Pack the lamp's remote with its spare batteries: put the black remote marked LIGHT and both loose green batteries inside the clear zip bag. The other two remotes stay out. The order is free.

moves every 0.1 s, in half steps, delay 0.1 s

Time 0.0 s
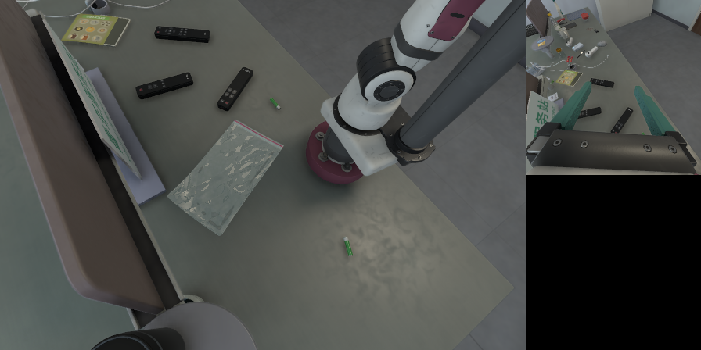C565 R485563390474553580596523516080

hold
R502504501498502501500
R505516504490512505500
R510538507479530515500
R517562512465552525500
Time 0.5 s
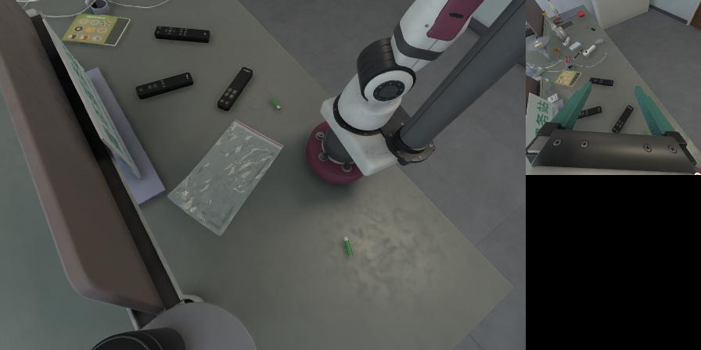C565 R485565390477557579596526509080

R524584511454574534500
R527602506446596542500
R528614498444620548500
R521620492445642550500
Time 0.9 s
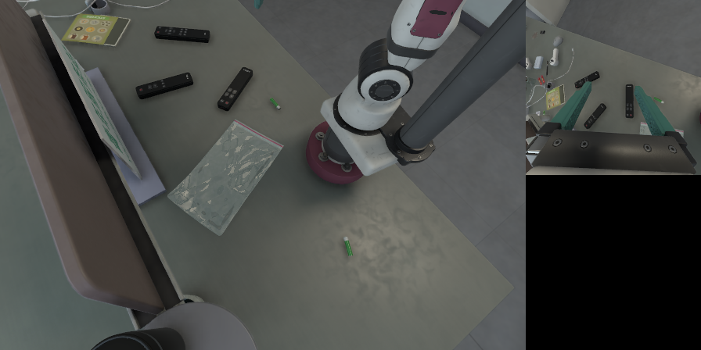C565 R490584392501579562572542445080

R512620489450658550500
R499614489455670545500
R485606493457678537500
R474594503460676528500
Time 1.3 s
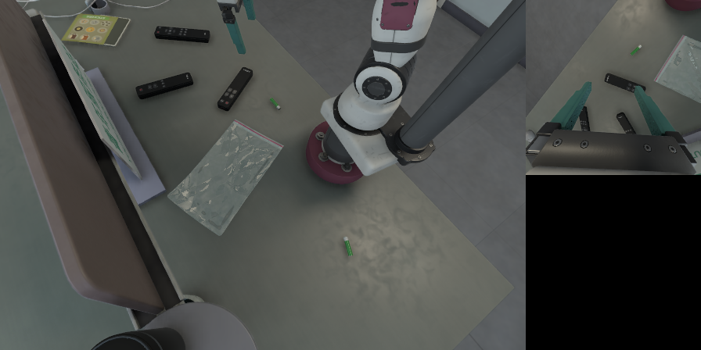C565 R492609390518597515461521410080

R466580517465666519500
R466566529469650512500
R469554534470630508500
R475542534475604505500
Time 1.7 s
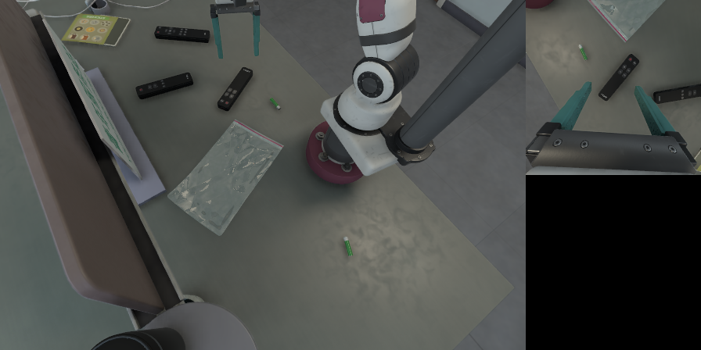C565 R486625394499597477400499499080

R483528528482572503500
R490514518491540502500
R496504507498516501500
hold
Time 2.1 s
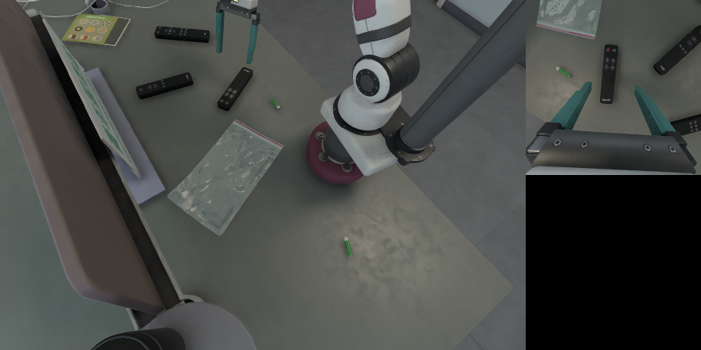C565 R482630399485594469410501544080

hold
hold
R501502498502498501480
R502516494
R503534490502498499500
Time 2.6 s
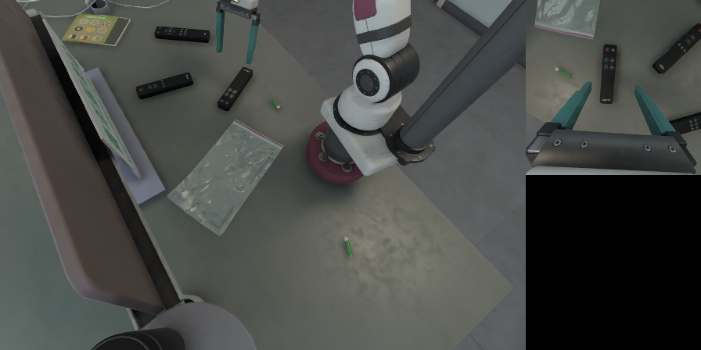C565 R482630399485594469410500544080

R505556485505498497500
R504572478507498496500
R503568482507500498500
R503558489504500499500
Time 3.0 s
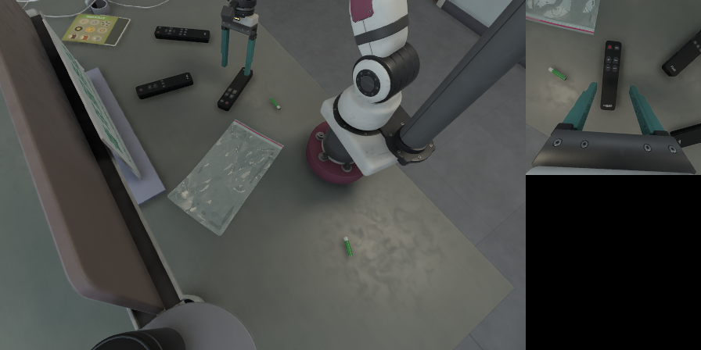C565 R483641396487595472410500543060

R502546494
R499538498
R498522499
hold
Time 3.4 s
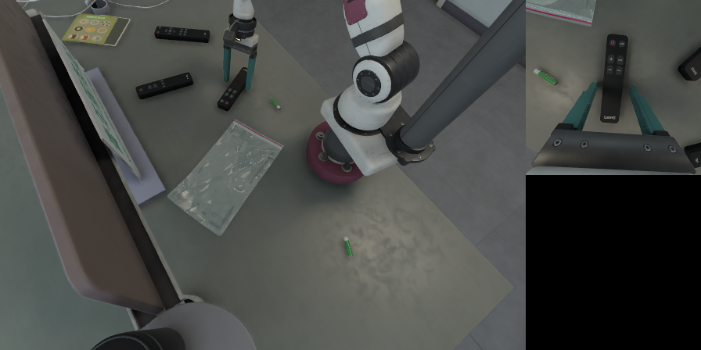C565 R483652395487596474410500543060

hold
R500498500500500500460
R500498500500500500460
R500500500500500500460
hold
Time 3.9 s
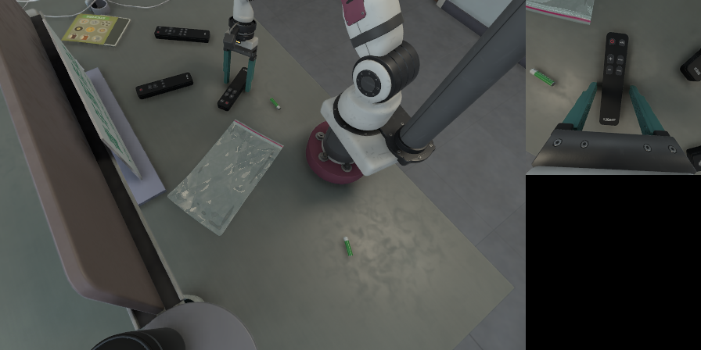C565 R483653395487596474410500543059

R500500500500500500460
R500500500500500500490
R500500500500500500490
R500500500500500500490
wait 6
R500482500
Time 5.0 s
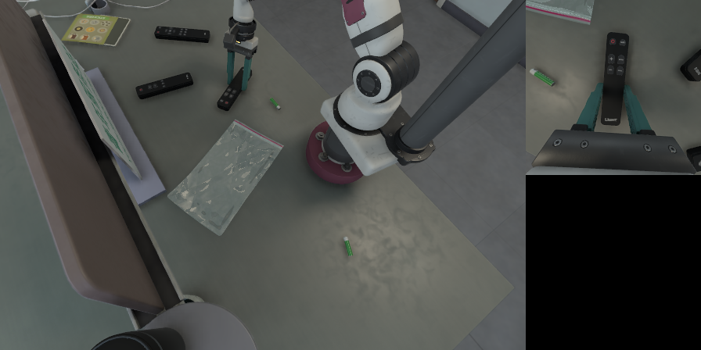C565 R483653395487596474410500543037

R501462496
R498448480
R493446460
R490462430500502500500
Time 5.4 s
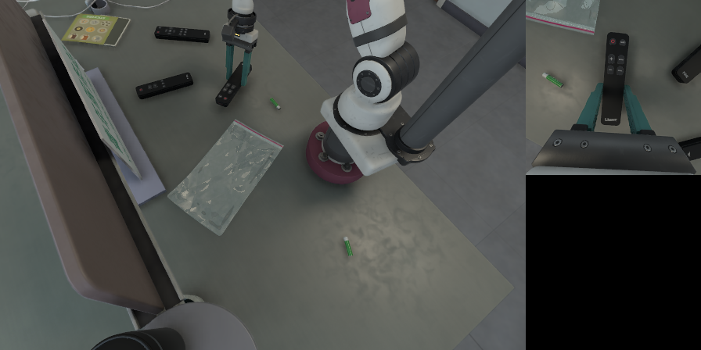C565 R483645392487596474410499543037

R487484404500504500500
R485496391498504499500
R486498387498504499500
R486500387498504501500
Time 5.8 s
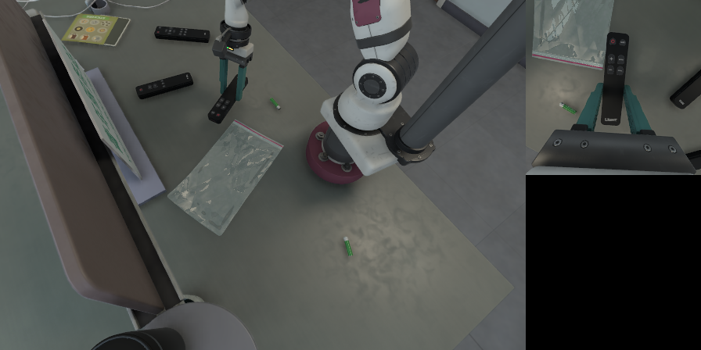C565 R480641372487596476411500545037

R486500387496504501500
R484500387496504501500
R484498387498504501500
R485498389498504501500
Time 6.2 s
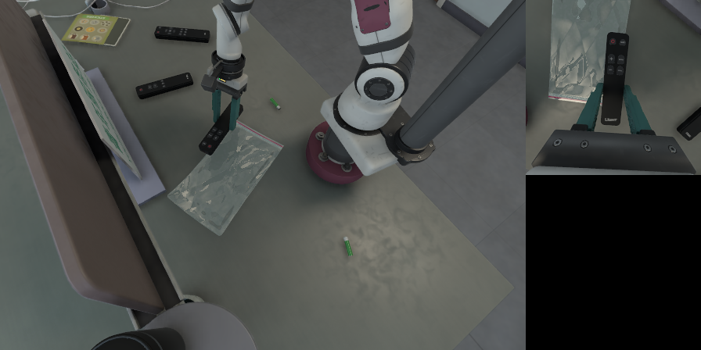C565 R477641349486596476412499548037

R486498387496504501500
R484498387496504501500
R483500388498504501500
R484506399498504501500
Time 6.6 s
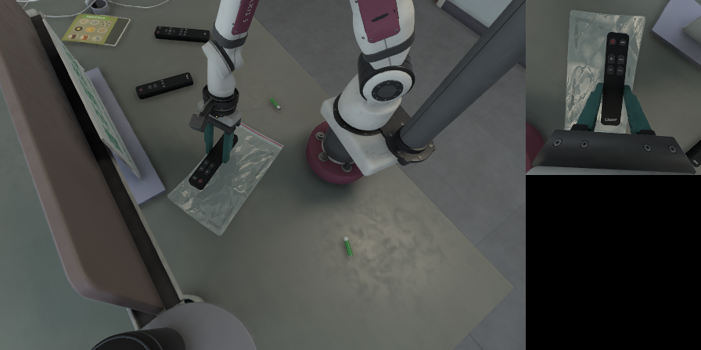C565 R474641326485596476414499551037

R487516417498504499500
R493524448
R494526477
R498516493498500501500
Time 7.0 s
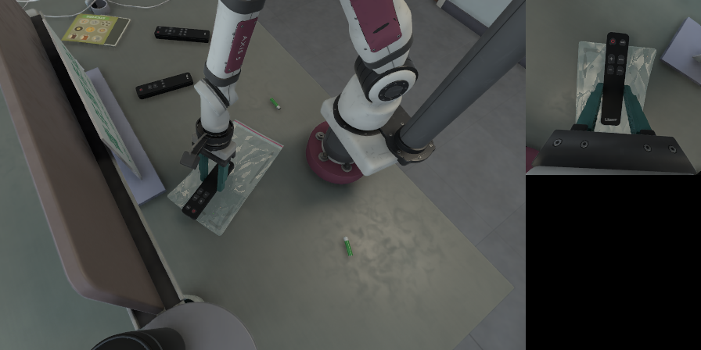C565 R472645311485596476415500553037

hold
R500500500
hold
R500502500
R500510500
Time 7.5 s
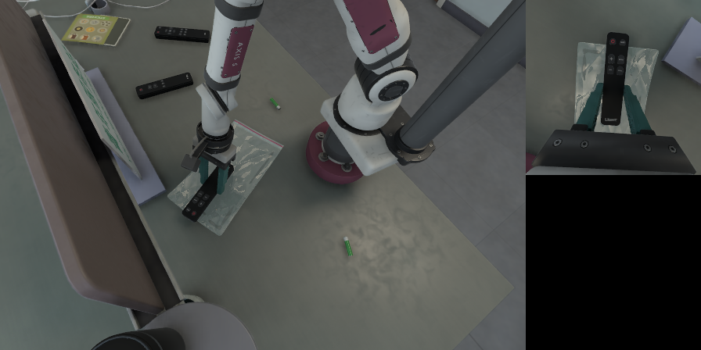C565 R472647311485596476415500553037

R500520500
R500526500
R500524500500500500520
R500516500
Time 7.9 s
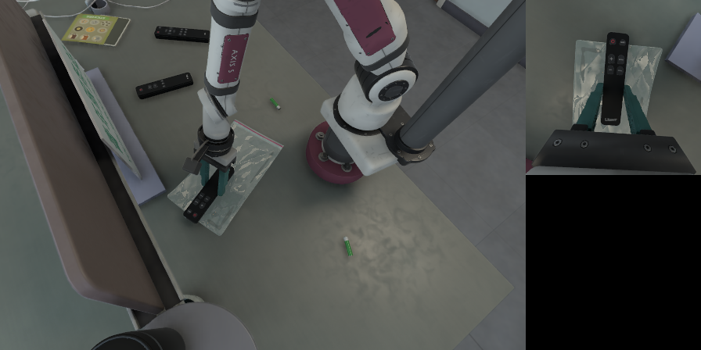C565 R472650311485596476415500553037

hold
hold
hold
hold
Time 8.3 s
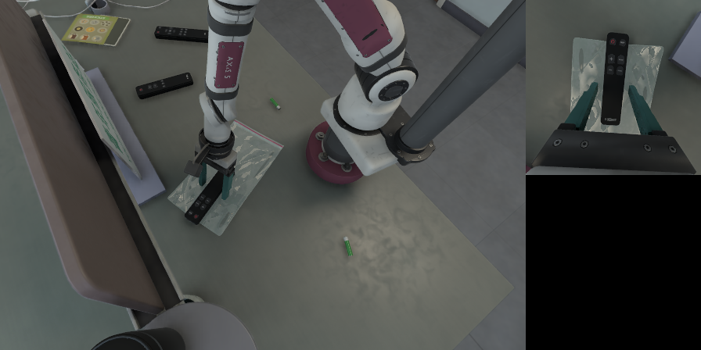C565 R472652311485596476415500553057

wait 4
R500482500500500500514
R499464502
R502454507500506500500
R506458516499512498500
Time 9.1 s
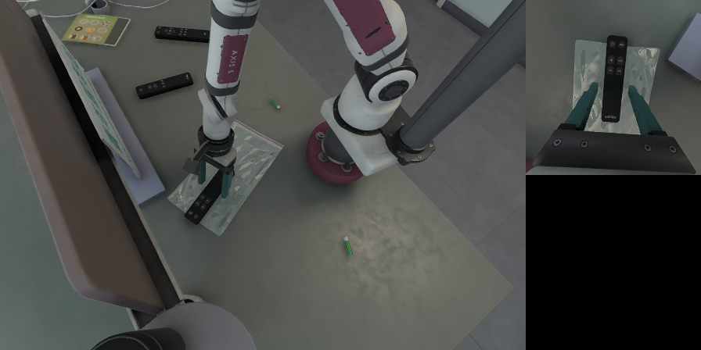C565 R472649311484596476415500553057

R509470526498522493500
R511484533498532491500
R512494537498538491500
R513500539497538491500
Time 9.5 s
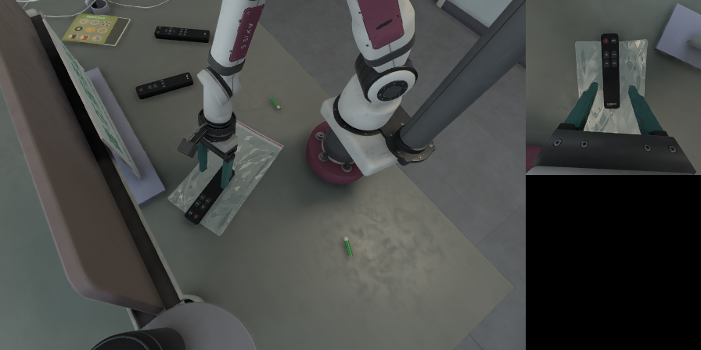C565 R474642316484596477424503565065

R515500542497538491500
R517500541498538491500
R515500540498538491500
R515500542499538489500
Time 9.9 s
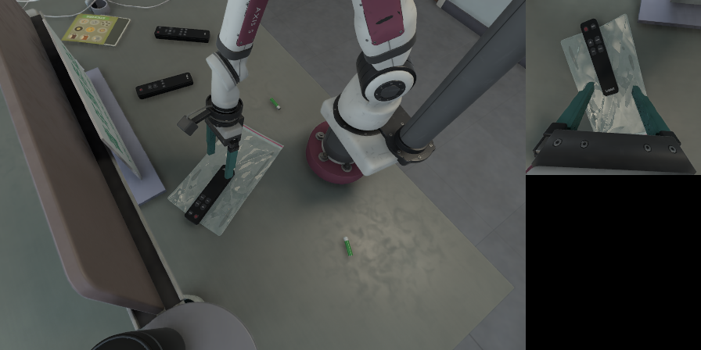C565 R477641324484596479445509583071

R515500542499538489500
R515498540498538491500
R515500540498538491500
R515500540498536491500
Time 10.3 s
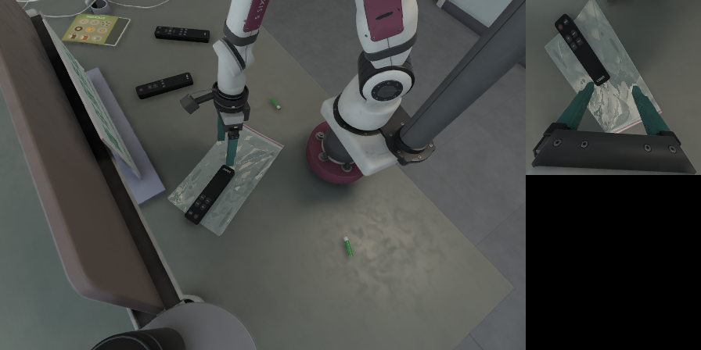C565 R480641333485597481471514595071

R515500542498538491500
R515498542498538491500
R515500540499538489500
R515500540499536489500
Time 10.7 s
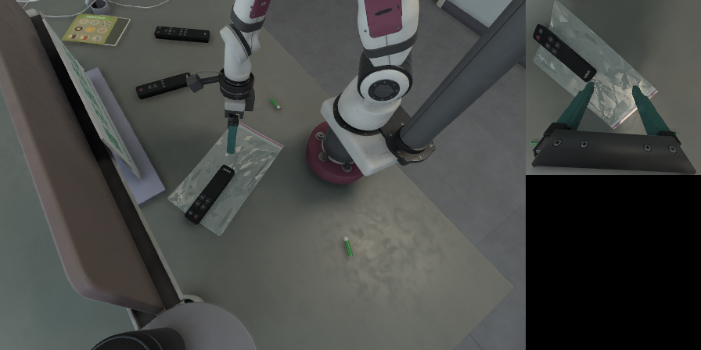C565 R483641342486598483499517598071

R515500540498538491500
R515498540498538491500
R517500541497538491500
R515504540498536491500
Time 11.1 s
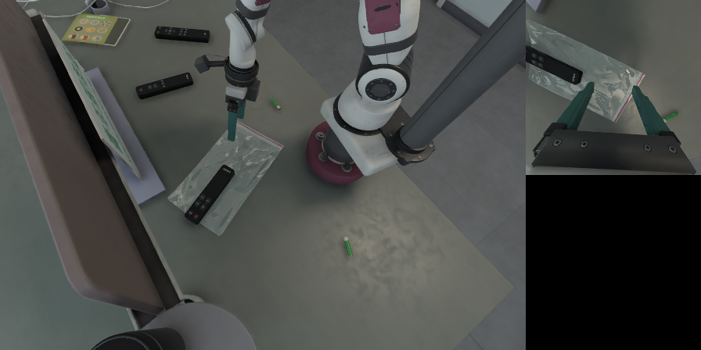C565 R486640350488598484526519595071

R512512535498534491500
R510520528500528492500
R507526517500516494500
R504530507501506498500
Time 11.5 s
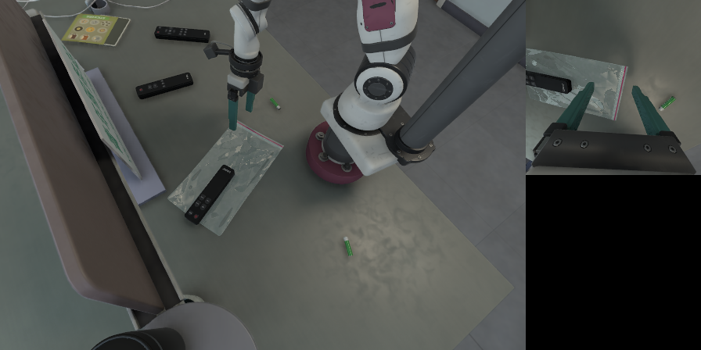C565 R488642357490598485550518585071

R501520504
hold
R500500500
hold
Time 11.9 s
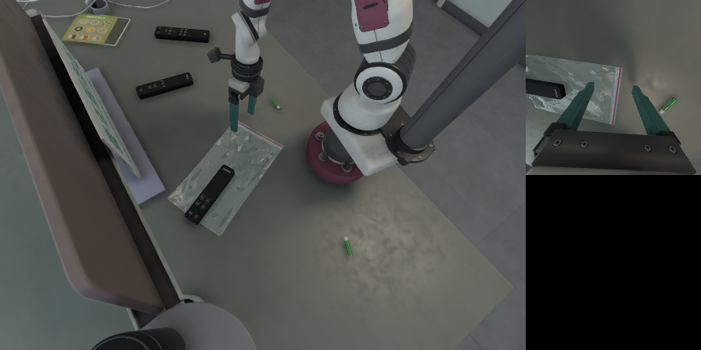C565 R489646359491598485552518584071

R499502498
R496512493502500499500
R492520485506500495500
R491524483507500496500
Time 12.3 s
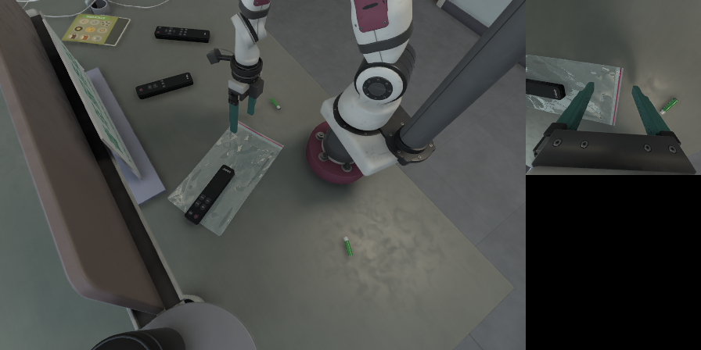C565 R489647358491599486552517584071

R491522483505500497500
R491516487502500499500
R493510489
R495504490
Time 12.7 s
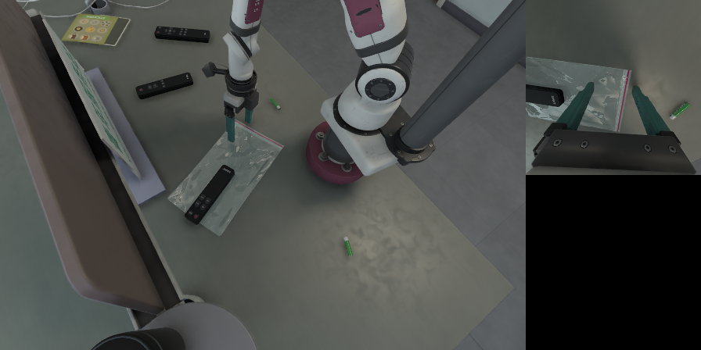C565 R487652354494599490552512584071

R495500490498500501500
R493496494490502505500
R496492499482504511500
R496488501478504516500
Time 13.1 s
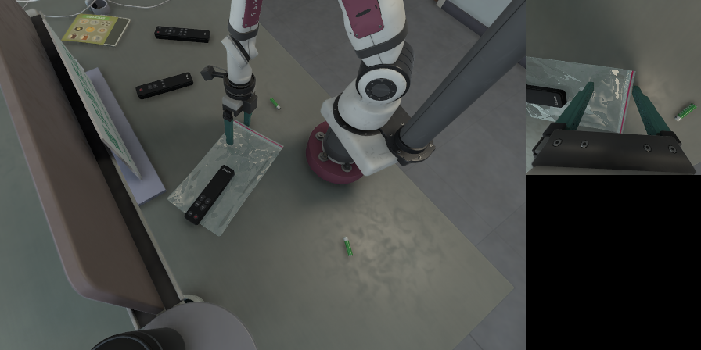C565 R486652353493599488553514584071

R498486501476504516500
R498486499476504516500
R499488502479506515500
R499488502478506516500
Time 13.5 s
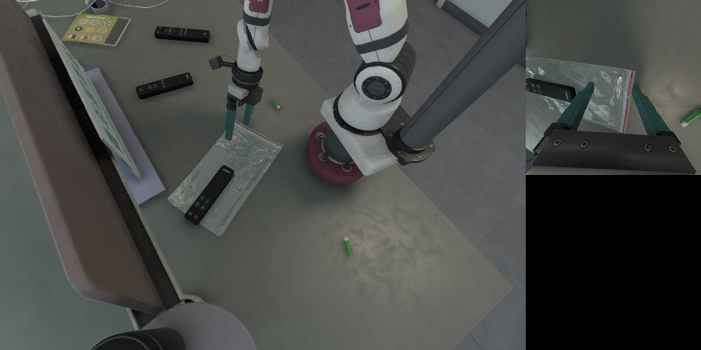C565 R485650353481594472553533578071

R499488502476506518500
R501490504473504519500
R503490505473504521500
R503490505473506521500
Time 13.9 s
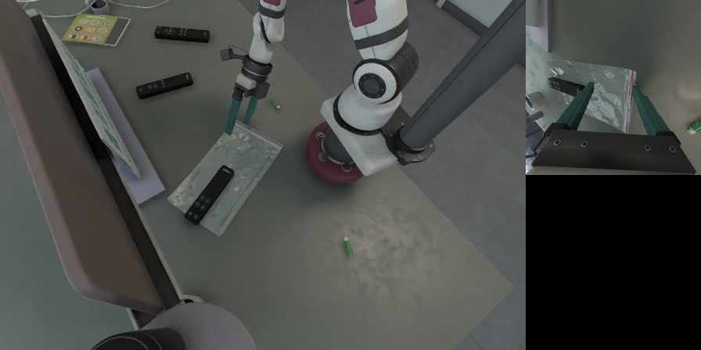C565 R485647353468585458550553568071

R503488505473508521500
R503488505473506521500
R502488507475506522500
R503490505474506524500
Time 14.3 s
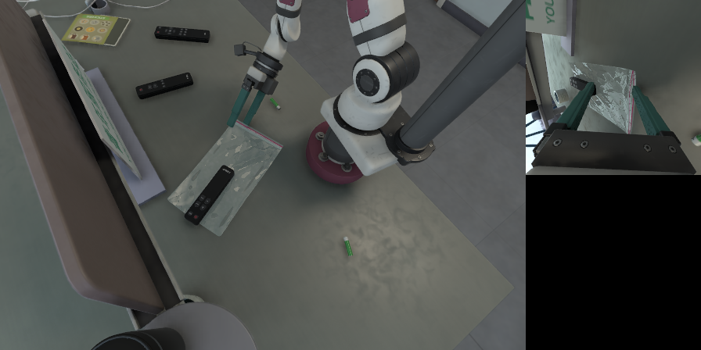C565 R486645355454569444543572554071

R505492506474506524500
R505494506472506523500
R504494507472506523500
R505494506477506522500
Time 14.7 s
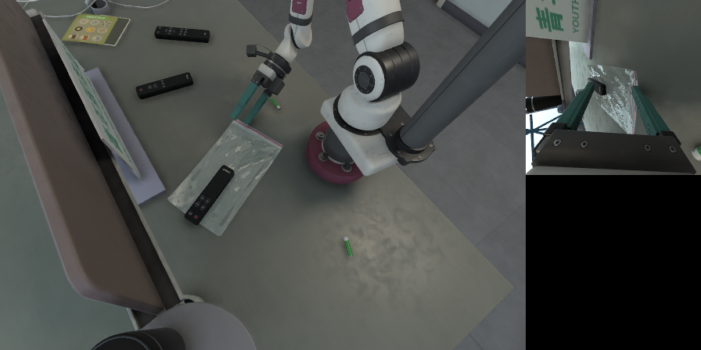C565 R487643356441548435532588536071

R505494506482506518500
R503496503488504511500
hold
hold
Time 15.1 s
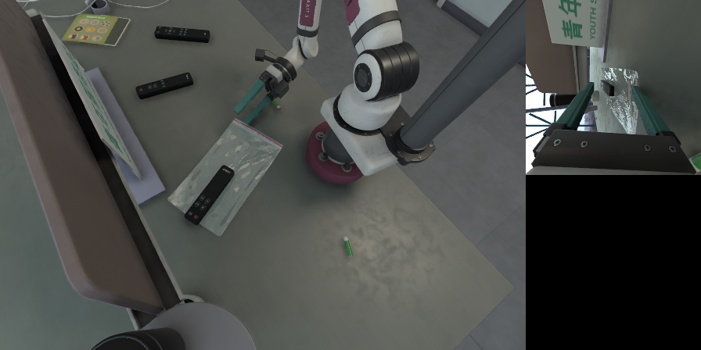C565 R488642357433531432521595523071

hold
R501502496509498505500
R504504495517496513500
R506504493521496519500
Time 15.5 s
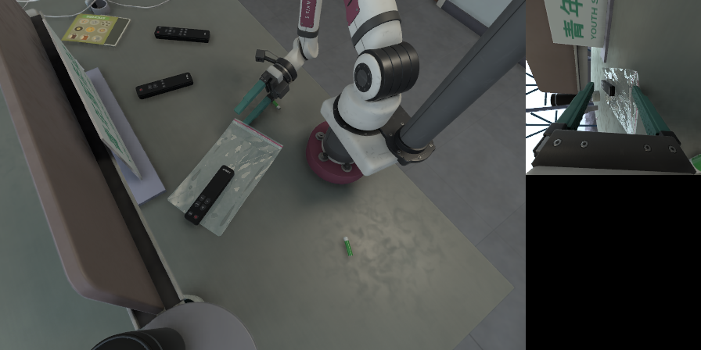C565 R488642357433531432519595524071

R507504492525496522500
R507504492527496523500
R507506492527496523500
R507506492529496523500
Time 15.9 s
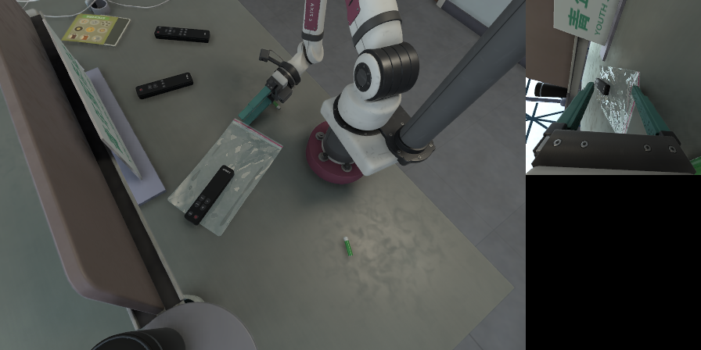C565 R489643355430532436504591541070

R507506492529496523500
R507506492527496523500
R507506492527496523500
R507506492527496523500
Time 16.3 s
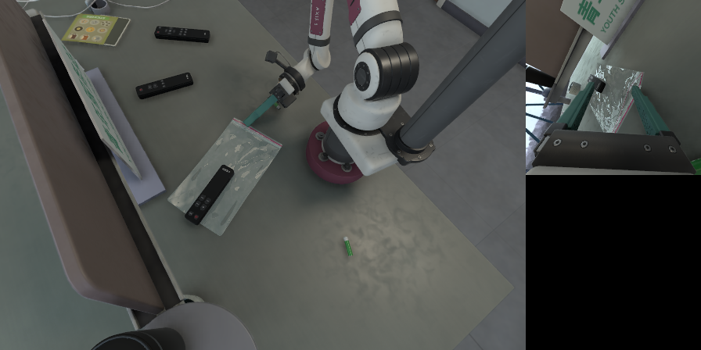C565 R490644353426532440488580558070

R507506492525496520500
R503504490518496516500
R499502489514496510500
R497500489510496507500
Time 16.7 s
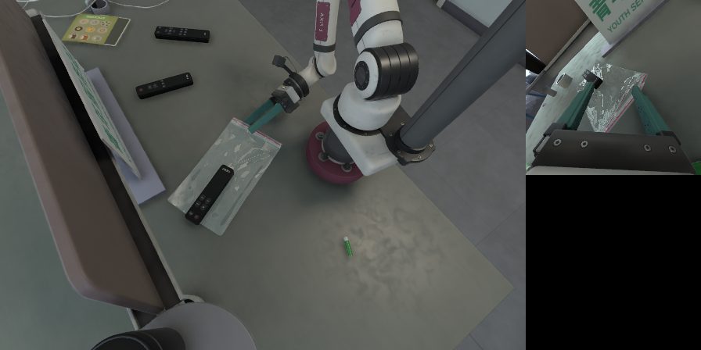C565 R492645352423531444476567571071

R497500489508496507500
R498502493505498504500
hold
hold
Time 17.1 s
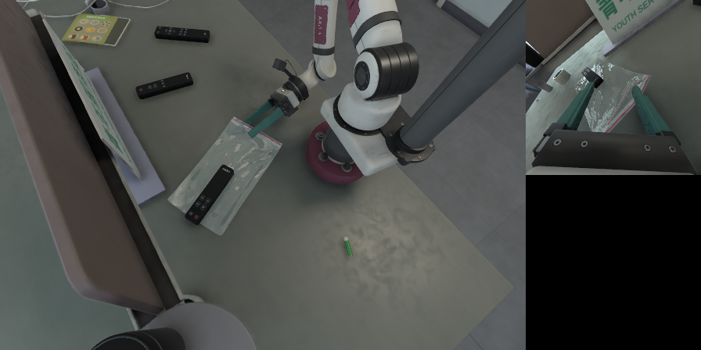C565 R491645350423531444471561574071

hold
R501502498507496506500
R503504497514492510500
R503506497521488515500
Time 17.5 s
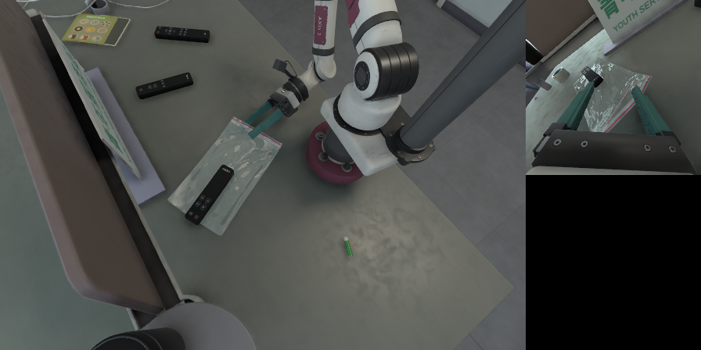C565 R491645349423531444468558575071

R503508497522486517500
R506510495523484520500
R506510495523484520500
R506508495524484518500
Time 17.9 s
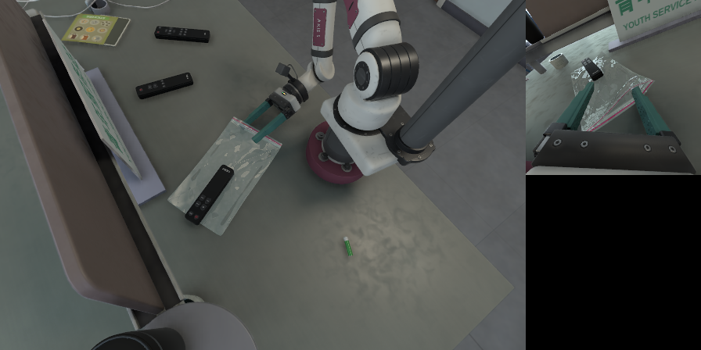C565 R492647348425530441454540579071

R504508495524484518500
R500508492521486515500
R497506489515488513500
R493504483508492509500
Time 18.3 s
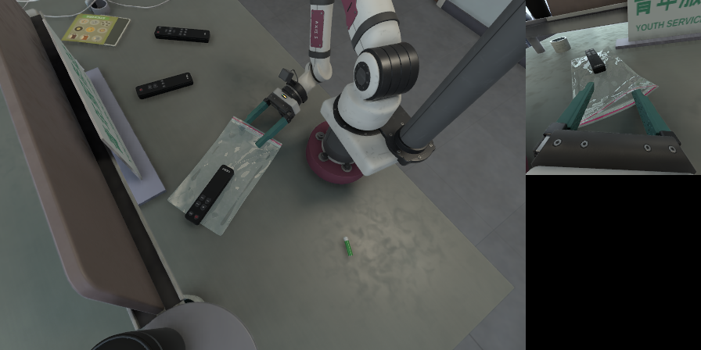C565 R493649347428531438442521578071

R489502480503494503500
R493500488
R497498495
hold
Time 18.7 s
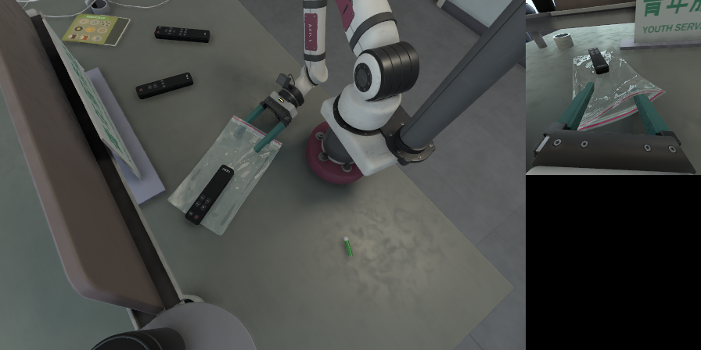C565 R491649344430531436438518577071

R500500500
R501500498499500502510
R495500490501498502500
R489500480501494502500
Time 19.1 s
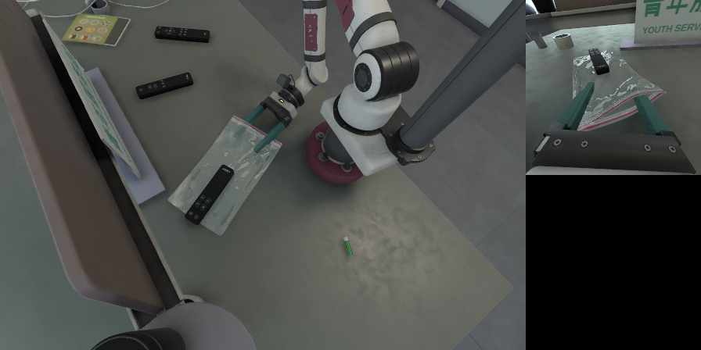C565 R491649344429530436438517577076

R485500473503492503500
R484502470503494505500
R485502468503494505500
R486502471503494505500
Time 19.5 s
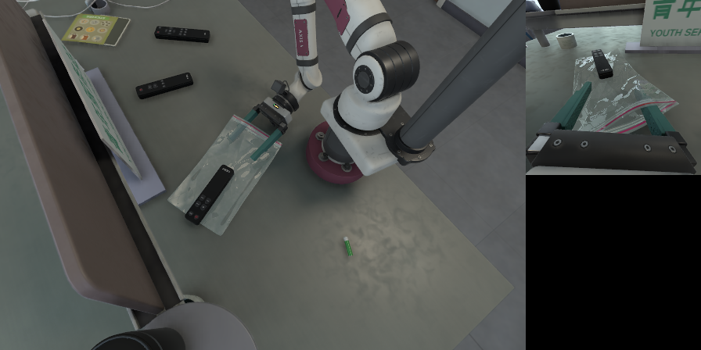C565 R488649338432530433434514574080

R492506479508492507500
R499510489514492510500
R501512496515494513500
R502512501514496510500
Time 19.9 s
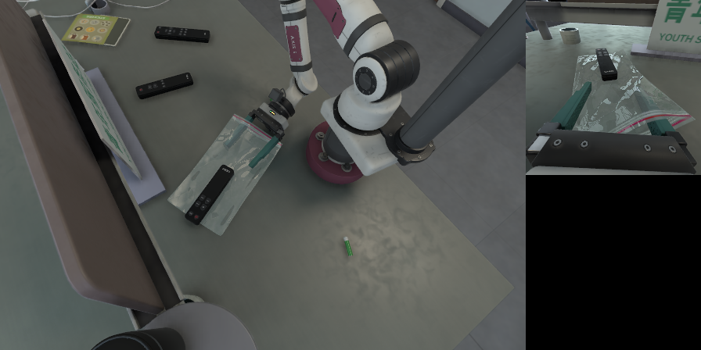C565 R486651334434531432429505571080

R502508501
hold
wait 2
R499502502502498501490
R497502503502498501490
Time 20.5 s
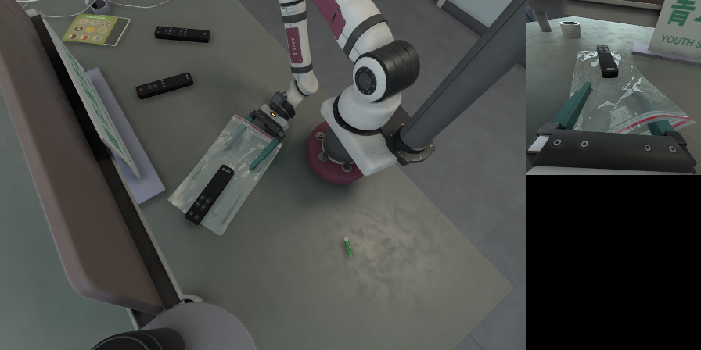C565 R487652334433531432429500570080

R491502508500500500490
R488502513500500500490
R485502514502500501490
R485502516502500501490
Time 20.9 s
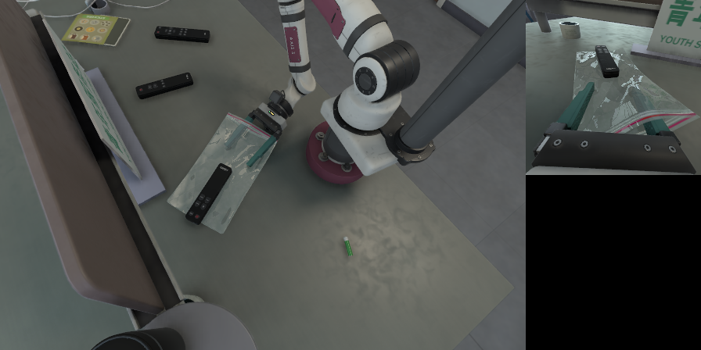C565 R485652335434531431428500569070

R485502516502502501490
R483502516502502501490
R483502516500500500490
R485502514500500500490
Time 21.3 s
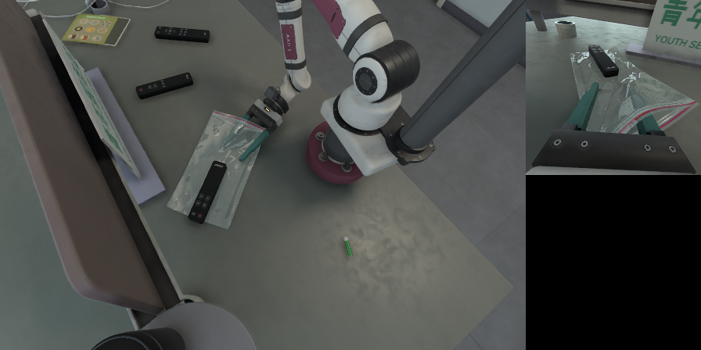C565 R482652338434531432428499570051

R490502512502502499490
R493502508502502499490
R497502503502500501490
R498502501500500500490
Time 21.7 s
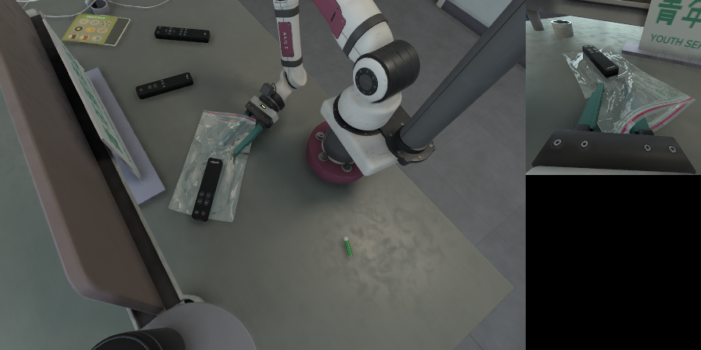C565 R480652341434531432428499570031

R498502501501500498490
R500502500501500498490
R500502500500500500490
R500502500500502500494
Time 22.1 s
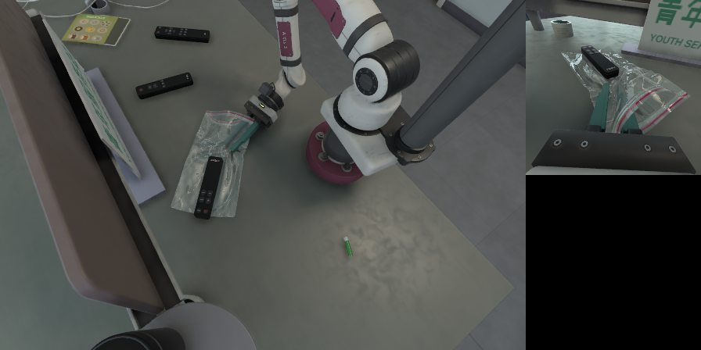C565 R480652341434531432428499569012

R500502500500502500495
hold
hold
hold
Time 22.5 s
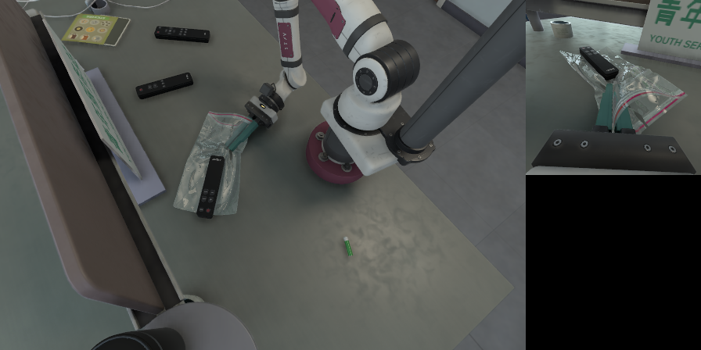C565 R480652341433530432428499570003

hold
R500502500502500499495
hold
R500502500501500498500
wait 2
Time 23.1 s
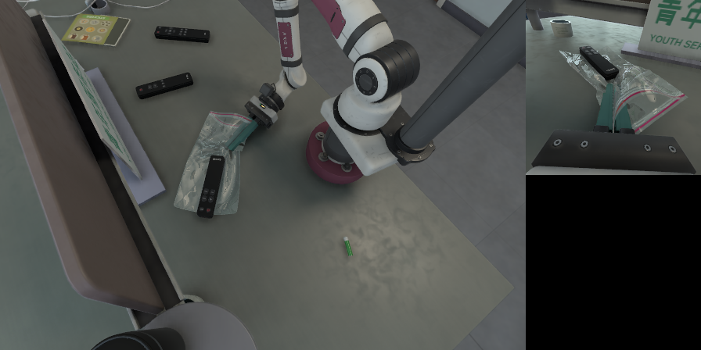C565 R480652341433531432428499570002

R499500502500500500520
R499498502
R500496500
R502494494
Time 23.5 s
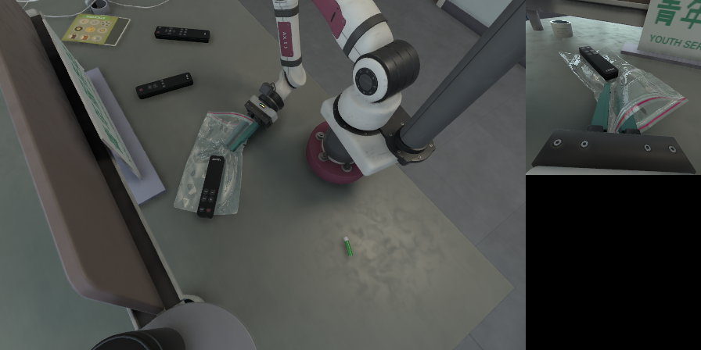C565 R480651341433531432428499570018

R508494500
R514496515
R524496532
R532492545
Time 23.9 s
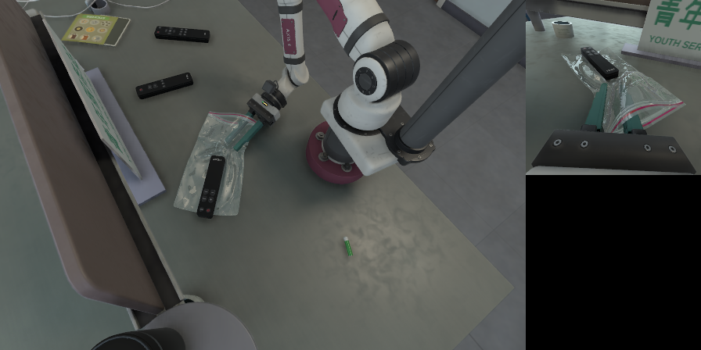C565 R482650343433531432428499570022

R538492555
R541492558
R540490560501498498538
R536484561
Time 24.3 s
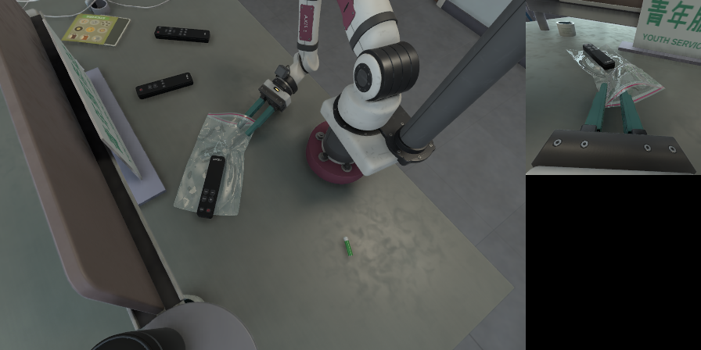C565 R490649354433531432429499570022

R523478557506492495500
R507470552512484489500
R497468543514480488500
R494472534514484489500
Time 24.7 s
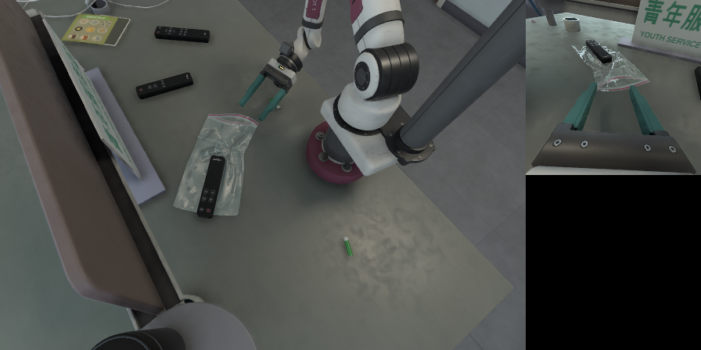C565 R494643366441538429423499564060

R496482520508490494500
R497492510
R499498502500498500500
hold
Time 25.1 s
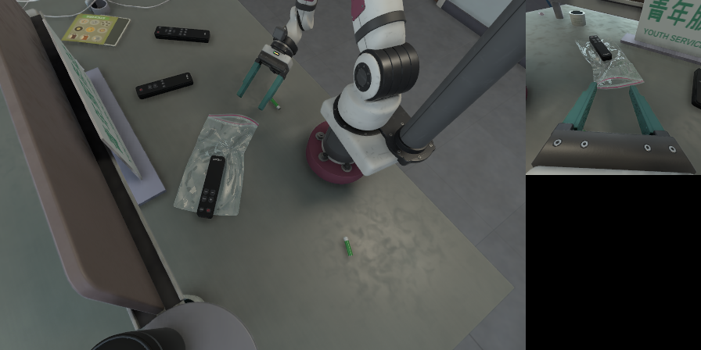C565 R493640369447544428419499559060

hold
R493492489502496499487
R485486475503490497500
R474480455507482496500
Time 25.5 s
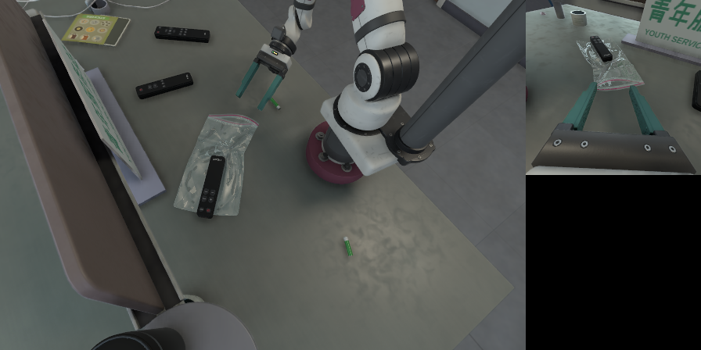C565 R492639368449546427418499557060

R466478440510476495500
R459486427512472493500
R458496418514470494500
R459506415516470496500
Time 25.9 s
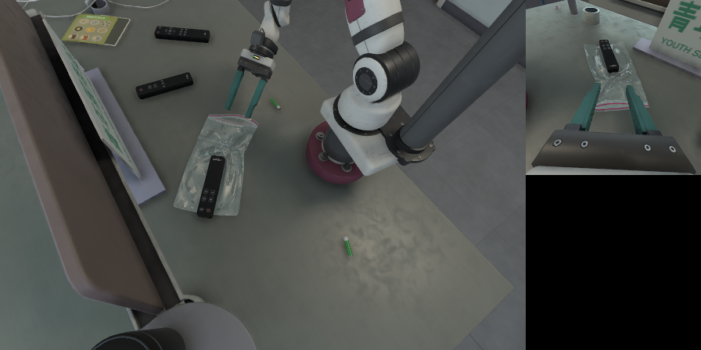C565 R485636355465554423409499541047

R459510415516470496500
R460512417516472496500
R464512424514474496500
R472508441511480497500
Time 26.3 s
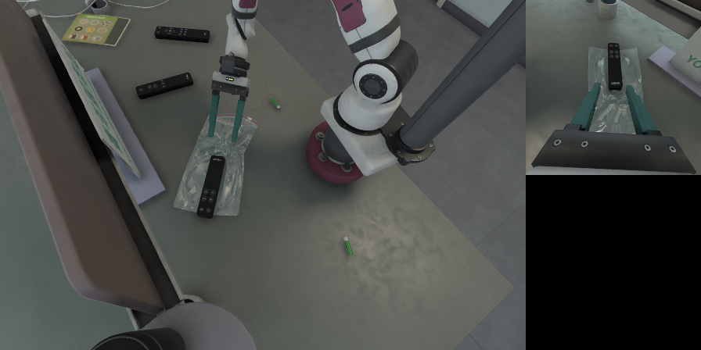C565 R476638337483564425402499521047

R481506461506486500500
R489504480502494501500
hold
hold
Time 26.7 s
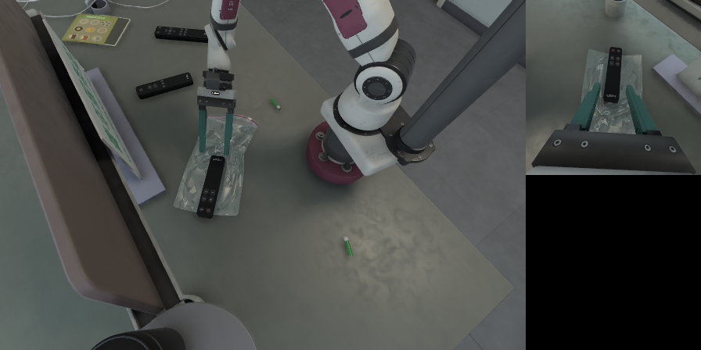C565 R473639330491567426401500512047

hold
R499514496
R498528491
R499540489
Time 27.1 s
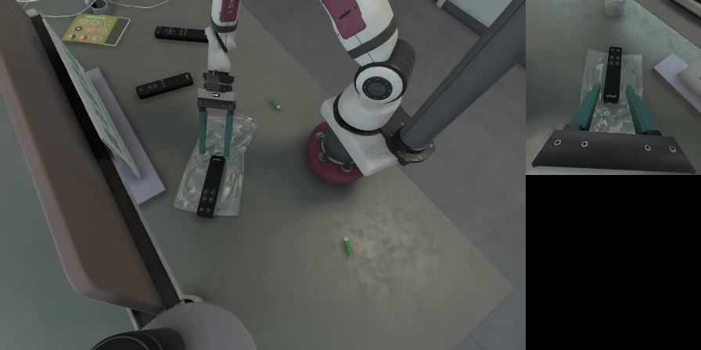C565 R473641329490567426401499512047

R499544489
R498540491
R497532495
R498518499
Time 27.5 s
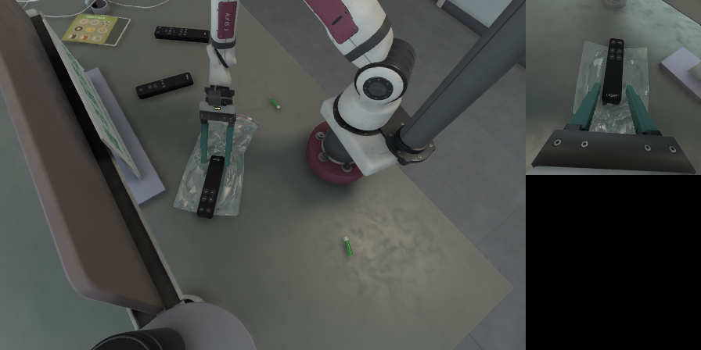C565 R473650327491567426401500512047

R500506500
hold
R500500500502500501460
R500500500502500501460
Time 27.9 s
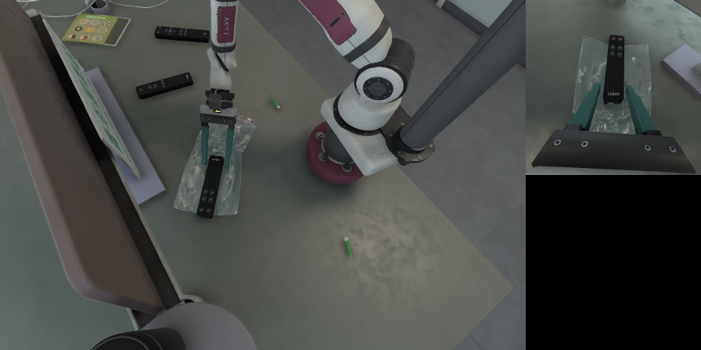C565 R472651327490567426401499513047

R500500500500500500460
R500500500500500500460
R500500500500500500490
R500500500500500500490
R500500500500500500490
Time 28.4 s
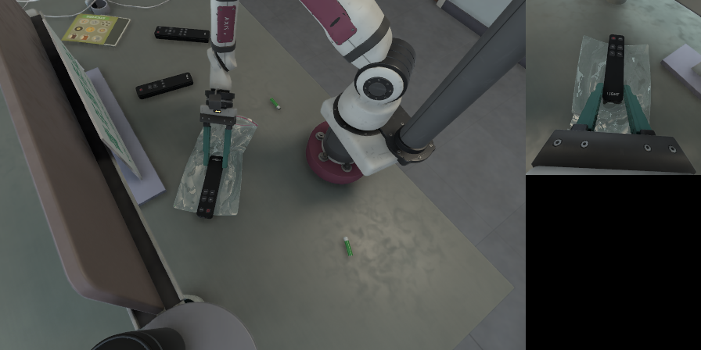C565 R472651327490567427401499513036

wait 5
R500488500
R501476502
R502462507
R501454511
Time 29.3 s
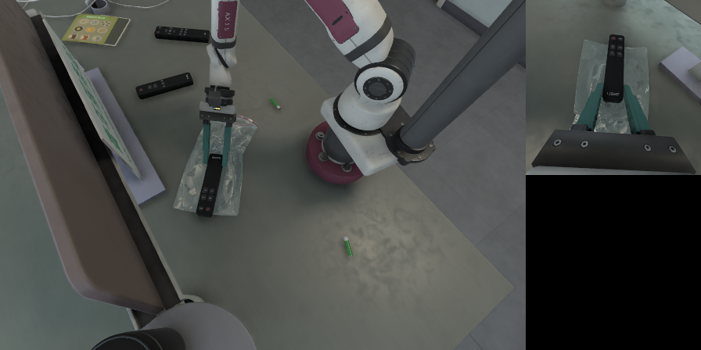C565 R473648327490568427401499513036

R501454511
R502462509
R501478504
hold
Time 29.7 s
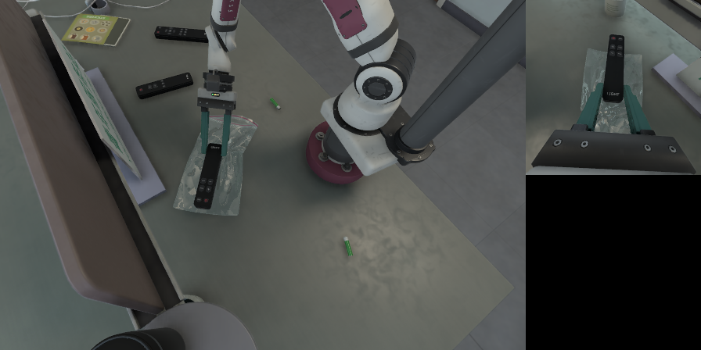C565 R473639330490568427401499513036

hold
hold
R506500516498502499500
R514500536498504499500
R523500561500506500500
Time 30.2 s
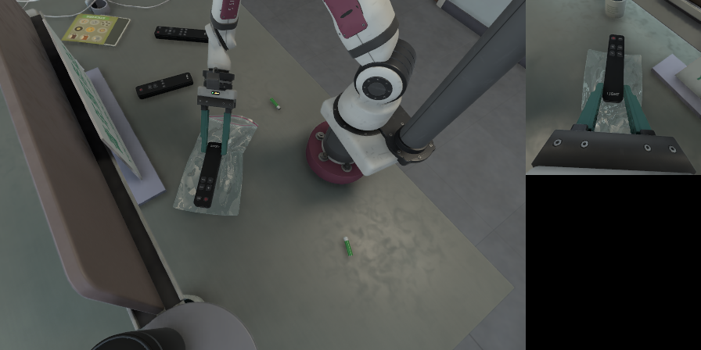C565 R473639331490567427401499513036

R532500581502506501500
R538500595501508498500
R539500599501508498500
R540502602501508498500
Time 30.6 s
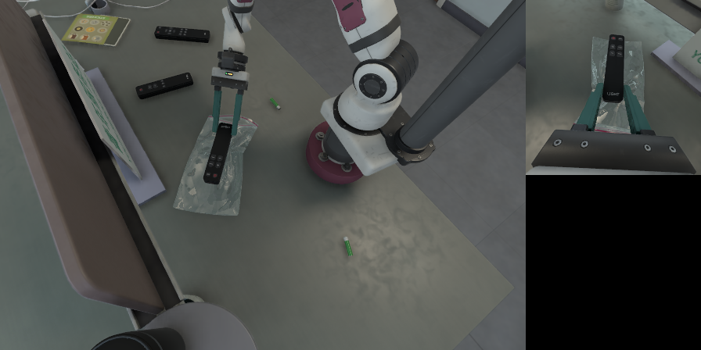C565 R479639346486567427402499518036

R542502604502510499500
R540502604502510499500
R540500604502508499500
R540500604500508500500
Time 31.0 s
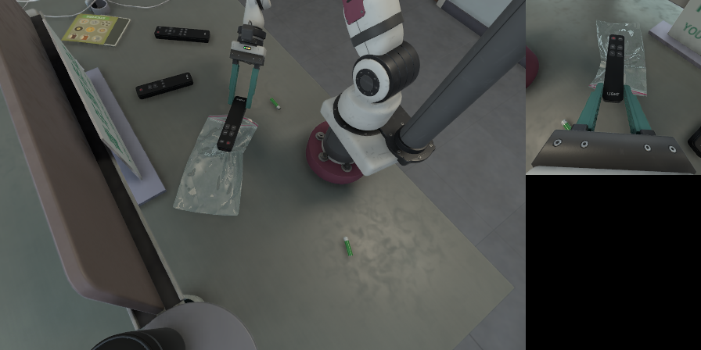C565 R488639368481567428403499525036

R542502604500508500500
R540504602501510498500
R538510595502510499500
R526528566
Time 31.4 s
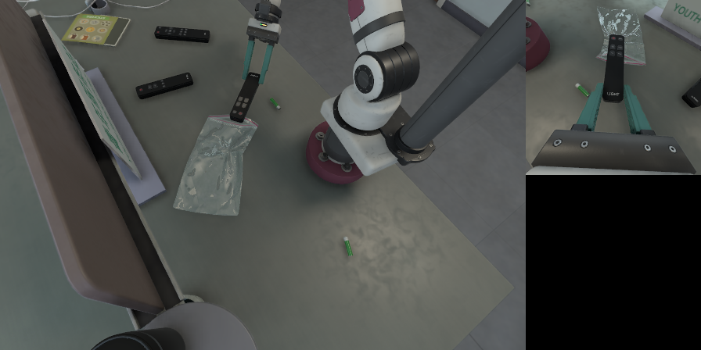C565 R496639389476566429405500531036

R512546535
R505550512
R500542500502502501500
R499526498
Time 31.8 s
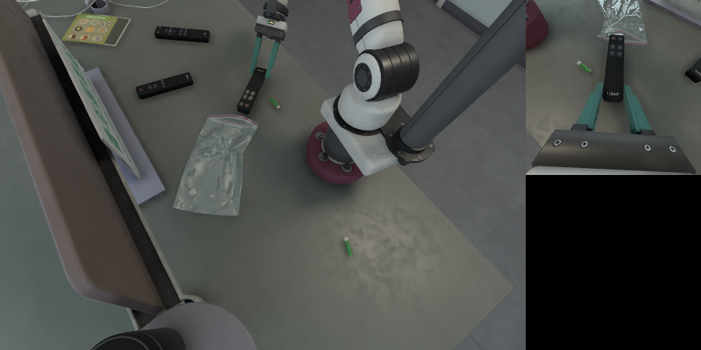C565 R500647398475567430406500533036

hold
hold
hold
R497498491498502499500
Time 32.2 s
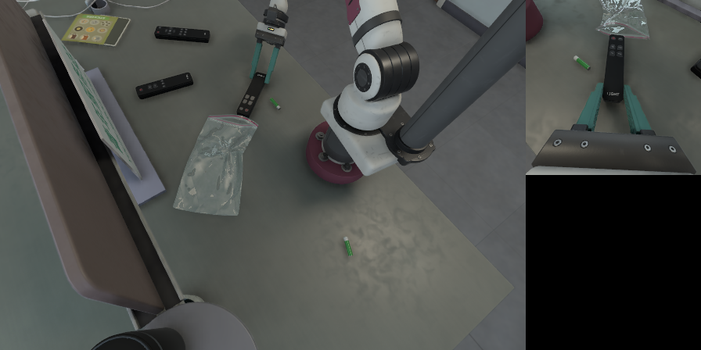C565 R500650398474567431406499534036

R493498481498504499500
R493500475500506500500
R495500475500506500500
R495498474500506500500
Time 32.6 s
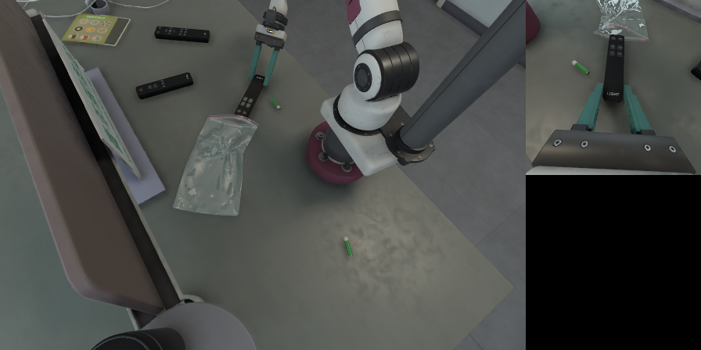C565 R499650395473567431407500537036

R496498472500506500500
R494500471500508500500
R494500471498510499500
R494500471498510501500
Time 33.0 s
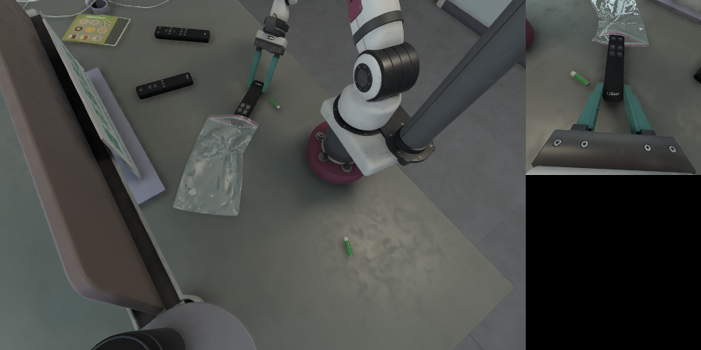C565 R497650389469568433409499541036

R495500469498510501500
R495500469500510500500
R495500475500508500500
R498498487
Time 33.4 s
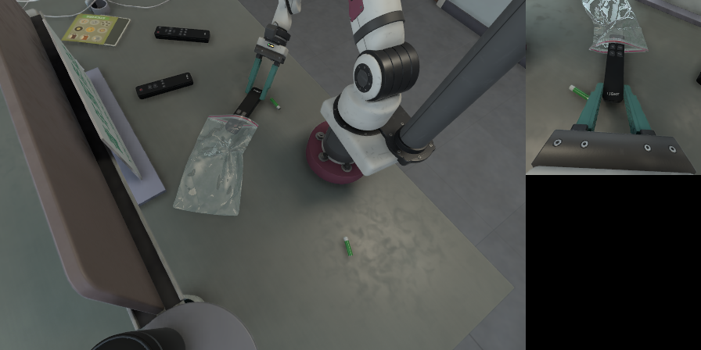C565 R496650383464567435412499548036

hold
R501500498
hold
R499500498500502500500
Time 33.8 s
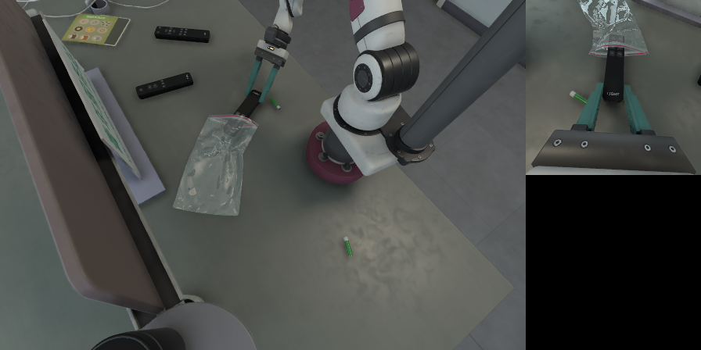C565 R496650381463567436413499550036

R495500488500506500500
R492500477500508500500
R488500471500508500500
R484500470500510500500
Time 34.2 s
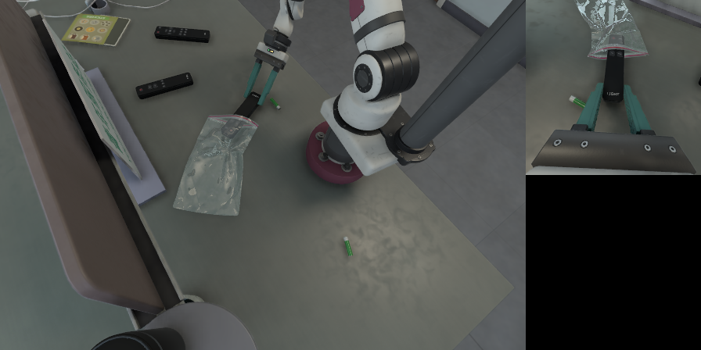C565 R495651378461567437415499553036

R484500470
R483500472498506501500
R485500475498504501500
R486500477500504500500
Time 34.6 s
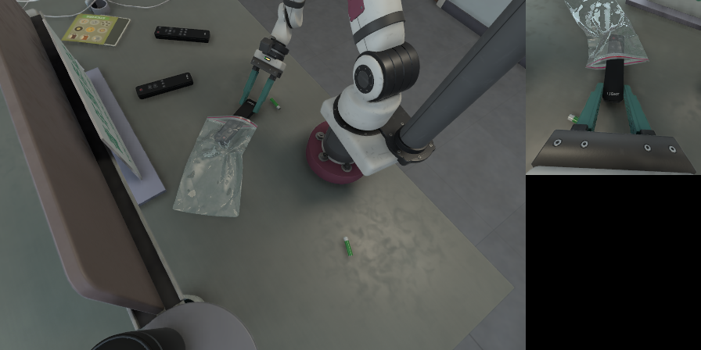C565 R492651372457567439418499557036

R489500486
hold
hold
hold
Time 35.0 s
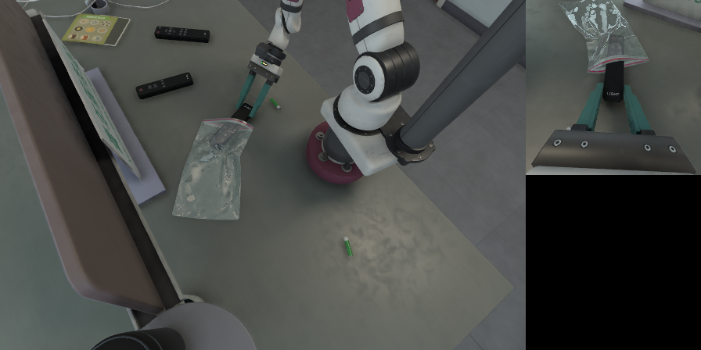C565 R490651369456567440419499559036

R494498505500496500500
R487500509500490500500
R484500512500486500500
R483500514500486500500
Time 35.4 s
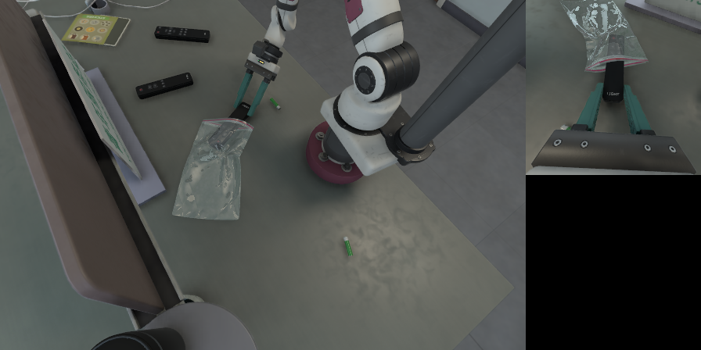C565 R488651370460567438416500555036

R481500513499486502500
R480500511499486502500
R479498508500486500500
R478500504500486500500
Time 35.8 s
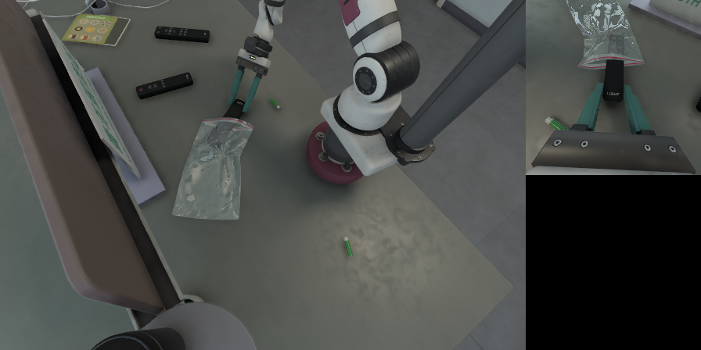C565 R484651373466567434411499545036

R477500501500486500500
R477500499499486502500
R479500494499488502500
R484500491499492502500
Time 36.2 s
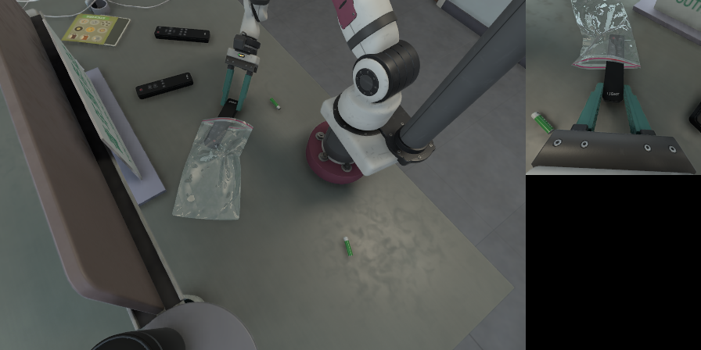C565 R479651373474567431406499535036

R490498493500496500500
hold
hold
hold
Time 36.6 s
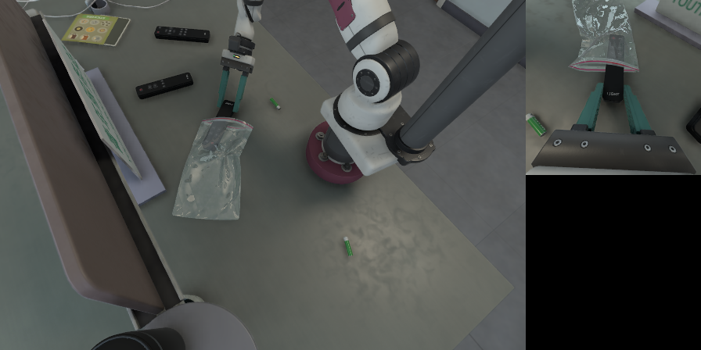C565 R477651372475567430406499533036

R494500492
R489500486500498500500
R487500481
R487500481
R487500481
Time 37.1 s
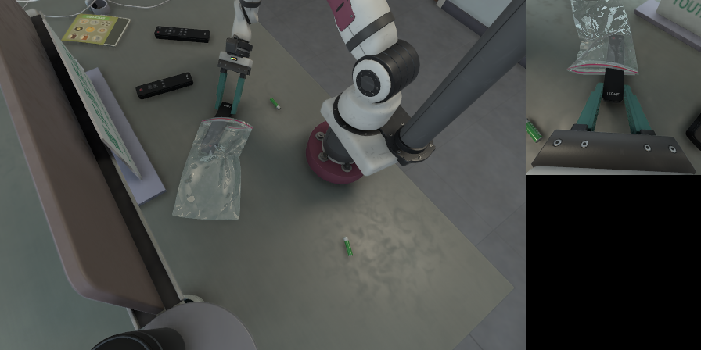C565 R476651369476567430405500532036

R486500483499498502500
R493500489
hold
hold
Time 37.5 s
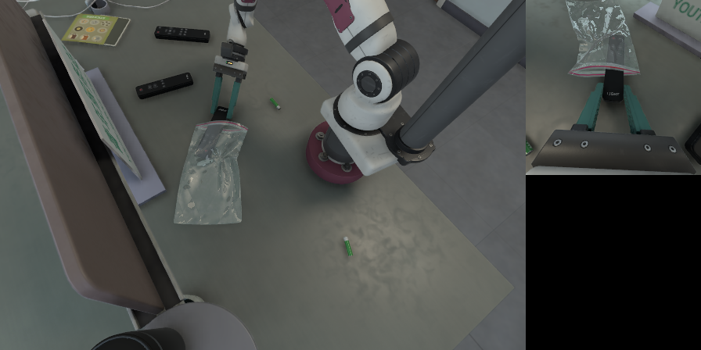C565 R473651366476567430405499531036

R500498500
hold
R500502500
R500504500501500498516
hold
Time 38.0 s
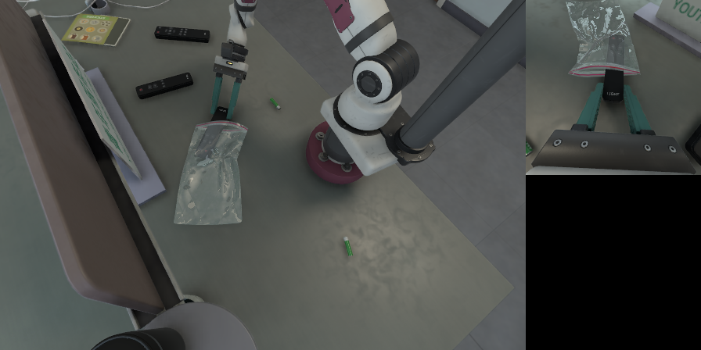C565 R473651366476567430405499531036

R500500500500500500500
hold
hold
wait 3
R499484502500500500508
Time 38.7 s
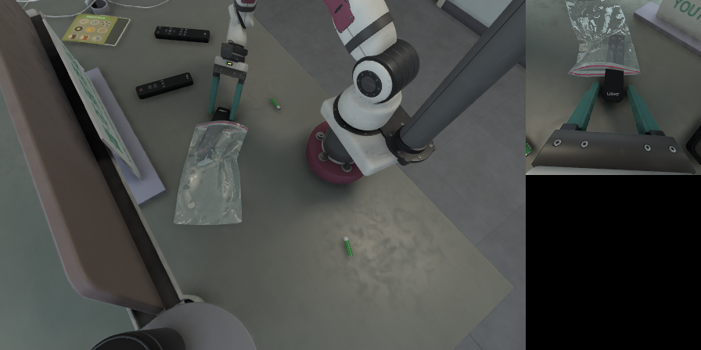C565 R473651366477567430405499531052

R501468504500500500527
R503456505500498500500
R501456504504494501500
R499468502510484501500
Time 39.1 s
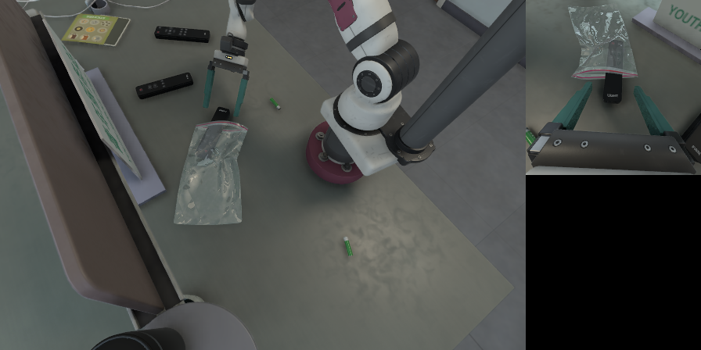C565 R474646367477567430405499531079

R498486499516476503500
R496498499520470502500
R494504498522470503500
R495504496522470503500
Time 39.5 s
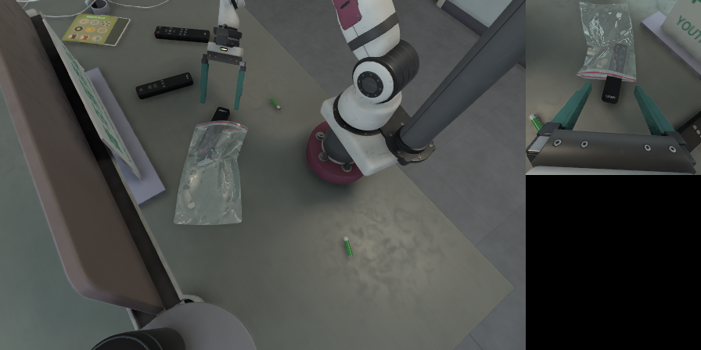C565 R473642367486575435401495516079

R496504499522470504500
R496504499522470504500
R494502498522472503500
R494502498522472503500
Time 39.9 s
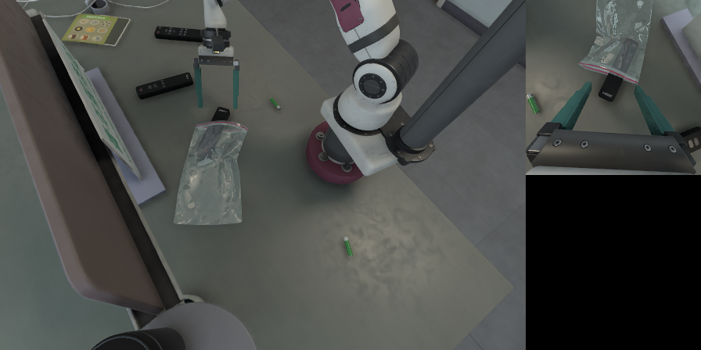C565 R472643366497584446401492493079

R494502498522472503500
R494502498520470504500
R494502498520470504500
R494502500522472503500
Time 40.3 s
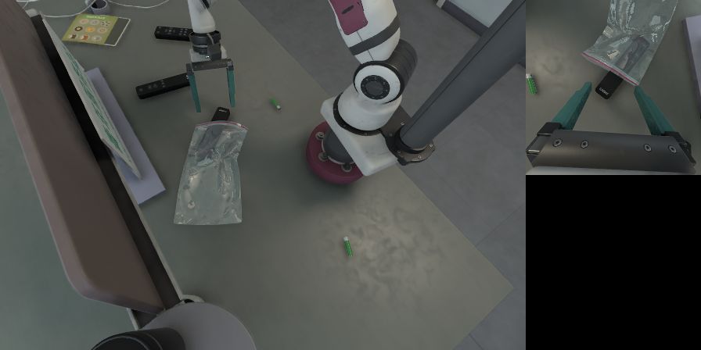C565 R471643366505591460405493471079

R494502500522472503500
R492502500522470503500
R492502500522470504500
R491502502522470504500
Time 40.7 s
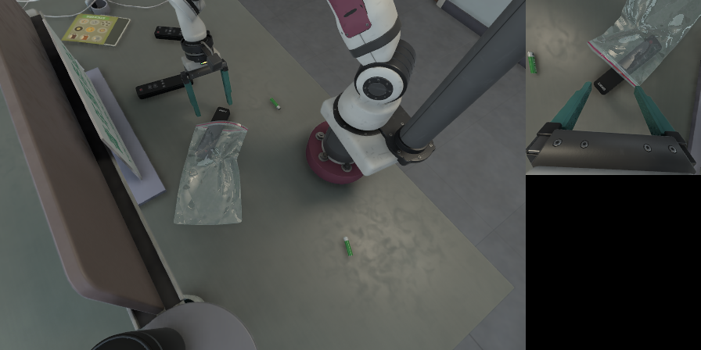C565 R470643366510597477413497451079

R493500502520472502500
R492500500522472503500
R492500500522472503500
R492502500522470503500
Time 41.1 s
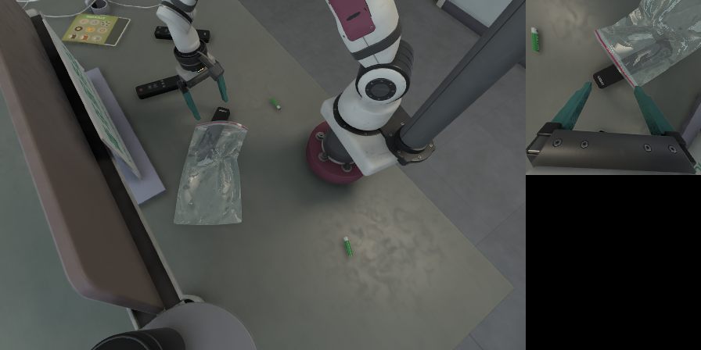C565 R468644366511599494425505433079

R491504502520472504500
R494512500514480502500
R496518499506490502500
R498514499502496501500
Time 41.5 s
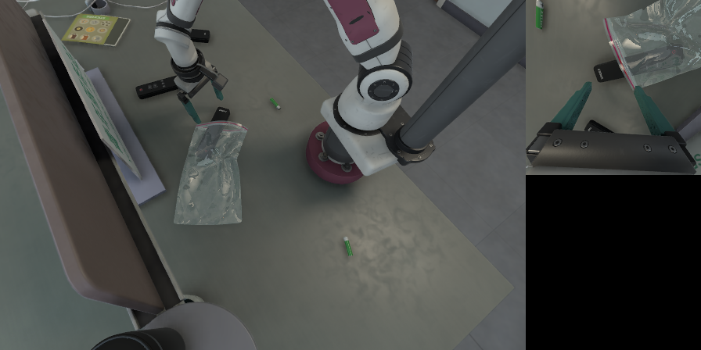C565 R466645366509599510439513422079

R500506500
hold
hold
R502510501
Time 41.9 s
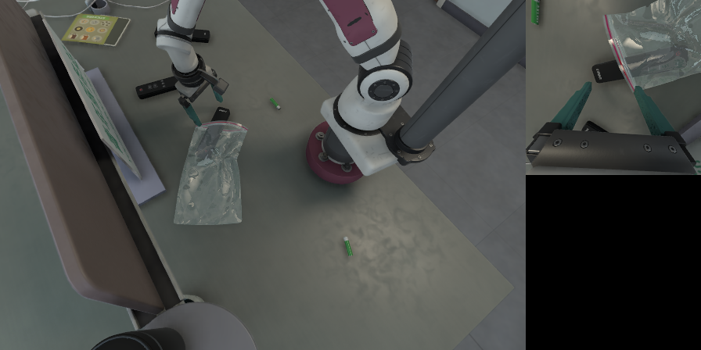C565 R466647366508599511441514421079

R501518502500502500500
R501520502
R499518502
R500516500
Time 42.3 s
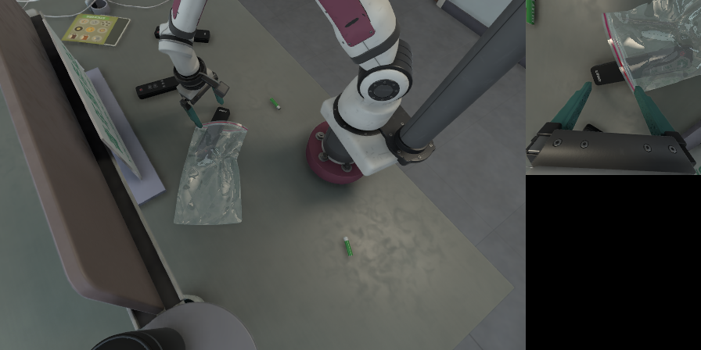C565 R466650366509599511440514421079

R500514500
hold
hold
hold
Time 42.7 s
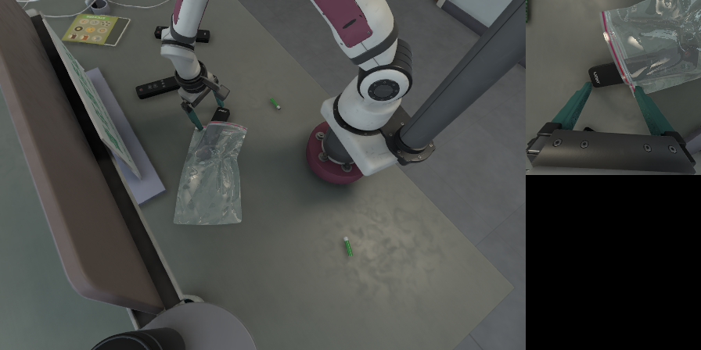C565 R466652366508599511440513421079

R500504500502500499494
R499504498502500499487
R497504495
R495504494500500500492
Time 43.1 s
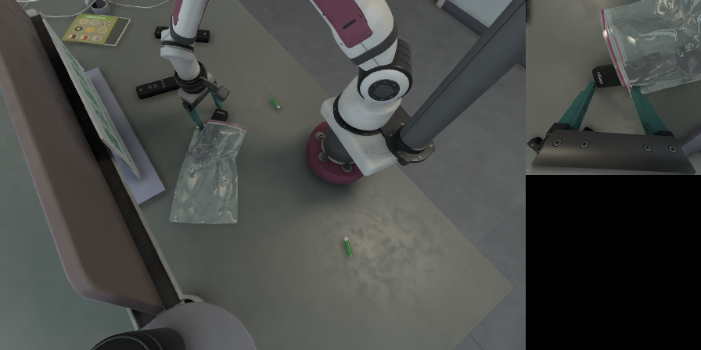C565 R466652366508599511440514421066

R495504494
R496504493500500500493
R494504492
R494504492501500498493
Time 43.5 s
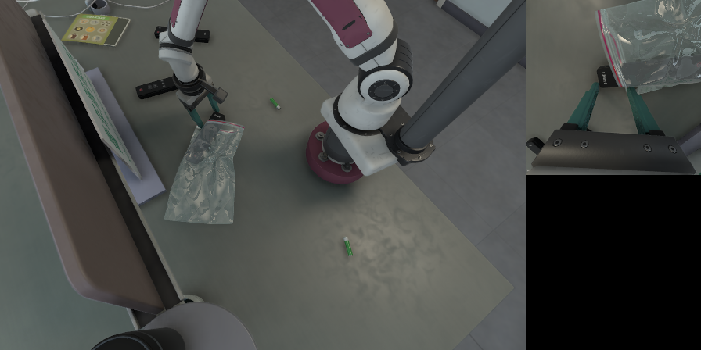C565 R465652365508599511440513421052

R495504494
R497504495
R497504495
R497504495
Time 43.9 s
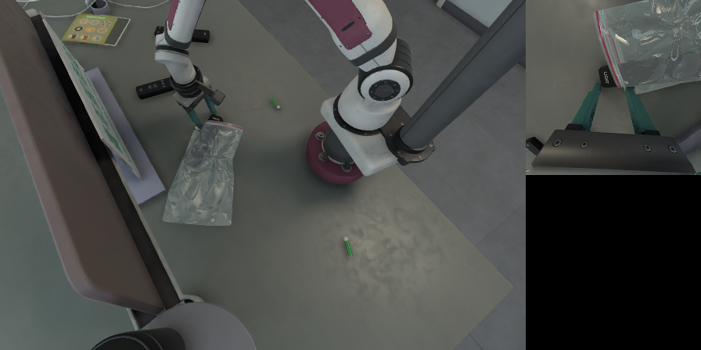C565 R464653363508599511440514421045

hold
hold
hold
hold
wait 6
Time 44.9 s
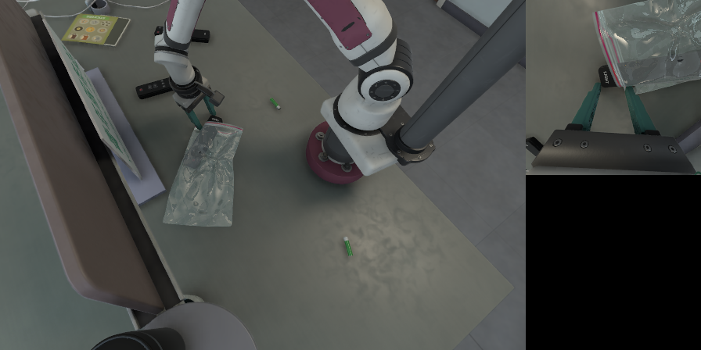C565 R463653363508599511440513421045

hold
hold
hold
hold
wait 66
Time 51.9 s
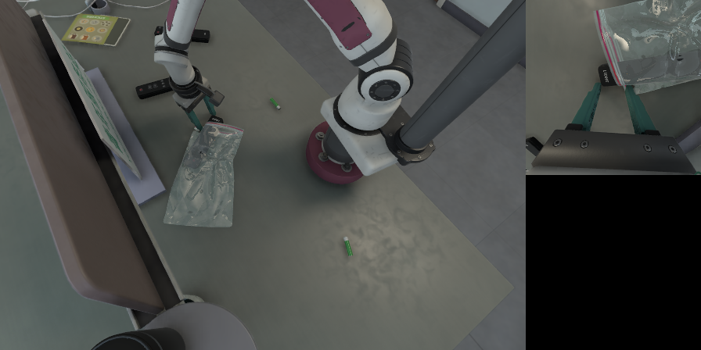C565 R463653363508599511440513421045

hold
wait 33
R501504498502500501493
R499504498502500501486
R497504495
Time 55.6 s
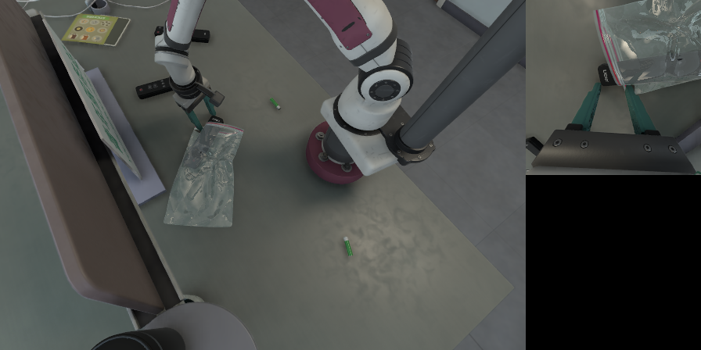C565 R463653363508599511440513421038

R495504494501500498494
R495504494
R495504494500500500494
R495504494
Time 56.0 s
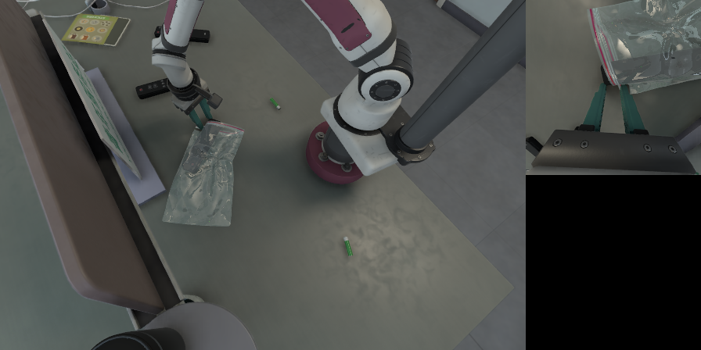C565 R462653362508599511440514422020

R497504495
R497504495
hold
R499504498
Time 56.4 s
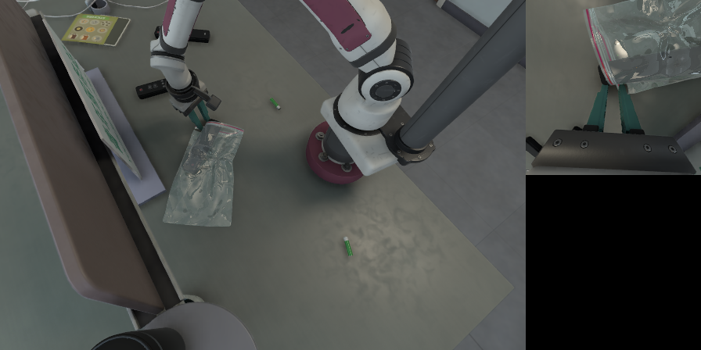C565 R462653361508599511439514422018

hold
hold
hold
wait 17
R500496500501498498522
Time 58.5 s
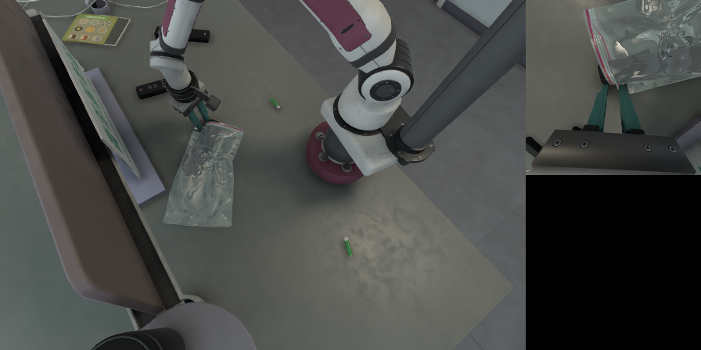C565 R462653360508599511439514422019

R502486501
R501470502500500500500
R501460502
R501462502
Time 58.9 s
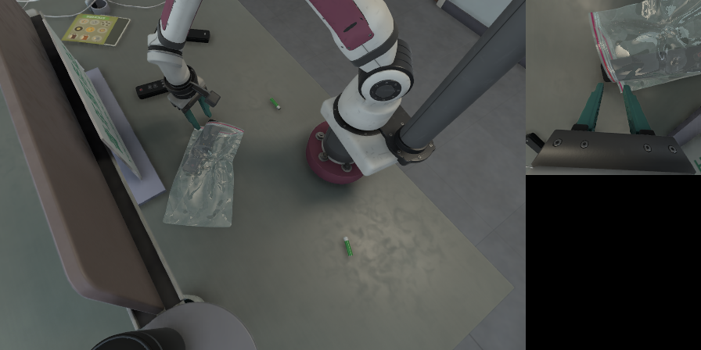C565 R462649361508599511440514421040

R502472501
R502484501
hold
hold
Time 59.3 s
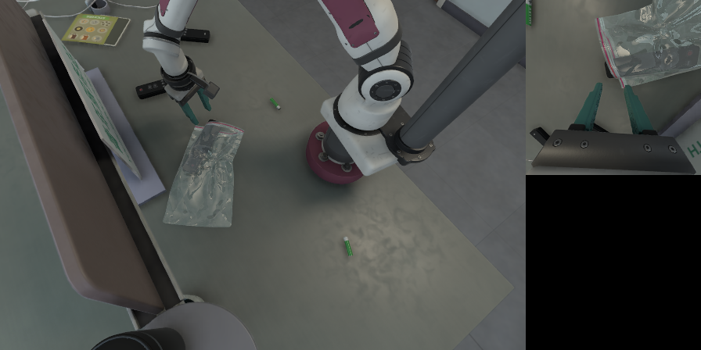C565 R462644361508599511440514421041

hold
R502500499494494505503
R506500495487490509500
R511502493480486511500
R513502491476484511500
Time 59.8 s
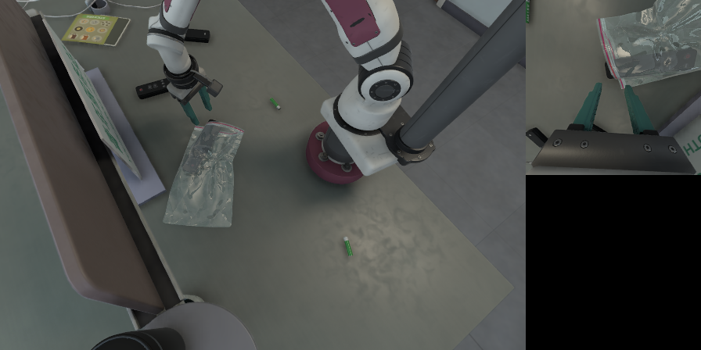C565 R463644360505600507442509419044

R513502491475482513500
R513500491475482513500
R513500491475482513500
R511500493475482515500
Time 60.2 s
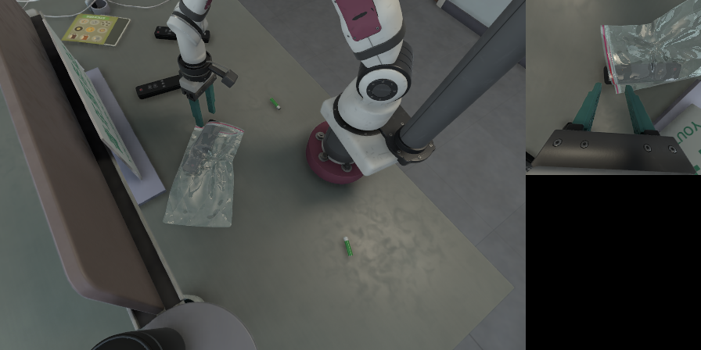C565 R465644359496599490453489412044

R511508493477484514500
R508514494482486511500
R506524495490490505500
R502530499
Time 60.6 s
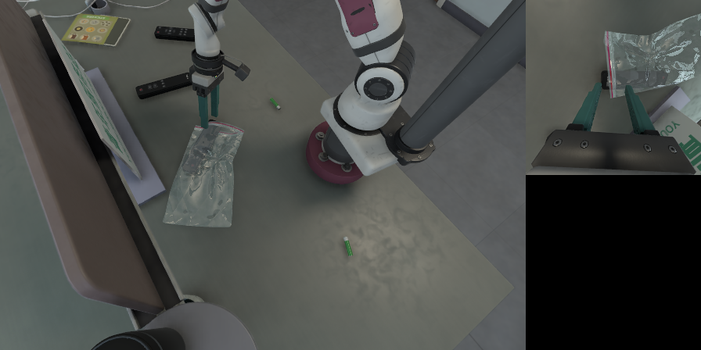C565 R467646357489596473465471411044

R502526501
R500518500
R500510500
R500504500
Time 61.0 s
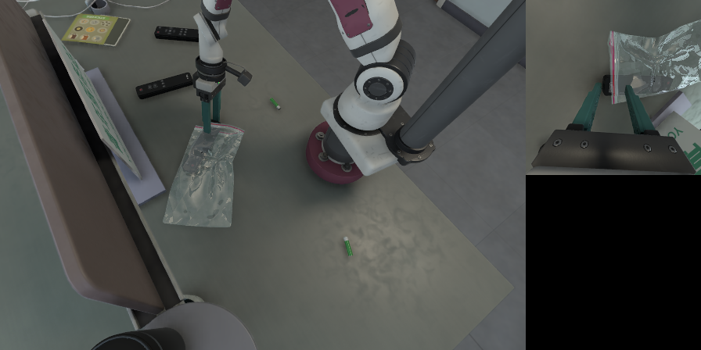C565 R468651357489595471467469411044

hold
hold
R501502498500500500494
R499502498498500501489
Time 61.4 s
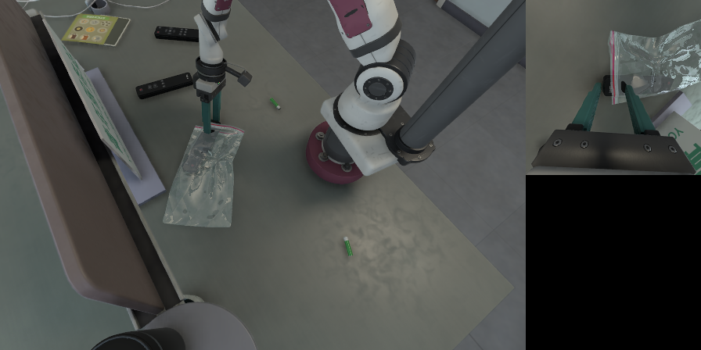C565 R468651357489595471467469411044

R499502496495500503500
R497502495493500502485
R498504493491500503500
R498504493491500503494
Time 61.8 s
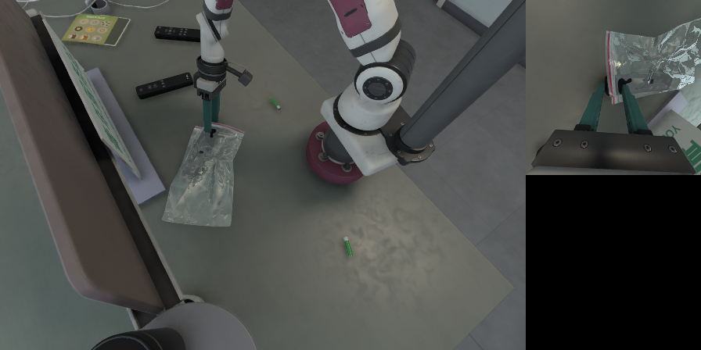C565 R467650357487594467467465412030

R500504494489500503500
R500504494488500505500
R499504496490500505500
R497504497493500504500
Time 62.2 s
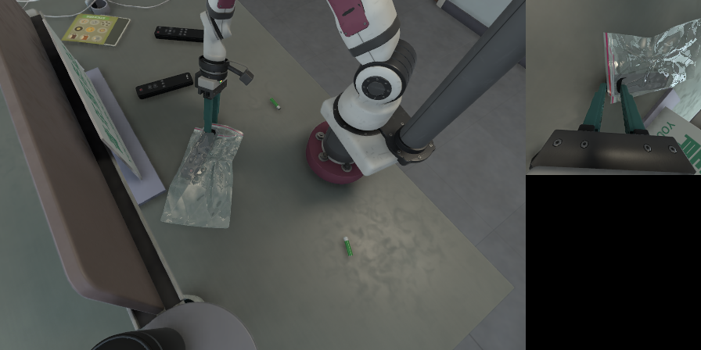C565 R467651355484590460468457416025

R499502498496500501500
hold
R500502500500500500500
R500502500500500500497
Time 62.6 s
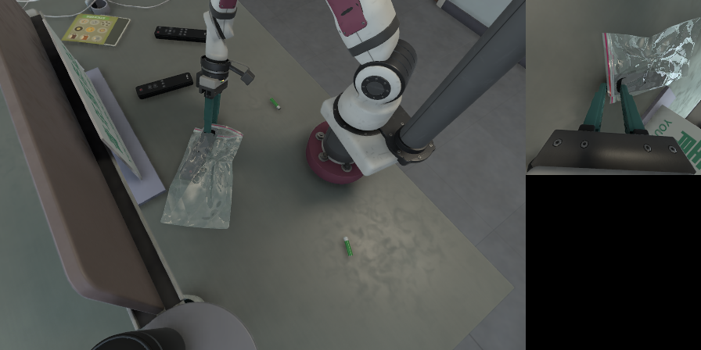C565 R467651355483588456469453417025

R501502498500500500496
hold
hold
hold
R503496505501500498521
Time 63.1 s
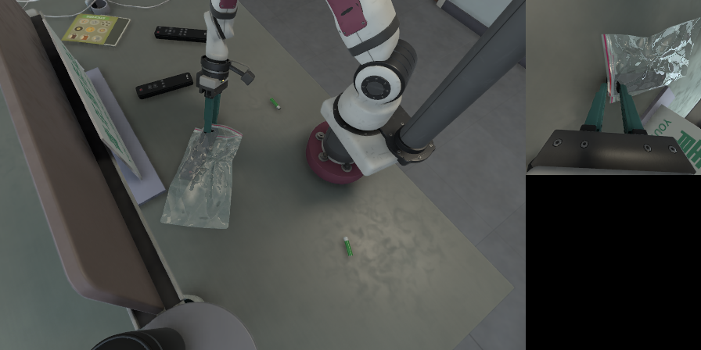C565 R467651355482588456469452418023

R505486510502500499500
R505476512514500496500
R503472509524500490540
R497480503527506485535
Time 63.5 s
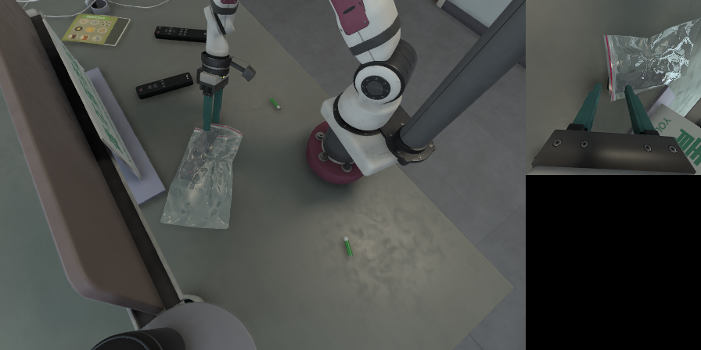C565 R468648356484590459468456416044

R493490496527512485500
R488496490527516485500
R485500487525520485500
R484502485525520485500
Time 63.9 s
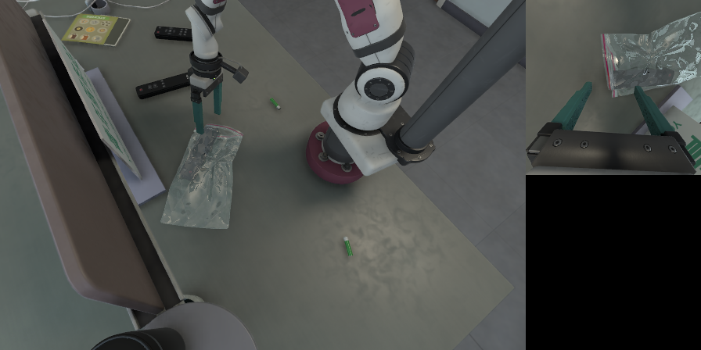C565 R467645356491597479459477412079

R486504485525520485500
R486502485525522485500
R488502486525522487500
R487502488524518489500
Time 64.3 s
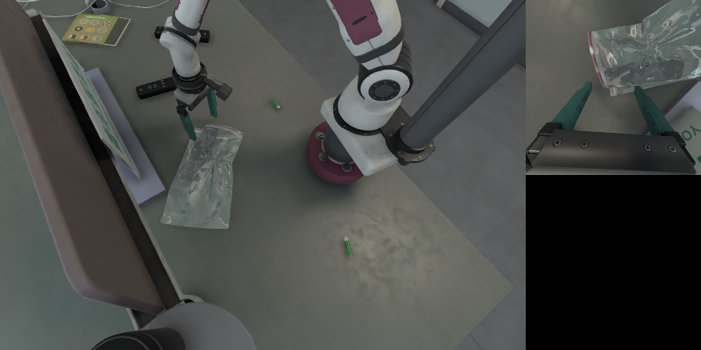C565 R463646353501600498445499416079

R490500491520514489500
R495500494511510493500
hold
hold
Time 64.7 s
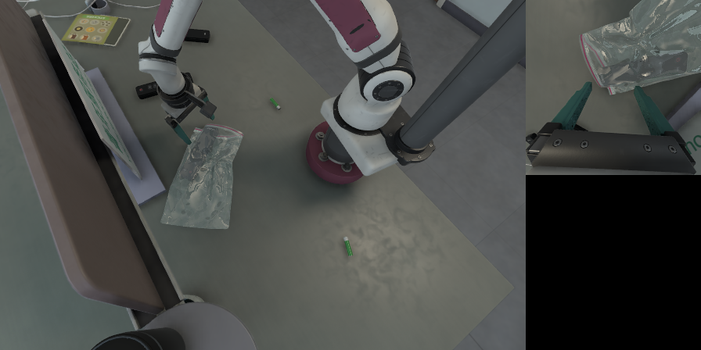C565 R461646351509599511437514424079

hold
R500510506
R499520510
R500524508
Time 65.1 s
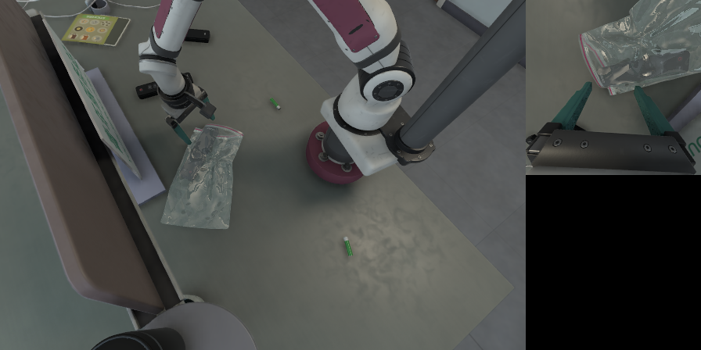C565 R461647352509599511437514424079

R501524504
R499522502
R500516500
hold
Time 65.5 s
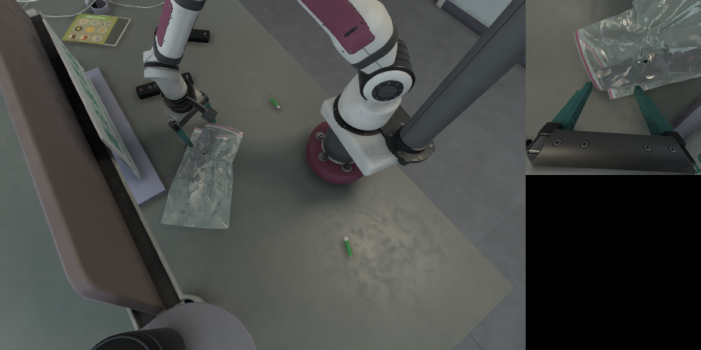C565 R461652352509599511437514424079

hold
hold
hold
hold
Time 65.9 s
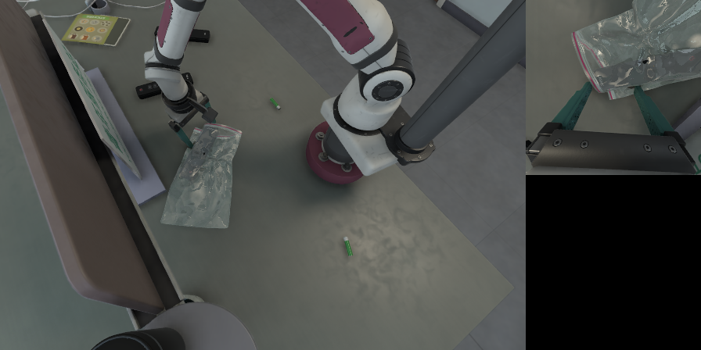C565 R461652352509599510437513424078

hold
R501504498501502498491
R499504498501502498490
R497504497502500501490
R495504494502500501490
R495504494
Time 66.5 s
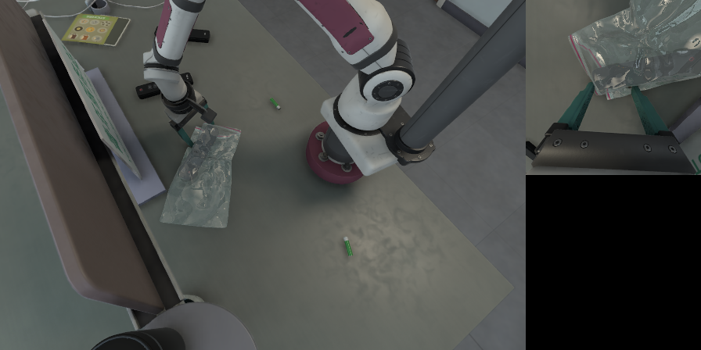C565 R461652352509599510436513424068

R495504494501500498490
R495504494501500498490
R496504493500500500497
R496504493
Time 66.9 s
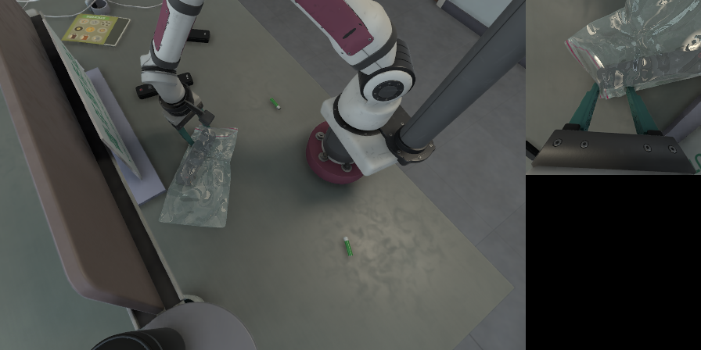C565 R460652351509599510436514424049

R495504494
R497504497
R499504498
hold
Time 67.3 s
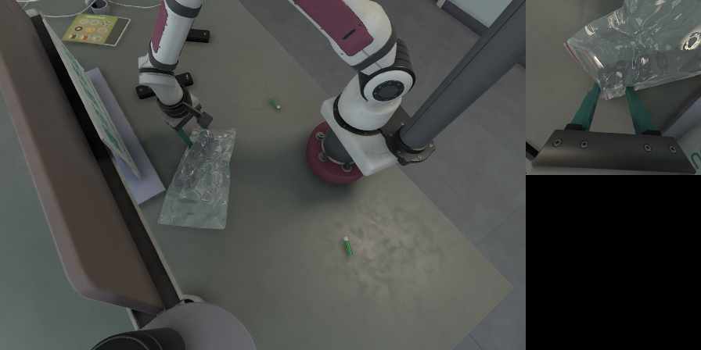C565 R459653349508599510436513424046

hold
hold
R500504500502500499495
R499504498502500499490
R499506498501500498490
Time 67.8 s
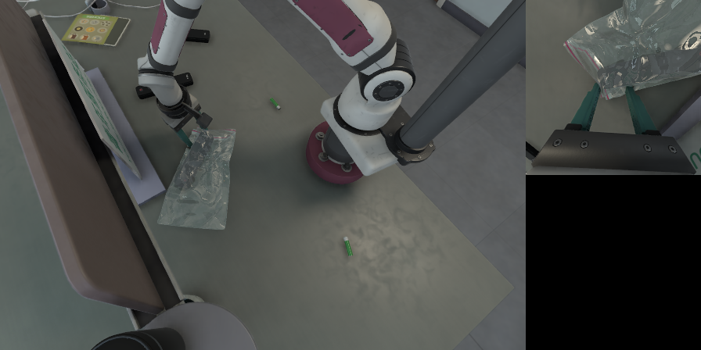C565 R459653349509599511436514424046

R499506498
R501504498500500500503
R501504498
hold
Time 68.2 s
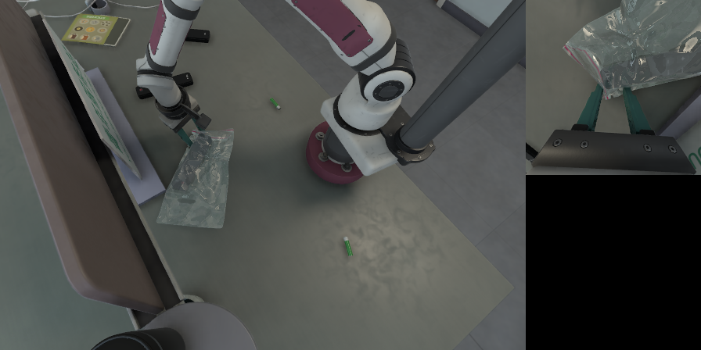C565 R458653349508599510436513424036

R500504500
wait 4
R503502503502500499513
R505500506502500499527
R508500509
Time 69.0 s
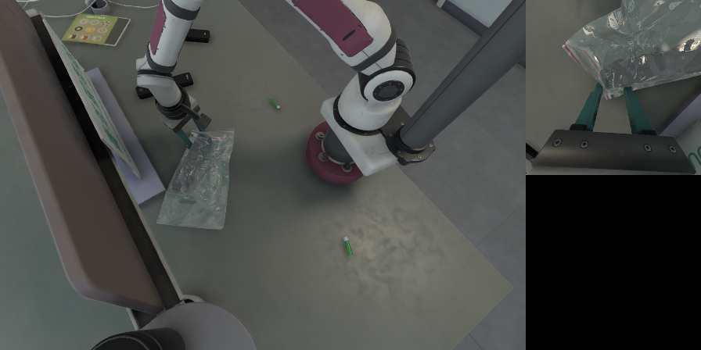C565 R458653349509599510436513424039

R509498511500500500536
R511492512
R510484509
R507466506
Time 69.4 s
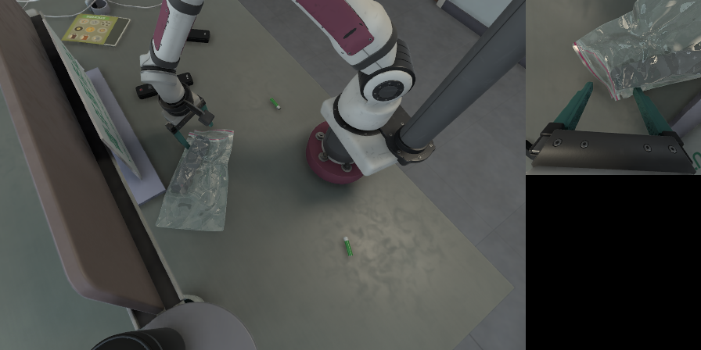C565 R460652351509599510436513424076

R503454505
R501452502
R501460502
R502476501
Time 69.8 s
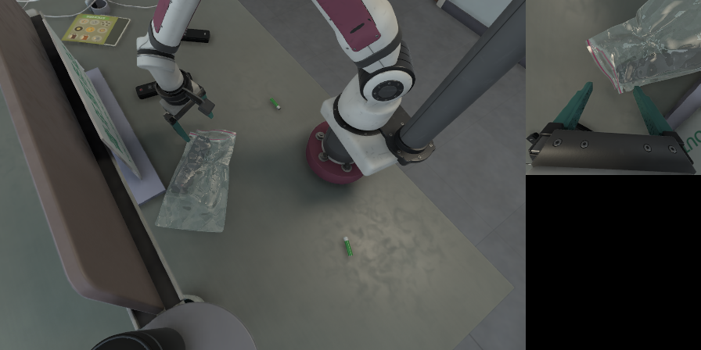C565 R461643352508599511436514424076

hold
hold
hold
R512502514498502493460
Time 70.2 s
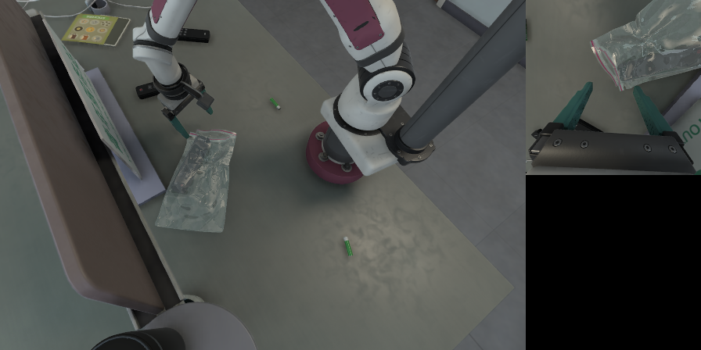C565 R461640352509599511436514424076

R526502531496502484460
R545504551494504473460
R558506563491506466461
R564506563488508465500
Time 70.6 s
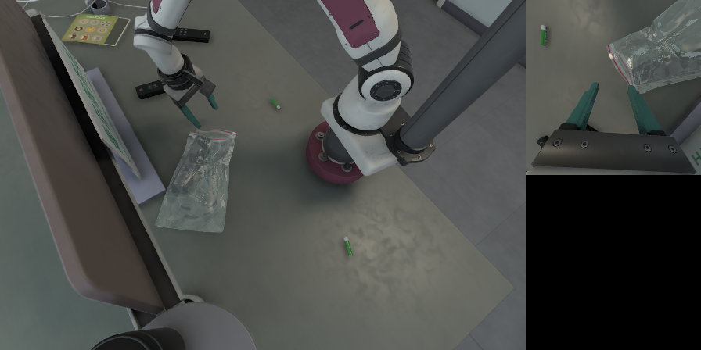C565 R468641359522597507437520425048

R566504558485508466500
R564504551483508468500
R564504544478510468500
R563504540478510470500
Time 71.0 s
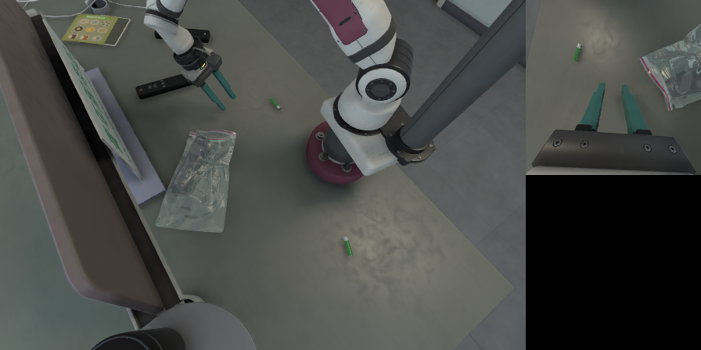C565 R481642371544590493438525426030

R562504536475510472500
R556502527474512475500
R550502521470516481500
R545502516470516483500
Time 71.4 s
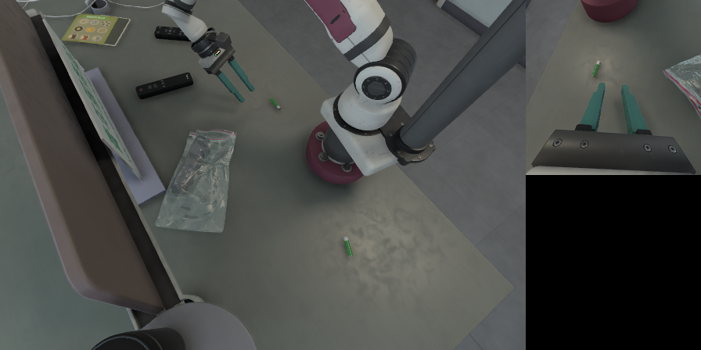C565 R493642378558577472436522427030

R542502513470516483500
R538502512471518487500
R536502511469520491500
R534500510468522495500
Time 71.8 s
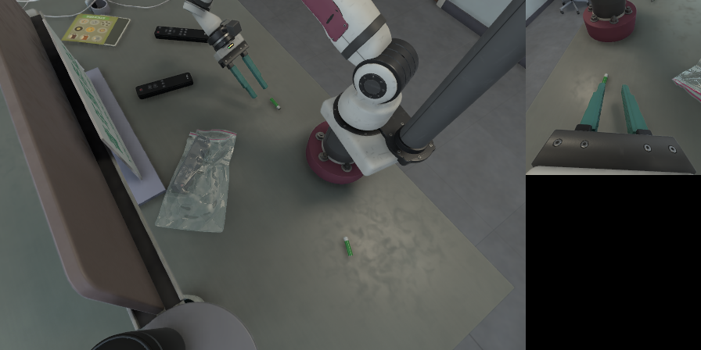C565 R502643380559562449428513432030

R533500510470522497500
R527502508474520496500
R521502506478516497500
R511500503486510498500
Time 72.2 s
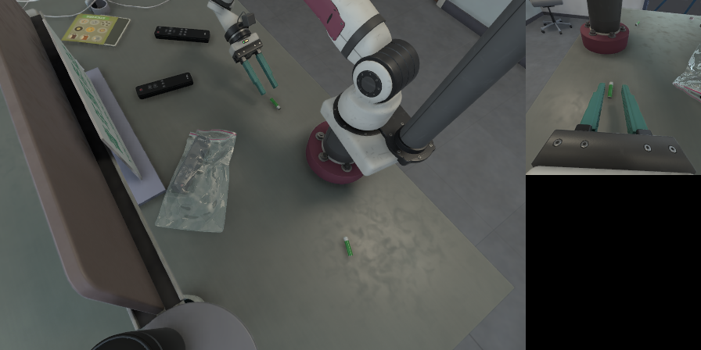C565 R508643382551547429418501442030

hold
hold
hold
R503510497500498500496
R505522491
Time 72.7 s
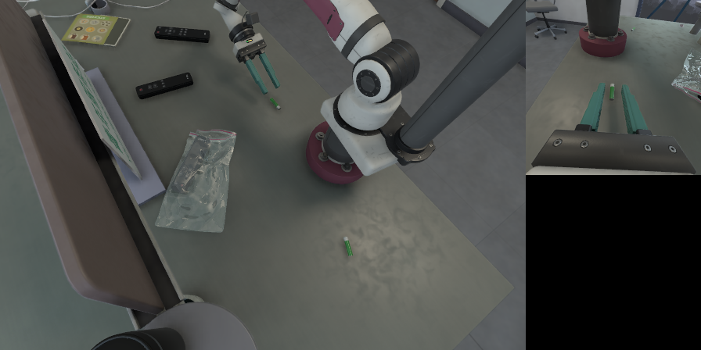C565 R509643383550544425417499445030

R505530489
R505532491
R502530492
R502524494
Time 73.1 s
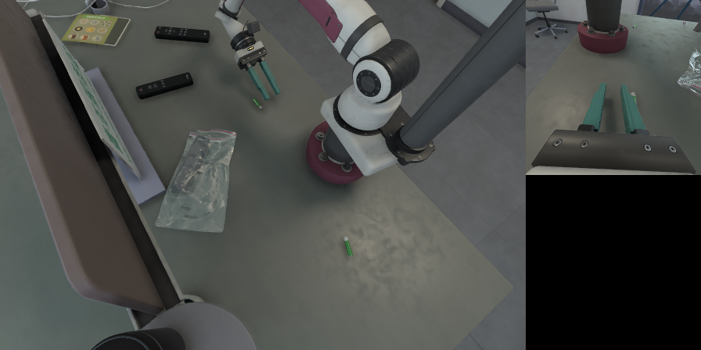C565 R510649381550544425417499444026

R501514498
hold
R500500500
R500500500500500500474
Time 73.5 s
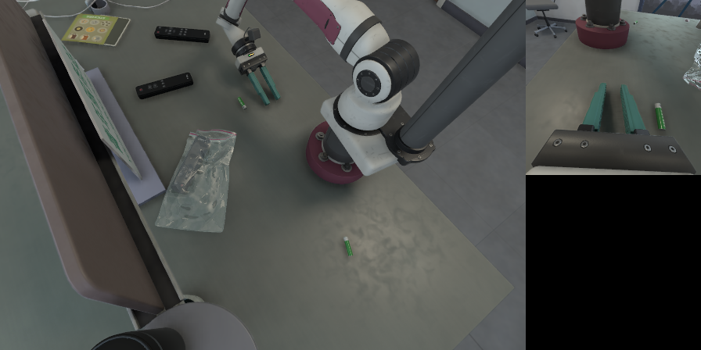C565 R510652380550544425417499444026

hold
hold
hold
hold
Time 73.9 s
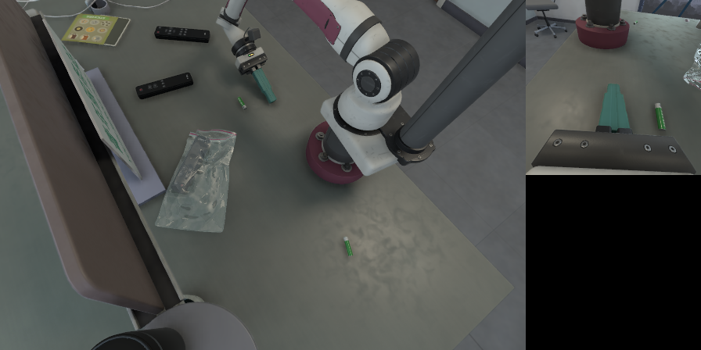C565 R510652380550544425417499444000

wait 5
R494484505500500500528
R487472509
R462470509502504501500
R435478508502510501500
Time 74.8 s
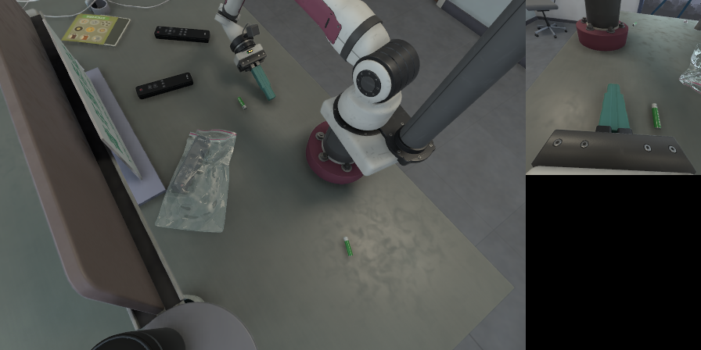C565 R509649381550544426417499444003

R415490504503514503500
R410500500503516503500
R425502498501514502500
R446502498502510501500
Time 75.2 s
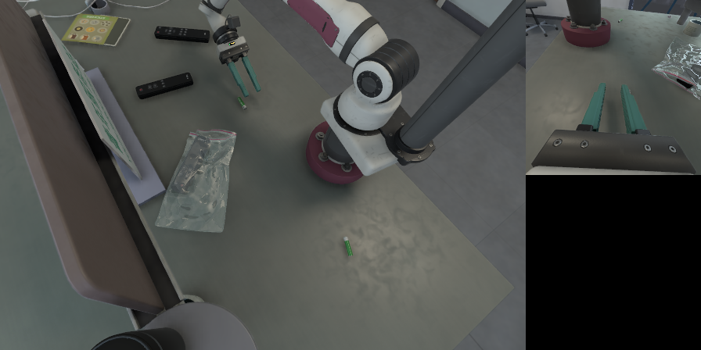C565 R493646382544547423413500451028

R469502499
R487502500499504502500
hold
hold
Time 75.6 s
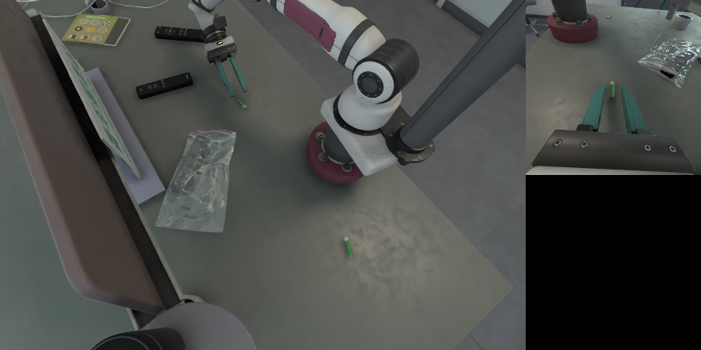C565 R486646382540547421411500455028

R503510497500500500497
R504522495500498500497
R502526492
R502526492500498500500
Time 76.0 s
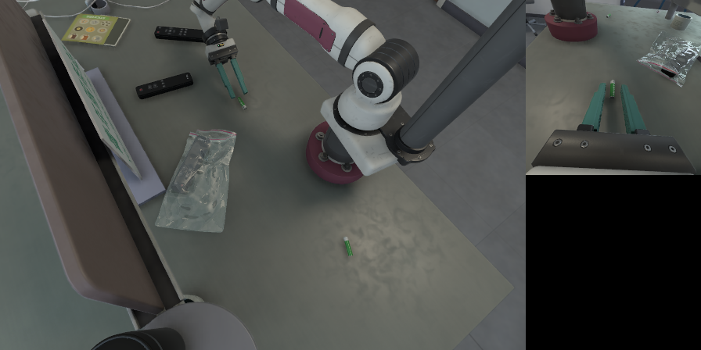C565 R486648381540547421411499455025

R501516496
hold
hold
R500500500502500501475
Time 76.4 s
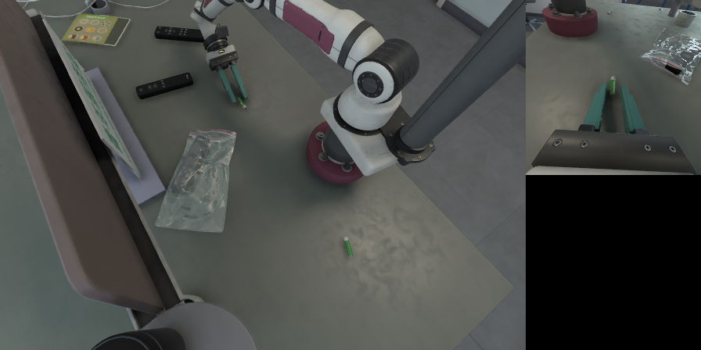C565 R486652380540547421411499454025

hold
hold
hold
hold
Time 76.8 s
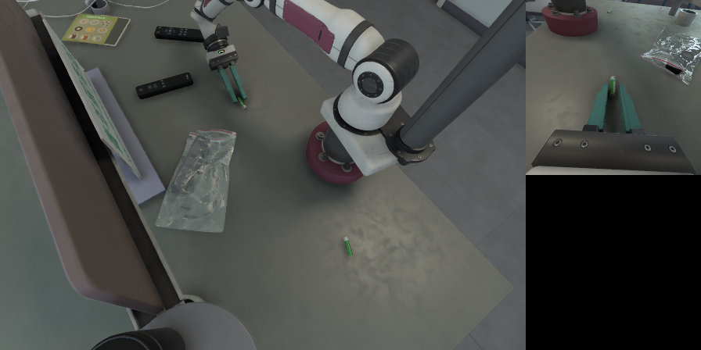C565 R486652380540548422411499454011

hold
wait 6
R501488498
R499478496498502499500
R495478490496516499500
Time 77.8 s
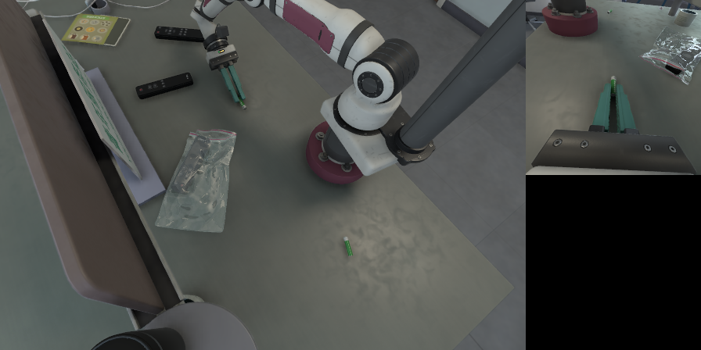C565 R486651380540548422411499454009

R491488483494530498500
R487496479494536500500
R485500479492536500500
R487502481492538500500
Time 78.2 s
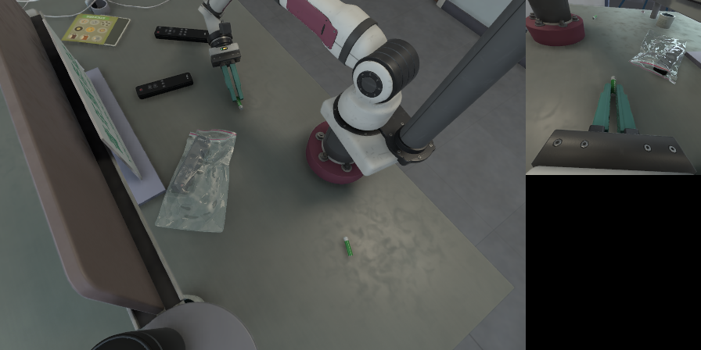C565 R485648377527545415405498470009

R487502481494538498500
R487502481494538498500
R487502481494536500500
R487502481494536500500
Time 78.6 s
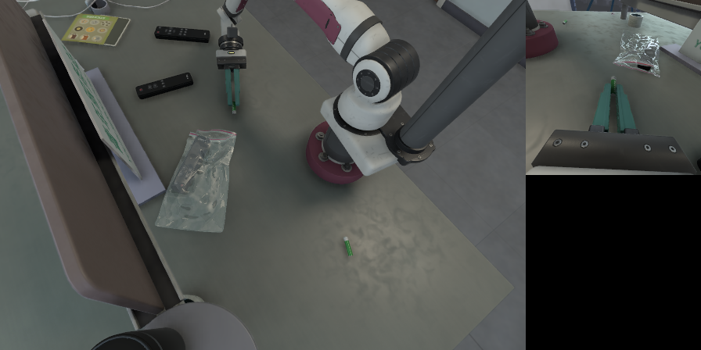C565 R482649373503540408400498496009

R487500481494536500500
R486504477492534500500
R485506473494530500500
R485508468496524501500
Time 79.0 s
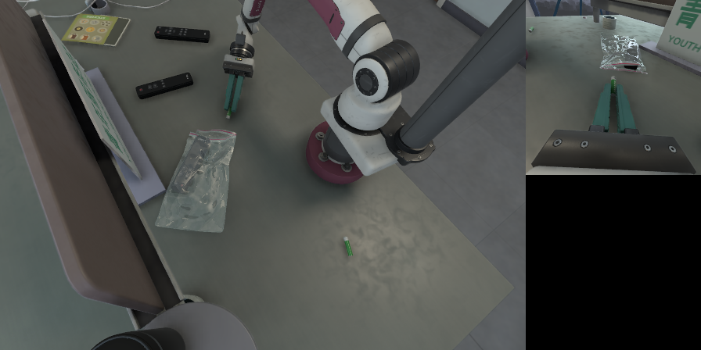C565 R479649369479535409403499522009

R486508471498516501500
R493506481498508499500
hold
hold
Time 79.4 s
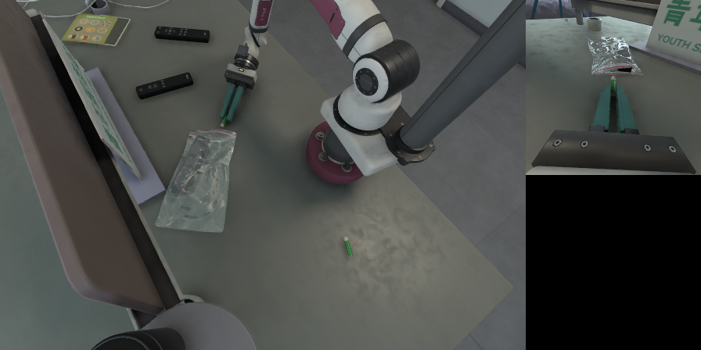C565 R476651363467533411406499535009

R500500500
R499500498
R496502486
R491502474498500501500
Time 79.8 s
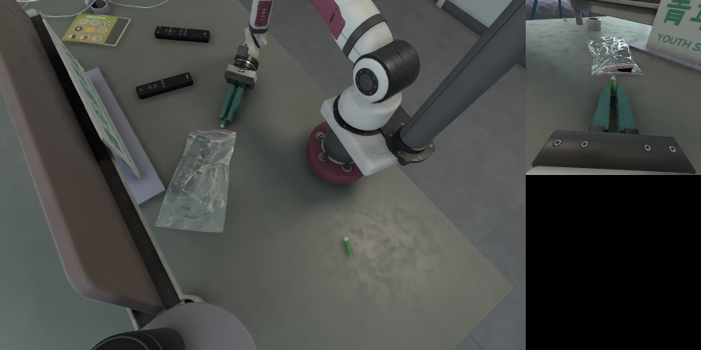C565 R476651363467533411406500535009

R489500467
R490500466498500501500
R491500468
R492500470498500501500
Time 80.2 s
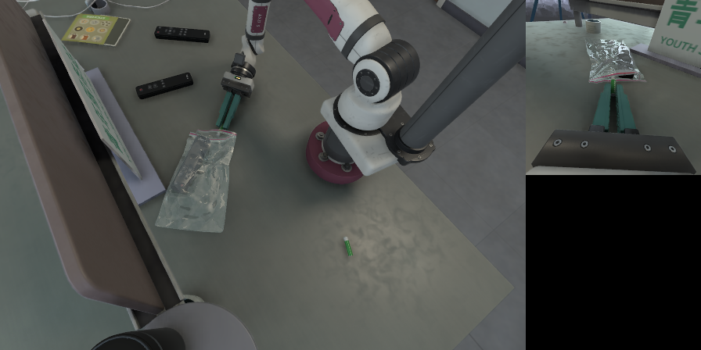C565 R474651356467531411406499534009

R494500473
R495500474
R497498474500502500500
R499498475500504500500
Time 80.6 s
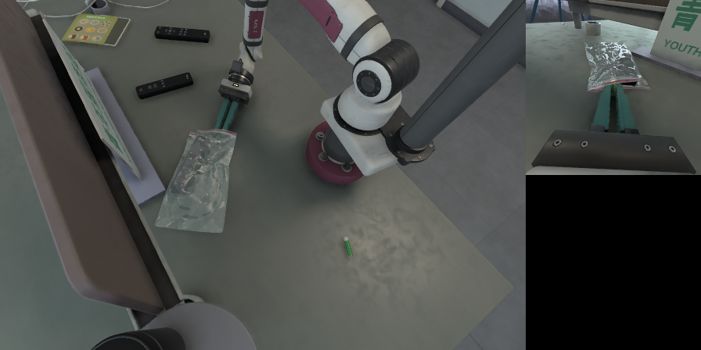C565 R473651350467531411406499535009

R497500476
R495500475
R494500477
R493500481
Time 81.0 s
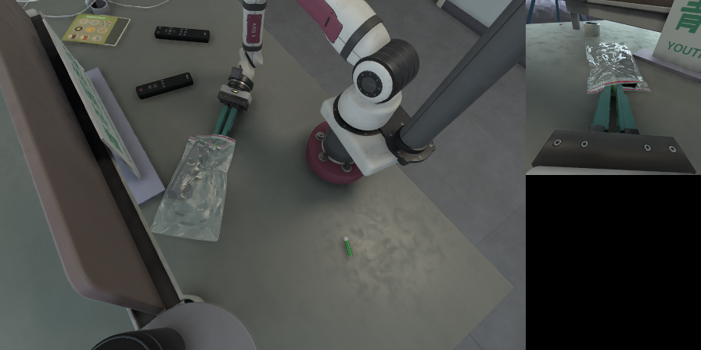C565 R472651345466531411407499536009

R495500488
hold
hold
hold
R500500500502500499500
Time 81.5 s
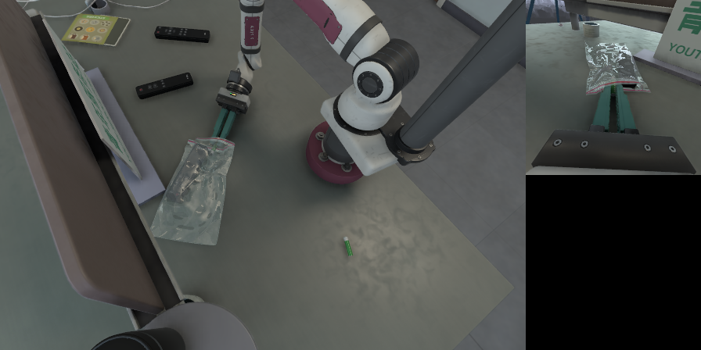C565 R471651343465531411407499536009

R500500500507500496500
R502502501510500495500
R502502501509500497510
R500502500507500498508
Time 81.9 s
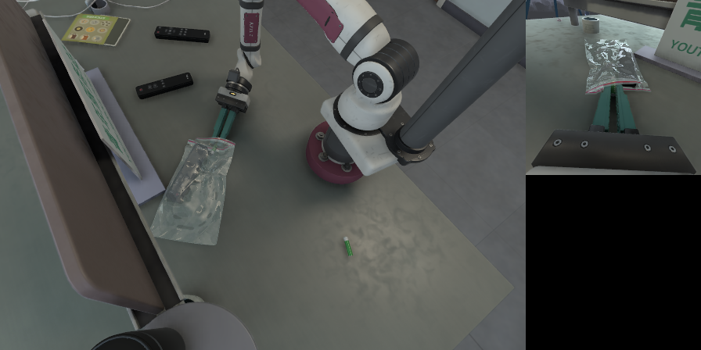C565 R471651343466536413407500536009

hold
hold
hold
hold
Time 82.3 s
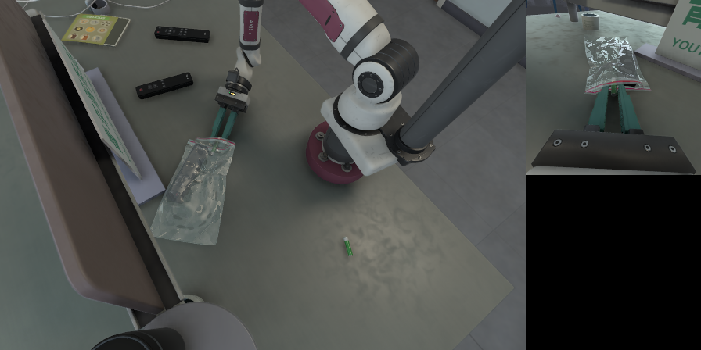C565 R471652343466538414407499536017

hold
hold
hold
hold
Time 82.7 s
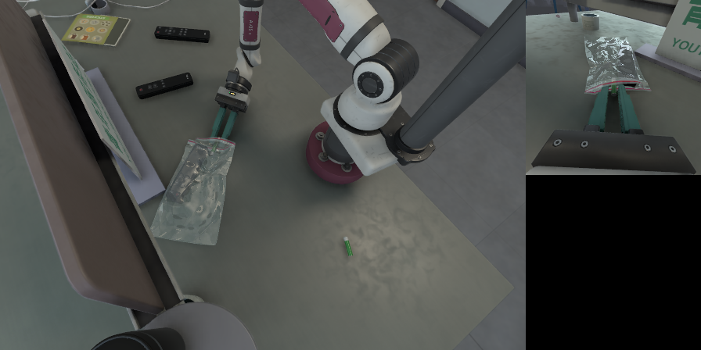C565 R471652343466538414407499536017

hold
hold
R506498514
R511496526500500500511
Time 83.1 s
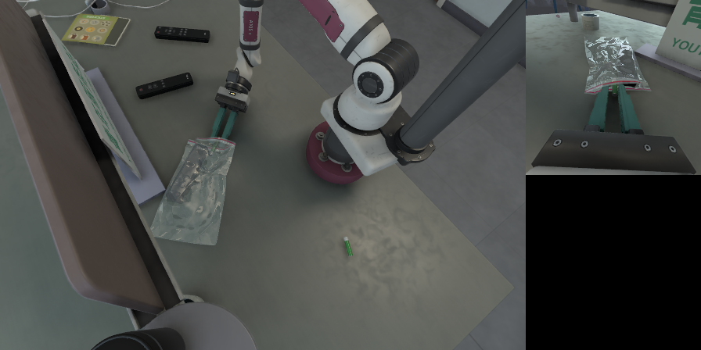C565 R472651343466538414407499536017

R514490536
R516480538502500499500
R515460540507500498500
R515444540507500496500
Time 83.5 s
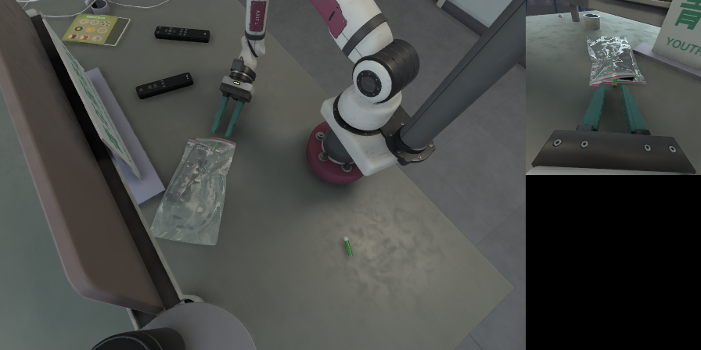C565 R475648350466539414407499536028

R513448533507498496500
R508464521505498497500
R503480509
hold
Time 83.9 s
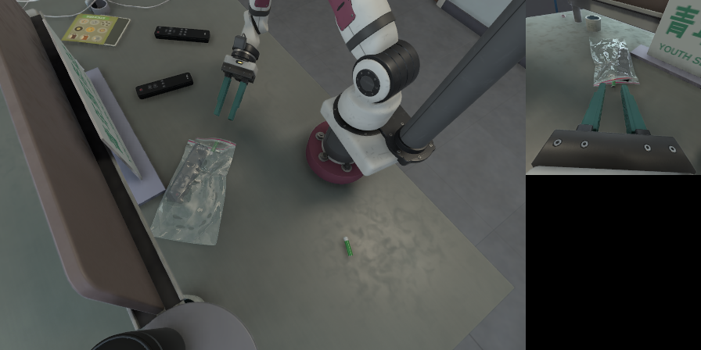C565 R477639357468544416407499536028

hold
hold
R505500485502490501500
R510498466506478502500
R514496452508470502500
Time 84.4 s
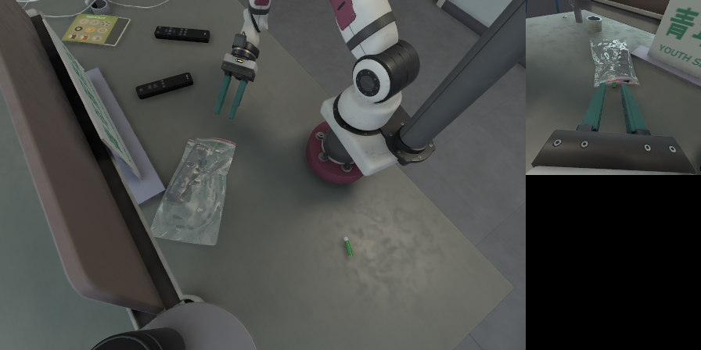C565 R477639356470545416406499534028

R516496448510466503500
R519496445510464503500
R519496445510462503500
R518496447510462503500
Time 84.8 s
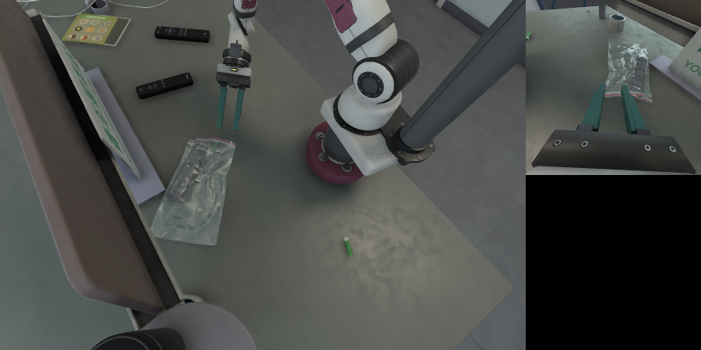C565 R480638345489550414401496510028

R518496447510462503500
R519496449510464503500
R521496452508464502500
R522494456507464504500
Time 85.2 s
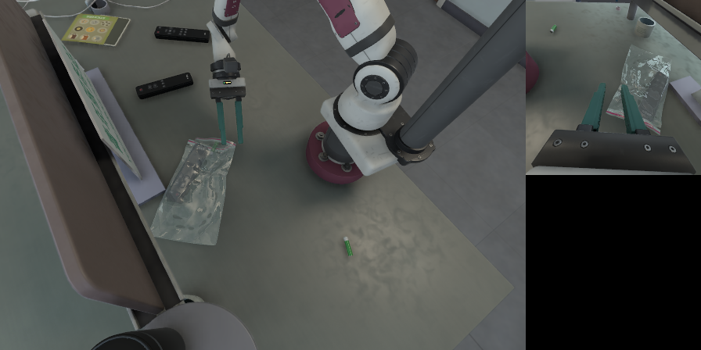C565 R484637334511556418402494483028

R523496459509464505500
R524496463508464507500
R527496464507462506500
R527494466507464506500
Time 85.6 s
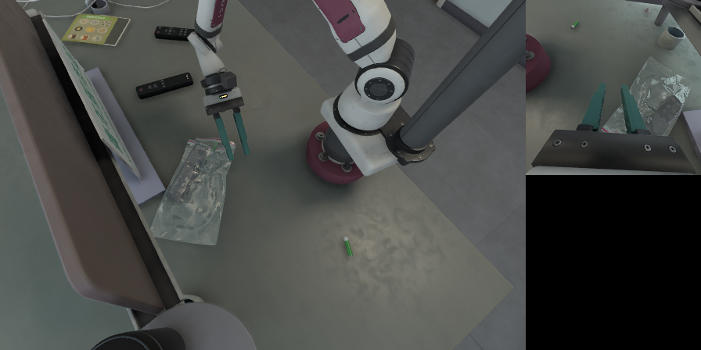C565 R489636325529562428410493457028

R526496468507464506500
R526496468507464506500
R526496468507464506500
R525494472507464506500
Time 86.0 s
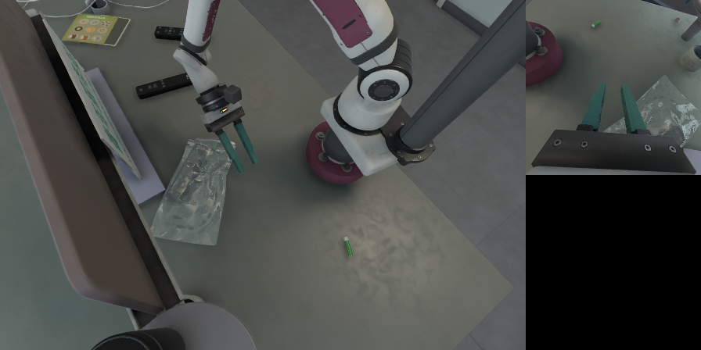C565 R495635318544568441425492434028

R525496474506464508500
R524496476506464508500
R525496478505464510500
R525494478503464509500
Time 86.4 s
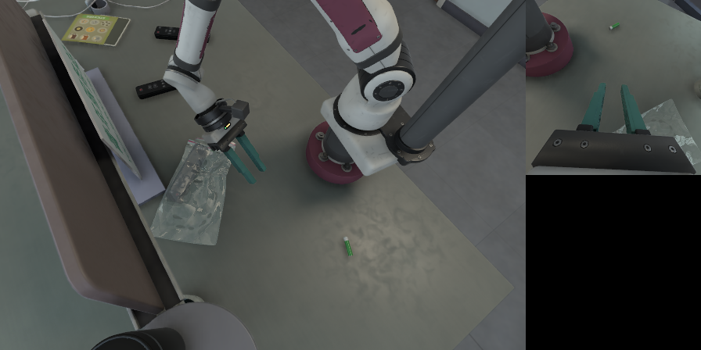C565 R500635312554573458445492417028

R525496480503464509500
R522496482503464509500
R522496482504464507500
R522494482504464507500
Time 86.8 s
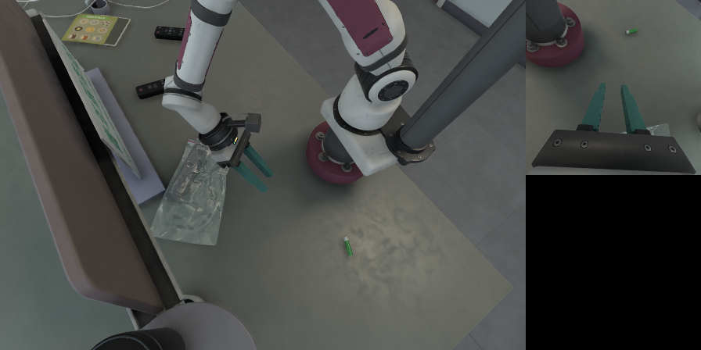C565 R505634308557578476470492405028

R522496484503464509500
R522496484502464509500
R520494483502464509500
R520494483501464511500
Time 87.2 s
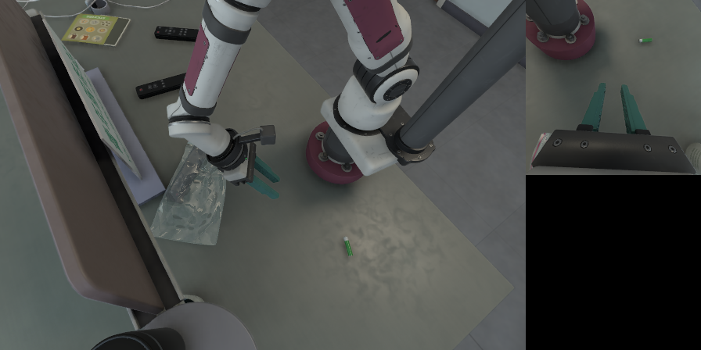C565 R510633305556583493497494400028

R517496484499464510500
R517496484499464510500
R517496484499464510500
R517496484499464510500
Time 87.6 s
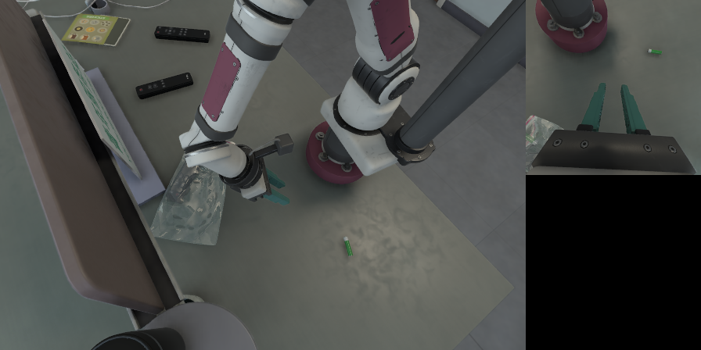C565 R514632301549587508524495403028

R517496484499464510500
R518496482499464510500
R516498480500464508500
R516502480504466501500
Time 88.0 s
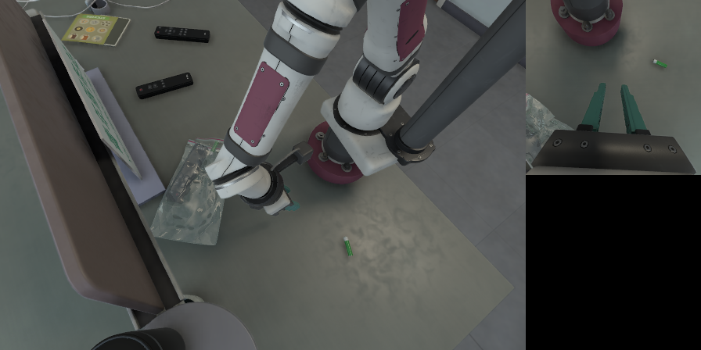C565 R517631298538590519549498413028

R519504479510466495500
R520504477513468491500
R520506477512468489500
R520508477512468487500
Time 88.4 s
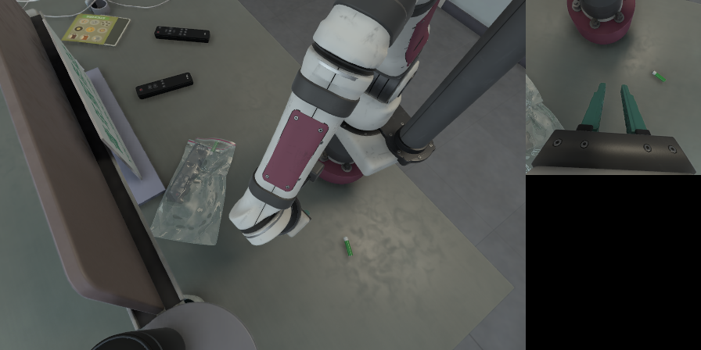C565 R521631293533588534569502428028

R520510475514466488500
R523512473514466489500
R525512474514468489500
R526512476516468490500
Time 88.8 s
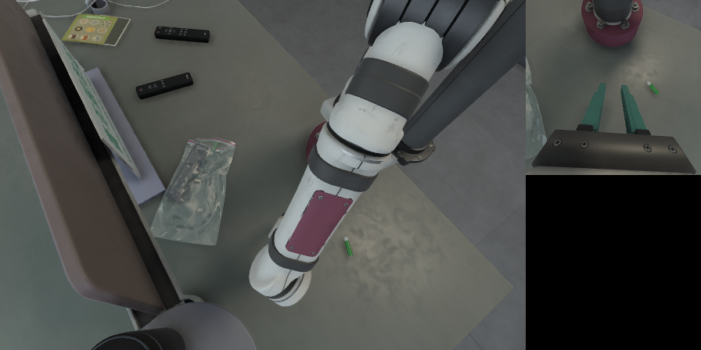C565 R526633288529581551585503447028

R526512476517468493500
R528514477517468493500
R532516476517470493500
R534516479517470493500
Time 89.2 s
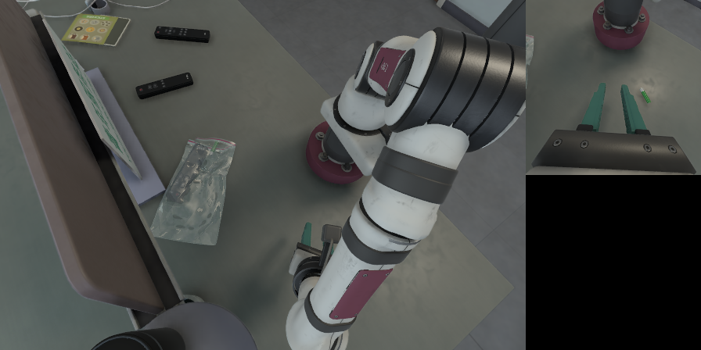C565 R531636283520572566595503469028

R535516479519468493500
R541518481518468495500
R548522481520470498500
R551524482519470499500
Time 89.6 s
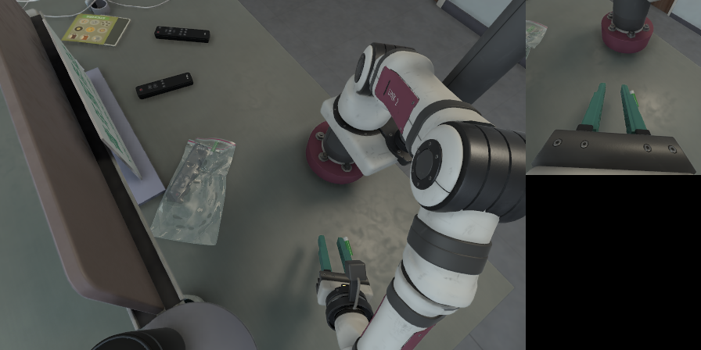C565 R539639278506562579600501492028

R551524484519470499500
R546520487517474499500
R536516490513480498500
R521510494507490498500
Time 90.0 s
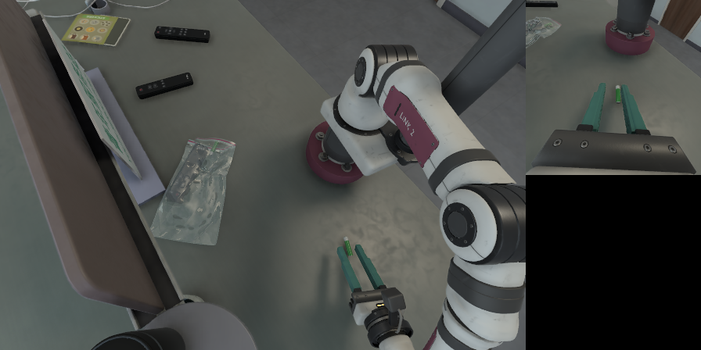C565 R549644275488550586599501514028

hold
hold
hold
hold
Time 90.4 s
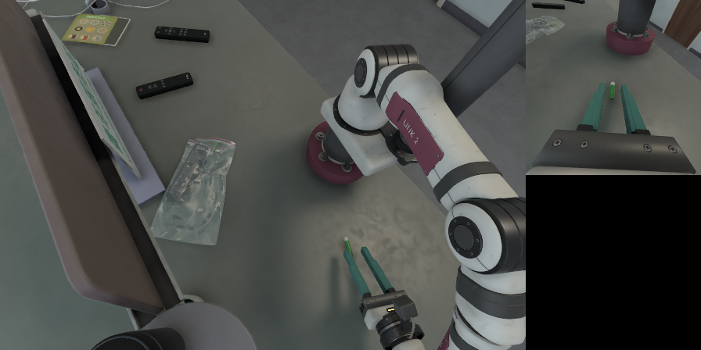C565 R552645274484547587598499519028

R499508502500500500497
R499516504502500501497
R499520504504502501500
R499522504
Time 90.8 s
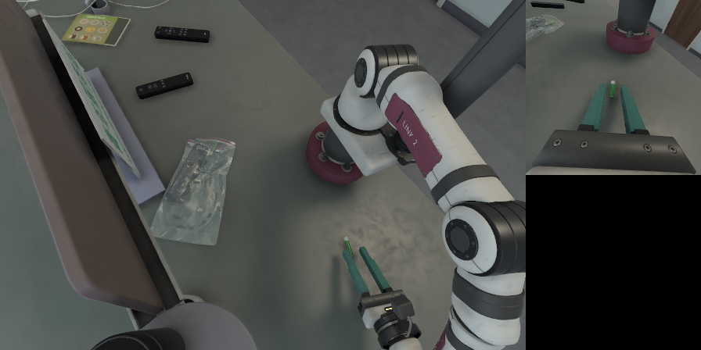C565 R552647275484546587598499518025

R499522504502502501500
R499520504502502501500
R499512502
hold
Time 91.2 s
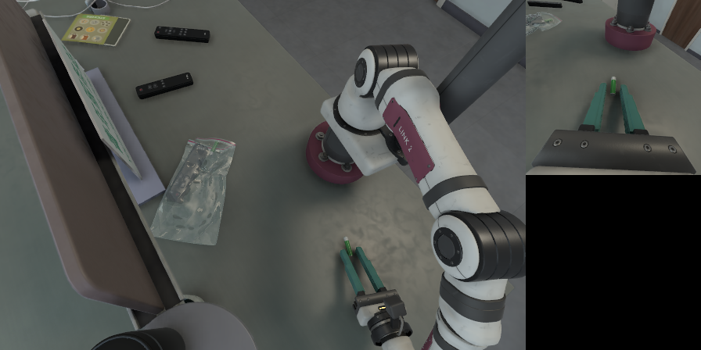C565 R552652275485544589599500517025

hold
R500500500500500500475
hold
hold
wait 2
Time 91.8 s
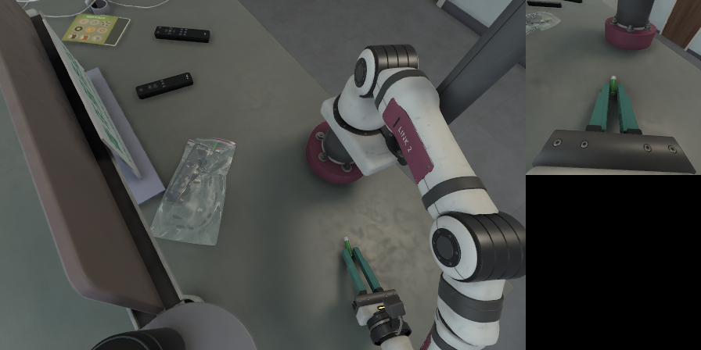C565 R552652275485544589599500517009

hold
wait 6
R500484500
R496466501500502500500
R482458505494510500500
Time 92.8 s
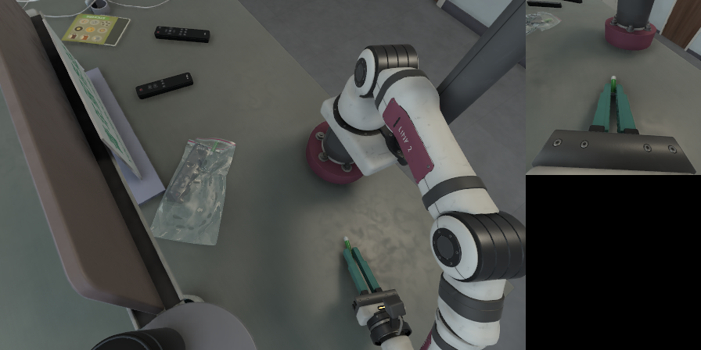C565 R552651275485544588599500517009

R468460509487518500500
R456466514483526501500
R450472514481530501500
R449476516479530502500
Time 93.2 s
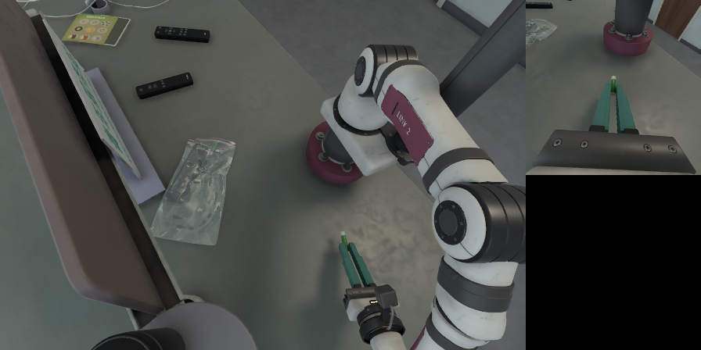C565 R546643277496552585600500505009

R452478519479530502500
R456480520480532504500
R461482519481532507500
R465484521483532509500
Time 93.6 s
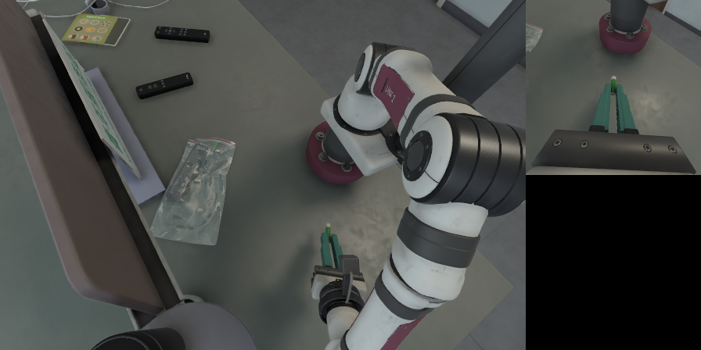C565 R536638281514565575598500481009

R468484522481532509500
R470486522481532509500
R472486523483530507500
R474488524484532510500
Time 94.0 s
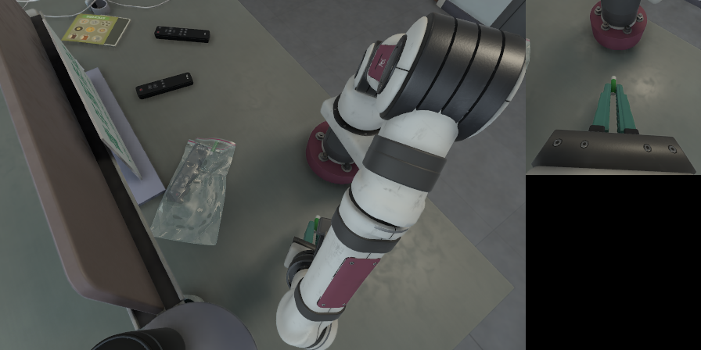C565 R529635285526576560591502459009

R476488524484532512500
R478488525486532512500
R479490523486532512500
R480492523486532512500
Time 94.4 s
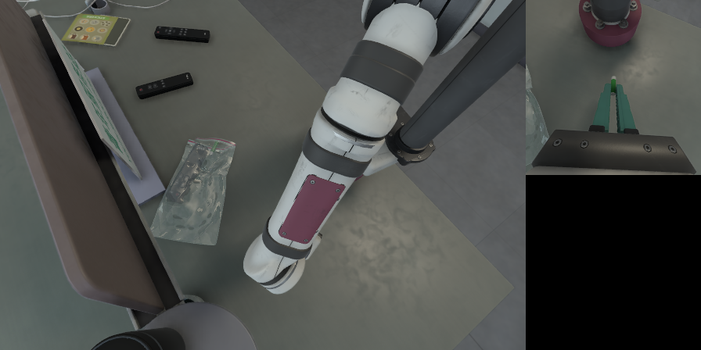C565 R524633290532584543579502438009

R480494523486532511500
R481494521489534507500
R481496521493534504500
R481500521496534499500
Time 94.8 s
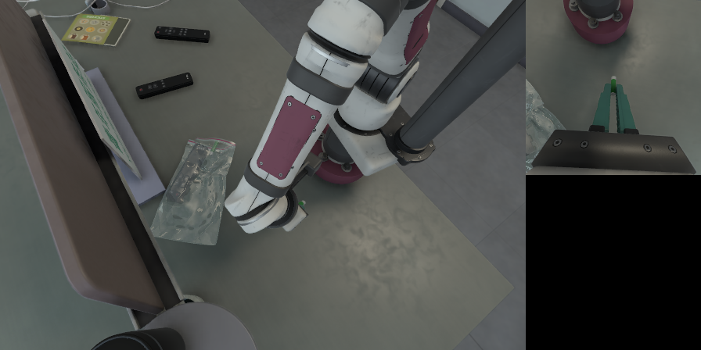C565 R520631295535590526561499421009

R482502520500536494500
R482504520501536490500
R482504518502536488500
R482506518502536488500
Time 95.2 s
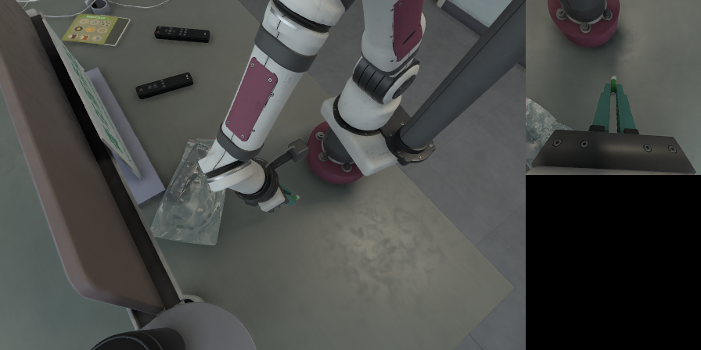C565 R516631299544589514538496408009

R482506518501536490500
R480506517501536490500
R480506517501536490500
R480508519501536490500
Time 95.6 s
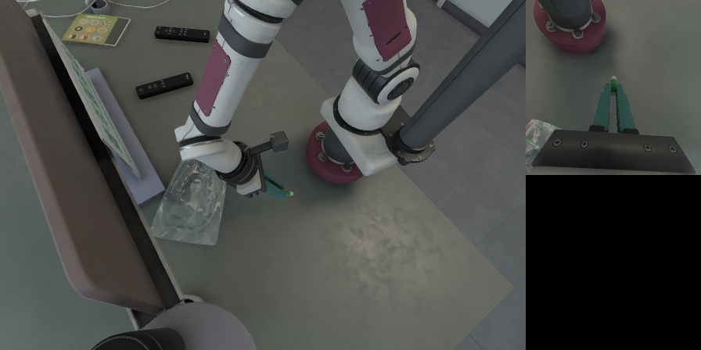C565 R512633303553585501512494401009

R478506518499536489500
R478506518497536489500
R480506519497536491500
R479506521497536491500
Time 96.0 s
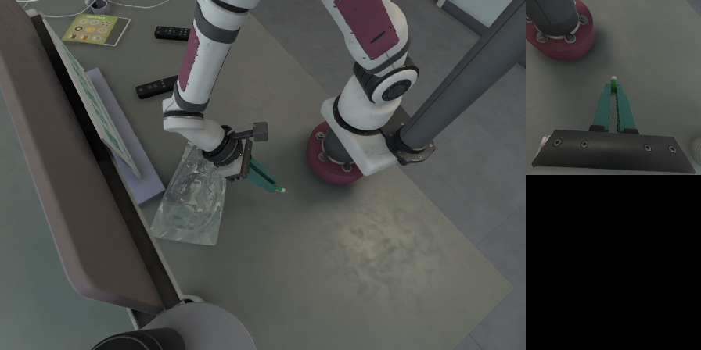C565 R507634307559580485485493401009

R477506520497536491500
R475506522497536491500
R477506522497536491500
R477506522497536491500
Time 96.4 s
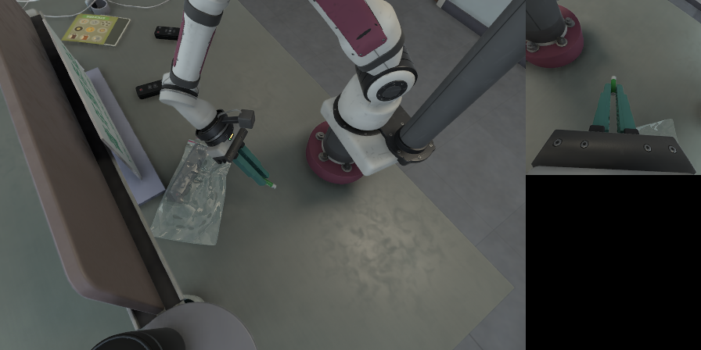C565 R503635311558575467459492409009

R476506524495536490500
R475506526494536492500
R474506530494536492500
R474504530493536494500
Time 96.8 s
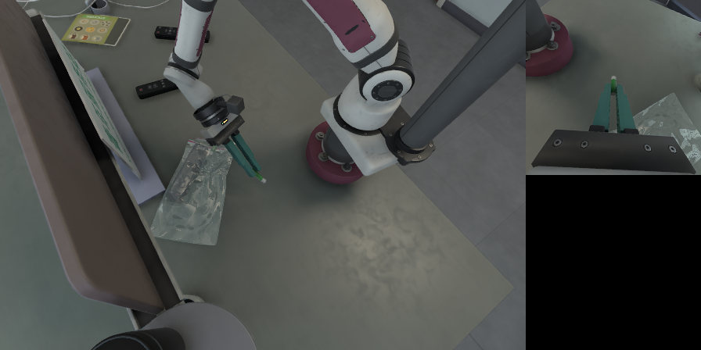C565 R497636316552569449436492424009

R476506532492536493500
R475506534492536493500
R475506534492536493500
R475506534493536494500
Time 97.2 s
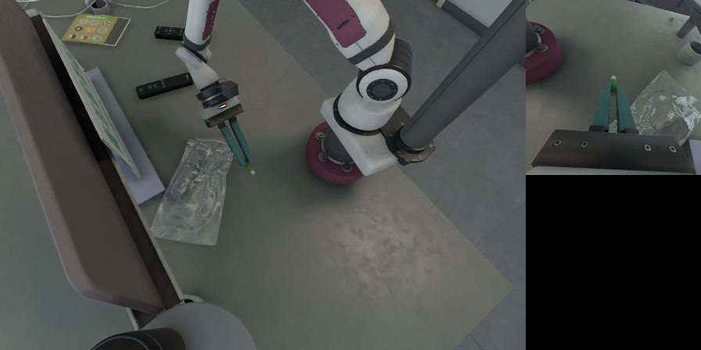C565 R492637323540562433418492444009

R476504537494536492500
R477504541492538493500
R478506544491538495500
R482506547490536497500
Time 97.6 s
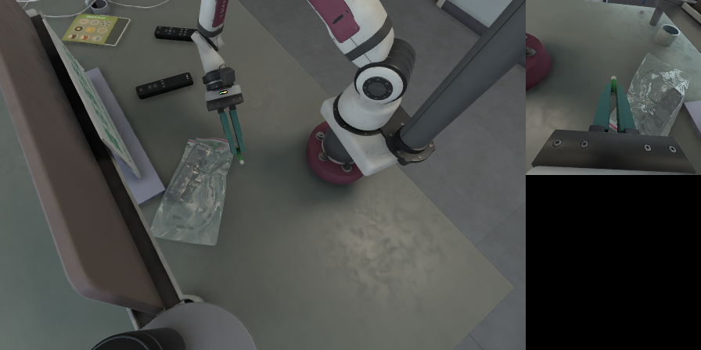C565 R487638331523557421405494468009

R483506549490536497500
R484506552490536497500
R484504554490536497500
R484506554490536497500
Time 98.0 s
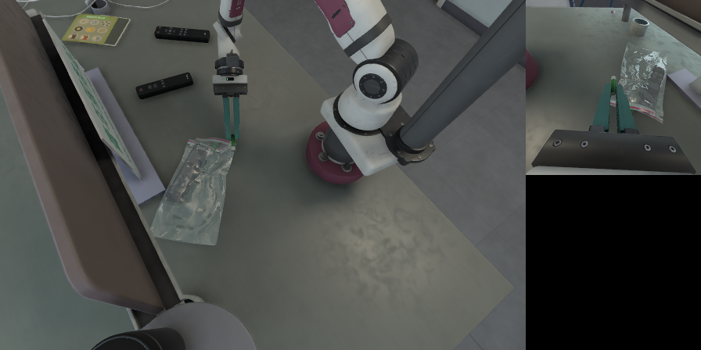C565 R483640341502550413400495495009

R484506554490538497500
R485510550490538497500
R485514542490534497500
R488528528490524499500
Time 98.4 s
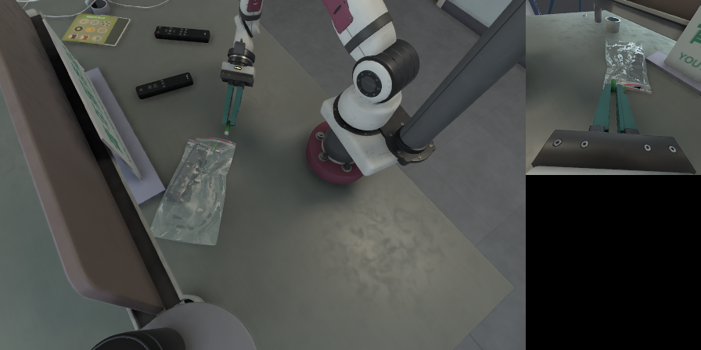C565 R480641353479543412402498522009

R492538512491512502500
R497528503493504502500
hold
hold
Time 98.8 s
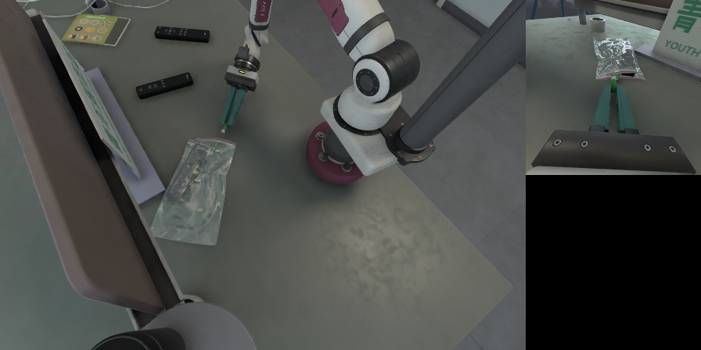C565 R478647356469537412406499533009

hold
hold
R497516495498500501500
R497530491496500501500
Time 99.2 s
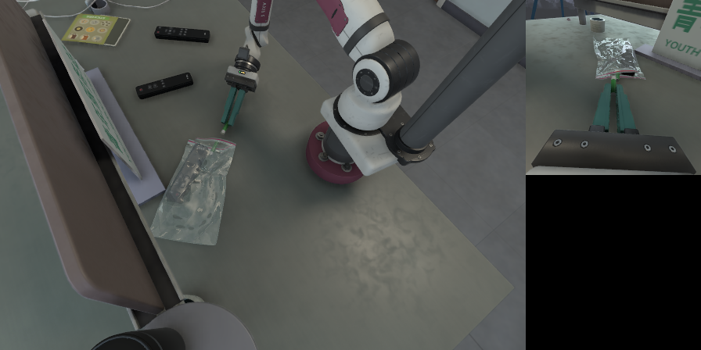C565 R478647356469537412406499533009

R498524493
hold
R500500500500500500500
hold
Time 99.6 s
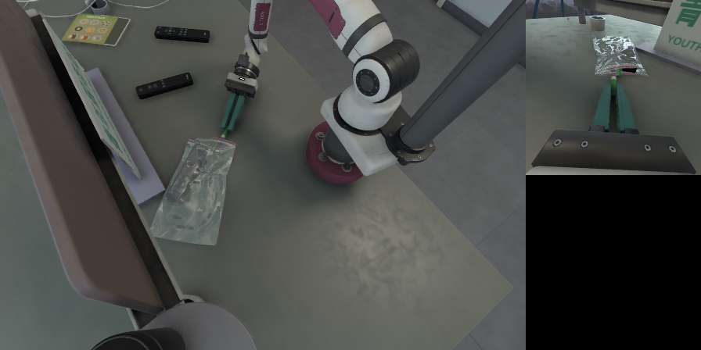C565 R478651355469535411406500533009

hold
R497500489
R493500475
R491502468
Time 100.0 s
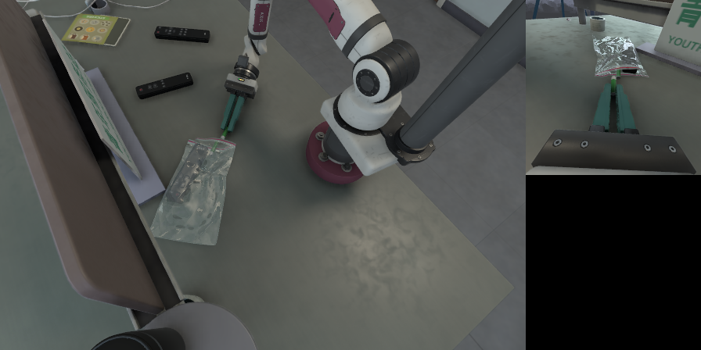C565 R477651354469535411405500533009

R491502468
R492500472502500501500
R493500475
R492500477
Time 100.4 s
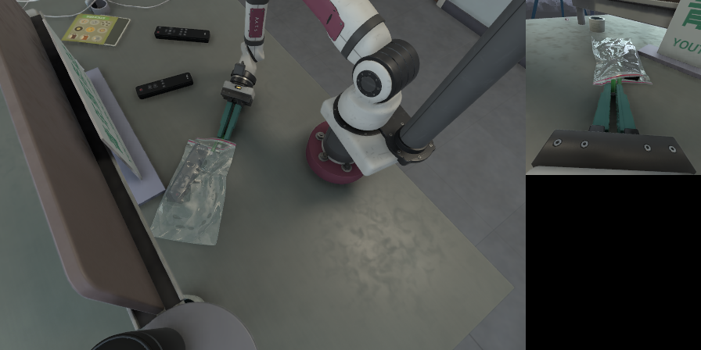C565 R475651347469535412405499533009

R492500479501500498510
R495500488502500499507
hold
hold
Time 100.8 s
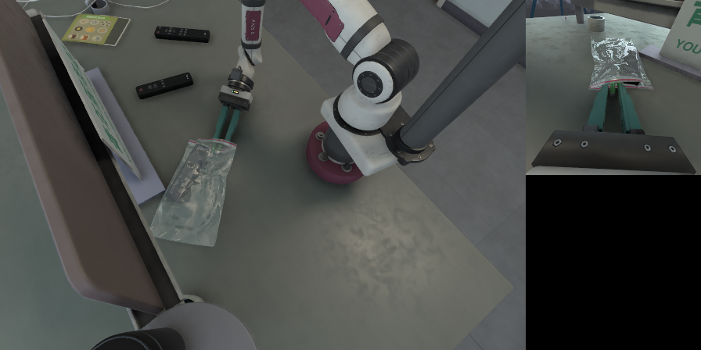C565 R474651344470537412405499532019

hold
hold
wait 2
R504498514498500501500
R508494528496500499528
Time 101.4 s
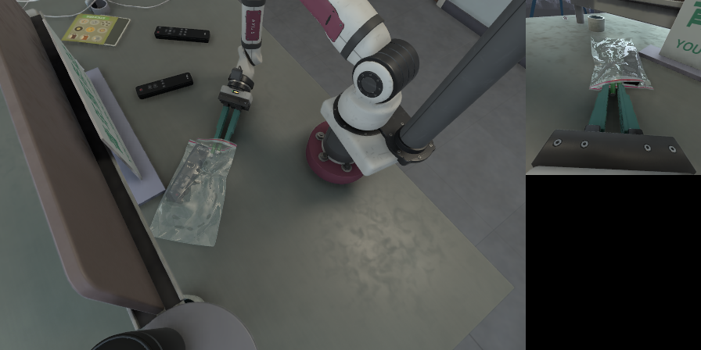C565 R474651344470537412405499533016

R512492531493502494500
R510492524492506485500
R509492513489508476500
R505490504486510471500
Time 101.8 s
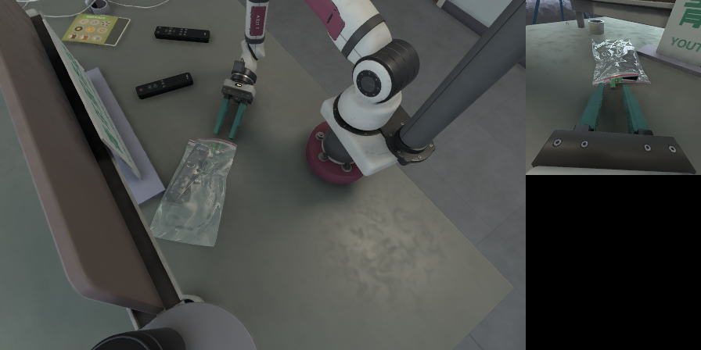C565 R476650349469534411406505534040

R504490499485510468500
R505488497483510466500
R505488497483510466500
R504490499485512466500
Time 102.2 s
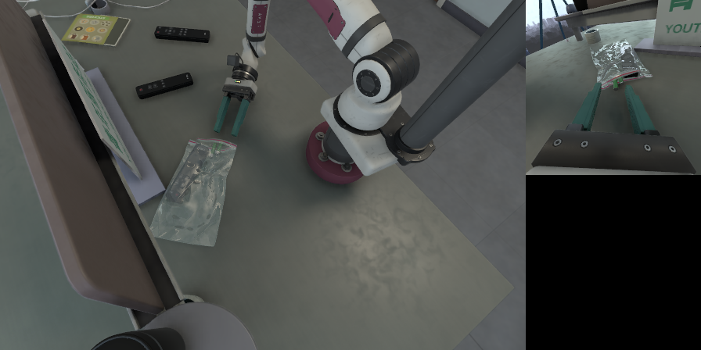C565 R477648350471531410413530539044

R504490499485512468500
R504490499485510468500
R504490499485510468500
R502490499483510466506
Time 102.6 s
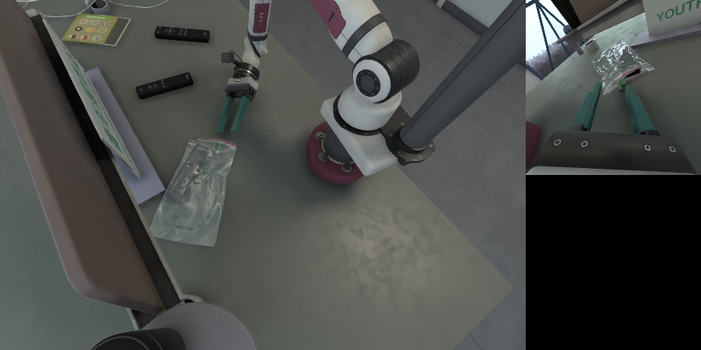C565 R478646349470528409426554541044

R500494500483510466500
R496498499485510466500
R494498498485508466500
R494500500485508466500
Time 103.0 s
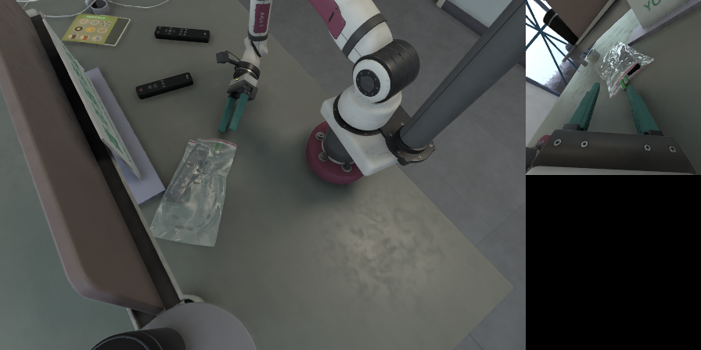C565 R478644349470525408445575538050

R493500502485508466500
R492500500485510466500
R492500500487510467500
R492500500487508467500
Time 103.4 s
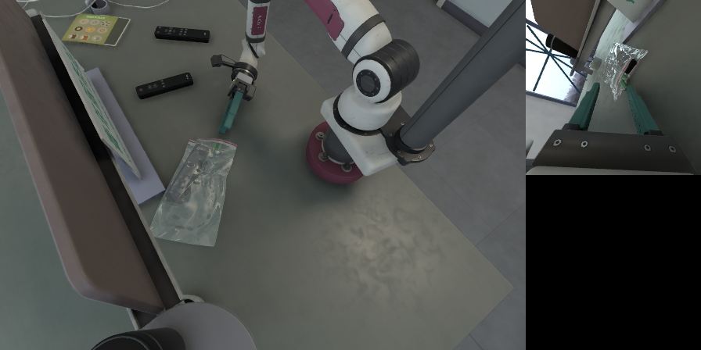C565 R477644349471522407468589531050

R492500500485508466500
R492500500485508466500
R494500500486508469500
R496500501489508474500
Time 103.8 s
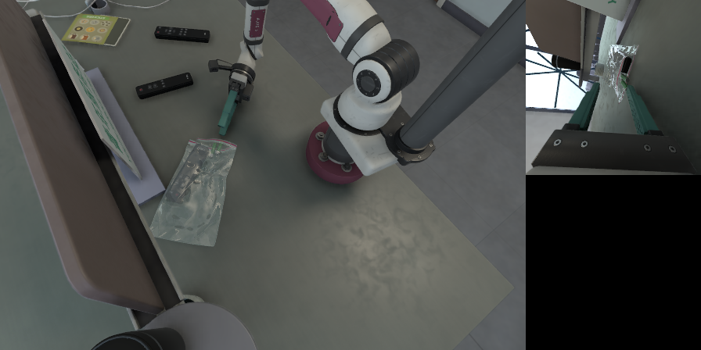C565 R475644349470520407493597523050

hold
R498500499
R498500499500500500500
hold
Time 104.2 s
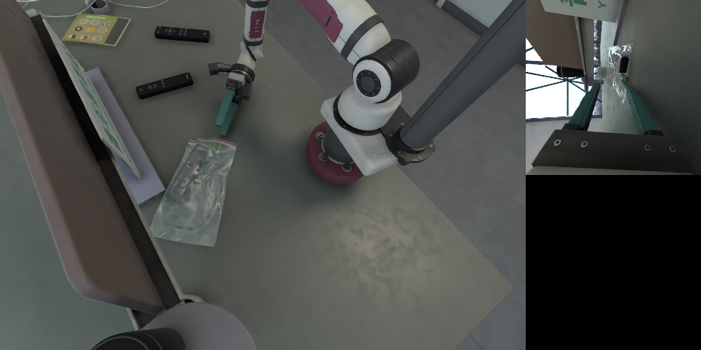C565 R475644349469519407505598518050

hold
R498502491
R496502484
R496502480
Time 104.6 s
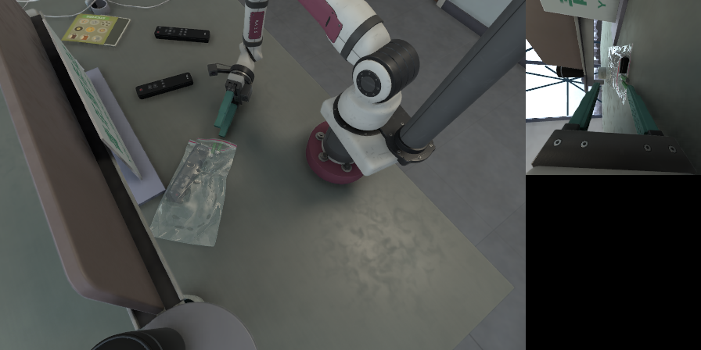C565 R474644348469519407505598518050

R493500481
R491500481
R491500481
R493500483
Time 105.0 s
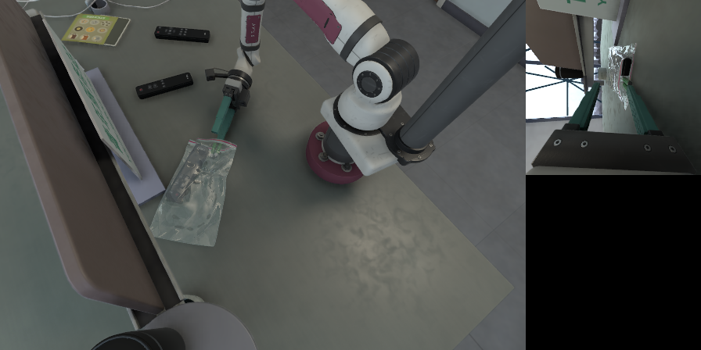C565 R473645344469519407505598518050

R493498481
R493498481
R494500484
hold
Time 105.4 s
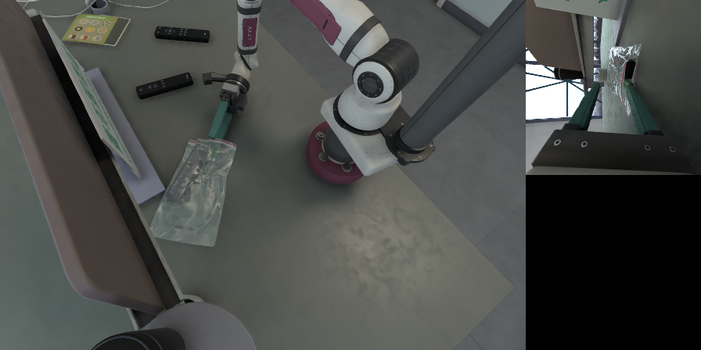C565 R471644340469519407505598518050

hold
R500500500
hold
R501500498
R498500493498500499500
R495500488496500501500
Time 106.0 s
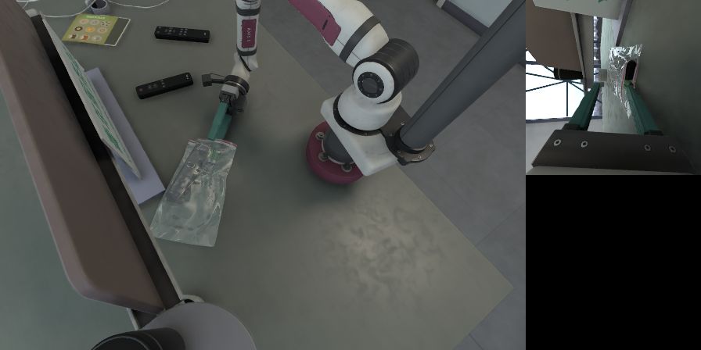C565 R471645339469519407505598518050

R494500486
R494498484498500501500
R494498484498500501500
R494500486
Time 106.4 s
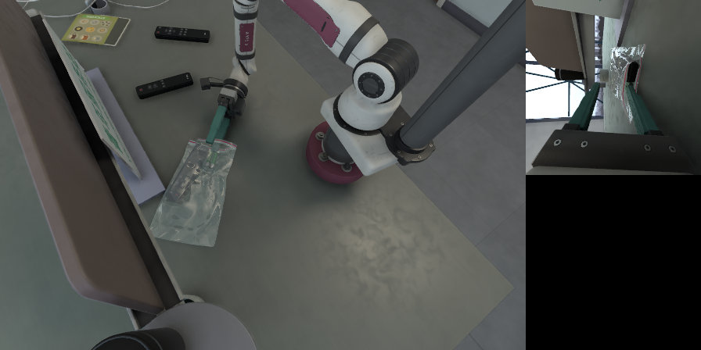C565 R470644336469517406505599516050

R497500491
hold
hold
hold
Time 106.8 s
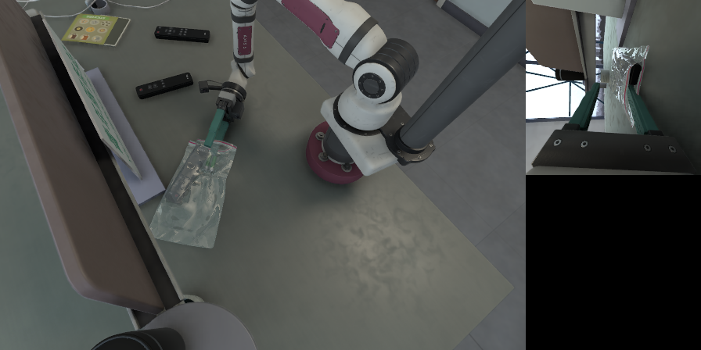C565 R469644334469516406504599515050

R501500504502500501460
R502500507502500499460
R502500507505500497460
R504500507507500498460
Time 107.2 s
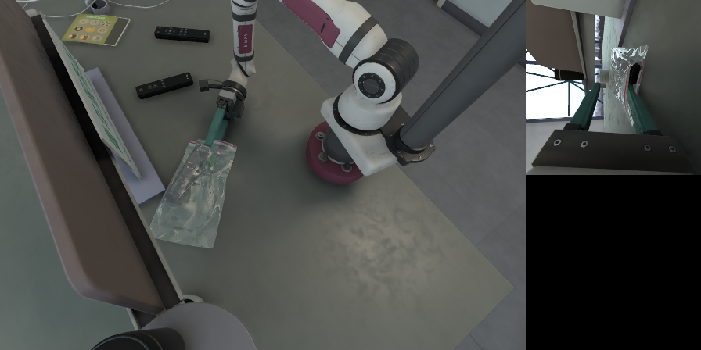C565 R469644335469517406505599516040

R502502507504500499467
R501500504502500499500
R499502502502500499500
hold
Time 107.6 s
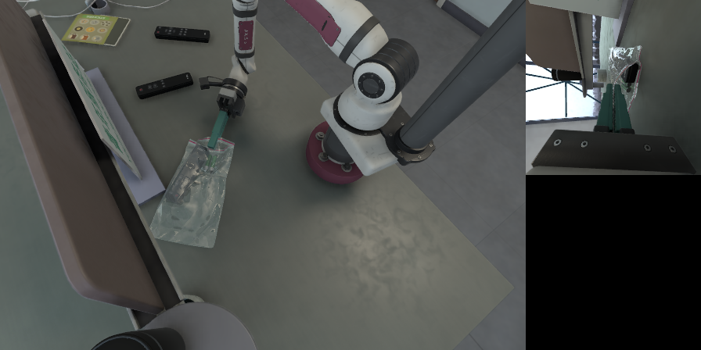C565 R470644336469520407506598520002

hold
hold
R513500504502504499500
R526500510502510499500
R538502513502516499500
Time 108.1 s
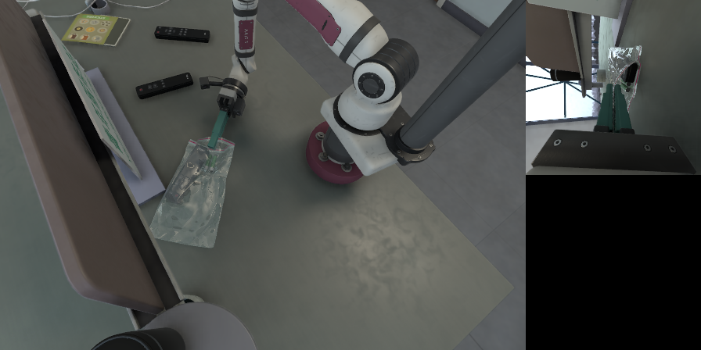C565 R471645337468522408506598521002

R541502517502516499500
R543502517504516499500
R543502517505516497500
R545502516503514497500
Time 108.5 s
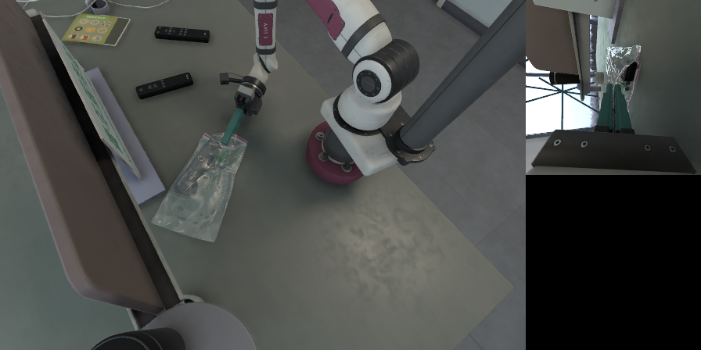C565 R479645340457524413510597522002

R547500516502512499500
R545500516502512499500
R543502515502512499500
R540502514501510498500
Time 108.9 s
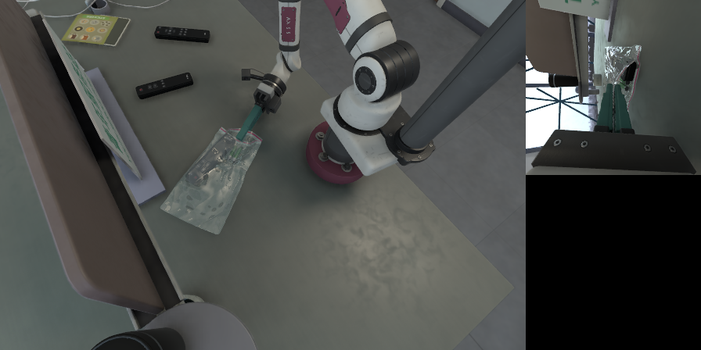C565 R488645344448526419513597522002

R534502512501508498500
R519500506
R508500502
hold
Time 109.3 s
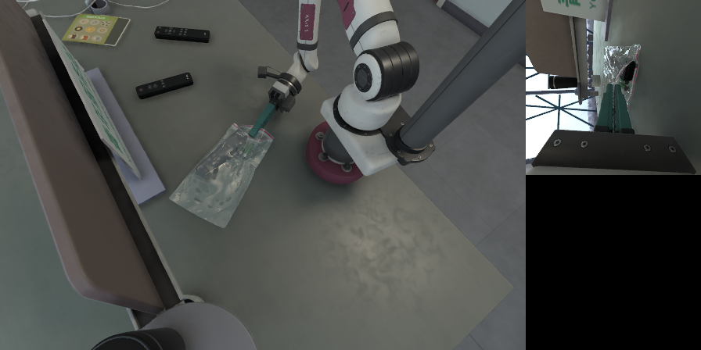C565 R495645346443527422515596522002

hold
hold
R498500499498502501530
R498500499497502503500
R500502500494500505500
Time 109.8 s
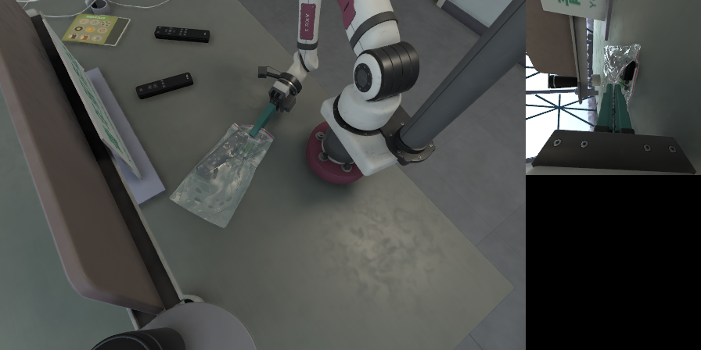C565 R495645346443526422515596521005

R500502500494500505500
R502500501495500503500
R505500504497500503500
R512500516498500501500
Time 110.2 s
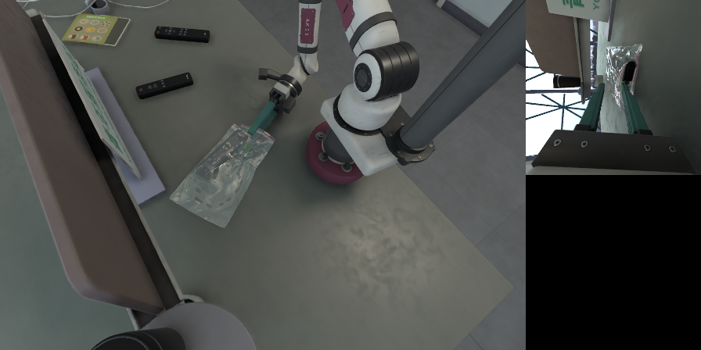C565 R495646346442522421512598518032

R520498529
R528496540501500498500
R532490545505500497500
R531466543513498491500
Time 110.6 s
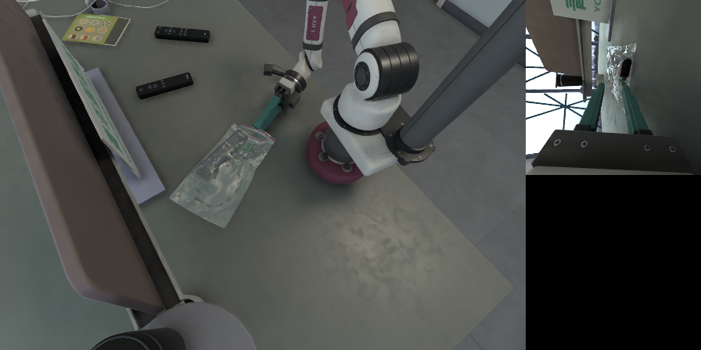C565 R499645351442521421512598517032

R525442535524498484500
R515426521529500480500
R508422509528500477500
R504434501522500482500
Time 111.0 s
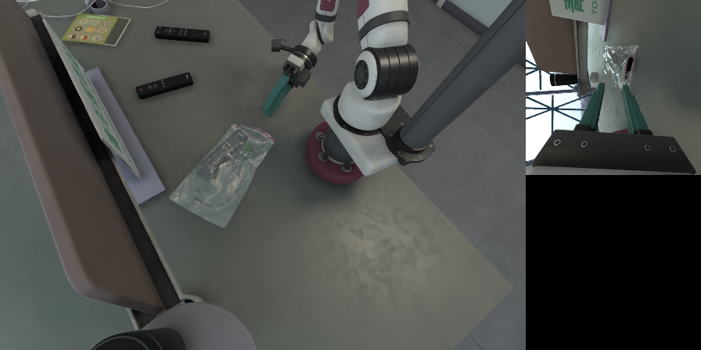C565 R504635359445538426522592531032

R502452501516498488500
R500472500508498494500
hold
hold
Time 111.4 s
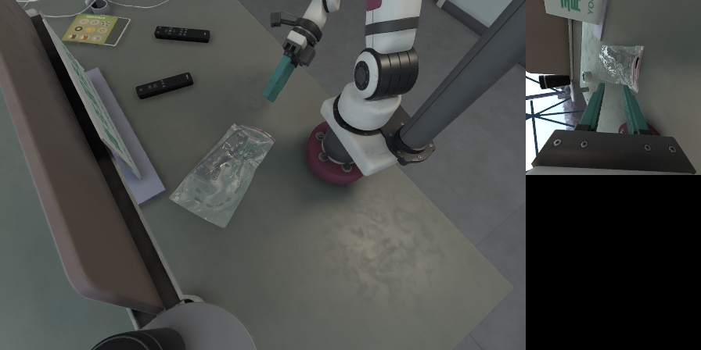C565 R505624359450553432531585543032

hold
hold
hold
hold
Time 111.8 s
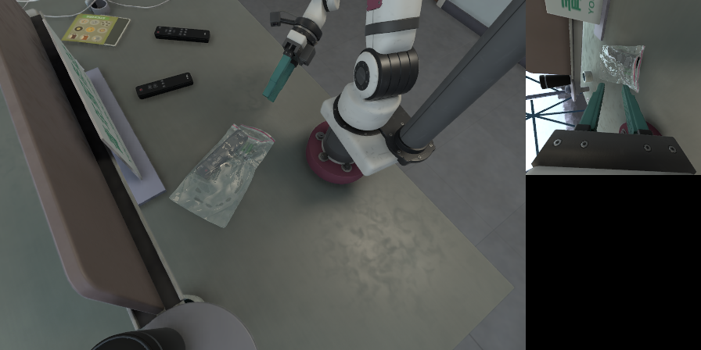C565 R505624359450553431531585543032

hold
hold
hold
hold
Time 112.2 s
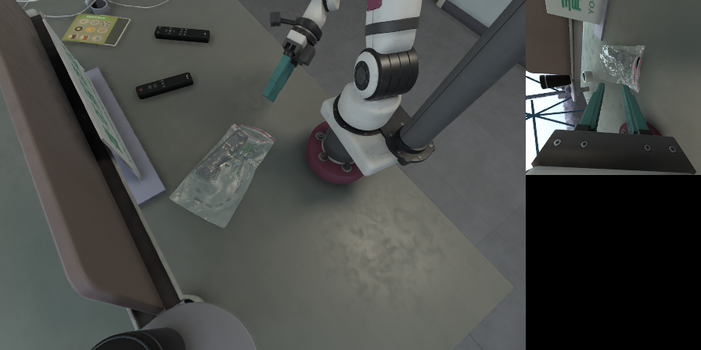C565 R505624359450553431531585543032

hold
hold
hold
hold
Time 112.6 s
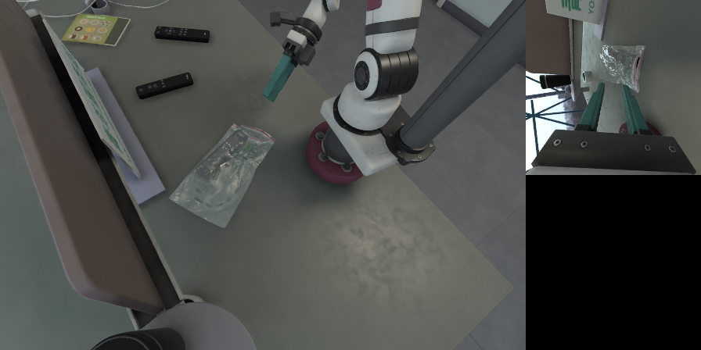C565 R505624359450553431531585543032

done
